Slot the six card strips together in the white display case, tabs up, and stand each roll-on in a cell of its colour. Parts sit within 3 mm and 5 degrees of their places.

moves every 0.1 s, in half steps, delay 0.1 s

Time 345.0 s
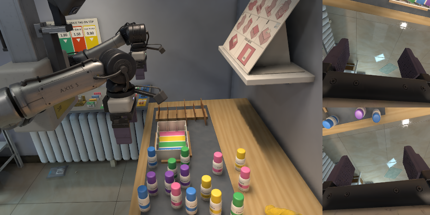C528 R472585378500600500497500400094e399553345 L472587497500600500497500400094e455554576

hold
B500500494
B500500480
B500500462
B500500448
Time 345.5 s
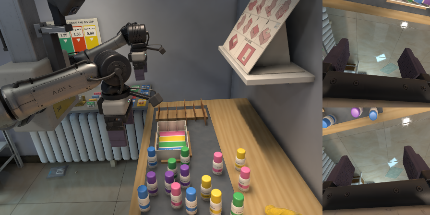C528 R466585372500600500491500400094e390553343 L473587491500600500491500400094e460554570

B500500441
B500500441
B500500448
B500500463
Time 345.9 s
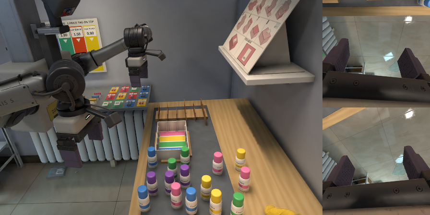C528 R446585357500600500476500403094e371553340 L472587473500600500476500403094e471554556

B500500481
hold
hold
hold
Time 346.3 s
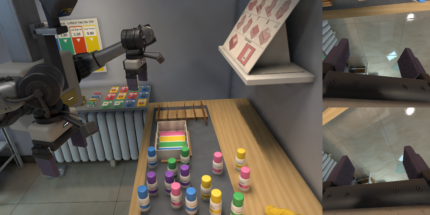C528 R440585353500600500471500404094e360553340 L471587468500600500471500404094e475554548

hold
L513506509500506500460
L530514522500514500460
L552524541500524500460
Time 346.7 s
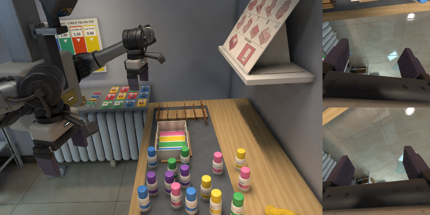C528 R440585353500600500471500404094e361553340 L474588470500600500466500406094e476556551

L570532552500534500500
L579536560500538500460
L579536562500538500460
L579536562500538500460e496530547
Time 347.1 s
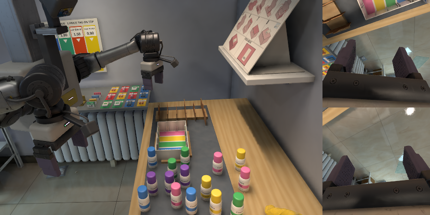C528 R440585353500600500471500404094e360553340 L488595481500600500445500416067e476562559

L581536559500538500464
L581536559499538498500
L581536561499538498500
L581536561501538498500
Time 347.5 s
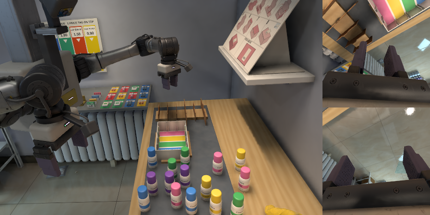C528 R440585353500600500471500404094e360553340 L506603494500600499424499435031e476569568

L579536560502538499500
L579536560500540500500e498518513
L581538559499540498500e499516509
L581540559499538498500e501518502
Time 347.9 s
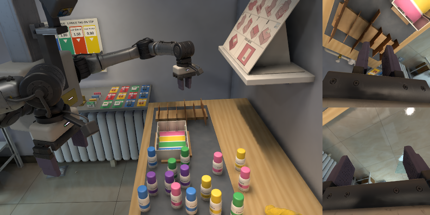C528 R440585353500600500471500404094e360553340 L526612509500600500407500464027e475576572

L578544558500538500500
L573552553502538499500
L567558549501538498500
L553562538499534498500
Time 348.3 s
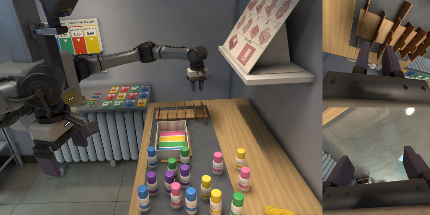C528 R440585353500600500471500404094e360553340 L542623521499600500400499491027e476581570

L537562524499526498500
L520548511499514498500
L507530502
L502514499
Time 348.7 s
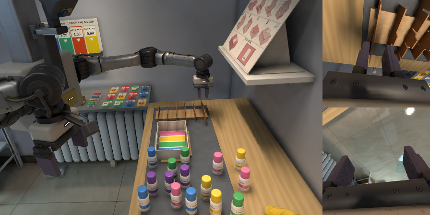C528 R440585353500600500471500404094e361553340 L547633525500600500400500503027e477587568

hold
hold
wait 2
L502514499
L502532501
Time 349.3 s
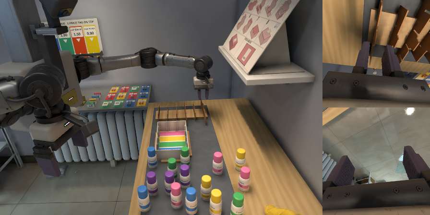C528 R440585353500600500471500404094e361553340 L547634525500600500400500503027e477587568

L500552500e503520495
L500564500e504522493
L500554500502500499500
L500534500
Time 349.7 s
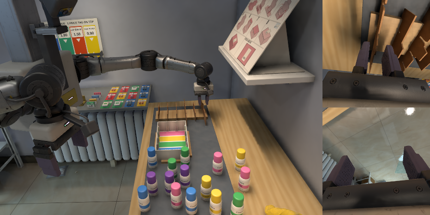C528 R440585353500600500471500404094e360553340 L547644525500600500400500503027e477591567

L500514500500500500500
hold
hold
hold
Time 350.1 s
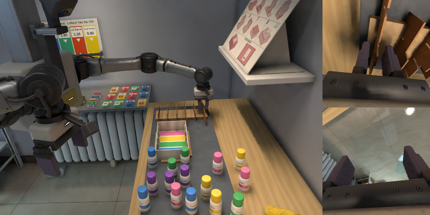C528 R440585353500600500471500404094e361553340 L547649525500600500400500503027e477593566

L500500500500500500473
hold
hold
hold
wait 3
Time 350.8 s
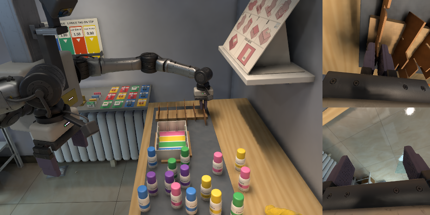C528 R440585353500600500471500404094e361553340 L547649525500600500400500503005e477593566

hold
hold
hold
L500486500
L500472500
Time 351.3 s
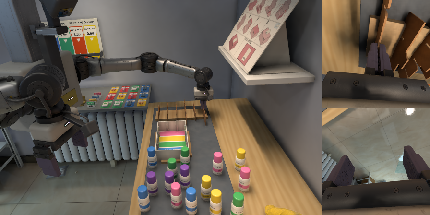C528 R440585353500600500471500404094e361553340 L547648525500600500400500503002e477593566

L500460500
L499452496
L488436481
L475426459
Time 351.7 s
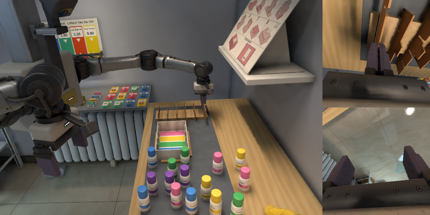C528 R440585353500600500471500404094e361553340 L546637523500600500400500503002e477588567

L462438436e502468493
L450462417e504474484
L443484409
L440494407
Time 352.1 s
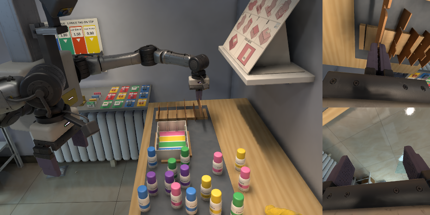C528 R440586353500600500471500404094e360553340 L538628509500600501400500503002e478583566

L442496407
L444500406
L443500409e509494453
Re498498499 L443500409
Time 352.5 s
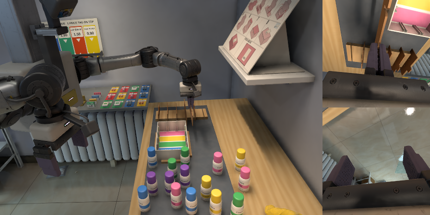C528 R440585353500600500471500404094e361553340 L525627489500600501400500503002e479583558

L443500409
L445502410
L450510419
L459512433
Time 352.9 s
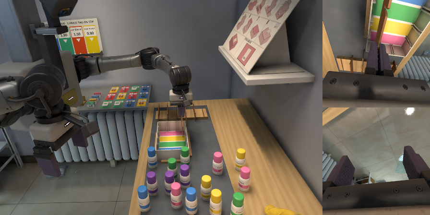C528 R440585353500600500471500404094e361553340 L512628467500600501400500503002e481582543

L473518458
L487518479
hold
L500502500
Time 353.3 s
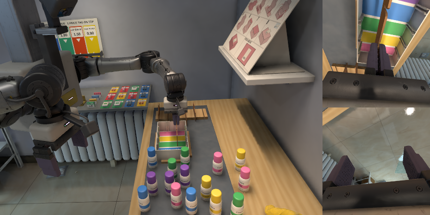C528 R440585353500600500471500404094e361553340 L508631461500600500400500503002e481584538

hold
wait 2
L500504500
L500508500
L500512500
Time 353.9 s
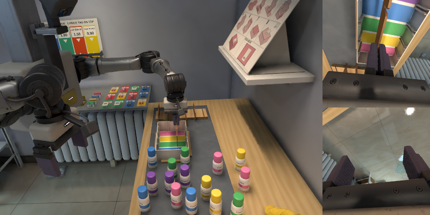C528 R440585353500600500471500404094e360553340 L508632461500600500400500503002e481585538

L500516500
L500524500
L500532500
L500538500
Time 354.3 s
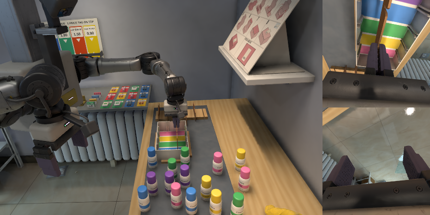C528 R440585353500600500471500404094e360553340 L508635461500600500400500503002e481586538

L500542500
L500544500
L500538500
L500526500
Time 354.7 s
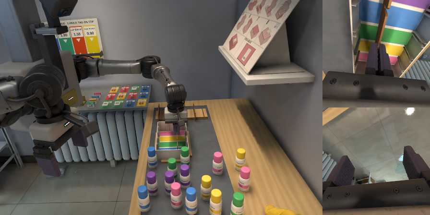C528 R440585353500600500471500404094e360553340 L508645461500600500400500503002e481592538

L500516500
hold
hold
L498502501500500500525
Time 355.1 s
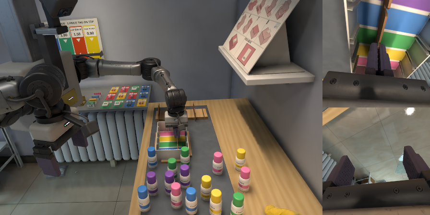C528 R440585353500600500471500404094e360553340 L508648461500600500400500503002e481593538

hold
hold
L500502500
hold
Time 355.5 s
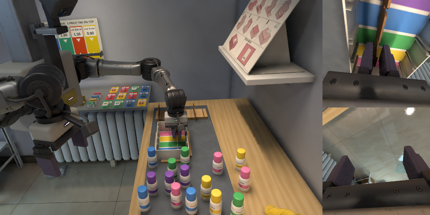C528 R440585353500600500471500404094e360553340 L508648461500600500400500503025e481594538

hold
L500498500
L500486500
L500472500
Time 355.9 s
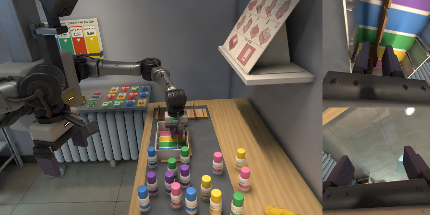C528 R440585353500600500471500404094e360553340 L508647461500600500400500503027e481593538

L500462500
L502456506e502472506
L509454537e502468533
L518458572
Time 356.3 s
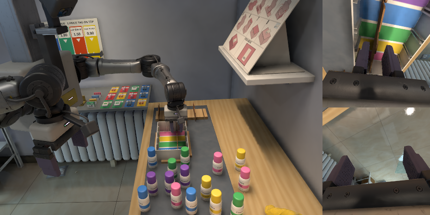C528 R440585353500600500471500404094e360553340 L508638464500600500400500503027e481588541

L523472597
L525486603
L525498603
L523500602e483498581
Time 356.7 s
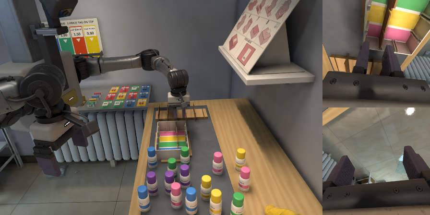C528 R440585353500600500471500404094e361553340 L514634486500600500400500503027e479586560

L523500604e478496580
L525500603e475498577
L525502603e473500571
L525502601e472500567
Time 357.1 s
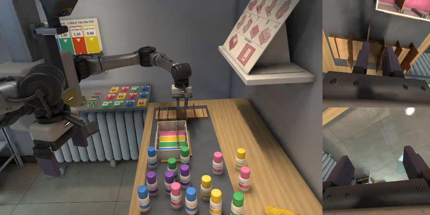C528 R440585353500600500471500404094e360553340 L519634508500600500400500503027e474586577

L523506589e475500554
L518512574
L512516547
L505516524
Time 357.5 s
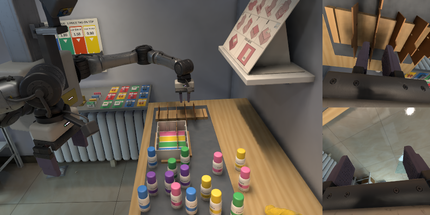C528 R440585353500600500471500404094e360553340 L523636524500600500400500503027e469587586

L502508508
hold
L500500500
hold
hold
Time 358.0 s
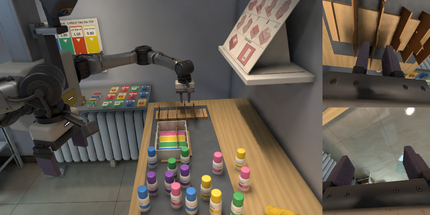C528 R440585353500600500471500404094e360553340 L523637526500600500400500503027e469587586

L500512500
L500524500
L500540500
L500548500
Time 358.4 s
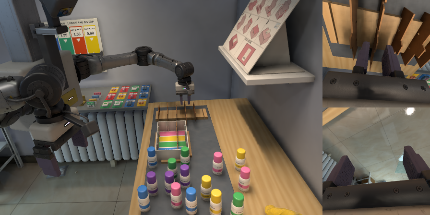C528 R440585353500600500471500404094e360553340 L523642526500600500400500503027e469589586

L498540501
L500524500
L500512500
L500504500
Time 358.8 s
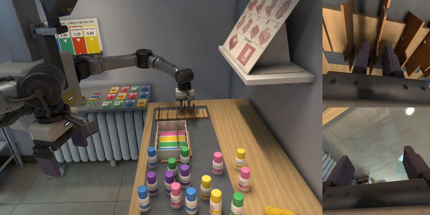C528 R440585353500600500471500404094e360553340 L523649526500600500400500503027e469592586

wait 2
L500498500500500500473
hold
L500500500
hold
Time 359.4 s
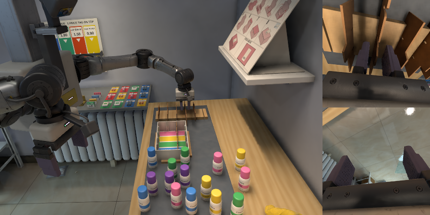C528 R440585353500600500471500404094e360553340 L523649526500600500400500503022e469592586

hold
hold
hold
hold
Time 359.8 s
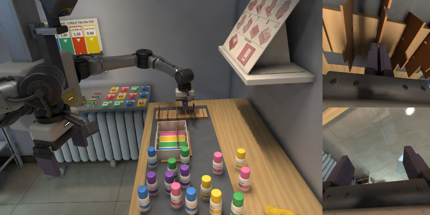C528 R440585353500600500471500404094e360553340 L523649526500600500400500503002e469592586

hold
hold
hold
L500488500
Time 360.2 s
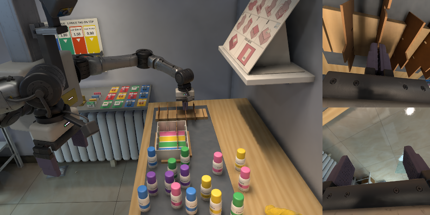C528 R440585353500600500471500404094e360553340 L523649526500600500400500503002e469592586

L500472500
L500460500
L499454498e502476499
L492438481e505468494
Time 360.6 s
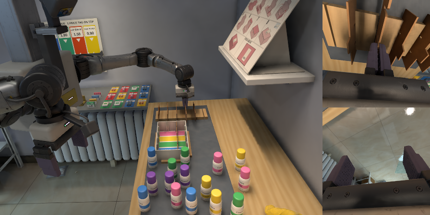C528 R440585353500600500471500404094e360553340 L523641525500600500400500503002e469589586

L484426461e509464483
L474440435
L466460416
L461480407
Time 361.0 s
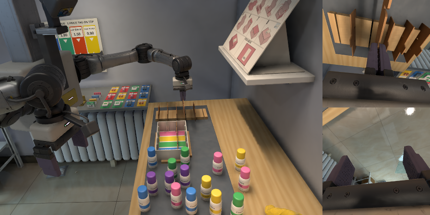C528 R440585353500600500471500404094e360553340 L519629515500600501400500503002e471584583

L461492405
L461498405
L461500405e522494435
L460500403e519492433
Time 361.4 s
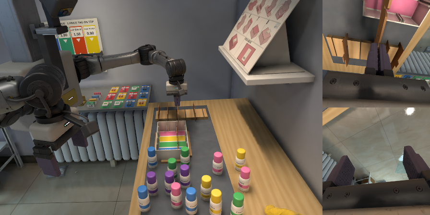C528 R440585353500600500471500404094e361553340 L509627492500600501400500503002e477582567

L461500405e518494428
L463502405
L464504409
L467508420
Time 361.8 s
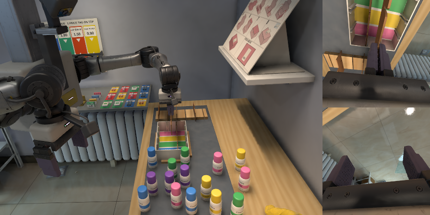C528 R440585353500600500471500404094e361553340 L501627471500600501400500503002e481582550

L472514435
L481516460
L492516481
L498510494
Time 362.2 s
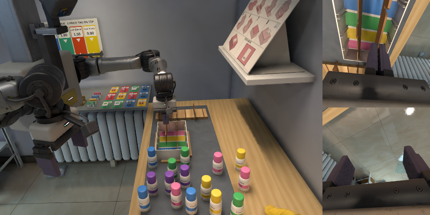C528 R440585353500600500471500404094e361553340 L497631462500600500400500503002e481584542

hold
hold
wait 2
L500504500
L500508500
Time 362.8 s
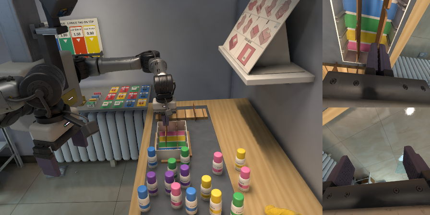C528 R440585353500600500471500404094e360553340 L497631461500600500400500503002e481585542

L500512500
L500516500
L500524500
L500530500e500508500
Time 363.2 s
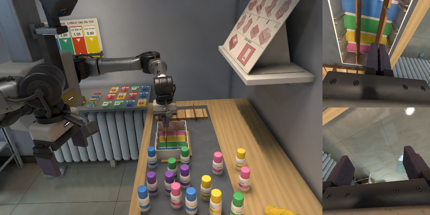C528 R440585353500600500471500404094e360553340 L497634461500600500400500503002e481587541

L500538500
L501542502
L500542500
L500538500
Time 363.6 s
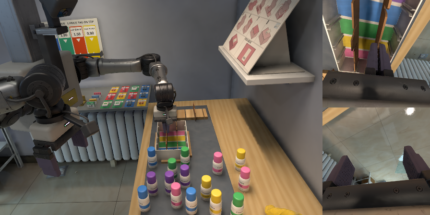C528 R440585353500600500471500404094e361553340 L497642461500600500400500503002e481589541

L500528500
L500518500
hold
hold
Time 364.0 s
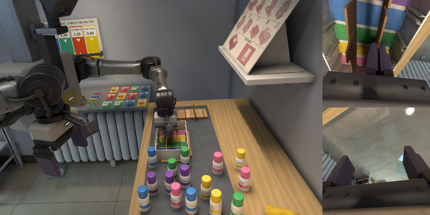C528 R440585353500600500471500404094e361553340 L497648461500600500400500503002e481593541

hold
L501504502500500500525
hold
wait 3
L500498500
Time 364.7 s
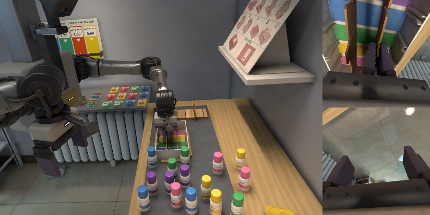C528 R440585353500600500471500404094e361553340 L497648461500600500400500503017e481593541

hold
hold
L500492500
L500480500
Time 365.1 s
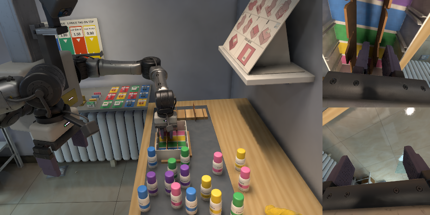C528 R440585353500600500471500404094e360553340 L497648461500600500400500503027e481593541

L500468500
L500460500
L498456520
L492454555e497472559
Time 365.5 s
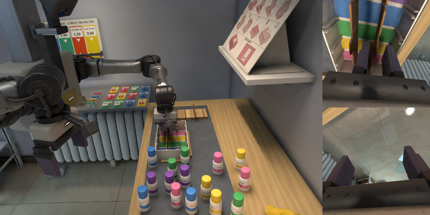C528 R440585353500600500471500404094e361553340 L497642461500600500400500503027e481590542

L487464588e493476588
L485482603e485486601
L484494605e479496603
L484498605e472500600
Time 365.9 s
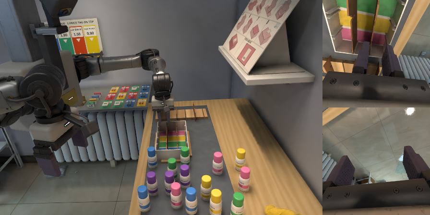C528 R440585353500600500471500404094e360553340 L494634481500600500400500503027e478585564

L486500605e464496603
L486502607
L485500607
L484500605
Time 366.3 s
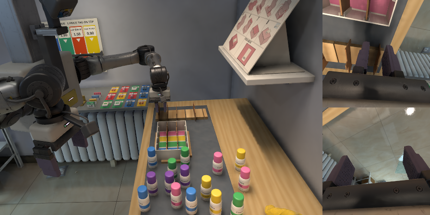C528 R440585353500600500471500404094e360554340 L491634501500600500400500503027e472585580

L485506596
L488510583
L491512561
L496516535
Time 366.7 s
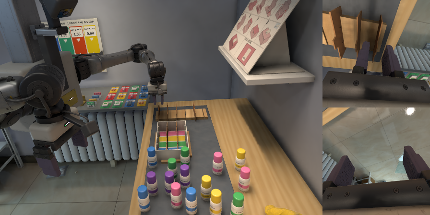C528 R440585353500600500471500404094e361554340 L488635522500600500400500503027e460586599

L498514515
L499506504
hold
hold
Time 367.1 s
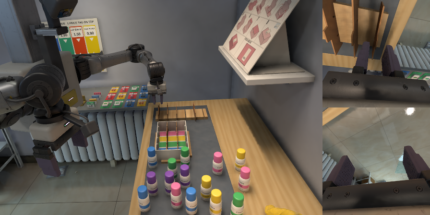C528 R440585353500600500471500404094e361554340 L487638527500600500400500503027e457587603

L500512500
L500524500
L500538500e500510500
L500548500e501512498
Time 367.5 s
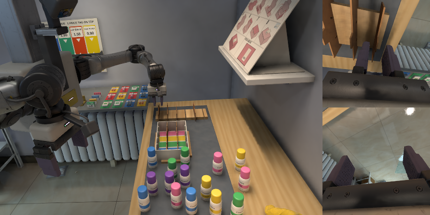C528 R440585353500600500471500404094e361554340 L487641527500600500400500503027e457588603

L500542500e501512498
L500526500e500510500
L500510500e500504500
Le501496502
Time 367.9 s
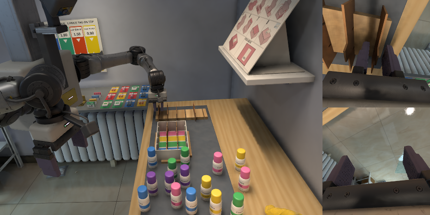C528 R440585353500600500471500404094e360553340 L487649527500600500400500503027e457591602

L500500500
hold
hold
hold
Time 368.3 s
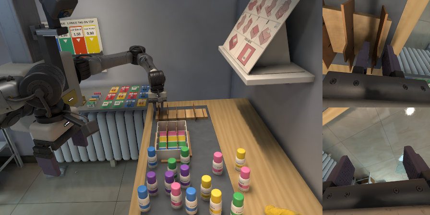C528 R440585353500600500471500404094e361554340 L487649527500600500400500503027e457590602

L500500500500500500473
hold
hold
hold
hold
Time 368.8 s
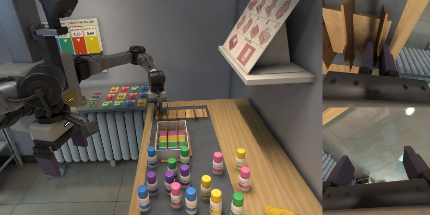C528 R440585353500600500471500404094e361554340 L487649527500600500400500503010e457590602

hold
hold
hold
L500488500
L500474500
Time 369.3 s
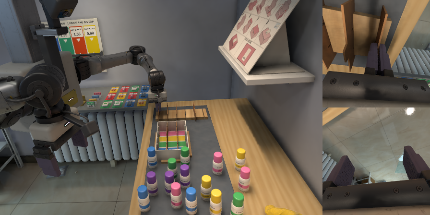C528 R440585353500600500471500404094e361554340 L487649527500600500400500503002e457590602

L500460500
L501452496500496500500
L504436478500478500500
L507426456500458500500
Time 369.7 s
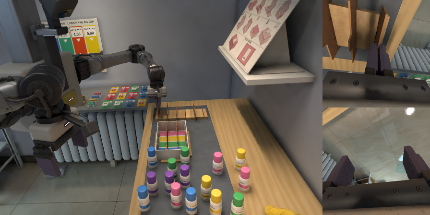C528 R440585353500600500471500404094e361554340 L487641527500600500400500502002e457588602

L514438429500448500500
L518462407500446500500
L519482396500446500500
L519492396500446500500e551488407
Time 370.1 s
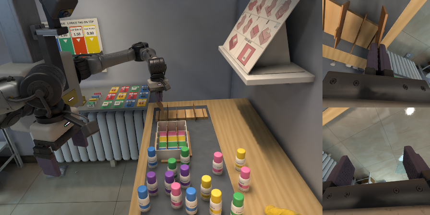C528 R440585353500600500471500404094e361554340 L490628510500600501407500462002e469583585

L517498397498446501500e544490405
L519500396498446501500e539494400
L519502396500446500500e532498400
L519500396499446498500e526496400
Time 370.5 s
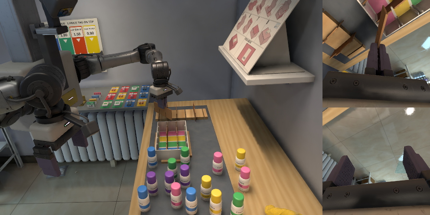C528 R440585353500600500471500404094e361553340 L494627490499600500427500432002e476581569

L517500397499446498500
L517502397500446500500
L519502396500448500500
L519504398499448498500
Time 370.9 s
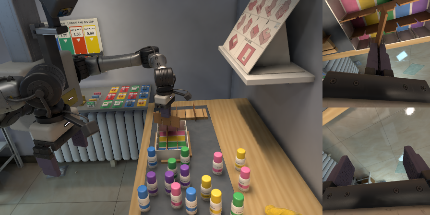C528 R440585353500600500471500404094e361553340 L498627464499600501464500407002e481581541

L517508411499454498500
L512512429499462498500
L507516456498478499500e495506456
L506518479498492499500e497502478
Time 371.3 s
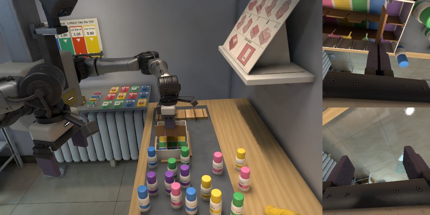C528 R440585353500600500471500404094e360553340 L501629446500600501495501400002e480583525

L505512494
L502504499500500500500
L500498500
hold
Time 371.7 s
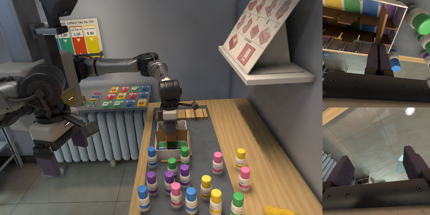C528 R440585353500600500471500404094e360553340 L502631445500600500497500400002e480583523

hold
hold
L500504500
L500508500
L500512500
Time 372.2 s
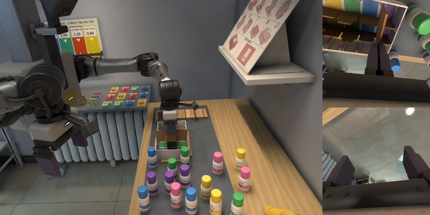C528 R440585353500600500471500404094e360553340 L502632445500600500497500400002e480583524

L501516502
L501524502
L500532500
L500540500
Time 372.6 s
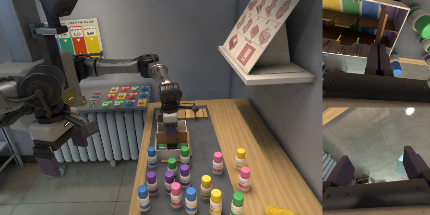C528 R440585353500600500471500404094e360553340 L502636445500600500497500400002e480586524

L500546500
L500548500
L501542502
L501532502
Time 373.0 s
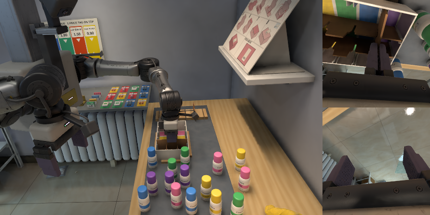C528 R440585353500600500471500404094e360553340 L502645445500600500497500400002e480591523

L498522501
L498512501502500499500
hold
hold
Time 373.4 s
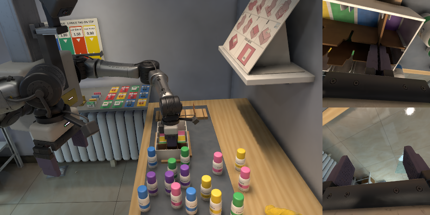C528 R440585353500600500471500404094e360553340 L502648445500600500497500400002e480592523

L498500501
hold
hold
hold
L500500500500500500525
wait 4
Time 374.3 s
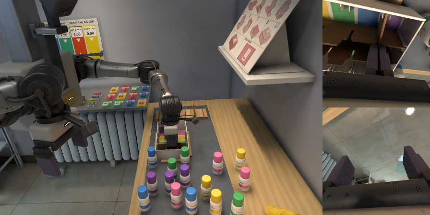C528 R440585353500600500471500404094e360553340 L502648445500600500497500400004e480592523

hold
hold
hold
hold
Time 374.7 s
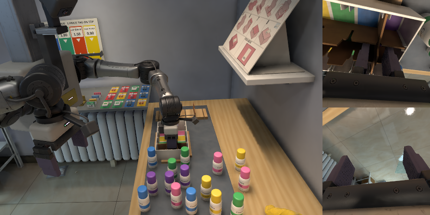C528 R440585353500600500471500404094e360553340 L502648445500600500497500400027e480592523

L500492500
L501480502
L501468502
L501460502
L500454527500518500500
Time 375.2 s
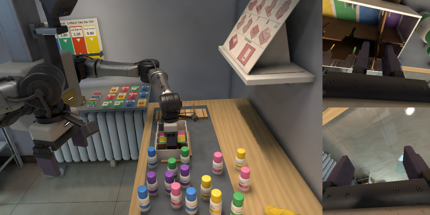C528 R440585353500600500471500404094e360553340 L501643445500600500497500400027e480589523

L500456561500540500500
L498470589500552500500
L496484597500554500500e504486597
L496494597501554502500e499490599
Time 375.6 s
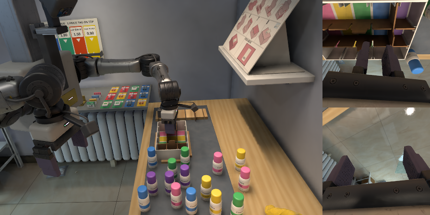C528 R440585353500600500471500404094e360553340 L501635459500600500467500405027e481585541

L498498597501554502500e491496595
L497502599501554502500e487502596
L497500599500554500500e482500593
L499500599500554500500e476496593
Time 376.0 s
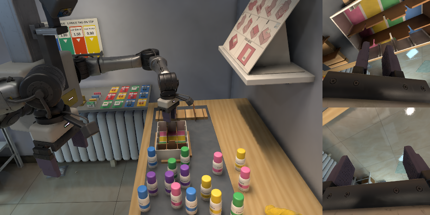C528 R440585353500600500471500404094e360553340 L500634478500600500436500423027e480585557

L496502597502554499500
L496500597502554499500
L499500599500554500500
L499502599501554502500
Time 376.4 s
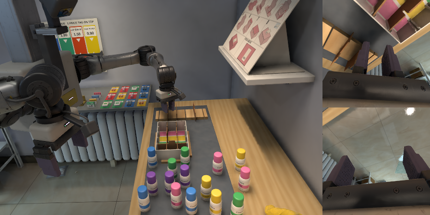C528 R440585353500600500471500404094e360553340 L500634502501600500409501459027e471585582

L498502597501552502500
L497506585500546500500
L496512570500540500500e464500555
L499514546500526500500e476498532
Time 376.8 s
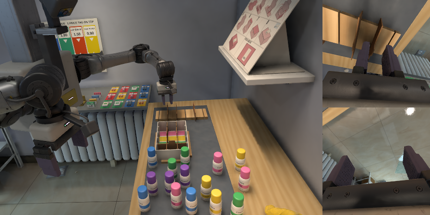C528 R440585353500600500471500404094e360553340 L499635522500600500400500495027e462586596

L501514525
L500510508502502499500
hold
hold
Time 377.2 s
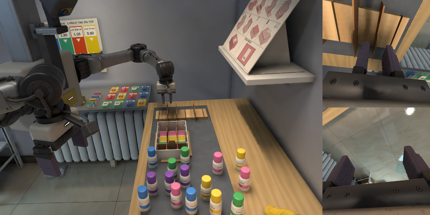C528 R440585353500600500471500404094e360553340 L499638527500600500400500504027e461586598

L500500500
hold
hold
L500512500
L500524500
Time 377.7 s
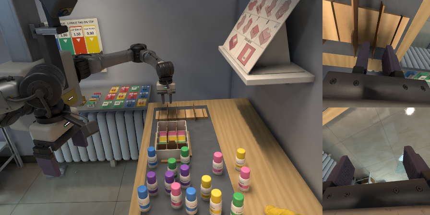C528 R440585353500600500471500404094e360553340 L499639527500600500400500503027e461587598

L500538500
L500546500
L499540498498500501500
L500526500
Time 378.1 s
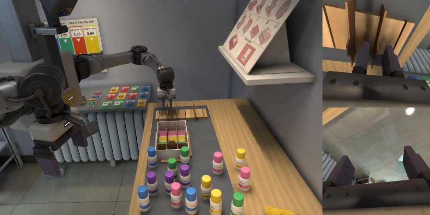C528 R440585353500600500471500404094e360553340 L499646526500600500400500503027e461589598

L500512500
hold
hold
L500500500500500500473
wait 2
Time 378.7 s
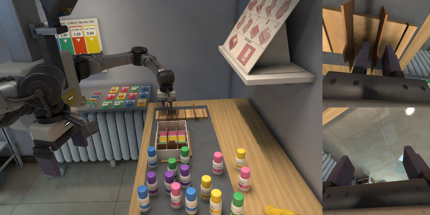C528 R440585353500600500471500404094e360553340 L499649526500600500400500503027e461591598

hold
hold
hold
hold
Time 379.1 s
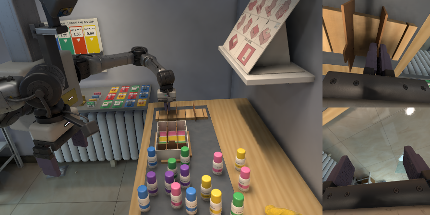C528 R440585353500600500471500404094e360553340 L499649526500600500400500503003e461591598

hold
L500486500
L500472500
L500462500
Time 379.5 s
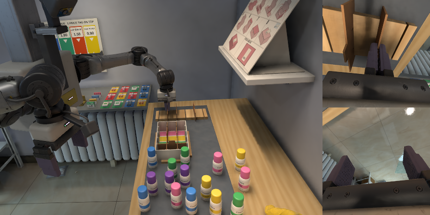C528 R440585353500600500471500404094e360553340 L499647526500600500400500503002e461590598

L500452500500496500500
L500430494500480500500e504470499
L502410485500462500500e507460489
L503406468500454500500
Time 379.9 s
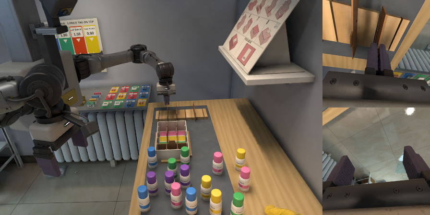C528 R440585353500600500471500404094e360553340 L499634525500600499400500493002e461584598

L504416451501452502500
L503434428501452502500
L502454411500452500500
L504474403500452500500
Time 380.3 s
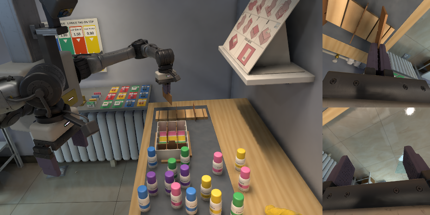C528 R440585353500600500471500404094e361553340 L500617513500600500409500458002e469577586

L505490400500452500500e541484414
L505498398500452500500e536484412
L504500396499452498500e531488409
L505500398499452498500e526492406
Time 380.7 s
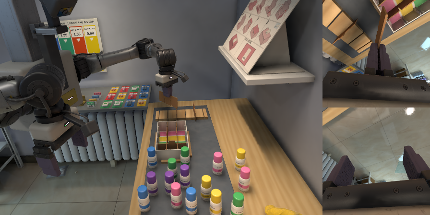C528 R440585353500600500471500404094e361553340 L501615491500600500430500428002e477574566

L505500398499452498500e521492404
L505500398500454500500e516494401
L503504401498454501500e511500405
L502526410498452499500e506510417
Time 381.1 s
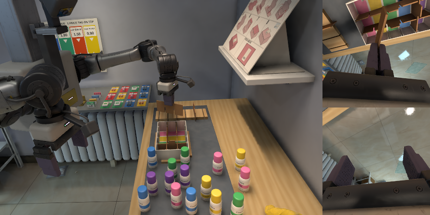C528 R440585353500600500471500404094e361553340 L502615472500600501456501410002e480573550

L503550426499454498500e503520428
L502564458500460500500
L502564485500468500500
L501550502500480500500
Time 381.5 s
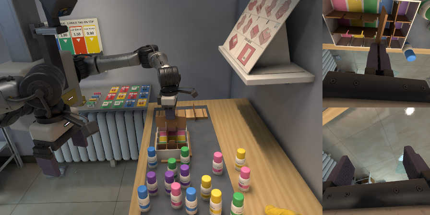C528 R440585353500600500471500404094e361553340 L502625455500600500491500400002e481579534

L501530504
L501514502
hold
L500500500
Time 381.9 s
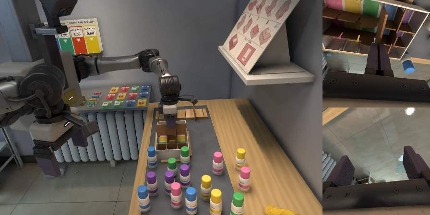C528 R440585353500600500471500404094e360553340 L502631456500600500497500400002e481581535

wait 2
L500504500499500498500
L500508500
L500512500
L500516500
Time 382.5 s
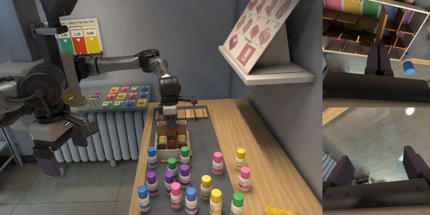C528 R440585353500600500471500404094e360553340 L502633456501600500497500400002e481582535

L499522498
L499530498
L500540500
L500546500e500516500
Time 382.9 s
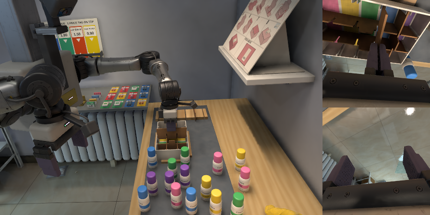C528 R440585353500600500471500404094e360553340 L502638456501600500497500400002e481586535

L500548500
L500542500
L500530500
L500520500
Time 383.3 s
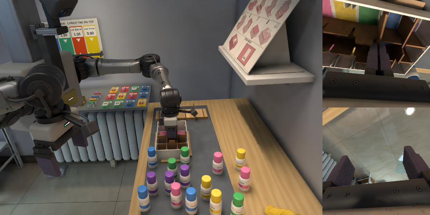C528 R440585353500600500471500404094e361553340 L502647456501600500497500400002e481589534

hold
hold
hold
L500500500
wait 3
L500500500500500500525
hold
hold
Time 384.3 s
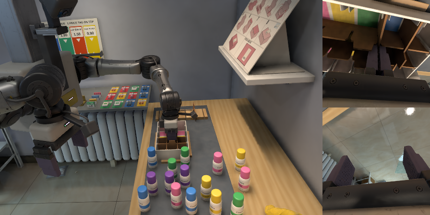C528 R440585353500600500471500404094e361553340 L502648456501600500497500400002e481590534

hold
hold
hold
hold
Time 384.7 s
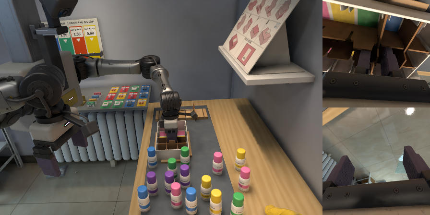C528 R440585353500600500471500404094e361553340 L502648456501600500497500400027e481590534

hold
L500496500
L500486500
L500474500
L500462500
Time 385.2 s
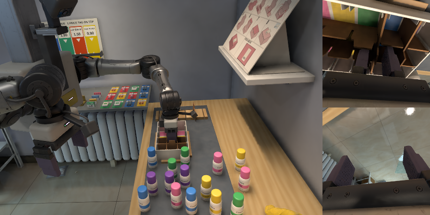C528 R440585353500600500471500404094e361553340 L502647456501600500497500400027e481589534

L502456514500510500500
L505454543500532500500
L509462572500552500500
L512476588500558500500e496484583
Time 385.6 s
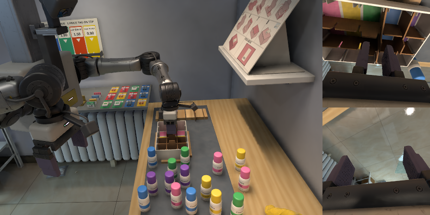C528 R440585353500600500471500404094e360553340 L503636461501600500481500402027e481584543

L512490595501560502500e492488584
L511496593501560502500
L511500593500560500500
L512500595502560499500
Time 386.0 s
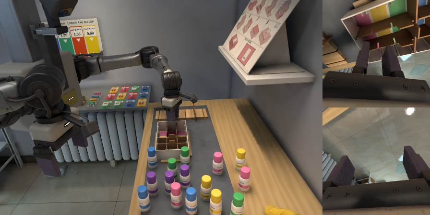C528 R440585353500600500471500404094e360553340 L505634482500600499440499420027e479583562

L513500596502560499500
L512500595500560500500
L511502593500560500500e470496572
L511502593501560502500
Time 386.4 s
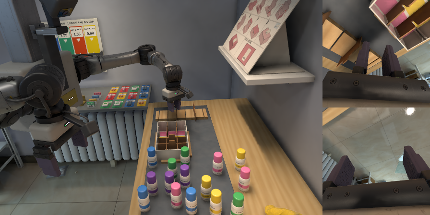C528 R440585353500600500471500404094e361554340 L508634503500600499411500455027e473583579

L511502593502560501500
L512506586502556499500
L510514568500544500500
L506516542500526500500
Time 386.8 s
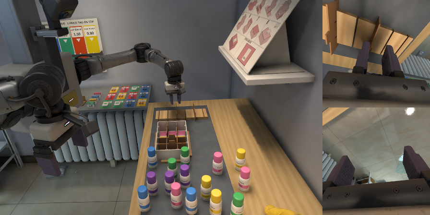C528 R440585353500600500471500404094e361554340 L510635522500600500400500495027e466585591

L503514522
L500508508500502500500
hold
hold
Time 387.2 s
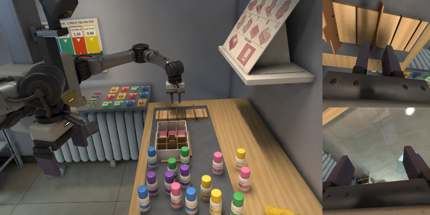C528 R440585353500600500471500404094e361554340 L511638526500600500400500503027e464586593

Re499490498 L501510498e503494497
L501524498
L501540498
L498550501
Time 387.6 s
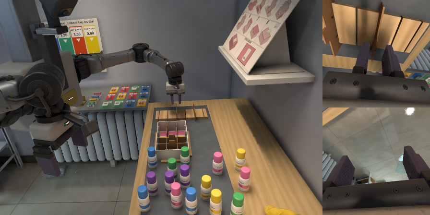C528 R440585353500600500471500404094e360553340 L511641526500600500400500503027e465586593

L498538501
L500524500
L502510499
hold
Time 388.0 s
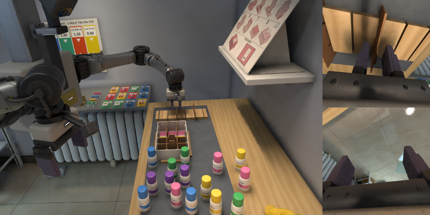C528 R440585353500600500471500404094e360553340 L511649526500600500400500503027e465589592

L500500500
hold
hold
L500500500502500499473
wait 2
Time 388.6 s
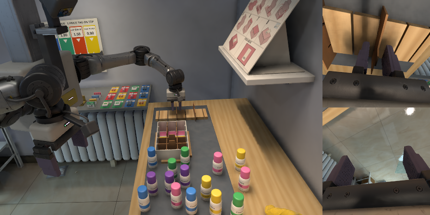C528 R440585353500600500471500404094e360553340 L511649526500600501400500503027e465589592

hold
hold
hold
hold
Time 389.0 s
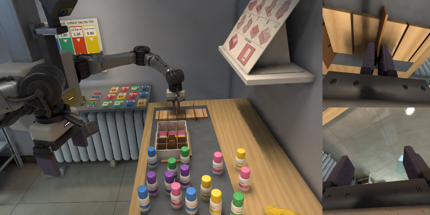C528 R440585353500600500471500404094e360553340 L511649526500600501400500503003e465589592

hold
hold
hold
L500486500
L500472500
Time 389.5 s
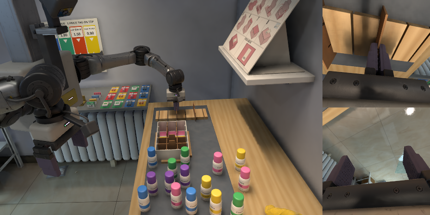C528 R440585353500600500471500404094e360553340 L511649526500600501400500503002e465589592

L500462500
L499454498500496500500
L497442484500474500500
L496434468500452500500e511470482
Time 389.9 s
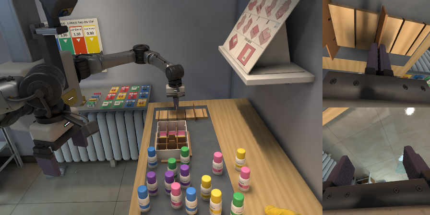C528 R440585353500600500471500404094e360553340 L511639526500600501400500499002e465585592

L494442445500442500500e519468467
L491460430500442500500
L486478421501442502500
L487486416498440501500
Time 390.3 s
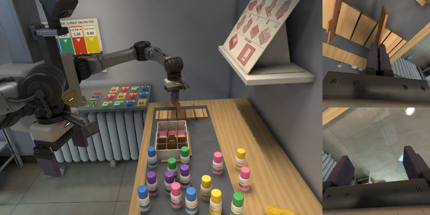C528 R440585353500600500471500404094e361554340 L509628513500600501409501458002e471580583

L488494414498440501500
L486498414500440500500
L487502416500440500500e524492434
L487502416500440500500e522488428
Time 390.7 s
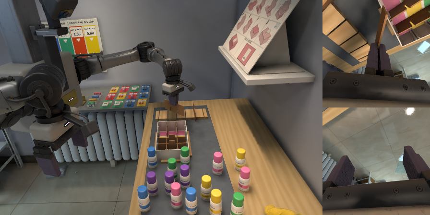C528 R440585353500600500471500404094e361553340 L506627494500600500437500423002e477579568

L489502416500440500500
L487504416500440500500
L486506421499442498500
L489512428499448498500
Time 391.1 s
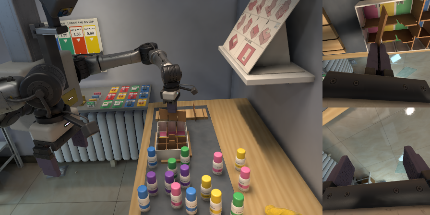C528 R440585353500600500471500404094e360553340 L504628476500600500477500403002e480578552

L494518452500468500500
L497518476500488500500
L500510492
hold
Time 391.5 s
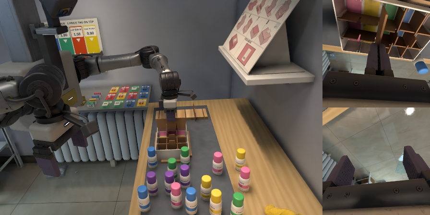C528 R440585353500600500471500404094e360553340 L502631467500600501497501400002e481580545

L500500500498500501500
hold
hold
L500504500
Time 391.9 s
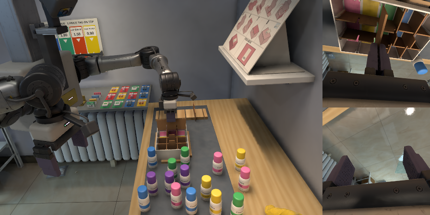C528 R440585353500600500471500404094e360553340 L502631467500600500497500400002e481580546

L500508500502500499500
L500512500
L500516500
L500524500
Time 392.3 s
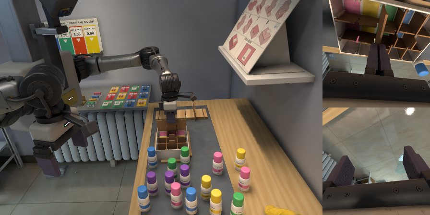C528 R440585353500600500471500404094e360553340 L502633467500600501497501400002e481581545

L501530502
L500538500e500514500
L500546500e500518500
L498546501e501520498
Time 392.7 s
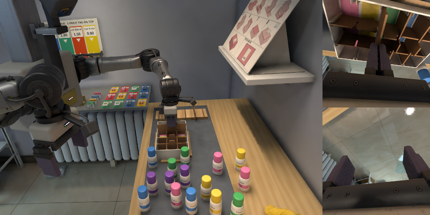C528 R440585353500600500471500404094e360553340 L502640467500600500497500400002e481585545

L498542501
L501530502
L501520502
hold
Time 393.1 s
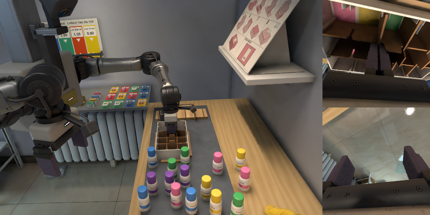C528 R440585353500600500471500404094e360553340 L502648467500600500497500400002e481588545

L500506500
hold
hold
L500500500500500500500
hold
hold
hold
L500500500500500500525
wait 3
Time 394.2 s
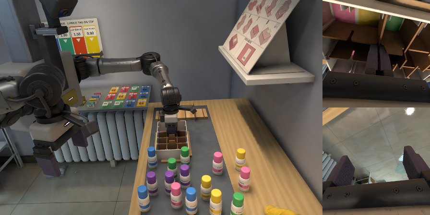C528 R440585353500600500471500404094e360553340 L502648467500600501497501400002e481588544

hold
hold
hold
hold
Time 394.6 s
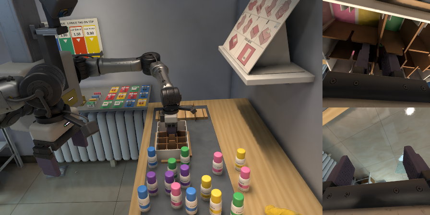C528 R440585353500600500471500404094e360553340 L502648467500600501497501400027e481588544

L500496500
L500486500
L500474500
L500462500
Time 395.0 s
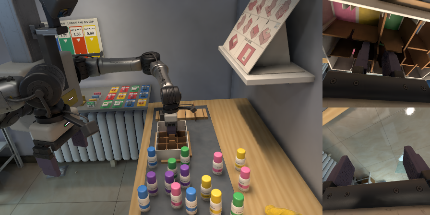C528 R440585353500600500471500404094e360553340 L502645467500600500497500400027e481587545

L505456511500510500500
L519456534500532500500
L532464557500552500500
L541478573500558500500e492486557
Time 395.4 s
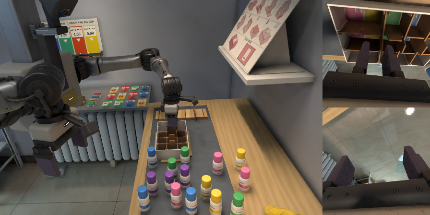C528 R440585353500600500471500404094e360553340 L505637472500600500481500402027e481583548

L544488576500560500500
L545494578500560500500
L542500577500560500500
L543500579500560500500
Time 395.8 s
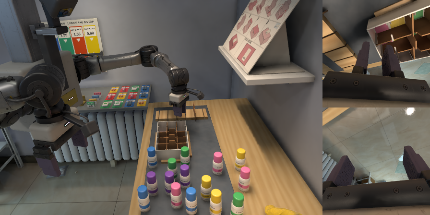C528 R440585353500600500471500404094e360553340 L514634488500600500440500420027e479582560

L545500578500560500500
L545500578500560500500e486498542
L544502576500560500500e486498538
L544500576500560500500e487498533
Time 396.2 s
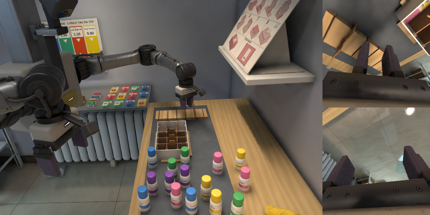C528 R440586353500600500471500404094e360554340 L524634506500600500411500454027e476583570

L542504575500560500500
L541508571499556498500
L533512559501546498500
L522514537502526499500
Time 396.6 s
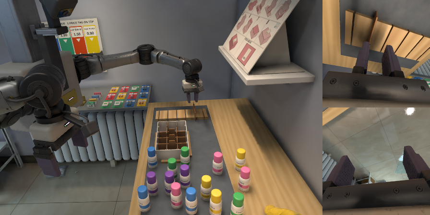C528 R440585353500600500471500404094e360553340 L534636523500600500400500499027e473584578

L512514517500510500500
L504508505
hold
hold
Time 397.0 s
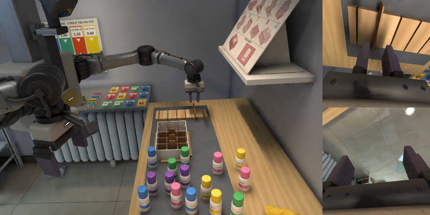C528 R440585353500600500471500404094e360553340 L535638525500600500400500503027e473585578

L500500500
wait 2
L500512500
L500524500
L500538500
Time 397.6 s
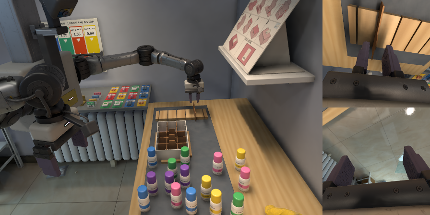C528 R440585353500600500471500404094e361553340 L535639525500600500400500503027e473586578

L500546500
L500540500
L499526498
L500512500
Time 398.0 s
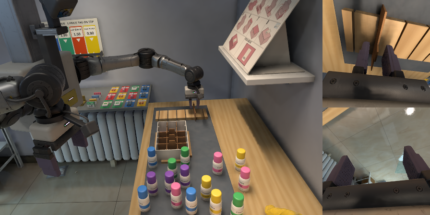C528 R440585353500600500471500404094e361553340 L535647525500600500400500503027e473590578

hold
hold
L500500500500500500473
hold
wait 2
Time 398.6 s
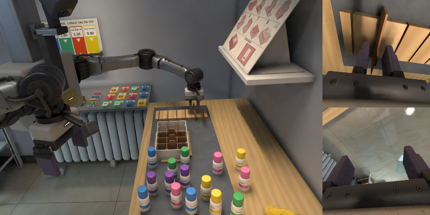C528 R440585353500600500471500404094e361553340 L535649525500600500400500503027e473591578

hold
hold
hold
hold
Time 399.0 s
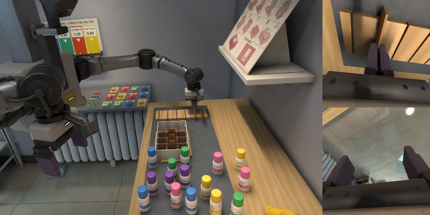C528 R440585353500600500471500404094e361553340 L535649525500600500400500503003e473591578

hold
hold
L500486500
Re500500500 L500472500e500480500
L500460500
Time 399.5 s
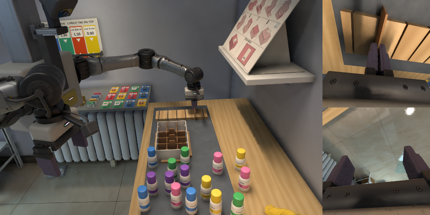C528 R440585353500600500471500404094e360553340 L535646525500600500400500503002e473589578

L499454498500496500500
L492444488501476502500
L482436476501452502500
L473444458500442500500
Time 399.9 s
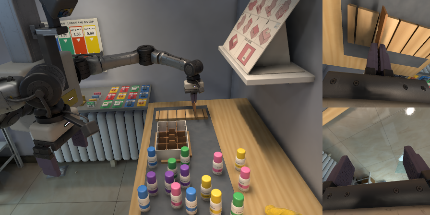C528 R440585353500600500471500404094e360553340 L533634523500600500401500485002e473583578

L462460445500440500500
L455476436500440500500e505480484
L454486432500440500500
L454494430500440500500
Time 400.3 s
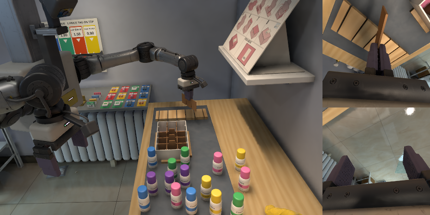C528 R440585353500600500471500404094e361553340 L524628509500600500418500443002e474579574

L454498430500440500500
L452500433500440500500
L452500433498440501500e510490465
L454502432498440501500
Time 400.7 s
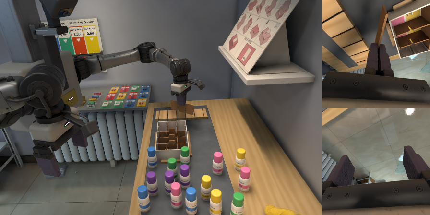C528 R440585353500600500471500404094e361553340 L515627496501600501446501416002e476579569

L454502432500440500500
L455508436500442500500
L460512443500448500500
L474516462500468500500
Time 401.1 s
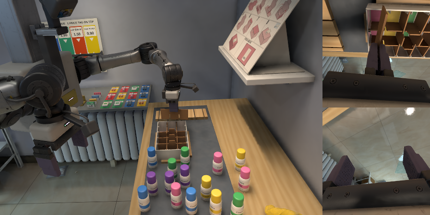C528 R440585353500600500471500404094e361553340 L505629481501600501491501400002e479578558

L485518479498486501500
L493512492
hold
hold
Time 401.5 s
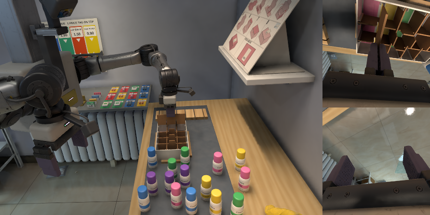C528 R440585353500600500471500404094e361553340 L502631478500600500497500400002e480580556

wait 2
L502504501
L502508501
L502512501
L500516500
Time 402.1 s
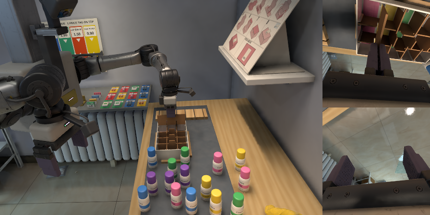C528 R440585353500600500471500404094e361554340 L503633478500600500497500400002e480580556

L500524500
L500530500
L500538500e501512498
L500546500
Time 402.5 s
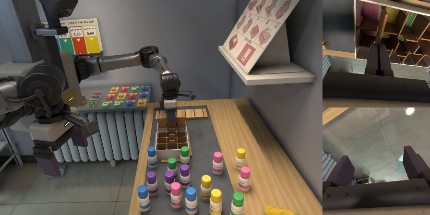C528 R440585353500600500471500404094e360553340 L503638478500600500497500400002e480583556

L500546500
L499542502
L501530502
L501520502502500499500
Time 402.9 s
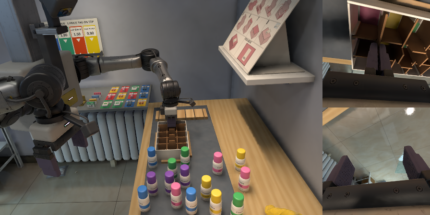C528 R440585353500600500471500404094e360553340 L503646478500600500497500400002e480586556

L500510500
hold
hold
L500500500
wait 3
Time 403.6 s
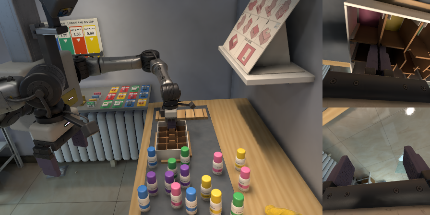C528 R440585353500600500471500404094e360553340 L503648478500600501497501400002e480588555

L500500500500500500516
hold
hold
hold
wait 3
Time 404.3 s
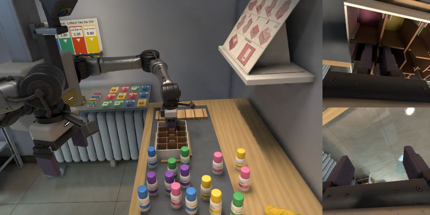C528 R440585353500600500471500404094e360553340 L503648478500600501497501400018e480588555

hold
L500496500
L500486500
L500474500
L500462500
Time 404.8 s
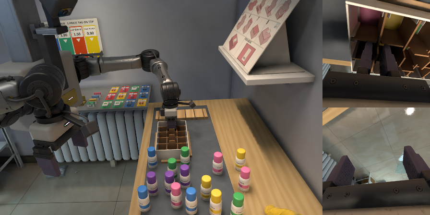C528 R440585353500600500471500404094e360553340 L503646478500600501497501400018e480587555

L496450507
L483434528
L470430551
L457444572e477464576
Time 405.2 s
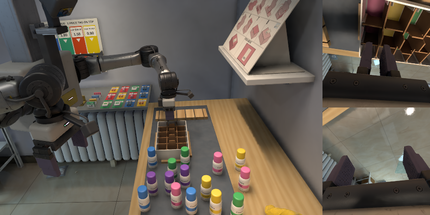C528 R440585353500600500471500404094e360553340 L500633482501600500497500400018e479582559

L450462582
L445472588
L446478590
L444482590
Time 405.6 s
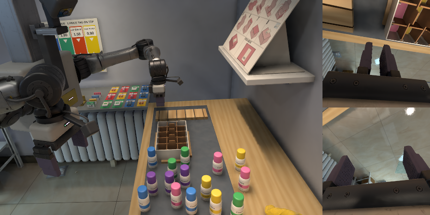C528 R440585353500600500471500404094e360553340 L488625502501600500497500400018e471576582

L447484585
L454486577
L462490562
L474494539
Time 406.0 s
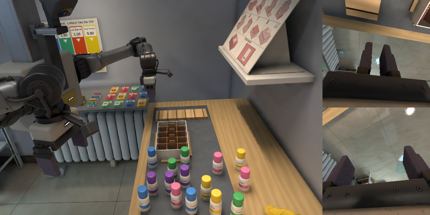C528 R440585353500600500471500404094e360553340 L478621519501600500497500400018e460577598

L486496521
L497498509
hold
L500500500
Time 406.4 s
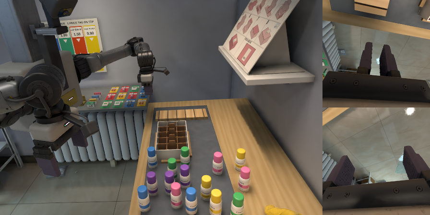C528 R440585353500600500471500404094e360553340 L476621522500600501497501400018e458577601

hold
B500500502
B500500511
B500500525
B500500539
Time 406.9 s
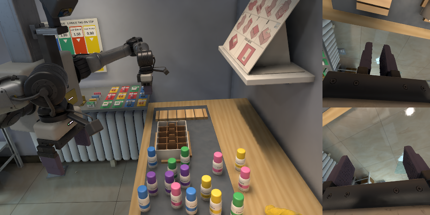C528 R445585356500600500474500403094e366553340 L475621525500600501500501400018e454577604

B500500551
B500500561
B500500568
B500500571
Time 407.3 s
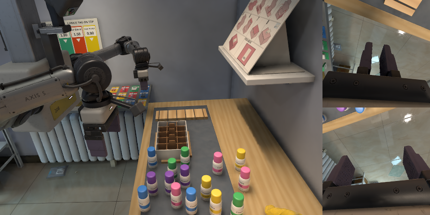C528 R463585370500600500489500401094e384553342 L468621542500600501515501401018e438577615

B500500572
B500500570
B500500565
B500500556
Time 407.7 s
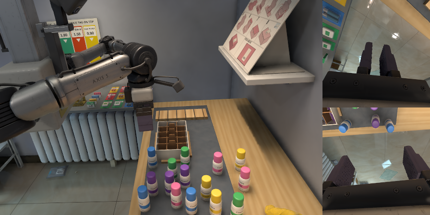C528 R486585395500600500510500401094e414553350 L453621564500600501536501407018e409577629

B500500545
B500500532
B500500518
hold
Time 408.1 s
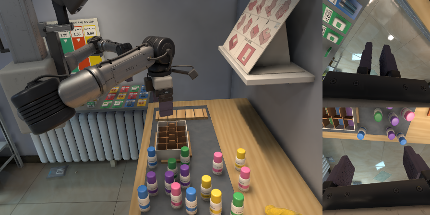C528 R496585411500600500523500403094e433553359 L443621575500600501547501412018e388577634

hold
hold
hold
hold
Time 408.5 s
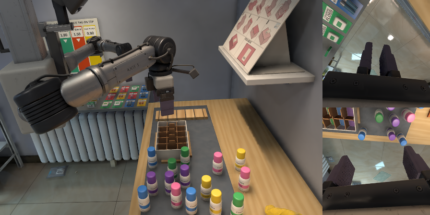C528 R496585411500600500523500403094e434553360 L443621575500600501548501412018e387577634

hold
R502504501
R508510506500502500500
R516516510498504501500e517512507
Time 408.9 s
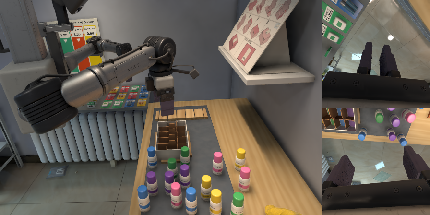C528 R497586412500600500522500403094e435553360 L443621575500600501548501412018e387577634

R521524513498506499500e524520509
R526532515498508499500e526522511
R529538518499510498500e531524513
R529544520499510498500e534532515
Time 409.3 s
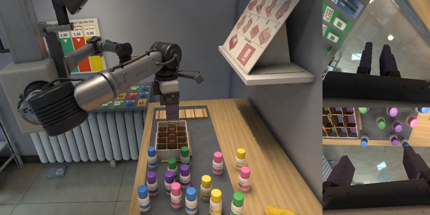C528 R502592414500600498518498402094e439556362 L443621575500600501548501412018e387577634

R530550522499510498500e534538515
R530554522500512500500e532540515
R527556521500512500500e529542514
R523556520502512499500e527544513
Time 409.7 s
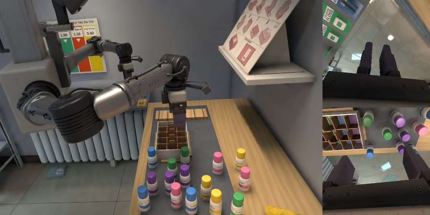C528 R508603419501600498509498400094e447564365 L443621575500600501548501412018e387577634

R520554519502512499500e522540512
R517548516502512499500e517540509
R514542512502510501500e515540508
R509534510502508501500e510532505
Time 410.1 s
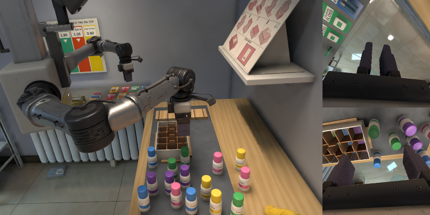C528 R513615423500600500499500400094e453575368 L443621575500600501548501412018e387577634

R506524506
R503514503500502500500
hold
hold
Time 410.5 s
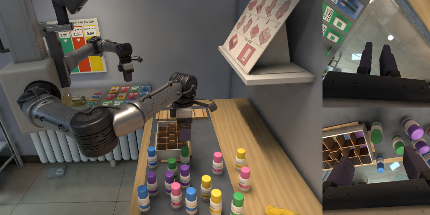C528 R513619424500600500497500400094e453578369 L443621575500600501548501412018e387577634

R500500500500500500460
R500510500500500500460
R499520498500500500460
R499526498
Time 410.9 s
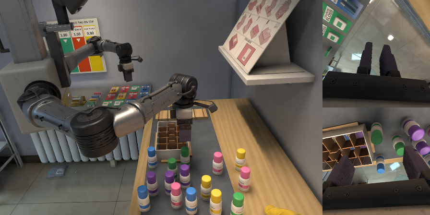C528 R513621424500600500497500400094e453579369 L443621575500600501548501412018e387577634

R500526500
R500528500500500500460
R500528500500500500468
R500528500
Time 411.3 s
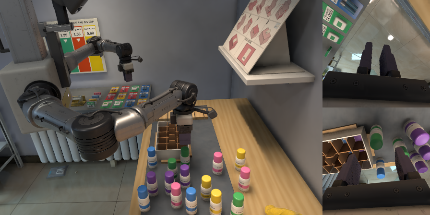C528 R513627424500600500497500400058e453581369 L443621575500600501548501412018e387577634

R500528500
R499526498
R499520498
R500510500
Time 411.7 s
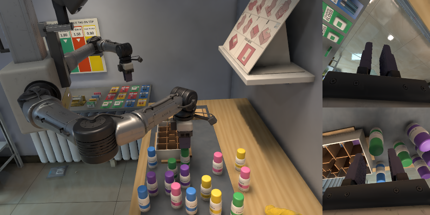C528 R513632424500600500497500400044e453583369 L443621575500600501548501412018e387577634

hold
hold
R500508500
R500518500
R500530500
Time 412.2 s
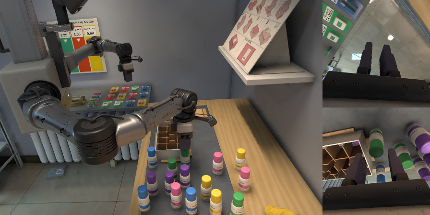C528 R513634424500600500497500400044e454584369 L443621575500600501548501412018e387577634

R500536500
R500532500
R500520500
R500508500
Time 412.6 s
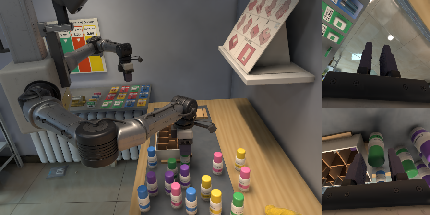C528 R513640424500600500497500400044e454586369 L443621575500600501548501412018e387577634

hold
R500500500
hold
R500500500500500500481
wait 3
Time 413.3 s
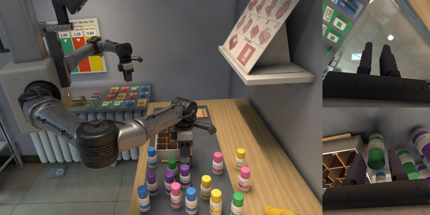C528 R513641424500600500497500400042e454587369 L443621575500600501548501412018e387577634

hold
hold
R500498500
R500484500
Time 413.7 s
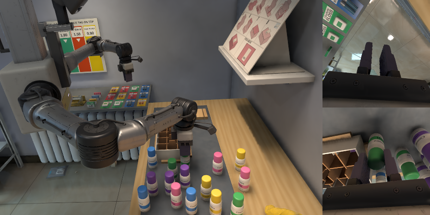C528 R513641424500600500497500400030e454587369 L443621575500600501548501412018e387577634

R500464500
R502436499e498472499
R501412504e501466502
R501408523e508462512
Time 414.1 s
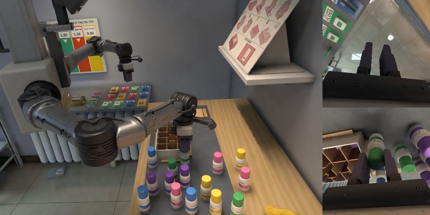C528 R513634424500600500497500400030e453584369 L443621575500600501548501412018e387577634

R501422546
R501452573500500500500
R501482594
R500500602
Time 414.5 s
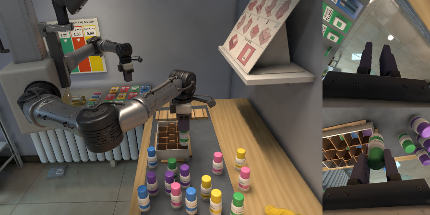C528 R514617436500600500497500400030e460577377 L443621575500600501548501412018e387577634

R499502601
R500506588
R501512571e525498547
R501514544e516500531
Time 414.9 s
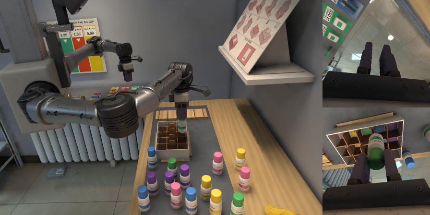C528 R513618456500600500497500400030e468576390 L443621575500600501548501412018e387577634

R499514523e507500515
hold
hold
hold
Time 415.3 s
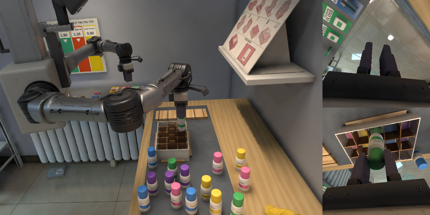C528 R513620461500600500497500400030e469577392 L443621575500600501548501412018e387577634

R502500499
R500502500
R500510500
R500524500
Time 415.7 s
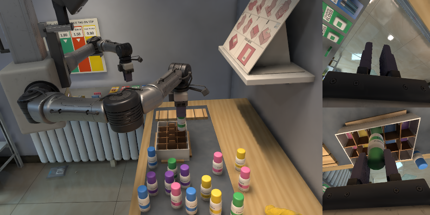C528 R513621461500600500497500400030e469577393 L443621575500600501548501412018e387577634

R502546499
R500562500
R500566500
R500562500
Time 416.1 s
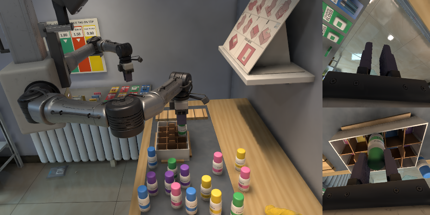C528 R513632461500600500497500400030e469581392 L443621575500600501548501412018e387577634

R500546500
R500526500
R500512500
hold
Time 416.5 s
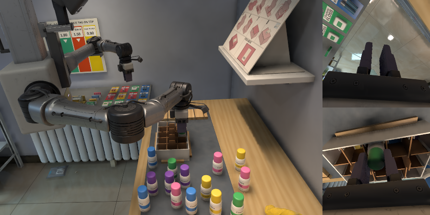C528 R513640461500600500497500400030e469586393 L443621575500600501548501412018e387577634

hold
R500502500500500500510
R500502500500500500503
R500494500
R500482500
R500466500
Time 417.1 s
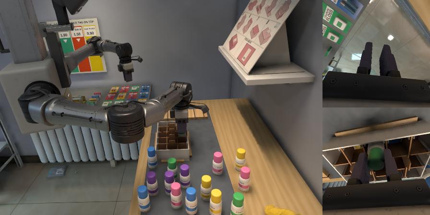C528 R513639461500600500497500400030e469586393 L443621575500600501548501412018e387577634

R500456500e500476500
R484458482e490474480
R454468453e470482444
R432482427e452492416
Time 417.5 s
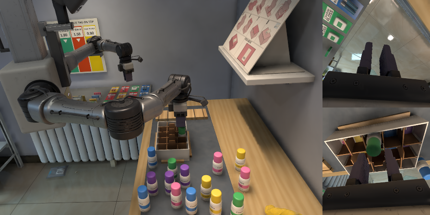C528 R509630457500600500497500400033e466581387 L443621575500600501548501412018e387577634

R422490417
R422496417
R423500419
R427504424
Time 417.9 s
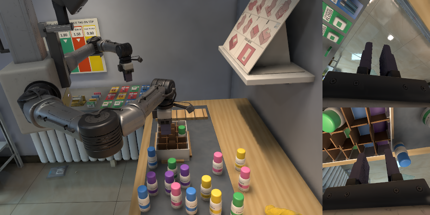C528 R493629439500600500497500400033e452582367 L443621575500600501548501412018e387577634

R433510432
R451514448
R472518471
R488514487
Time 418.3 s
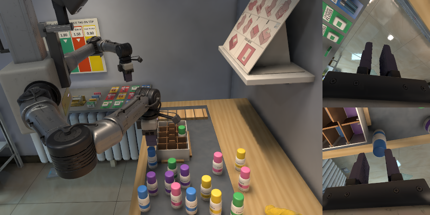C528 R482631428500600500497500400033e442583358 L443621575500600501548501412018e387577634

R497506497
hold
hold
R500510500500500500511
R500520500
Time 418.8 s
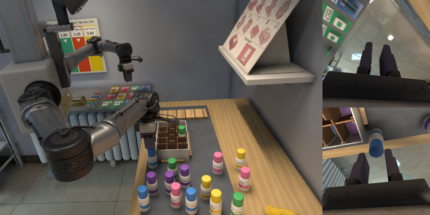C528 R481632427500600500497500400033e440584356 L443621575500600501548501412018e387577634

R500530500
R500536500e501504502
R500530500
R500518500
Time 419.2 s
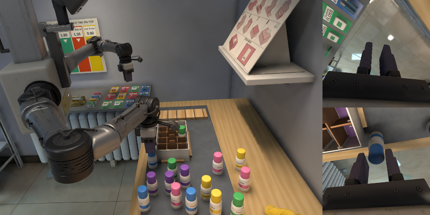C528 R481639427500600500497500400043e440586357 L443621575500600501548501412018e387577634

R500510500
hold
hold
hold
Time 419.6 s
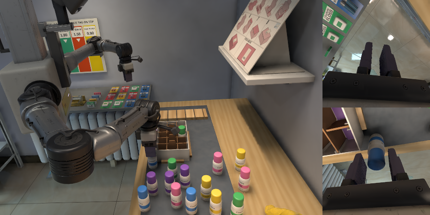C528 R481641427500600500497500400044e440586357 L443621575500600501548501412018e387577634

R500500500500500500481
hold
hold
hold
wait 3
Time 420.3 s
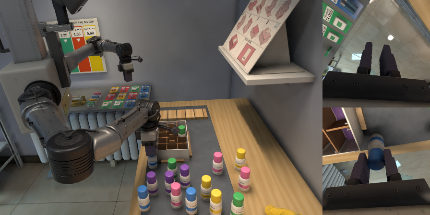C528 R481641427500600500497500400030e440586357 L443621575500600501548501412018e387577634

hold
R500490500
R500472500
R500442500
R502412499
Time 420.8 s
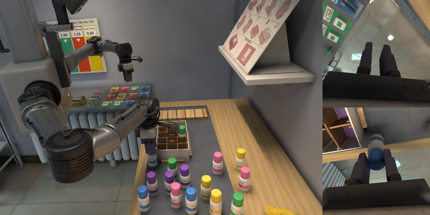C528 R481635427500600500497500400030e440584356 L443621575500600501548501412018e387577634

R512400507
R529406520e528466525
R551430539e546464540
R575466553
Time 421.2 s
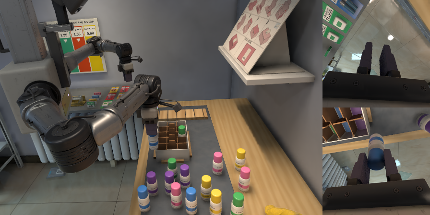C528 R485617430500600500497500400030e443580359 L443621575500600501548501412018e387577634

R588492561
R589500567
R583510560
R572520551
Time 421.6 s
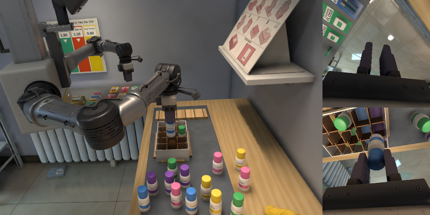C528 R506615445499600500497500400030e460576378 L443621575500600501548501412018e387577634

R551526537
R527528519
R510522505
hold
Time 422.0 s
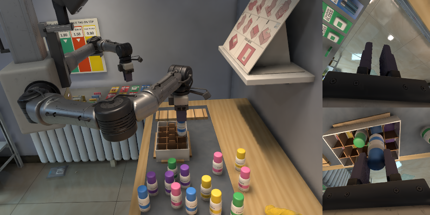C528 R513620450500600500497500400030e464578384 L443621575500600501548501412018e387577634

hold
hold
R502510499e500498500
R500524500e499504498
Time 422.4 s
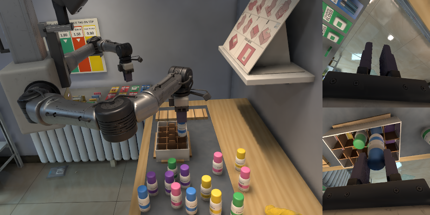C528 R513621450500600500497500400030e464578384 L443621575500600501548501412018e387577634

R500544500e502516501
R500562500e502524501
R500568500
R500562500
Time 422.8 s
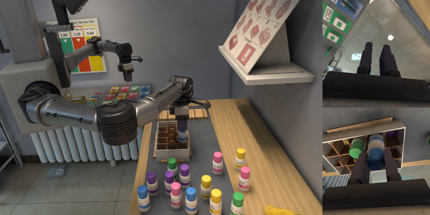C528 R513633450500600500497500400030e465583384 L443621575500600501548501412018e387577634

R500544500
R500526500
R500512500
hold
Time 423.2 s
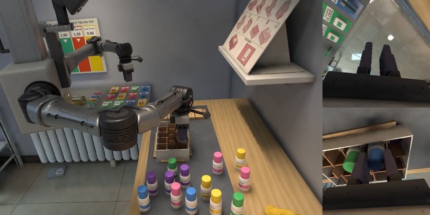C528 R513640450500600500497500400030e465586384 L443621575500600501548501412018e387577634

hold
R500500500500500500510
R500500500500500500503
R500494500
R500482500
R502468499
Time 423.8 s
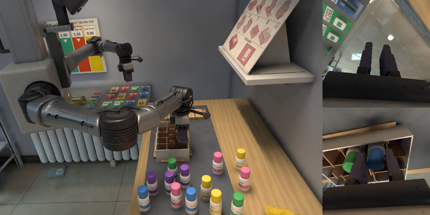C528 R513640450500600500497500400039e465586384 L443621575500600501548501412018e387577634

R502458499
R494458479
R482466441
R472480408e449486428
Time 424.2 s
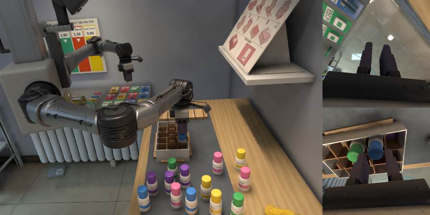C528 R512631447500600500497500400033e462582379 L443621575500600501548501412018e387577634

R469490397
R469496399
R470502401
R470506409
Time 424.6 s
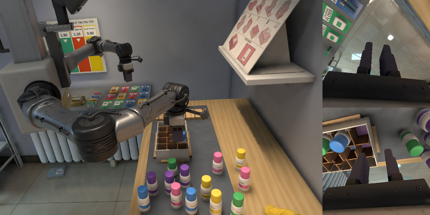C528 R506629425500600500497500400033e448582363 L443621575500600501548501412018e387577634

R474510420
R482514441
R492516467
R496512487
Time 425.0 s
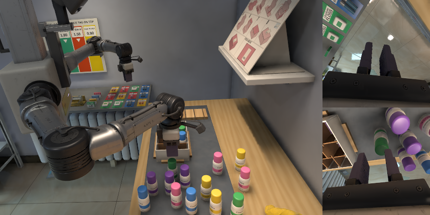C528 R501631409500600500497500400033e439584355 L443621575500600501548501412018e387577634

R499506496
hold
hold
hold
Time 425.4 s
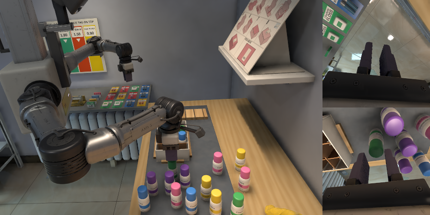C528 R501633408500600500497500400033e438584355 L443621575500600501548501412018e387577634

hold
R501508502500500500511
R501518502
R500530500
R500536500
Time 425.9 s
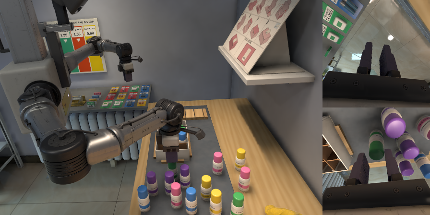C528 R501636408500600500497500400033e439585355 L443621575500600501548501412018e387577634

R498532501
R500520500
R500508500
hold
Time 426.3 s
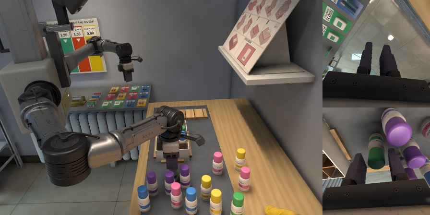C528 R501641408500600500497500400044e439587355 L443621575500600501548501412018e387577634

hold
R500500500500500500481
hold
hold
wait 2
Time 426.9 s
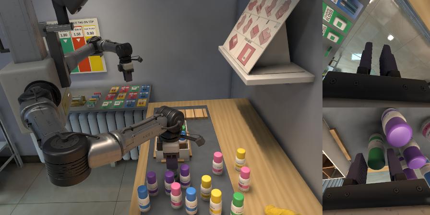C528 R501641408500600500497500400031e439587355 L443621575500600501548501412018e387577634

hold
R500498500
R500484500
R501466502
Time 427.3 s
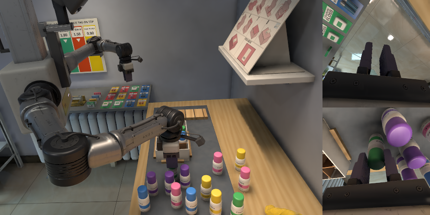C528 R501641408500600500497500400030e439587355 L443621575500600501548501412018e387577634

R501438510e504476505
R501416525
R502418548
R504432568
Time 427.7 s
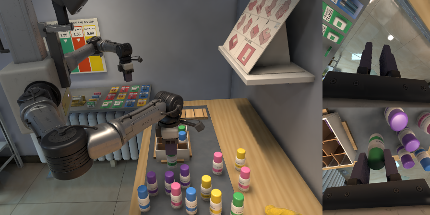C528 R501626412500600500497500400030e440583356 L443621575500600501548501412018e387577634

R503452585
R504472595
R504488601
R504496601e555482563
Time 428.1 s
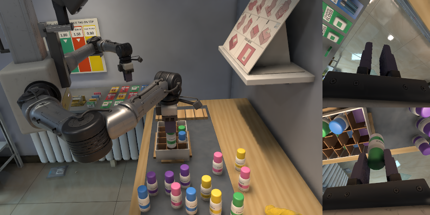C528 R501617434500600500497500400030e453578369 L443621575500600501548501412018e387577634

R504500601
R504502597
R503508587
R503512570
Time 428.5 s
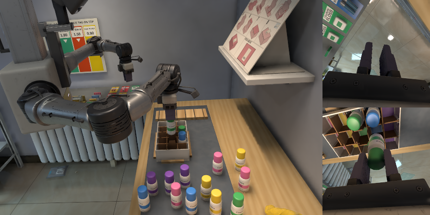C528 R502618455500600500497500400030e464576383 L443621575500600501548501412018e387577634

R501514544
R500514521
R500508506
R501502502
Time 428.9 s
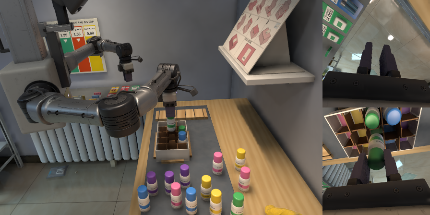C528 R502620461500600500497500400030e466577388 L443621575500600501548501412018e387577634

hold
R500500500
R500502500
R502510499
R502524499
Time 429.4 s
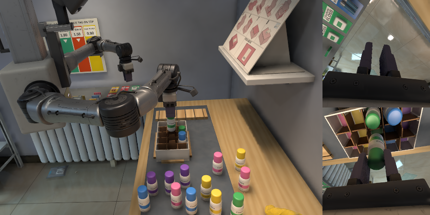C528 R502621461500600500497500400030e467578388 L443621575500600501548501412018e387577634

R502544499
R500562500
R500568500e502526501
R500562500e501520502
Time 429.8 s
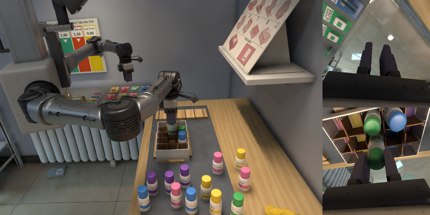C528 R503632461500600500497500400030e467583388 L443621575500600501548501412018e387577634

R500544500
R499526498
R500508500
hold
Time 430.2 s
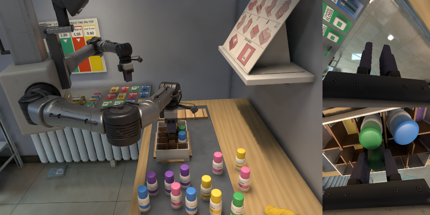C528 R502640461500600500497500400030e467585388 L443621575500600501548501412018e387578634

R500502500
hold
R500502500500500500510
R500502500500500500503
R500500500
R500490500
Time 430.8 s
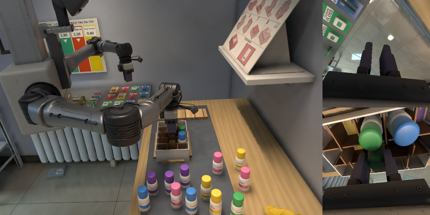C528 R503640461500600500497500400030e467585388 L443621575500600501548501412018e387578634

R500476500
R500462500
R502456493
R504462459
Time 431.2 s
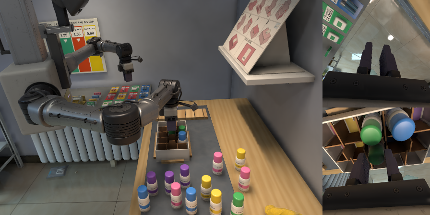C528 R503634461500600500497500400033e467583387 L443621575500600501548501412018e387578634

R510472424
R512486402
R513494400e456496438
R511498400
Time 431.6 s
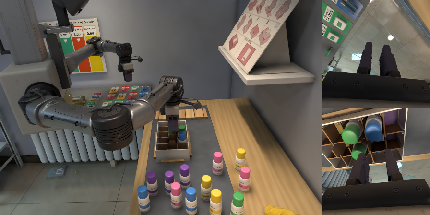C528 R505629444500600500497500400033e458582375 L443621575500600501548501412018e387578634

R512498402
R513500400
R513502398
R513502400
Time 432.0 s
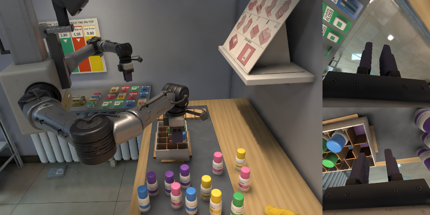C528 R507629426500600501497501400033e451583366 L443621575500600501548501412018e387578634

R515502404
R512508417e467500473
R509512433
R506514456
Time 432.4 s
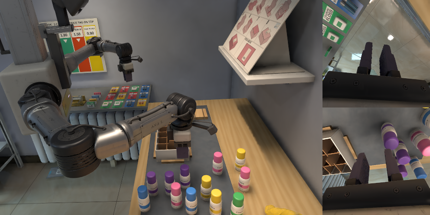C528 R510630405500600501497501400033e443584359 L443621575500600501548501412018e387578634

R504516478
R500510494
hold
R500500500
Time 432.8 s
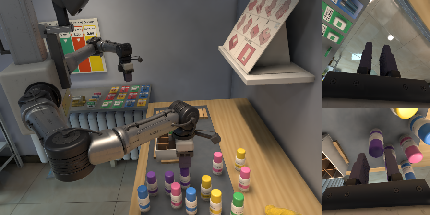C528 R511633399500600500497500400033e441585357 L443621575500600501548501412018e387578634

hold
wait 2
R501508502500500500511e502492501 Le502494499
R501518502
R501530502
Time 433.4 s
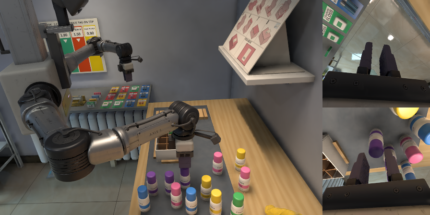C528 R511633399500600500497500400033e441584357 L443620575500600501548501412018e387577634

R498538501
R498532501
R500520500
hold
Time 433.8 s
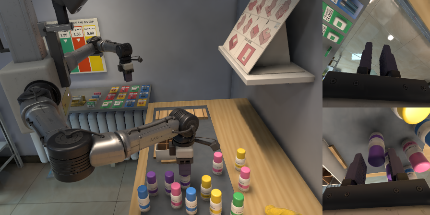C528 R511641399500600500497500400044e441586357 L443621575500600501548501412018e387577634

R500502500
R500500500
hold
R500500500500500500481
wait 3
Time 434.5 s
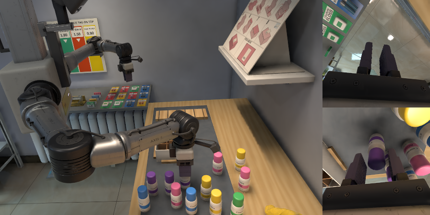C528 R511641399500600500497500400044e441586357 L443621575500600501548501412018e387577634

hold
hold
hold
hold
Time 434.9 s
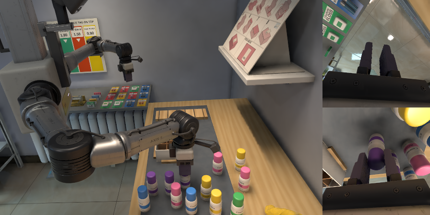C528 R511641399500600500497500400030e441586357 L443621575500600501548501412018e387577634

R500496500
R500484500
R501466502
R501440510
R502420520
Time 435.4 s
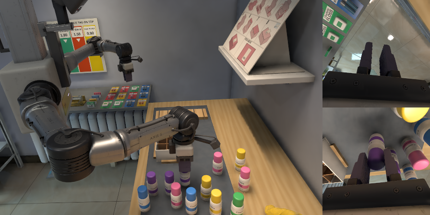C528 R511634400500600500497500400030e441584357 L443621575500600501548501412018e387577634

R503418543
R503430564e532470528
R504452582
R505470593
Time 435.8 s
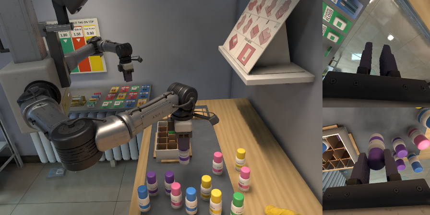C528 R511619413500600500497500400030e447579363 L443621575500600501548501412018e387578634

R504486597
R506498594
R504508582
R503512566
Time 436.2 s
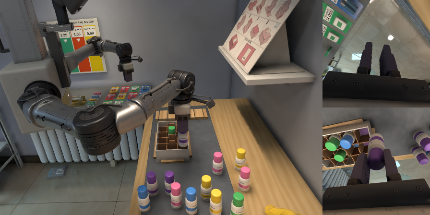C528 R513618433500600500497500400030e457578373 L443621575500600501548501412018e387577634

R503514543e521496527
R500514521
R500508506
hold
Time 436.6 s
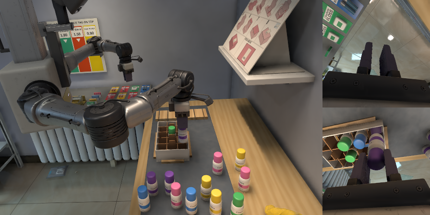C528 R513621439500600500497500400030e460578377 L443621575500600501548501412018e387577634

hold
hold
R500510500
R500524500
R500546500
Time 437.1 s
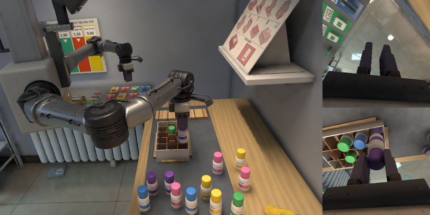C528 R513621439500600500497500400030e460578377 L443621575500600501548501412018e387577634

R500562500
R500568500
R500562500
R499546498
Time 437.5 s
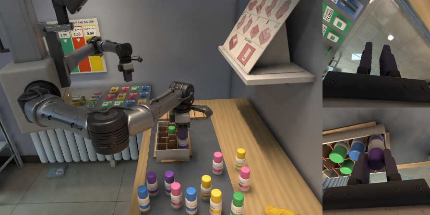C528 R513633439500600500497500400030e460583377 L443621575500600501548501412018e387577634

R499526498
R500510500
hold
hold
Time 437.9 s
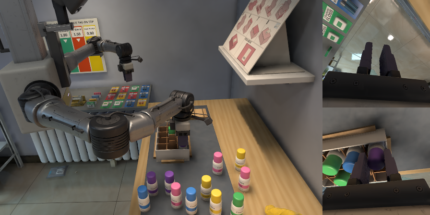C528 R513640439500600500497500400030e460586377 L443621575500600501548501412018e387577634

R500502500500500500510
R500502500500500500503
R500494500
R500482500
R500468500e500480500 Le500500500
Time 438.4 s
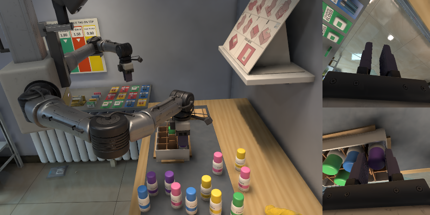C528 R513639439500600500497500400038e460586377 L443621575500600501548501412018e387577634

R500458500
R517458487
R545466463
R565478445
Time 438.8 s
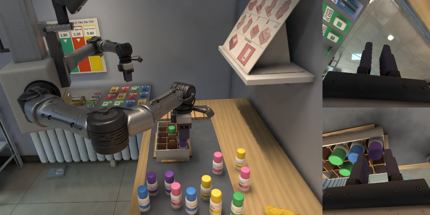C528 R517630435500600500497500400033e460582377 L443621575500600501548501412018e387577634

R573488436
R574498436
R574502436
R568506442e519496530
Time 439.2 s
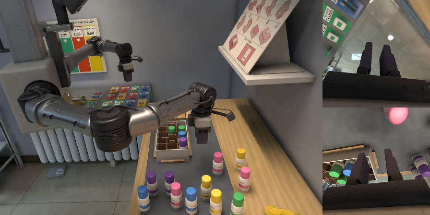C528 R533629421500600501497501400033e462582380 L443621575500600501548501412018e387577634

R556510450e516502526
R540514465e515508523
R523518480
R510514493
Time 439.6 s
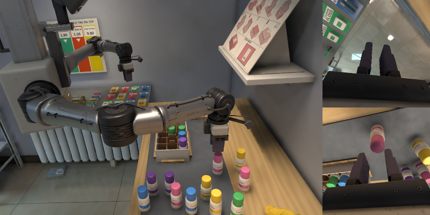C528 R542631414500600500497500400033e465583384 L443621575500600501548501412018e387577634

R503506497
hold
hold
hold
R500508500500500500511
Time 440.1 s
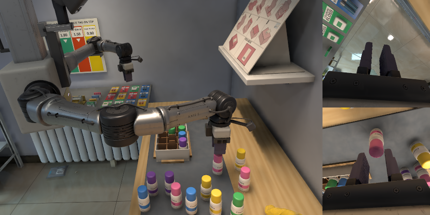C528 R543632413500600500497500400033e466584386 L443621575500600501548501412018e387577634

R500518500
R500530500
R500538500
R500532500
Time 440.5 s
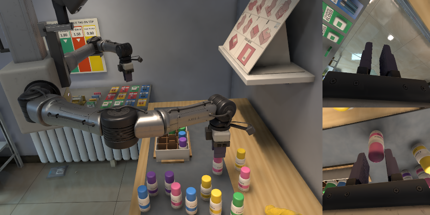C528 R543637413500600500497500400035e466585386 L443621575500600501548501412018e387577634

R500520500
hold
hold
R500500500
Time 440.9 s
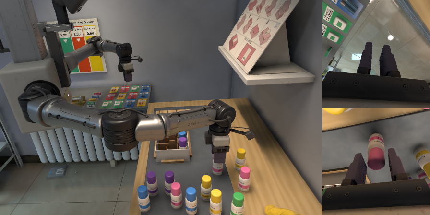C528 R543641413500600500497500400044e466588386 L443621575500600501548501412018e387577634

hold
R500500500500500500481
hold
hold
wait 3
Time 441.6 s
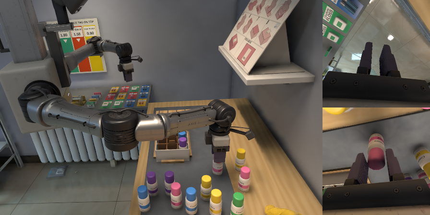C528 R543641413500600500497500400030e466588386 L443621575500600501548501412018e387577634

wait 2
R500498500
R500482500
R499462502
R497434509
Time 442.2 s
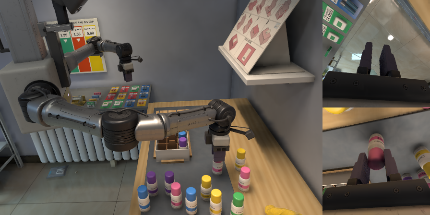C528 R542639413500600500497500400030e466586386 L443621575500600501548501412018e387577634

R493412519e498454501
R484410538
R476422559
R468446579
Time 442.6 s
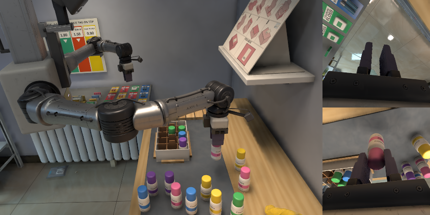C528 R541623418500600500497500400030e465579386 L443621575500600501548501412018e387578634

R463466591
R463482597
R463494597e515490529
R461500598e513492529
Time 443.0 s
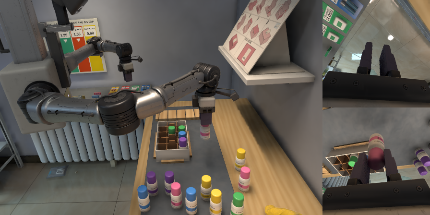C528 R533614436500600500497500400030e467576389 L443621575500600501548501412018e387578634

R459500598e517496537
R461502598e517494541
R461500598
R463500597
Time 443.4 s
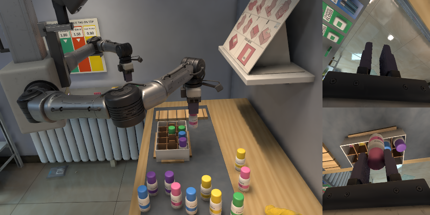C528 R523615460500600500497500400030e471574399 L443621575500600501548501412018e387577634

R462506595
R466516581
R474522564
R484522538
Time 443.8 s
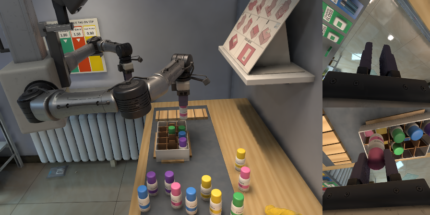C528 R515617480500600500497500400030e475575410 L443621575500600501548501412018e387577634

R495520516
R499512502
R500504500
hold
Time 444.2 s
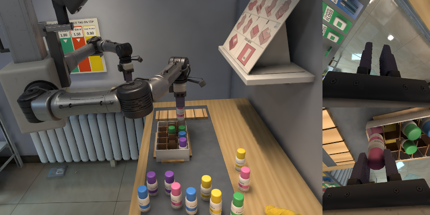C528 R514621483500600500497500400030e475577411 L443621575500600501548501412018e387577634

hold
R502510499e501496502
R502522499
R502544499
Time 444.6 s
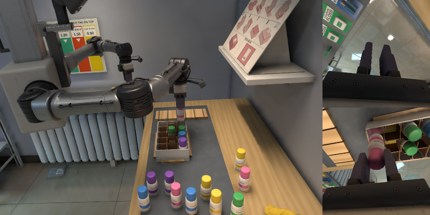C528 R514623483500600500497500400030e475577411 L443621575500600501548501412018e387577634

R500562500
R500568500
R500562500
R500546500
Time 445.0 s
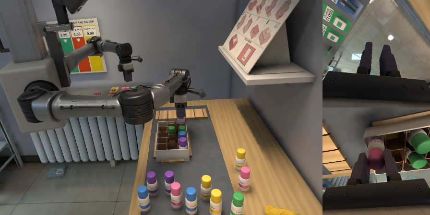C528 R514637483500600500497500400030e476584411 L443621575500600501548501412018e387577634

R500528500
hold
hold
hold
hold
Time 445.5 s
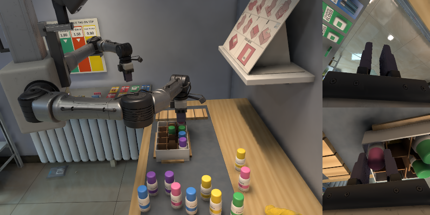C528 R514640483500600500497500400030e476586412 L443621575500600501548501412018e387577634

R499502498500500500510
R500502500500500500503
R500496500
R500484500
R500468500
R500456500e501472502
R497458476
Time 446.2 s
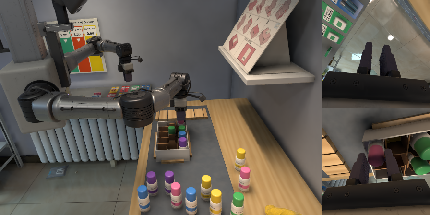C528 R514636483500600500497500400033e475583411 L443621575500600501548501412018e387577634

R489466436
R481480403
R479490391
R479496391e460492410
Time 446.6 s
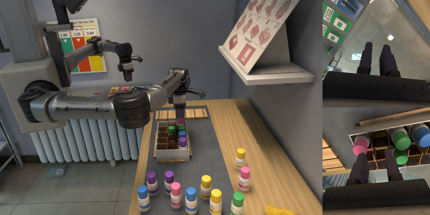C528 R511629468500600500497500400033e470581394 L443621575500600501548501412018e387577634

R481498395e455492413
R481500395
R480502393
R479500391
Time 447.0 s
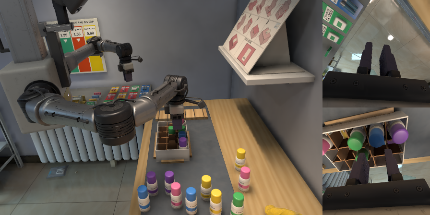C528 R507629445500600501497501400033e459580375 L443621575500600501548501412018e387577634

R479500391
R480500393
R480500393
R480500393
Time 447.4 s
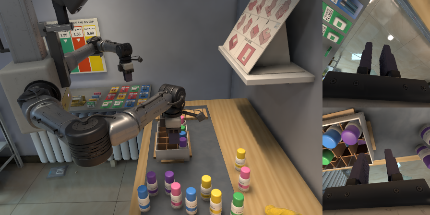C528 R503629421500600501497501400033e445582360 L443621575500600501548501412018e387577634

R482502393
R482506401
R485510415
R489512436
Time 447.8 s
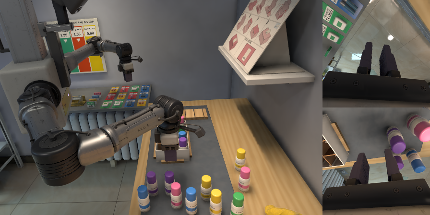C528 R499629401500600501497501400033e434584352 L443621575500600501548501412018e387577634

R493516462
R497514484
hold
hold
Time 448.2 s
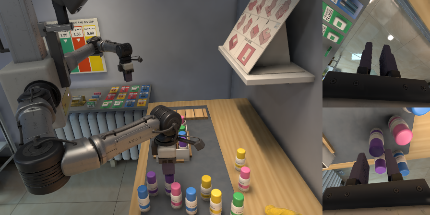C528 R498633392500600500497500400033e428585349 L443621575500600501548501412018e387577634

hold
R500508500500500500511
R500518500
R500530500
R500538500e502500501
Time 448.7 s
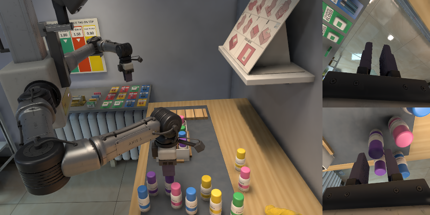C528 R498634392500600500497500400033e428586349 L443621575500600501548501412018e387577634

R500532500
R500518500
R500510500
hold
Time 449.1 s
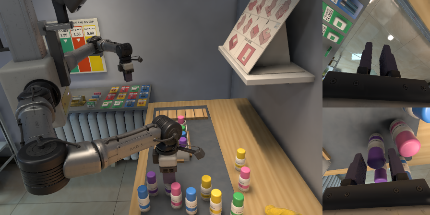C528 R498641392500600500497500400044e428586349 L443621575500600501548501412018e387577634

hold
hold
R500500500500500500481
hold
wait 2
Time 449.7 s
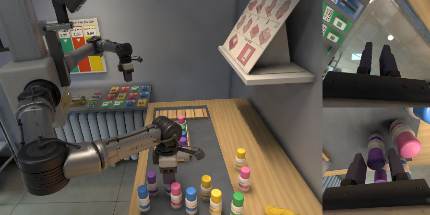C528 R498641392500600500497500400040e428586349 L443621575500600501548501412018e387577634

hold
hold
R500488500
R501472502
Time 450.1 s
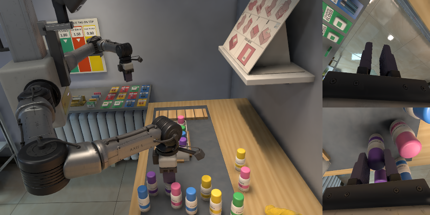C528 R498641392500600500497500400030e428586349 L443621575500600501548501412018e387577634

R500446508
R502420520
R505412543
R506424569e542476527
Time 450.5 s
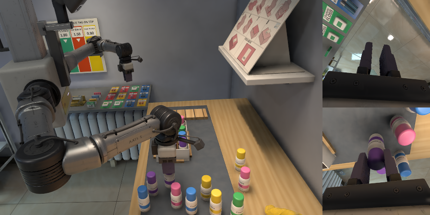C528 R498627395500600500497500400030e431583350 L443621575500600501548501412018e387577634

R509446591e552474534
R510468601
R509486606
R510496608500500500500
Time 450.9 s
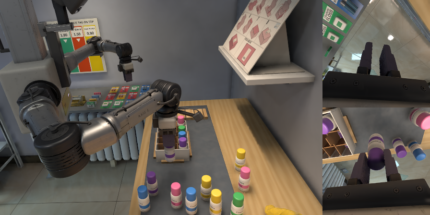C528 R500617415500600500497500400030e443579359 L443621575500600501548501412018e387577634

R508504602
R508510589e552490553
R505514565
R503514539
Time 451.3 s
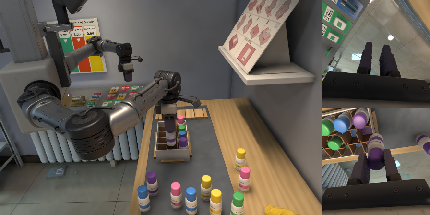C528 R501618434500600500497500400030e453577368 L443621575500600501548501412018e387577634

R501512516
R501506504
hold
hold
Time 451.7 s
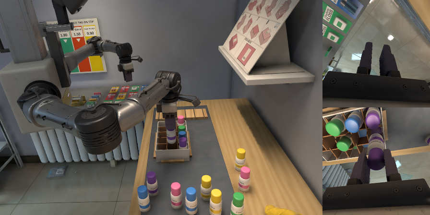C528 R502621439500600500497500400030e456578372 L443621575500600501548501412018e387577634

R500500500
R500506500
R500516500
R500532500
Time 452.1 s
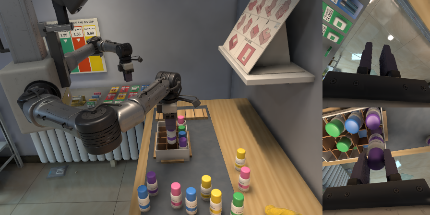C528 R502622439500600500497500400030e456578372 L443621575500600501548501412018e387577634

R500554500
R500566500
R500566500
R500554500
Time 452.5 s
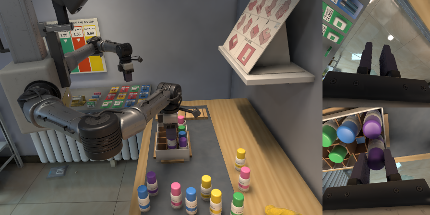C528 R502635439500600500497500400030e456584372 L443621575500600501548501412018e387577634

R500536500
R500518500
R502506499
hold
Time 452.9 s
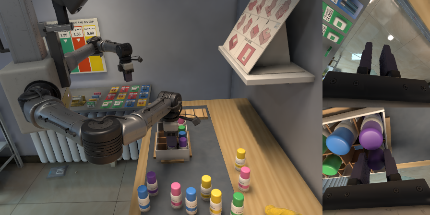C528 R502640439500600500497500400030e456586372 L443621575500600501548501412018e387577634

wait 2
R500502500500500500510
R500502500500500500503
R500494500
R500482500e499486498 Le500500500
R500468500
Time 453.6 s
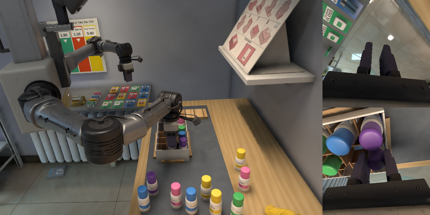C528 R502639439500600500497500400038e456585372 L443621575500600501548501412018e387577634

R500458500
R492458480
R477468446
R465480419
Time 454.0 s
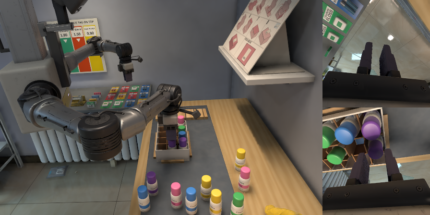C528 R501631436500600500497500400033e452582367 L443621575500600501548501412018e387577634

R461490407
R461496407
R462500409
R464502409
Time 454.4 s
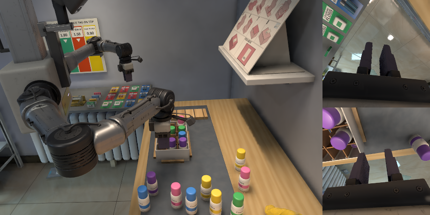C528 R493629419500600500497500400033e440583357 L443621575500600501548501412018e387577634

R464502409
R467504418
R471510432
R479514452
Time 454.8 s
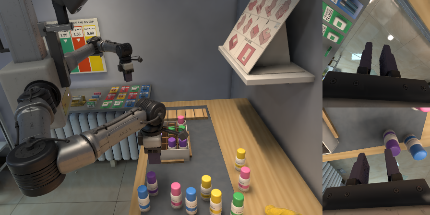C528 R485630398500600500497500400033e420585345 L443621575500600501548501412018e387577634

R489516472
R497512489
R499506496
hold
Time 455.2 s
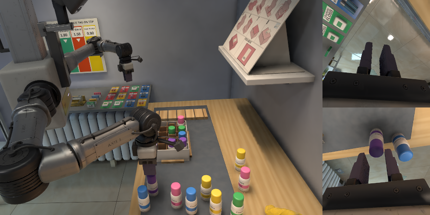C528 R483632392500600500497500400033e417586344 L443621575500600501548501412018e387577634

hold
hold
R501508502500500500511
R501518502
R498530501
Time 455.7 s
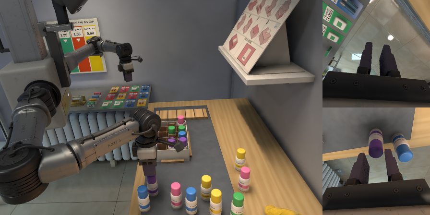C528 R483634392500600500497500400034e417586344 L443621575500600501548501412018e387577634

R498536501
R500532500
R500520500
hold
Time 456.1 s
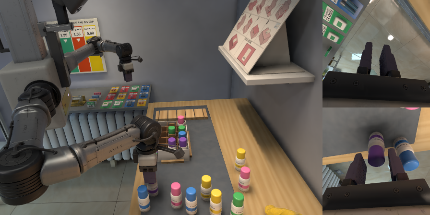C528 R482641392500600500497500400044e417587344 L443621575500600501548501412018e387577634

R500502500
hold
hold
R500500500500500500481
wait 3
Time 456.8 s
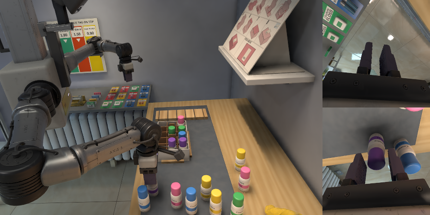C528 R482641392500600500497500400044e417587344 L443621575500600501548501412018e387577634

hold
hold
hold
hold
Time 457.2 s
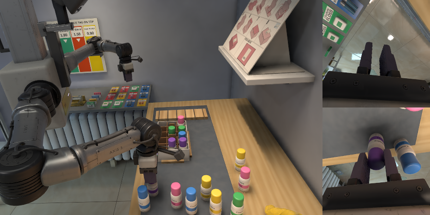C528 R482641392500600500497500400030e417587344 L443621575500600501548501412018e387577634

R500490500
R500472500
R502446508
R504418522
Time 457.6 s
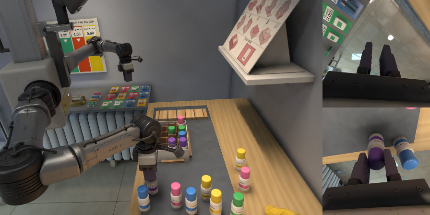C528 R482637392500600500497500400030e417586344 L443621575500600501548501412018e387577634

R509412543
R513424569e556476525 Le498500501
R517446589
R518468601
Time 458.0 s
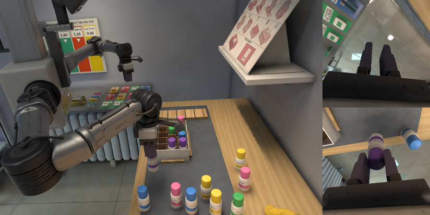C528 R485619407500600500497500400030e428582349 L443621575500600501548501412018e387577634

R518488607
R518498607
R518502601e571486556
R517508589e563488556
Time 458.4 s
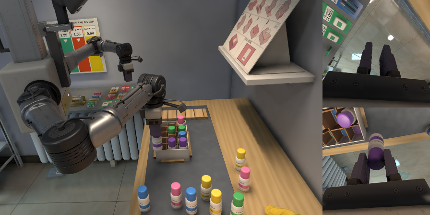C528 R489617430500600500497500400030e445579361 L443621575500600501548501412018e387577634

R512512565e544494541
R505516538
R503514516
hold
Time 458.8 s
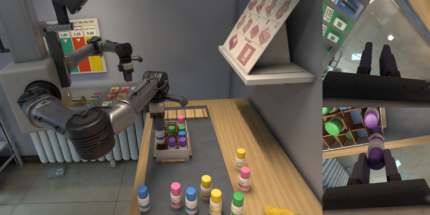C528 R490620439500600500497500400030e451578367 L443621575500600501548501412018e387578634

hold
hold
R500510500
R498524501
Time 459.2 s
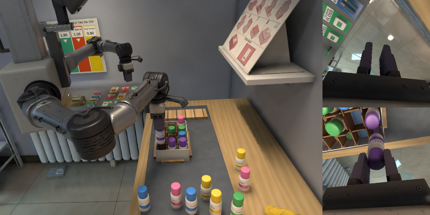C528 R491621439500600500497500400030e452579367 L443621575500600501548501412018e387578634

R498546501
R500562500
R500568500
R500562500
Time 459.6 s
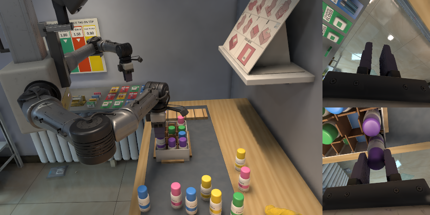C528 R490634440500600500497500400030e452584367 L443621575500600501548501412018e387578634

R500544500
R500526500
hold
R500502500
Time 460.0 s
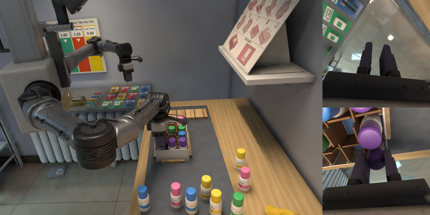C528 R490640439500600500497500400030e452586367 L443621575500600501548501412018e387578634

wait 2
R500502500500500500510
R500502500500500500503
R500494500
R500482500e498484499
R500466500
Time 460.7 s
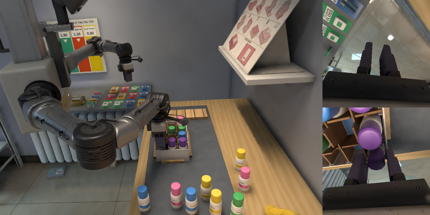C528 R490640439500600500497500400040e452586367 L443621575500600501548501412018e387578634

R502458499
R513460481
R534468448
R551478422
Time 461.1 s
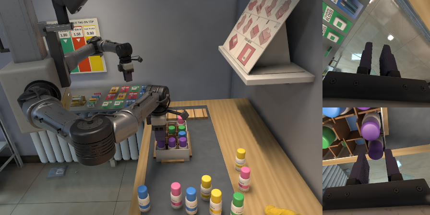C528 R492631437500600500497500400033e450582365 L443621575500600501548501412018e387577634

R557488412
R557496412
R557500414
R559500413e489496491
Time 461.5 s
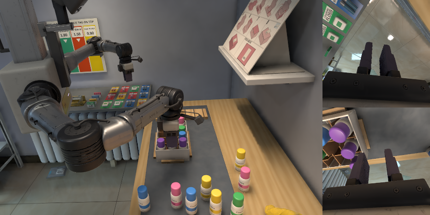C528 R505629418500600500497500400033e445583361 L443621575500600501548501412018e387577634

R559500413
R559500411
R557502412
R553506421
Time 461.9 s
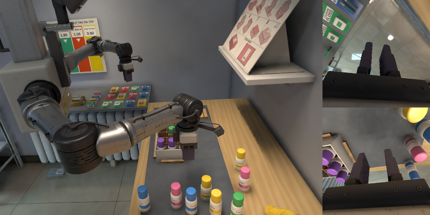C528 R518629398500600501497501400033e445583361 L443621575500600501548501412018e387577634

R546510432
R535514450
R521518473
R509514489
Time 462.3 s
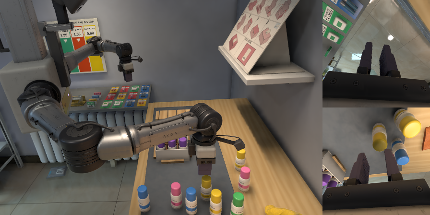C528 R526631385500600500497500400033e448584363 L443621575500600501548501412018e387577634

R503508497
hold
hold
hold
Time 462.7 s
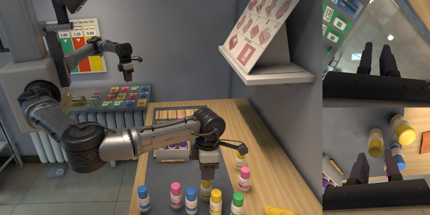C528 R527633384500600500497500400033e448585363 L443621575500600501548501412018e387577634

R500508500500500500511
R500518500
R501530502e502504499
R499536502e502506499
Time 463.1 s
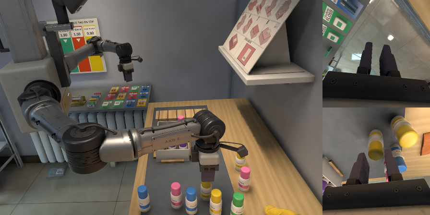C528 R527636384500600500497500400033e448585363 L443621575500600501548501412018e387577634

R500530500e500506500
R499520498
hold
R500502500
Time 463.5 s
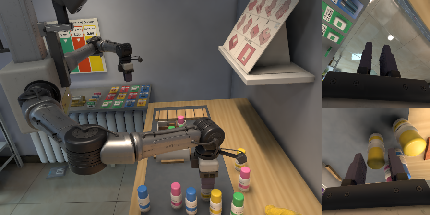C528 R527641384500600500497500400044e448586363 L443621575500600501548501412018e387577634

hold
hold
R500500500500500500481
hold
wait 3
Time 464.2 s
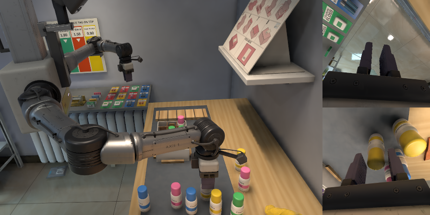C528 R527641384500600500497500400035e448586363 L443621575500600501548501412018e387577634

hold
R500498500
R500482500
R501462502
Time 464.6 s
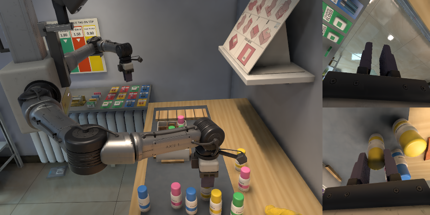C528 R527641384500600500497500400029e448586363 L443621575500600501548501412018e387577634

R500432506
R498408515
R495402531
R494408548e512464513
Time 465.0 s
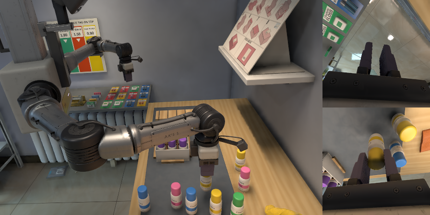C528 R527625387500600500497500400029e448581364 L443621575500600501548501412018e387577634

R489426568e513464517
R488446585
R486468598
R486484605
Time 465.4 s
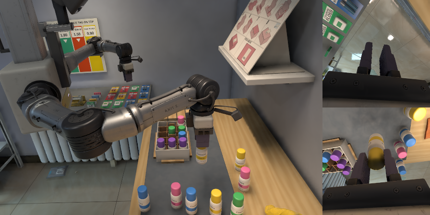C528 R524610403500600500497500400029e452575368 L443621575500600501548501412018e387578634

R484498605
R484500605
R484500605e534490544
R484500605e533488546
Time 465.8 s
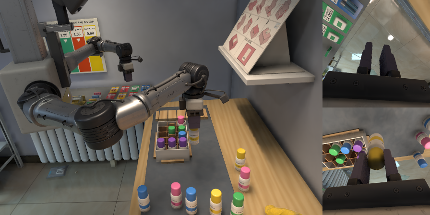C528 R521609426500600500497500400029e459574376 L443621575500600501548501412018e387577634

R486500605e532492549
R484500605e534492557
R485500607
R484500605
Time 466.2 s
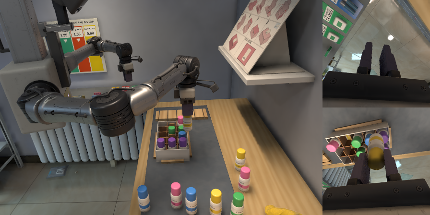C528 R517609449500600500497500400029e466572388 L443621575500600501548501412018e387578634

R486502605
R485510596
R490536564e517506541
R496556528
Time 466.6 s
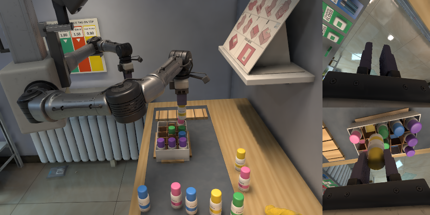C528 R514611471500600500497500400029e472573401 L443621575500600501548501412018e387578634

R499550504
R499532498
R501514498
hold
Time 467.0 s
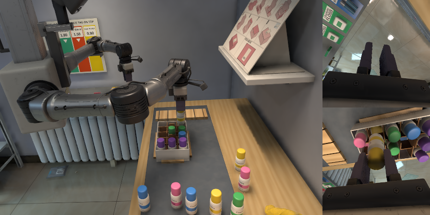C528 R514620472500600500497500400029e472576402 L443621575500600501548501412018e387577634

R500500500
hold
R500502500
R502510499
R502524499
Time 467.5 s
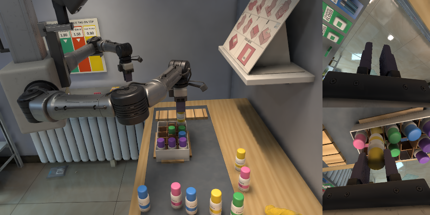C528 R514621472500600500497500400029e472577402 L443621575500600501548501412018e387577634

R500544500
R500562500
R500568500
R500562500
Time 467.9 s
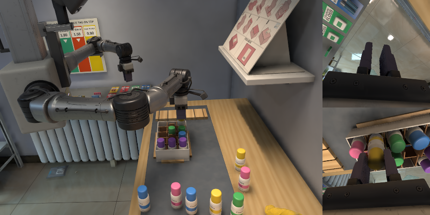C528 R514634472500600500497500400029e473583402 L443621575500600501548501412018e387577634

R500544500
R500526500
R502510499
R500504500
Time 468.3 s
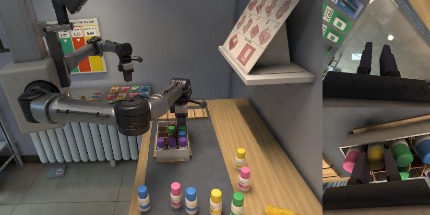C528 R514640472500600500497500400030e473586402 L443621575500600501548501412018e387577634

hold
hold
R500500500
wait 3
R500500500500500500510
R500500500500500500503
R500496500
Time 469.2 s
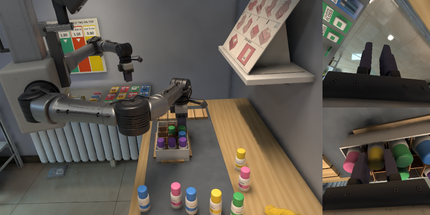C528 R514640472500600500497500400029e473586402 L443621575500600501548501412018e387578634

R500486500
R500472500
R500460500
R497458482
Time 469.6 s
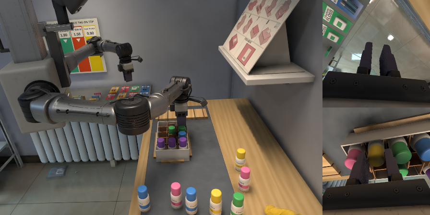C528 R514637472500600500497500400032e473585402 L443621575500600501548501412018e387577634

R493466444
R489478407
R486486391e456488411
R485494390
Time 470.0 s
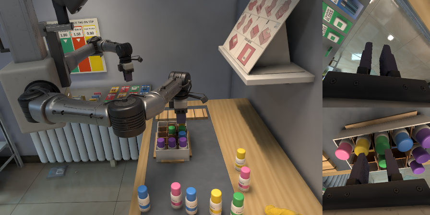C528 R512629458500600500497500400032e466581387 L443621575500600501548501412018e387577634

R486500391
R486502391
R485500390
R487500389
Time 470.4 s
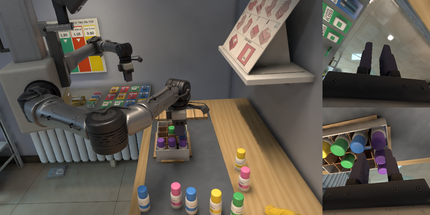C528 R510629437500600500497500400032e458582374 L443621575500600501548501412018e387577634

R488500391
R486500391
R486500391e436496448
R486500391
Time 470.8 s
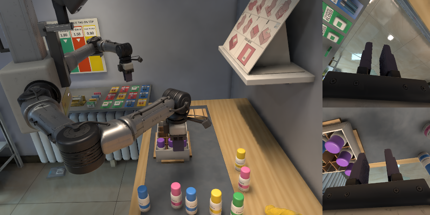C528 R507629413500600500497500400032e444584360 L443621575500600501548501412018e387577634

R487500389
R487504395
R489508409
R491514430
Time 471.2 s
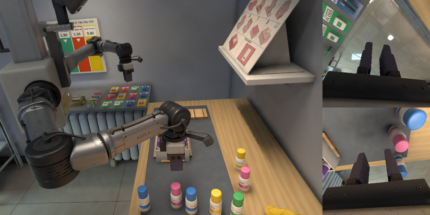C528 R503629387500600500497500400032e429584349 L443621575500600501548501412018e387577634

R495516456
R497514478
R500508494
R500504500
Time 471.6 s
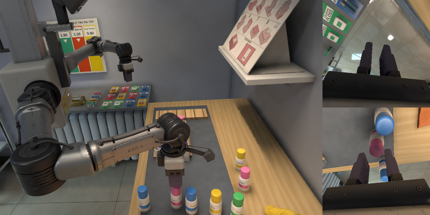C528 R502632378500600500497500400032e426585348 L443621575500600501548501412018e387577634

hold
hold
R500508500500500500511
R498518501
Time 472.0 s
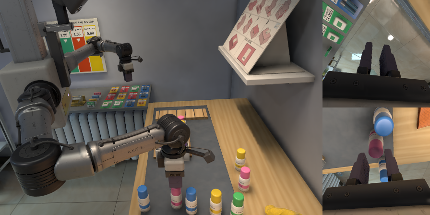C528 R502633378500600500497500400032e426585348 L443621575500600501548501412018e387577634

R498530501
R500536500
R501530502
R501518502
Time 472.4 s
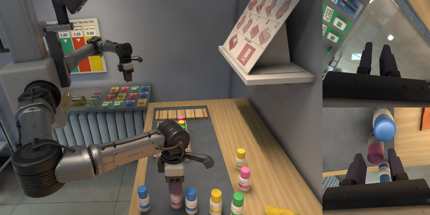C528 R502639378500600500497500400043e426586348 L443621575500600501548501412018e387577634

R500508500
hold
hold
R500500500500500500481
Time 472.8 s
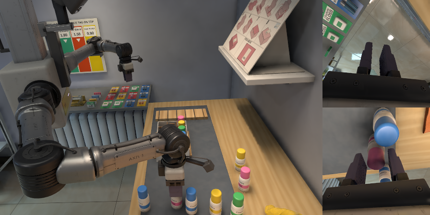C528 R502641378500600500497500400043e427587348 L443621575500600501548501412018e387577634

hold
hold
hold
hold
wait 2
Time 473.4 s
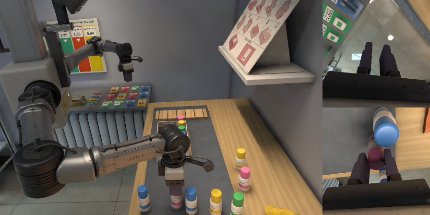C528 R502641378500600500497500400030e427587348 L443621575500600501548501412018e387577634

hold
R500490500
R500472500
R500444506
R501418518
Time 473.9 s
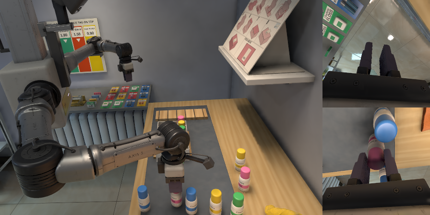C528 R502637379500600500497500400030e426586348 L443621575500600501548501412018e387577634

R501408537
R502416562e526474517
R502436583
R501458598
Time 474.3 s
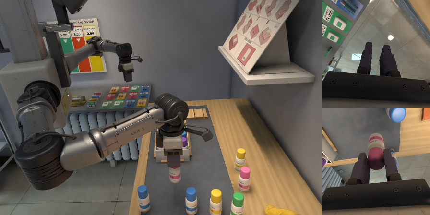C528 R502617391500600500497500400030e432581351 L443621575500600501548501412018e387578634

R501480606
R502494610
R500500611
R500500611
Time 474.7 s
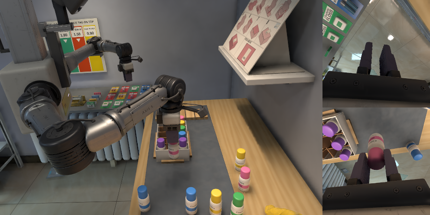C528 R502615415500600500497500400030e443579359 L443621575500600501548501412018e387578634

R502500610
R502500610e558486560
R502500610e555482563
R502500608
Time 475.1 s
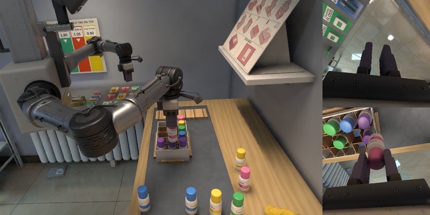C528 R502614436500600500497500400030e453578369 L443621575500600501548501412018e387577634

R502500608
R500498611
R500500611
R502502610e541490586
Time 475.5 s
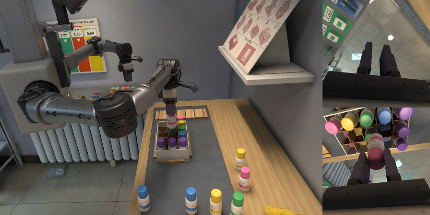C528 R503615460500600500497500400030e465576385 L443621575500600501548501412018e387578634

R501510600
R501518585
R500524561
R500524534
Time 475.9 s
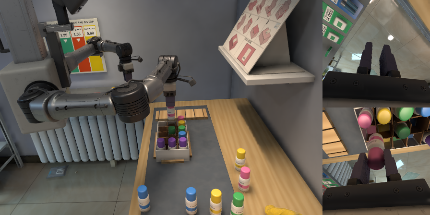C528 R503618481500600500497500400030e473575403 L443621575500600501548501412018e387578634

R501518510
R502508499
hold
R500500500
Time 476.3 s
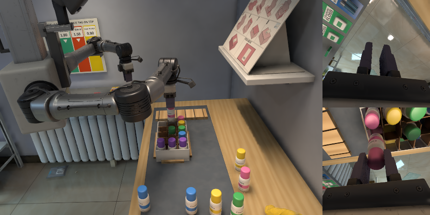C528 R503621483500600500497500400030e474577407 L443621575500600501548501412018e387578634

hold
R500506500
R500514500
R500532500
R500554500
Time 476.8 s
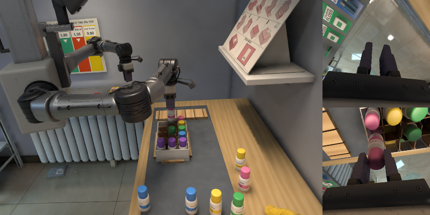C528 R503622483500600500497500400030e474578407 L443621575500600501548501412018e387578634

R500568500
R500568500e502530501
R500554500e502522501
R500536500e500512500
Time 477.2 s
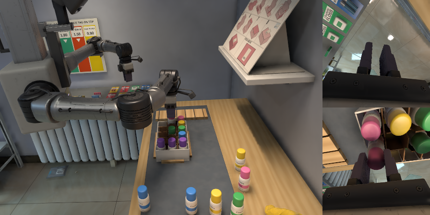C528 R503637483500600500497500400030e475585407 L443621575500600501548501412018e387577634

R499520498
hold
hold
R500502500500500500510
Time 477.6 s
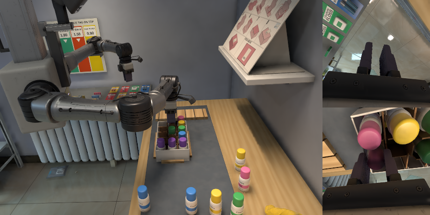C528 R503640483500600500497500400030e474586407 L443621575500600501548501412018e387577634

R500502500500500500503
R500500500
R500490500
R500476500
R500462500
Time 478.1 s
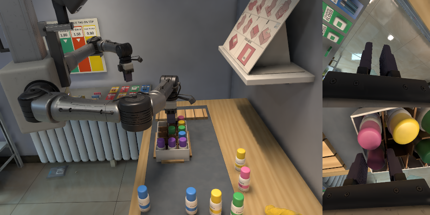C528 R503640483500600500497500400040e475586407 L443621575500600501548501412018e387577634

R498456492
R490462459
R481474424
R477484403
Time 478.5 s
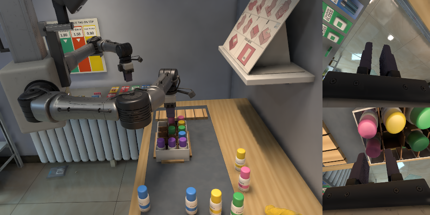C528 R501631478500600500497500400033e472582398 L443621575500600501548501412018e387577634

R474492399e458490410
R474498401
R474500401
R475500399
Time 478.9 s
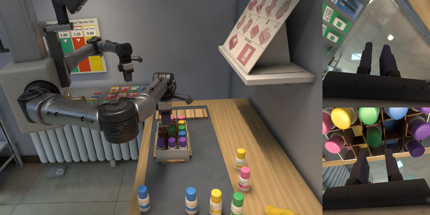C528 R496629456500600500497500400033e461581379 L443621575500600501548501412018e387577634

R475500399
R474500401
R474500401
R474500401
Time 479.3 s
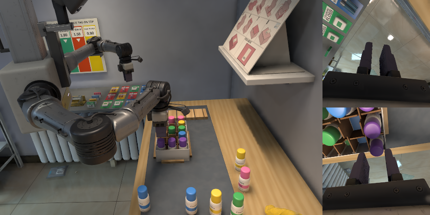C528 R490629434500600500497500400033e446583362 L443621575500600501548501412018e387577634

R474500401
R474500399
R475500399
R476502401
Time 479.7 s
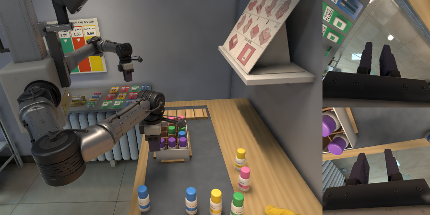C528 R485629412500600500497500400033e429585349 L443621575500600501548501412018e387577634

R474502401
R474500401
R475502403
R478508415
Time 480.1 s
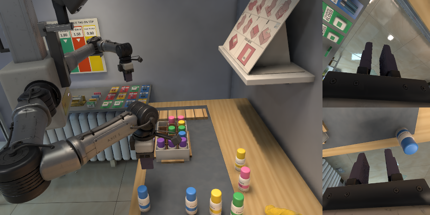C528 R479629390500600500497500400033e411586342 L443621575500600501548501412018e387577634

R483512432
R491514457
R496514478
R498510492
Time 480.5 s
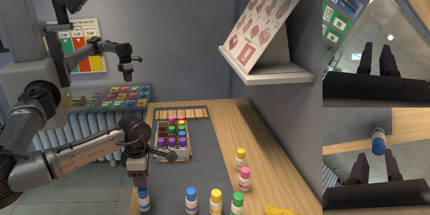C528 R476631378500600500497500400033e404586340 L443621575500600501548501412018e387577634

hold
hold
hold
R501508502500500500511
R501518502
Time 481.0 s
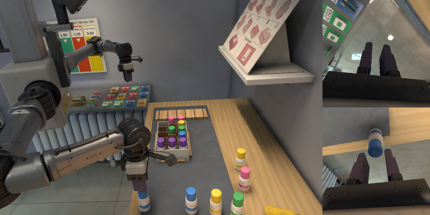C528 R476633377500600500497500400033e403586340 L443621575500600501548501412018e387577634

R501530502
R500536500
R500530500
R500520500
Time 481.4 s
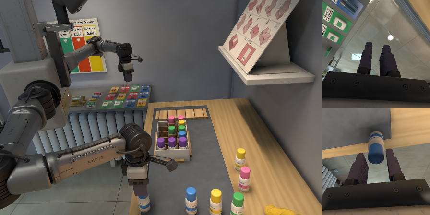C528 R476639377500600500497500400044e404586340 L443621575500600501548501412018e387577634

R500510500
hold
hold
R500498500500500500481
hold
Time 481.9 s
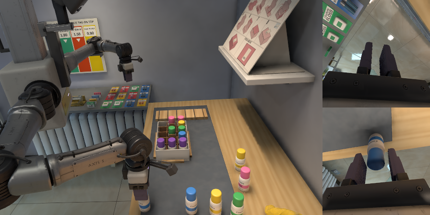C528 R476641377500600500497500400044e404586340 L443621575500600501548501412018e387577634

R500500500
hold
hold
hold
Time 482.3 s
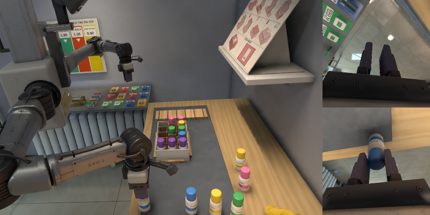C528 R476641377500600500497500400030e404586340 L443621575500600501548501412018e387577634

R500498500
R500482500e498506501
R501460502e498504501
R502432508e504498501
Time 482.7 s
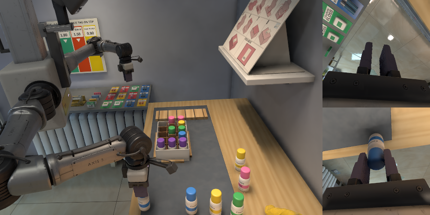C528 R476637377500600500497500400030e403587340 L443621575500600501548501412018e387578634

R507408515e513494502
R513402529
R518408545
R524426566
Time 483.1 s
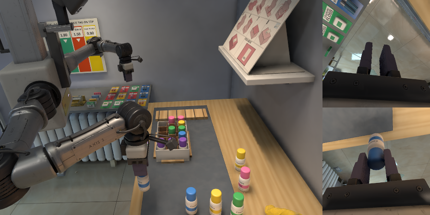C528 R478619382500600500497500400030e407586341 L443621575500600501548501412018e387578634

R529446583e578480529
R533470595e581476534
R537488600e584474541
R537498602
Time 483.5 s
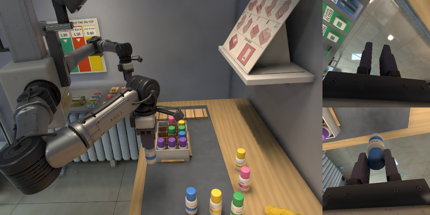C528 R484609400500600500497500400030e422582346 L443621575500600501548501412018e387577634

R537498600
R537500600
R537500602
R535500602
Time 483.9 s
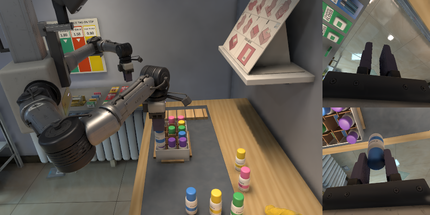C528 R493609425500600500497500400030e445577361 L443621575500600501548501412018e387577634

R535500600
R537502600e568486578
R534512592e558492574
R522534560e535506546
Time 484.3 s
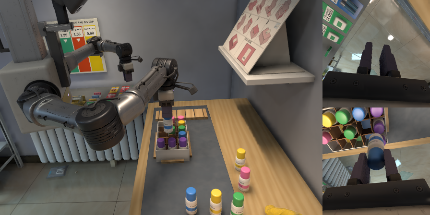C528 R500610444500600500497500400030e457576373 L443621575500600501548501412018e387577634

R508556527
R499552504
R499534498
R502514499
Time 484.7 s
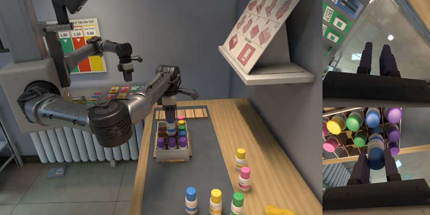C528 R502620450500600500497500400030e462579379 L443621575500600501548501412018e387577634

hold
hold
R499500498
R499500498
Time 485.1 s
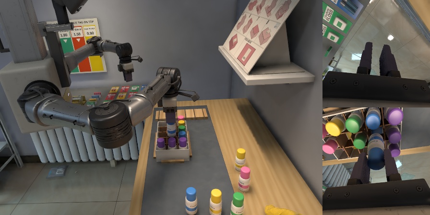C528 R502621450500600500497500400030e462580379 L443621575500600501548501412018e387577634

hold
R500506500
R500516500
R500534500
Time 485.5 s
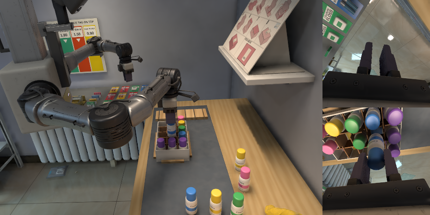C528 R502622450500600500497500400030e462580379 L443621575500600501548501412018e387577634

R500554500
R500566500
R498566501
R500554500e502514501
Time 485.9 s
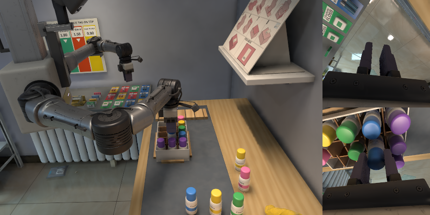C528 R502634450500600500497500400030e462585379 L443621575500600501548501412018e387577634

R500534500e501510504
R502516499e500508500
Re500502500
hold
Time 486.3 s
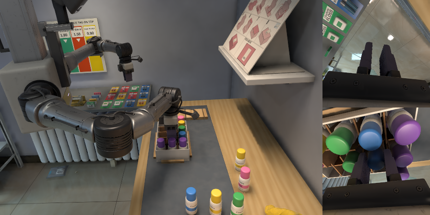C528 R502640450500600500497500400030e462587379 L443621575500600501548501412018e387577634

hold
R498502501
R498502501500500500510
R498502501500500500503
R500496500
R500482500
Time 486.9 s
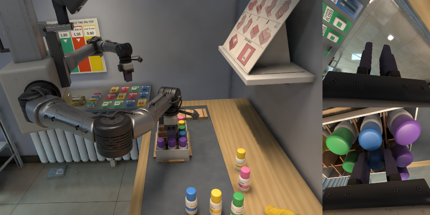C528 R502640450500600500497500400030e462587379 L443621575500600501548501412018e387578634

R500466500
R500458500
R504460478
R508468437
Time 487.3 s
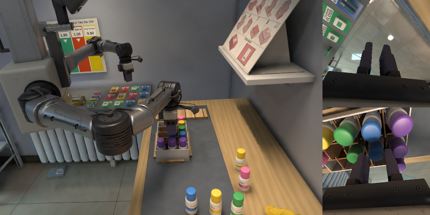C528 R502632449500600500497500400032e461584378 L443621575500600501548501412018e387577634

R513478406
R514490395
R516496395e453496449
R516500395e452494452
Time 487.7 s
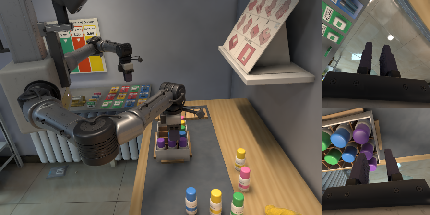C528 R505629427500600500497500400032e451584366 L443621575500600501548501412018e387578634

R514500395
R514500395
R516500395
R516500395
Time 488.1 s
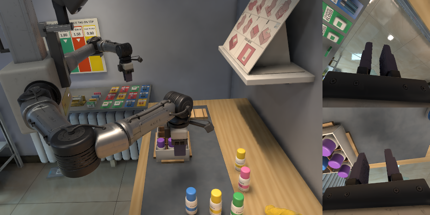C528 R508629407500600501497501400032e444584359 L443621575500600501548501412018e387578634

R514500395
R514500395
R515504404
R512510417e488498493
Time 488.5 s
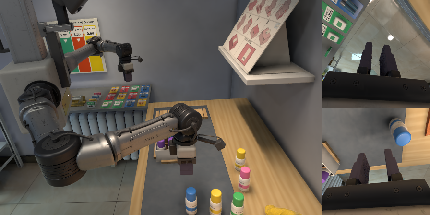C528 R512629384500600501497501400032e436585354 L443621575500600501548501412018e387578634

R509514439e492498494
R506516465e495500497
R502516485
hold
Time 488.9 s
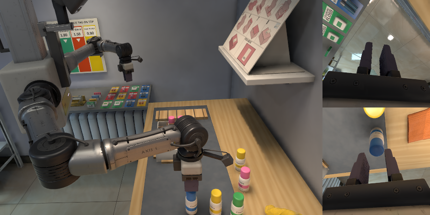C528 R513632372500600500497500400032e434585352 L443621575500600501548501412018e387577634

hold
hold
R502508501500500500511
R501518502
R500530500
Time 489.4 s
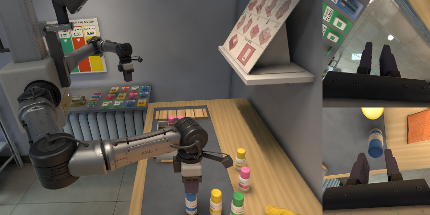C528 R513633372500600500497500400032e434585352 L443621575500600501548501412018e387577634

R500536500
R500530500
R500518500
R500510500
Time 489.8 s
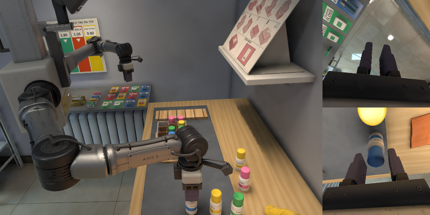C528 R513640373500600500497500400043e434587353 L443621575500600501548501412018e387577634

hold
hold
hold
R500498500500500500481
hold
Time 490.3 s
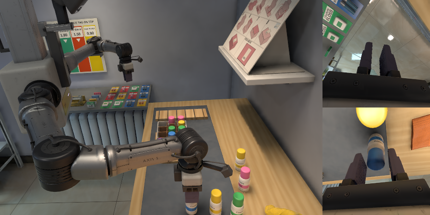C528 R513641373500600500497500400043e434587353 L443621575500600501548501412018e387577634

hold
hold
hold
hold
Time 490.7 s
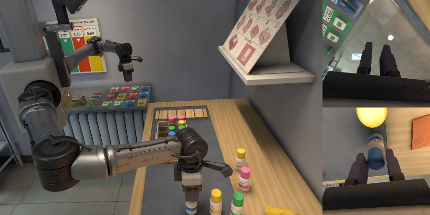C528 R513641373500600500497500400030e434587353 L443621575500600501548501412018e387577634

hold
hold
R500490500
R500472500
R499444504
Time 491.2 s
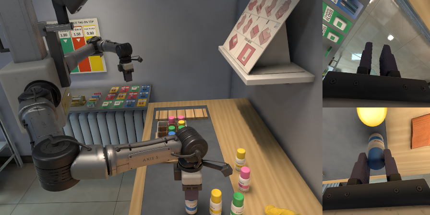C528 R513638373500600500497500400030e434587352 L443621575500600501548501412018e387577634

R497416511
R493402525
R489402541
R483416562e509472508
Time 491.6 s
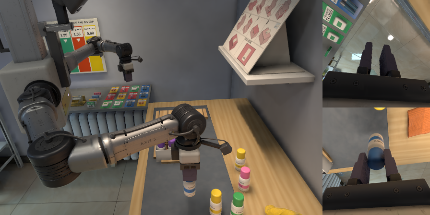C528 R512619378500600500497500400030e435583353 L443621575500600501548501412018e387577634

R477438582
R472460594
R470482601
R470494607
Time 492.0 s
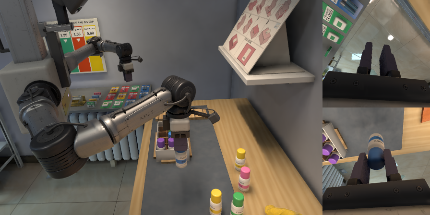C528 R506609397500600500497500400030e438579355 L443621575500600501548501412018e387578634

R470500607
R470502607
R470502607e540490534
R470502607e544486541
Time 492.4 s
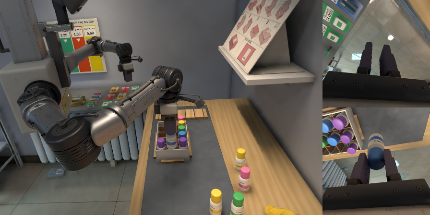C528 R500609418500600500497500400030e443579359 L443621575500600501548501412018e387578634

R469500605e545486545
R469500605
R471502605
R476522585
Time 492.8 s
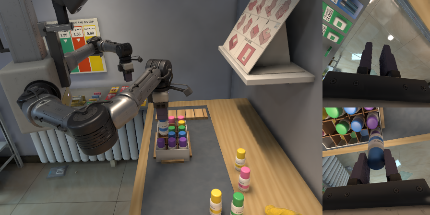C528 R493609444500600500497500400030e456576372 L443621575500600501548501412018e387577634

R486548550500500500500
R495558518
R499544502
R499524498
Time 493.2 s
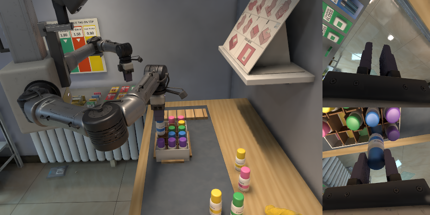C528 R491619451500600500497500400030e459579376 L443621575500600501548501412018e387577634

hold
R500502500
hold
hold
R502510499
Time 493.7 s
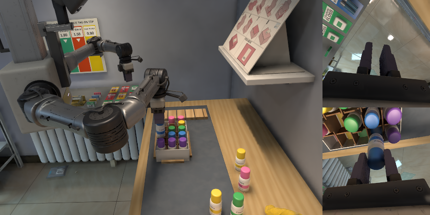C528 R491621450500600500497500400030e459580375 L443621575500600501548501412018e387577634

R502524499
R500544500e499512498
R500560500e499518496
R500568500e502528499
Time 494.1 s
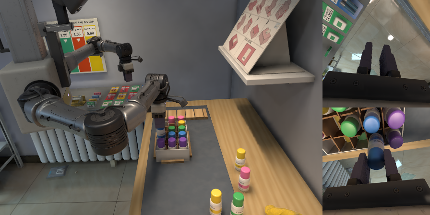C528 R491628451500600500497500400030e459582375 L443621575500600501548501412018e387577634

R500564500e499528498
R500546500e499516498
R500526500
R500510500
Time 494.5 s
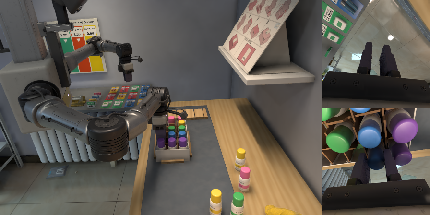C528 R491640451500600500497500400030e459587375 L443621575500600501548501412018e387578634

hold
hold
hold
R500500500
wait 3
R500500500500500500510
R500500500500500500503
R500496500
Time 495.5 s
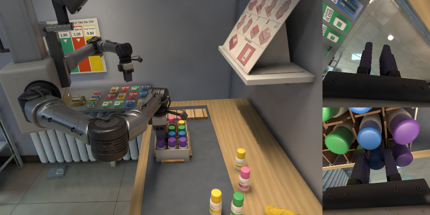C528 R491640451500600500497500400030e459587376 L443621575500600501548501412018e387578634

R500486500
R500472500
R500460500
R508458485
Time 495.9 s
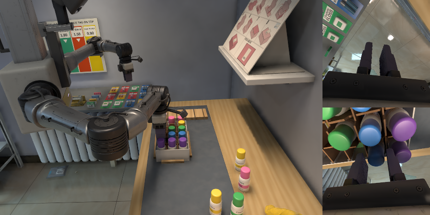C528 R491636451500600500497500400033e459585375 L443621575500600501548501412018e387578634

R527466450
R540478419
R546488404
R546494404e463494461
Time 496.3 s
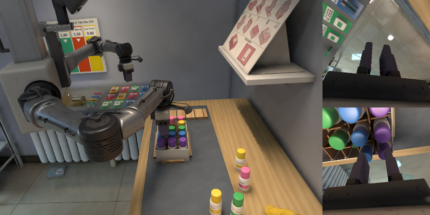C528 R497629438500600500497500400033e453584368 L443621575500600501548501412018e387578634

R547500406
R549500406
R548500404
R548500404
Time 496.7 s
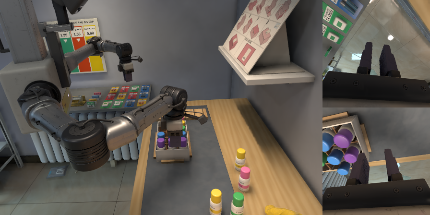C528 R506629420500600500497500400033e448584363 L443621575500600501548501412018e387578634

R548500404
R549500406
R549500406e498496499
R549500406e503496503
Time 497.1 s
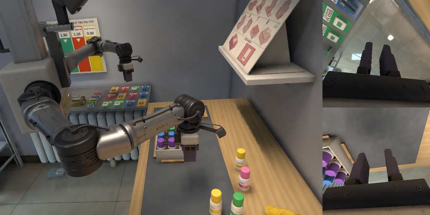C528 R517629399500600500497500400033e445585360 L443621575500600501548501412018e387578634

R549500406e512494511
R546506411
R541508423
R532512440
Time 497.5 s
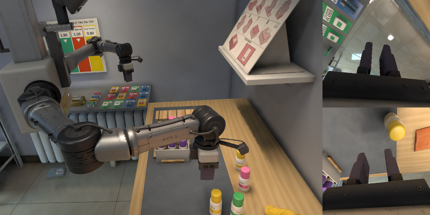C528 R528630376500600500497500400033e448584363 L443621575500600501548501412018e387578634

R521516464
R510516484
hold
R500502500
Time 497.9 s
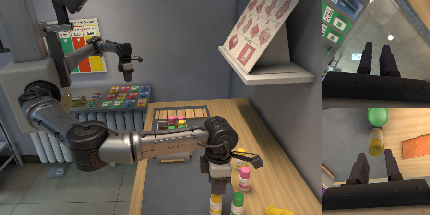C528 R532633369500600500497500400033e450585365 L443621575500600501548501412018e387578634

hold
hold
R501508502500500500511
R501518502
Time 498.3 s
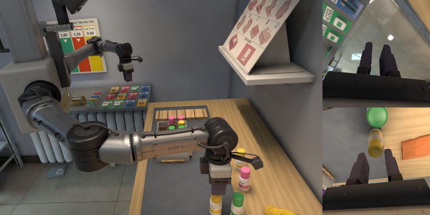C528 R532633369500600500497500400033e450586365 L443621575500600501548501412018e387578634

R500530500
R500538500
R500532500
R500520500
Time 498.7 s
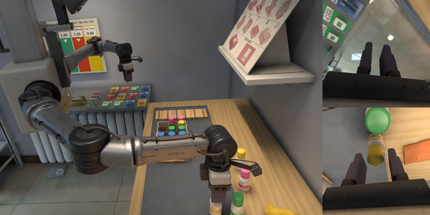C528 R532640369500600500497500400044e450588365 L443621575500600501548501412018e387578634

hold
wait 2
R500500500500500500481
hold
hold
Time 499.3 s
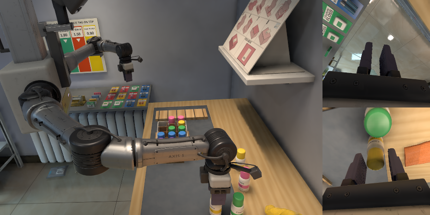C528 R532641369500600500497500400044e450589365 L443621575500600501548501412018e387578634

hold
hold
hold
hold
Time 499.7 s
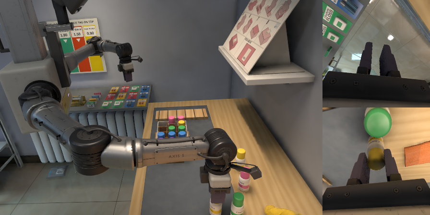C528 R532641369500600500497500400030e450589365 L443621575500600501548501412018e387578634

hold
R500490500
R501472502
R499442504
R497414511
R493400525e495458497
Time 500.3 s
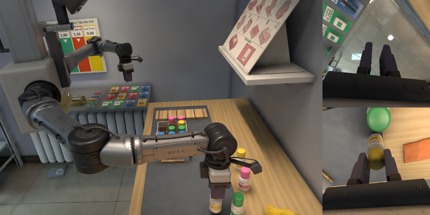C528 R532635370500600500497500400030e450587365 L443621575500600501548501412018e387578634

R488402543
R483416562
R477438582
R473462598
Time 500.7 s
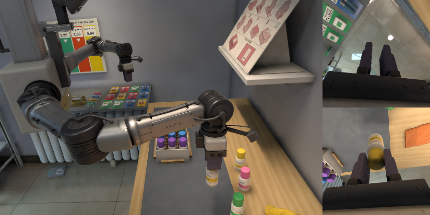C528 R528613381500600500497500400030e449578365 L443621575500600501548501412018e387578634

R471484605
R470496607e509496510
R469500610e515492516
R471500609e519492521
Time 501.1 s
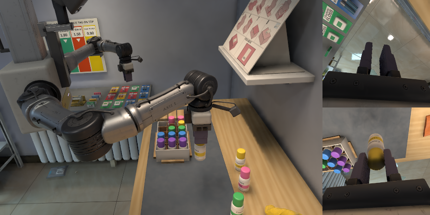C528 R522609404500600499497499400030e451577367 L443621575500600501548501412018e387577634

R471502609e525496528
R471502609e529496533
R470500607e530494537
R470500607e531496541
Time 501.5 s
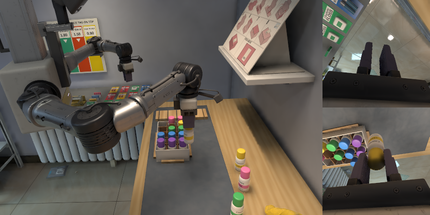C528 R515609427500600499497499400030e457576374 L443621575500600501548501412018e387577634

R470500607e533494546
R470500607e535492554
R472500607e535488558
R470500607
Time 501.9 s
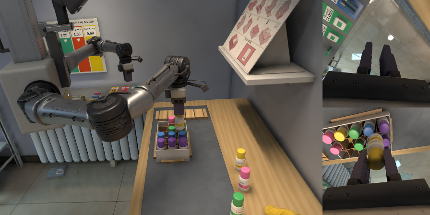C528 R509609451500600499497499400030e465574385 L443621575500600501548501412018e387578634

R472502607
R476520587
R486548550
R493558519
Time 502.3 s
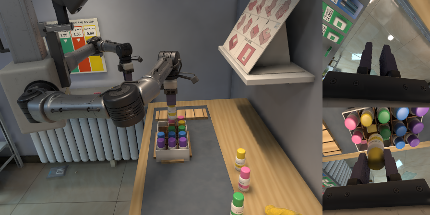C528 R503611470500600499497499400030e470574396 L443621575500600501548501412018e387578634

R497544503
R500524500
R502510499
hold
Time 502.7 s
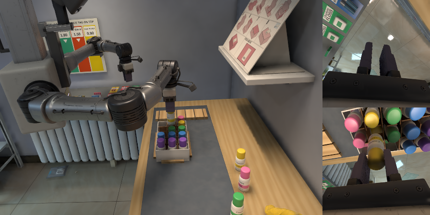C528 R502620472500600500497500400030e471578397 L443621575500600501548501412018e387578634

hold
hold
R500510500
R500524500
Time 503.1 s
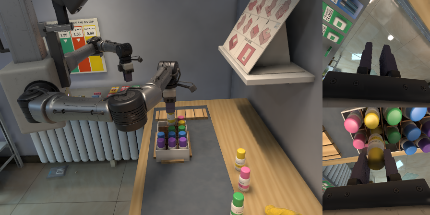C528 R503621472500600500497500400030e471579397 L443621575500600501548501412018e387578634

R500546500
R500560500e499522496
R500566500 Le500498500
R500560500
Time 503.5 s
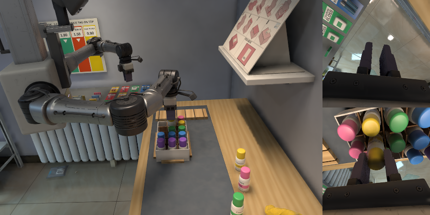C528 R503634472500600500497500400030e471584397 L443621575500600501548501412018e387578634

R500544500
R500530500
R500510500
R500504500
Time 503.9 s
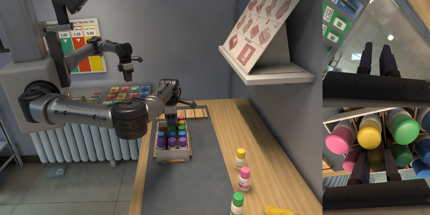C528 R503640472500600500497500400030e471586397 L443621575500600501548501412018e387577634

hold
hold
R500500500
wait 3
R500500500500500500510
R500500500500500500503
hold
R500490500
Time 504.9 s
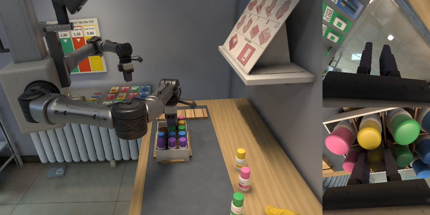C528 R503640472500600500497500400030e471586397 L443621575500600501548501412018e387577634

R500478500
R500466500
R501458498
R521460473501500496500
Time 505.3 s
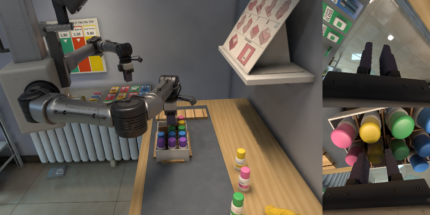C528 R503633472500600500497500400033e471583397 L443621575500600501548501412018e387577634

R543472441500500492500
R557482420499500490500
R562490416499500490500e479490458
R563496418499500490500
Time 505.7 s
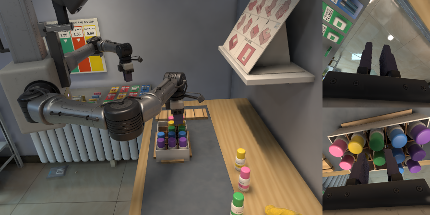C528 R514629457507600500497500400033e467581388 L443621575500600501548501412018e387577634

R561500419499500490500
R561500419501500489500
R562500416500500487500
R562500416498500488500
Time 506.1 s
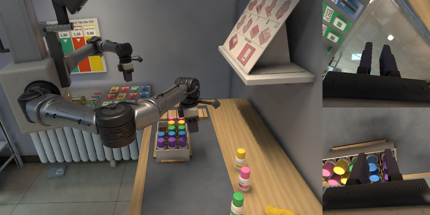C528 R526629442513599500497500400033e464582383 L443621575500600501548501412018e387577634

R560500417499500490500e488496483
R561500419499500490500
R563498418498502488500
R561500419498502488500
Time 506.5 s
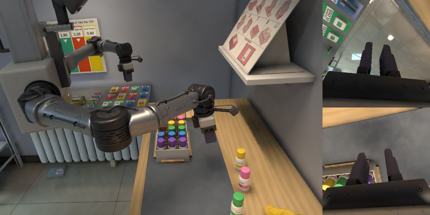C528 R539629423521598499497500400033e461582379 L443621575500600501548501412018e387577634

R561500419501500489500
R561502419501500489500
R562504421498500488500
R552514432499500490500
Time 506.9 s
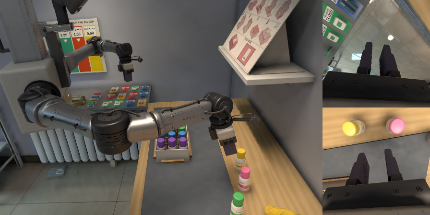C528 R554629403530595499497500400033e462585380 L443621575500600501548501412018e387577634

R542522445500500492500
R527524465498500494500e508508514
R512522486499500496500e504504507
R505512496
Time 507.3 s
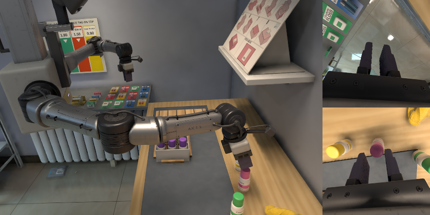C528 R561633395534594499497500400033e464587383 L443621575500600501548501412018e387577634

R502506499
hold
hold
R501510502500500500511
R504520501
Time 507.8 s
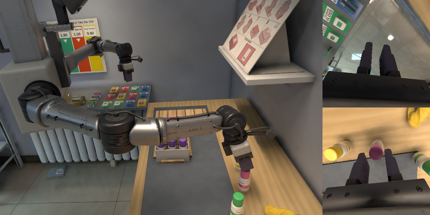C528 R561635395534594499497500400033e464588383 L443621575500600501548501412018e387577634

R506530500
R509536501
R508530500
R504520501
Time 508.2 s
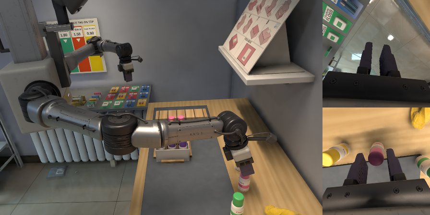C528 R563641395534594499497500400044e466591386 L443621575500600501548501412018e387577634

R502508501
hold
hold
R500500500500500500481
hold
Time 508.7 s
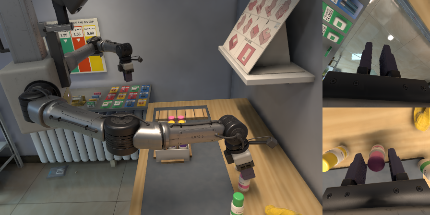C528 R563643395534594499497500400044e466592387 L443621575500600501548501412018e387577634

hold
hold
hold
hold
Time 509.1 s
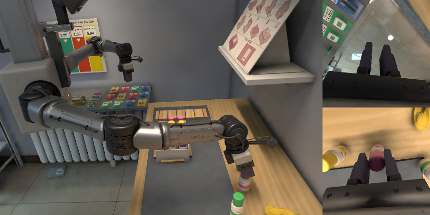C528 R563643395534594499497500400030e466592387 L443621575500600501548501412018e387577634

R500496500
R500482500
R500460500
R497428503
R493406511
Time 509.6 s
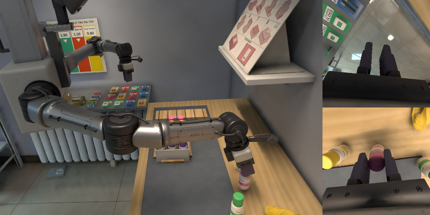C528 R563637395534594499497500400030e466588386 L443621575500600501548501412018e387577634

R484398522e491448484
R474402533e483446480
R461418550e480460475
R448438564e479472473
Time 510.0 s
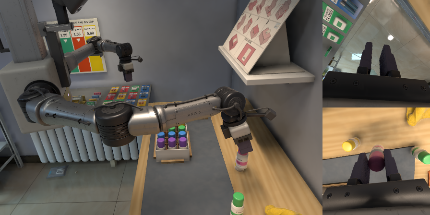C528 R558616401535594499497500400030e463578381 L443621575500600501548501412018e387578634

R440460577
R436480584
R434494587
R433500587
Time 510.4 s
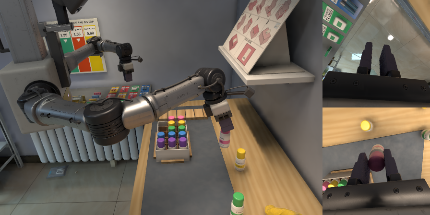C528 R547608415535594499497500400030e460575377 L443621575500600501548501412018e387577634

R433502587e498492499
R433502589
R433502589
R433502589
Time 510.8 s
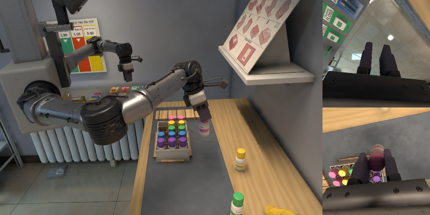C528 R532608433535594499497500400030e459574377 L443621575500600501548501412018e387577634

R433502589
R433502589e521490533
R433502587e522486539
R433500587e524486545
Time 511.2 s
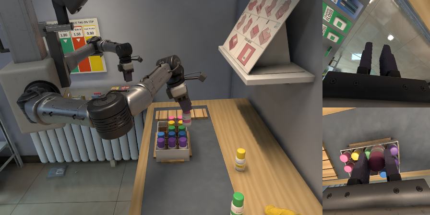C528 R516608455535594499497500400030e464572384 L443621575500600501548501412018e387577634

R433500587e526488551
R434500587e526486557
R434504587e526486565
R437510580
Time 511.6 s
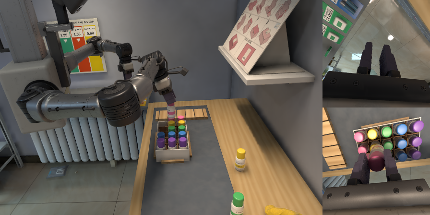C528 R501608474535594499497500400030e469569396 L443621575500600501548501412018e387577634

R457534553
R480556525
R494552506
R500534500
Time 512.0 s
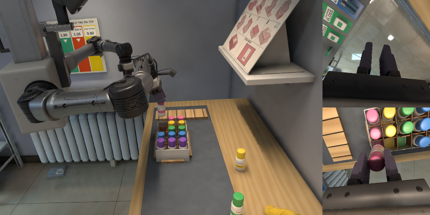C528 R493617484534594499497500400030e472573403 L443621575500600501548501412018e387577634

R502516499
hold
hold
hold
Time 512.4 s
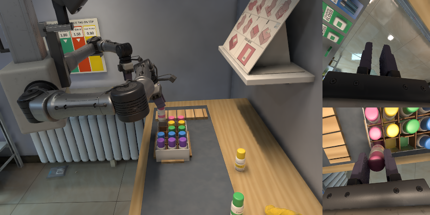C528 R493620484534594499497500400030e472574403 L443621575500600501548501412018e387577634

R500510500
R500524500
R500546500
R498562501e503526503
R498568501
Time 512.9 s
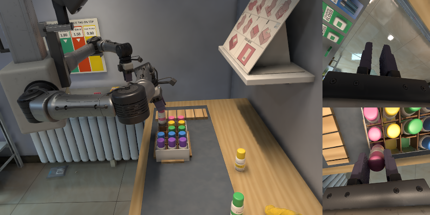C528 R493625484534594499497500400030e473577403 L443621575500600501548501412018e387577634

R500562500
R500546500
R500526500
R500510500
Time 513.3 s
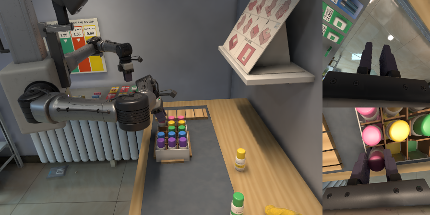C528 R493638484534594499497500400030e473584403 L443621575500600501548501412018e387578634

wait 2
R500502500500500500510
R500502500500500500503
R500494500
R502482499
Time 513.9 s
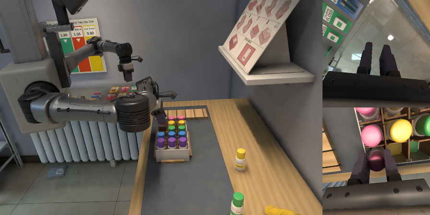C528 R493639484534594499497500400032e473584403 L443621575500600501548501412018e387578634

R502468499
R500458500
R510458478
R526468440499500502500e479480444
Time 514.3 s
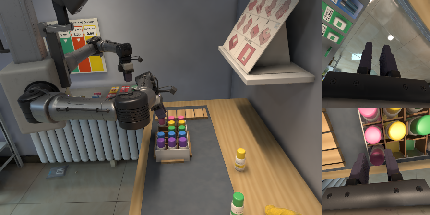C528 R493632483534594499497500400033e473582403 L443621575500600501548501412018e387578634

R540478411499500504500e467488420
R544488399501500504500e460494416
R544498399501500504500
R545500401499500504500
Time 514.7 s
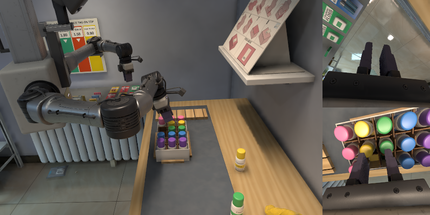C528 R503628461531595499497500400033e464579384 L443621575500600501548501412018e387578634

R545500401499500504500
R546500398
R544500399501500502500e459500448
R545500401499500504500
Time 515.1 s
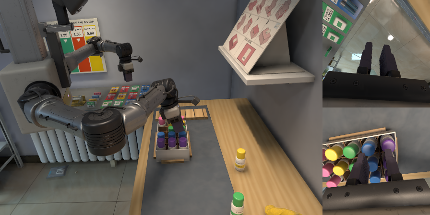C528 R513628439529596500497500400033e455581371 L443621575500600501548501412018e387577634

R545500401499500504500
R545502401
R545500401501502502500
R544500399499502504500
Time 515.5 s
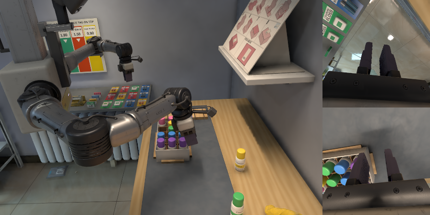C528 R523628418526597500497500400033e449582364 L443621575500600501548501412018e387577634

R545500401499500504500e486498488
R545500401499500502500e491498492
R545498401499500502500e498496499
R545500401499500504500
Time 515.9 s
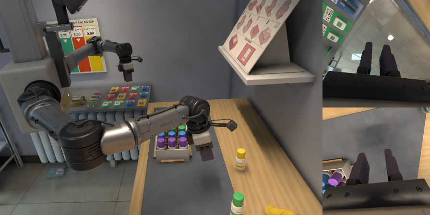C528 R533628396523597499497500400033e448582363 L443621575500600501548501412018e387577634

R545500401
R545502401499500502500
R543504407499500504500
R538510419
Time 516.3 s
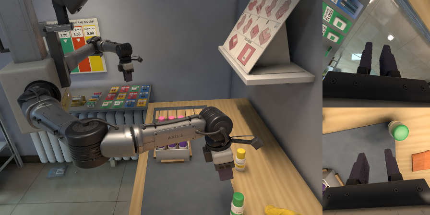C528 R542629374520598500497500400033e452583367 L443621575500600501548501412018e387577634

R528514441
R515518466
R506516486
hold
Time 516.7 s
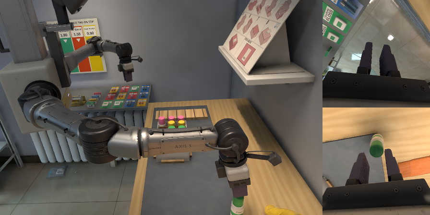C528 R546632365519598499497500400033e456585371 L443621575500600501548501412018e387577634

hold
hold
hold
R502508501501500502511
R504518501
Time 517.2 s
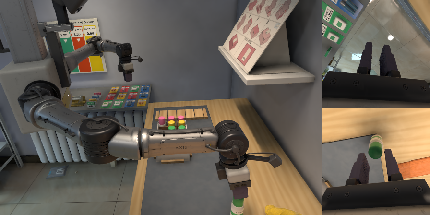C528 R546632365519598499497500400033e456585372 L443621575500600501548501412018e387577634

R505530503500500500500
R504538501
R502532499
R502520499
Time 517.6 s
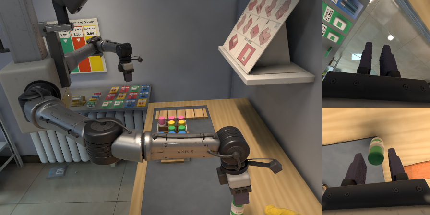C528 R547639365519598499497500400044e458589373 L443621575500600501548501412018e387577634

R502508499
hold
hold
R500500500500500500481
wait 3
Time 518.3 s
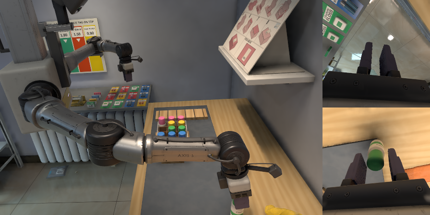C528 R548641365519598499497500400044e458589374 L443621575500600501548501412018e387577634

hold
hold
hold
hold
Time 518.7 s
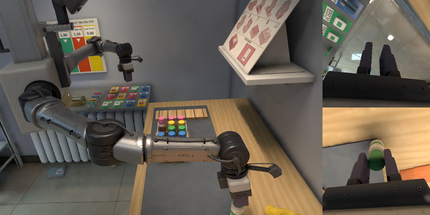C528 R548641365519598499497500400030e458589374 L443621575500600501548501412018e387577634

R500498500
R500482500
R501462502e499476496
R497434505
R493410511
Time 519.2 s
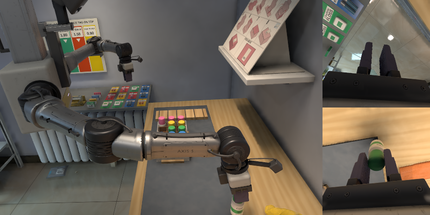C528 R548635366519598499497500400030e458587374 L443621575500600501548501412018e387577634

R485402526
R477408541
R467426558
R459446571e471472473
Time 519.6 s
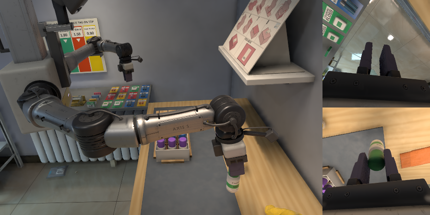C528 R544615372519598499497500400030e454579370 L443621575500600501548501412018e387577634

R452468584e473482475
R450484589
R448496591
R447500594
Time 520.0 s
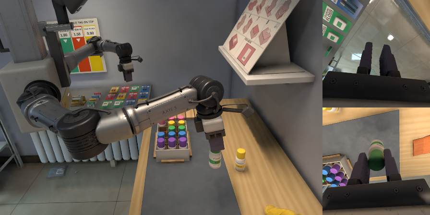C528 R533608390519598499497499400030e448575364 L443621575500600501548501412018e387577634

R447502594
R447502594e501494502
R448504595e504492505
R448502595e512492513
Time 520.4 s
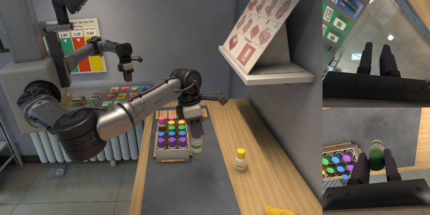C528 R520608413520598499497499400030e447575363 L443621575500600501548501412018e387577634

R448502595
R447502594
R449502593
R449502593
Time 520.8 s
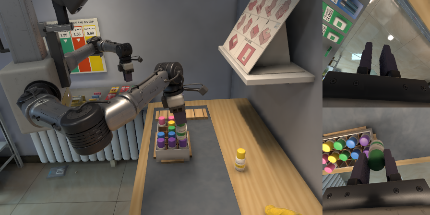C528 R509609433519598499497500400030e452573368 L443621575500600501548501412018e387577634

R447502594e530484537
R446502592e532480543
R448506591
R452516584
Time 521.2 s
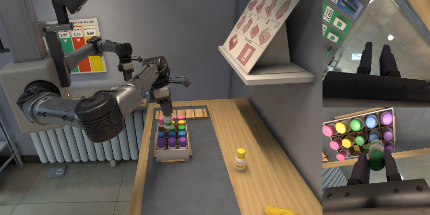C528 R497609453519598499497500400030e459570377 L443621575500600501548501412018e387577634

R466536560
R483552532
R493546511
R498530501
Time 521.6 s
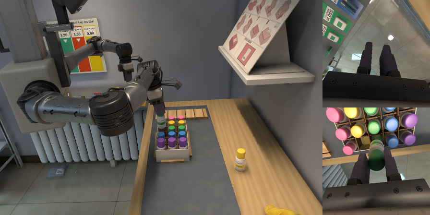C528 R492617462519598499497500400030e463572383 L443621575500600501548501412018e387577634

R500514500
hold
R500500500
hold
R501502498
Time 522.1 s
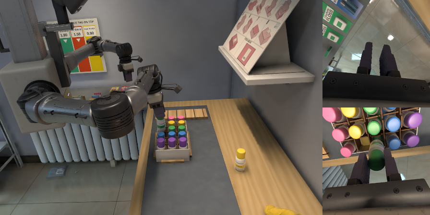C528 R492620462519598499497500400030e463574383 L443621575500600501548501412018e387577634

R500510500
R500522500
R500544500e502516501
R500562500e502520501
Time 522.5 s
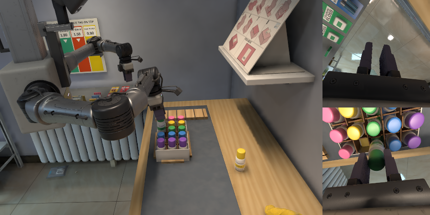C528 R492626461519598499497500400030e463577383 L443621575500600501548501412018e387577634

R500568500
R500562500
R500544500
R500526500
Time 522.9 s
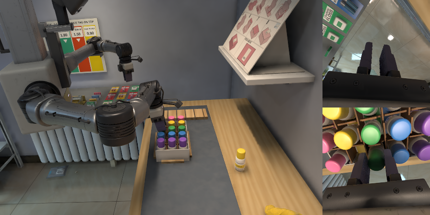C528 R492639461519598499497500400030e464582383 L443621575500600501548501412018e387578634

R500512500
hold
hold
R500500500
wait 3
R500500500500500500510
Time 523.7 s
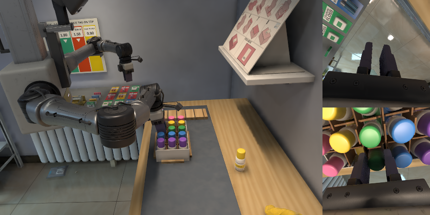C528 R492640462519598499497500400030e464583383 L443621575500600501548501412018e387578634

R500500500500500500503
R500496500
R500484500
R500472500
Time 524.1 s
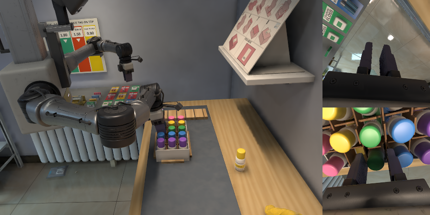C528 R492639462519598499497500400039e464583383 L443621575500600501548501412018e387578634

R500462500
R512458492499500498500
R546466473501496496500
R575476456502492493500
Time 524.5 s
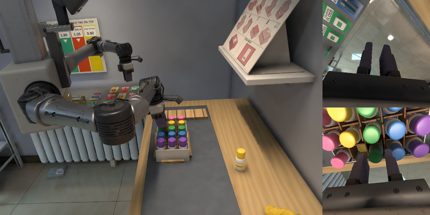C528 R494631460520598499498500400033e464580382 L443621575500600501548501412018e387578634

R585486449501490491500
R587494449500492492500e488500483
R587500449500492492500e493498490
R587500449501490491500
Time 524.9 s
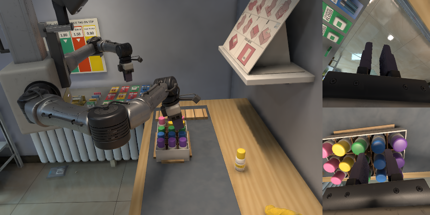C528 R515628448526597502505501400033e460579378 L443621575500600501548501412018e387578634

R589500448501490489500
R589500448501492489500
R587498450500492492500
R587500450500492492500
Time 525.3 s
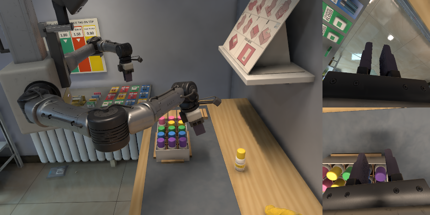C528 R534628437532595505512501401033e461581378 L443621575500600501548501412018e387578634

R589500450501492489500
R587500450501490489500e515506523
R587504450501490491500e518504530
R582510454500492492500
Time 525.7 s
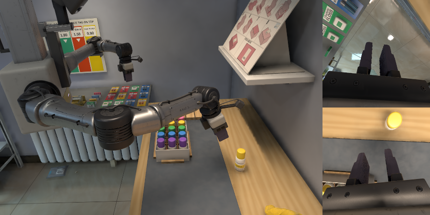C528 R551628427537593508518501402033e463583381 L443621575500600501548501412018e387577634

R568520463500494492500
R546524473500494494500
R525526486
R511520495
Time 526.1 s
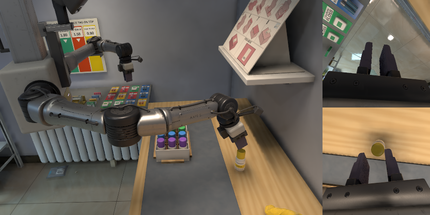C528 R564633419541591510523500403033e468587389 L443621575500600501548501412018e387577634

hold
hold
hold
R502508501499500498511
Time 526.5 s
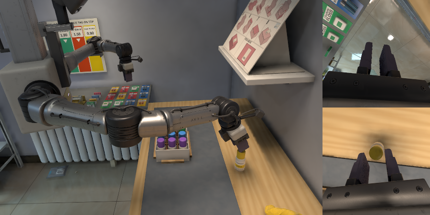C528 R565634419541591510523500403033e468587390 L443621575500600501548501412018e387577634

R505518503
R509532503
R512538505
R509532503
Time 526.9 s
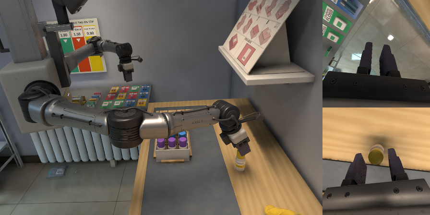C528 R566640420541591509523500403044e469591393 L443621575500600501548501412018e387577634

R507518502
R504508499
hold
hold
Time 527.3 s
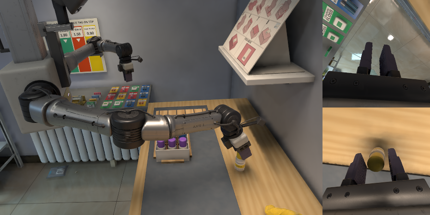C528 R567643420541590509523500403044e470592394 L443621575500600501548501412018e387577634

hold
R498500501500500500481
hold
R500500500
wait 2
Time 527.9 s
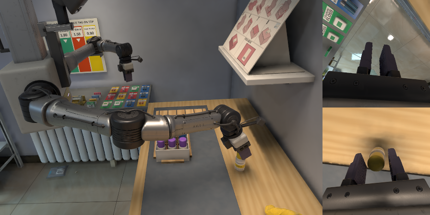C528 R567643420542590509523500403037e470592394 L443621575500600501548501412018e387577634

hold
hold
hold
R500490500
R500474500
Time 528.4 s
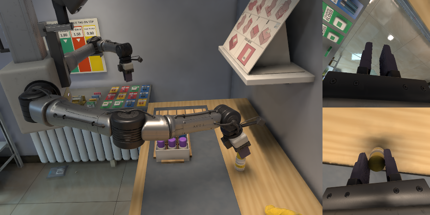C528 R567642420541591509523500403030e470592394 L443621575500600501548501412018e387577634

R500446500500504500500
R497418503500506500500e498456492 Le500502500
R490400507501506502500e495444491
R481398512501506502500
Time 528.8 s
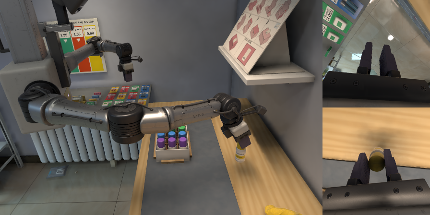C528 R566626421542591508520500402030e469583392 L443621575500600501548501412018e387578634

R469404522500506500500
R455410532500506500500
R441428541500506500500
R430450551500506500500
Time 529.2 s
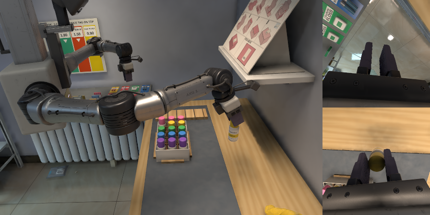C528 R557607427542591506515500401030e465574387 L443621575500600501548501412018e387578634

R419474558500506500500e481478470
R415490564501506502500e482480476
R415500564501506502500
R414502562501506502500
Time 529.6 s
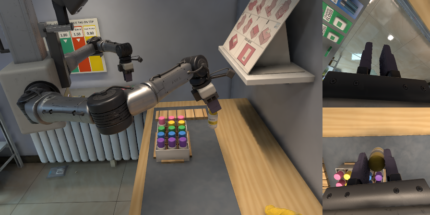C528 R539603440542591504510499401030e461570381 L443621575500600501548501412018e387578634

R413502564502506499500
R413502564500506500500
R415502564501506502500
R413500566501506502500e507484517
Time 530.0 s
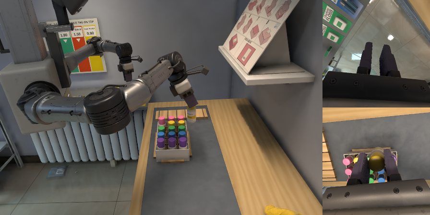C528 R522603452543590502506499400030e461569381 L443621575500600501548501412018e387578634

R413502564501506502500e511484524
R413502564501506502500e515486529
R417512563501504502500e517488535
R423532557500506500500e520496538
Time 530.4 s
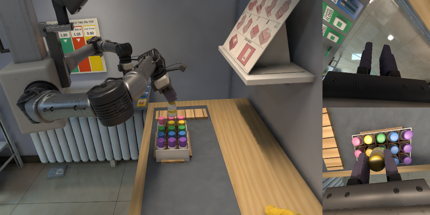C528 R503603465543590500501500400030e463566385 L443621575500600501548501412018e387578634

R443552540500506500500e520514532
R471566521501504502500e515526516
R490562507501502502500e509524510
R499542502e506518506
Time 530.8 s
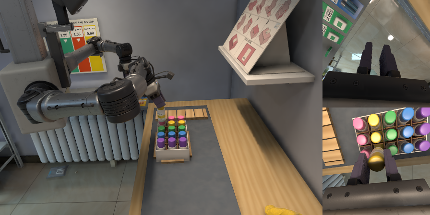C528 R493615473542591499497500400030e467568392 L443621575500600501548501412018e387578634

R500522500
R500510500
hold
hold
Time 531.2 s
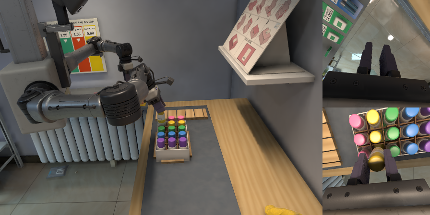C528 R493620473542591499497500400030e468571392 L443621575500600501548501412018e387578634

hold
R500508500
R500522500
R500546500
R500562500
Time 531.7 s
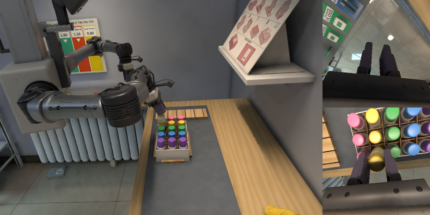C528 R493625473542591499497500400030e468574392 L443621575500600501548501412018e387578634

R500568500
R500562500
R500546500e504520505
R500528500e502508506
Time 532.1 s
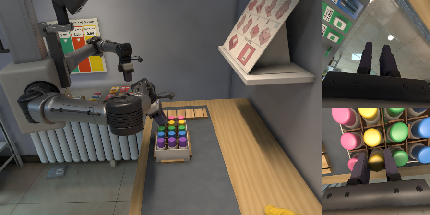C528 R493638473542591499497500400030e469581393 L443621575500600501548501412018e387578634

R499512498
hold
hold
hold
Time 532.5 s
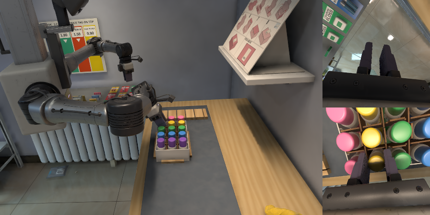C528 R493639473543590499498500400030e469581393 L443621575500600501548501412018e387578634

R500500500500500500500
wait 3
R500500500500500500510
R500500500500500500503
hold
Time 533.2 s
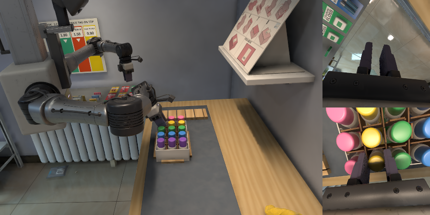C528 R493639473543590499498500400031e469581393 L443621575500600501548501412018e387578634

R500490500
R500478500500502500500
R500464500
R499456498501500502500
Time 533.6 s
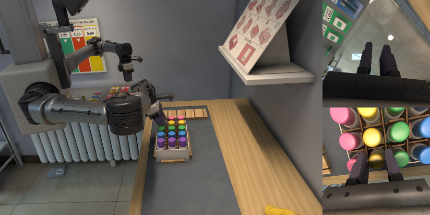C528 R493636473543590498497500400033e469580393 L443621575500600501548501412018e387578634

R495446491500500513500
R492436481501500523500
R490436467501500531500
R486442454501500537500e474470462
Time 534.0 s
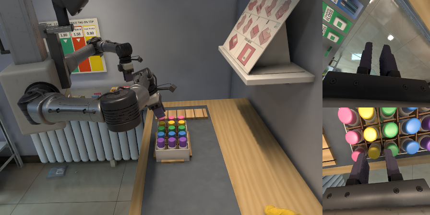C528 R492622469528596499497500400033e466573388 L443621575500600501548501412018e387578634

R486450446501500537500e473478460
R486456446502500533500
R489470455500500527500
R491482471500500519500
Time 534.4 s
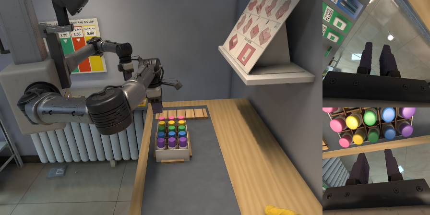C528 R489612458504600500497500400033e461570380 L443621575500600501548501412018e387578634

R496490487
R499496496501500502500
hold
hold
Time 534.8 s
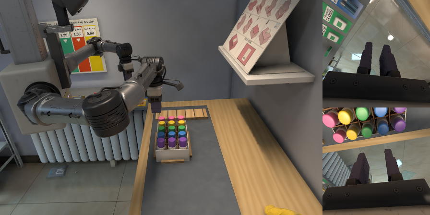C528 R488611456500600500497500400033e460570379 L443621575500600501548501412018e387578634

hold
hold
hold
hold
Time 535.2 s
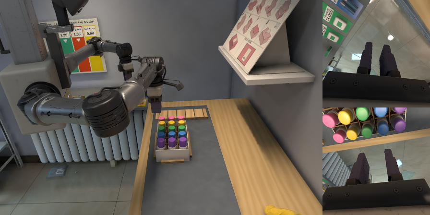C528 R488611456500600500497500400033e460570379 L443621575500600501548501412018e387578634

hold
hold
hold
hold
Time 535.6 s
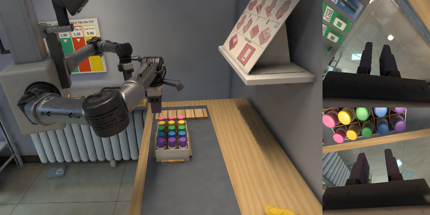C528 R488611456500600500497500400033e460570379 L443621575500600501548501412018e387578634

done
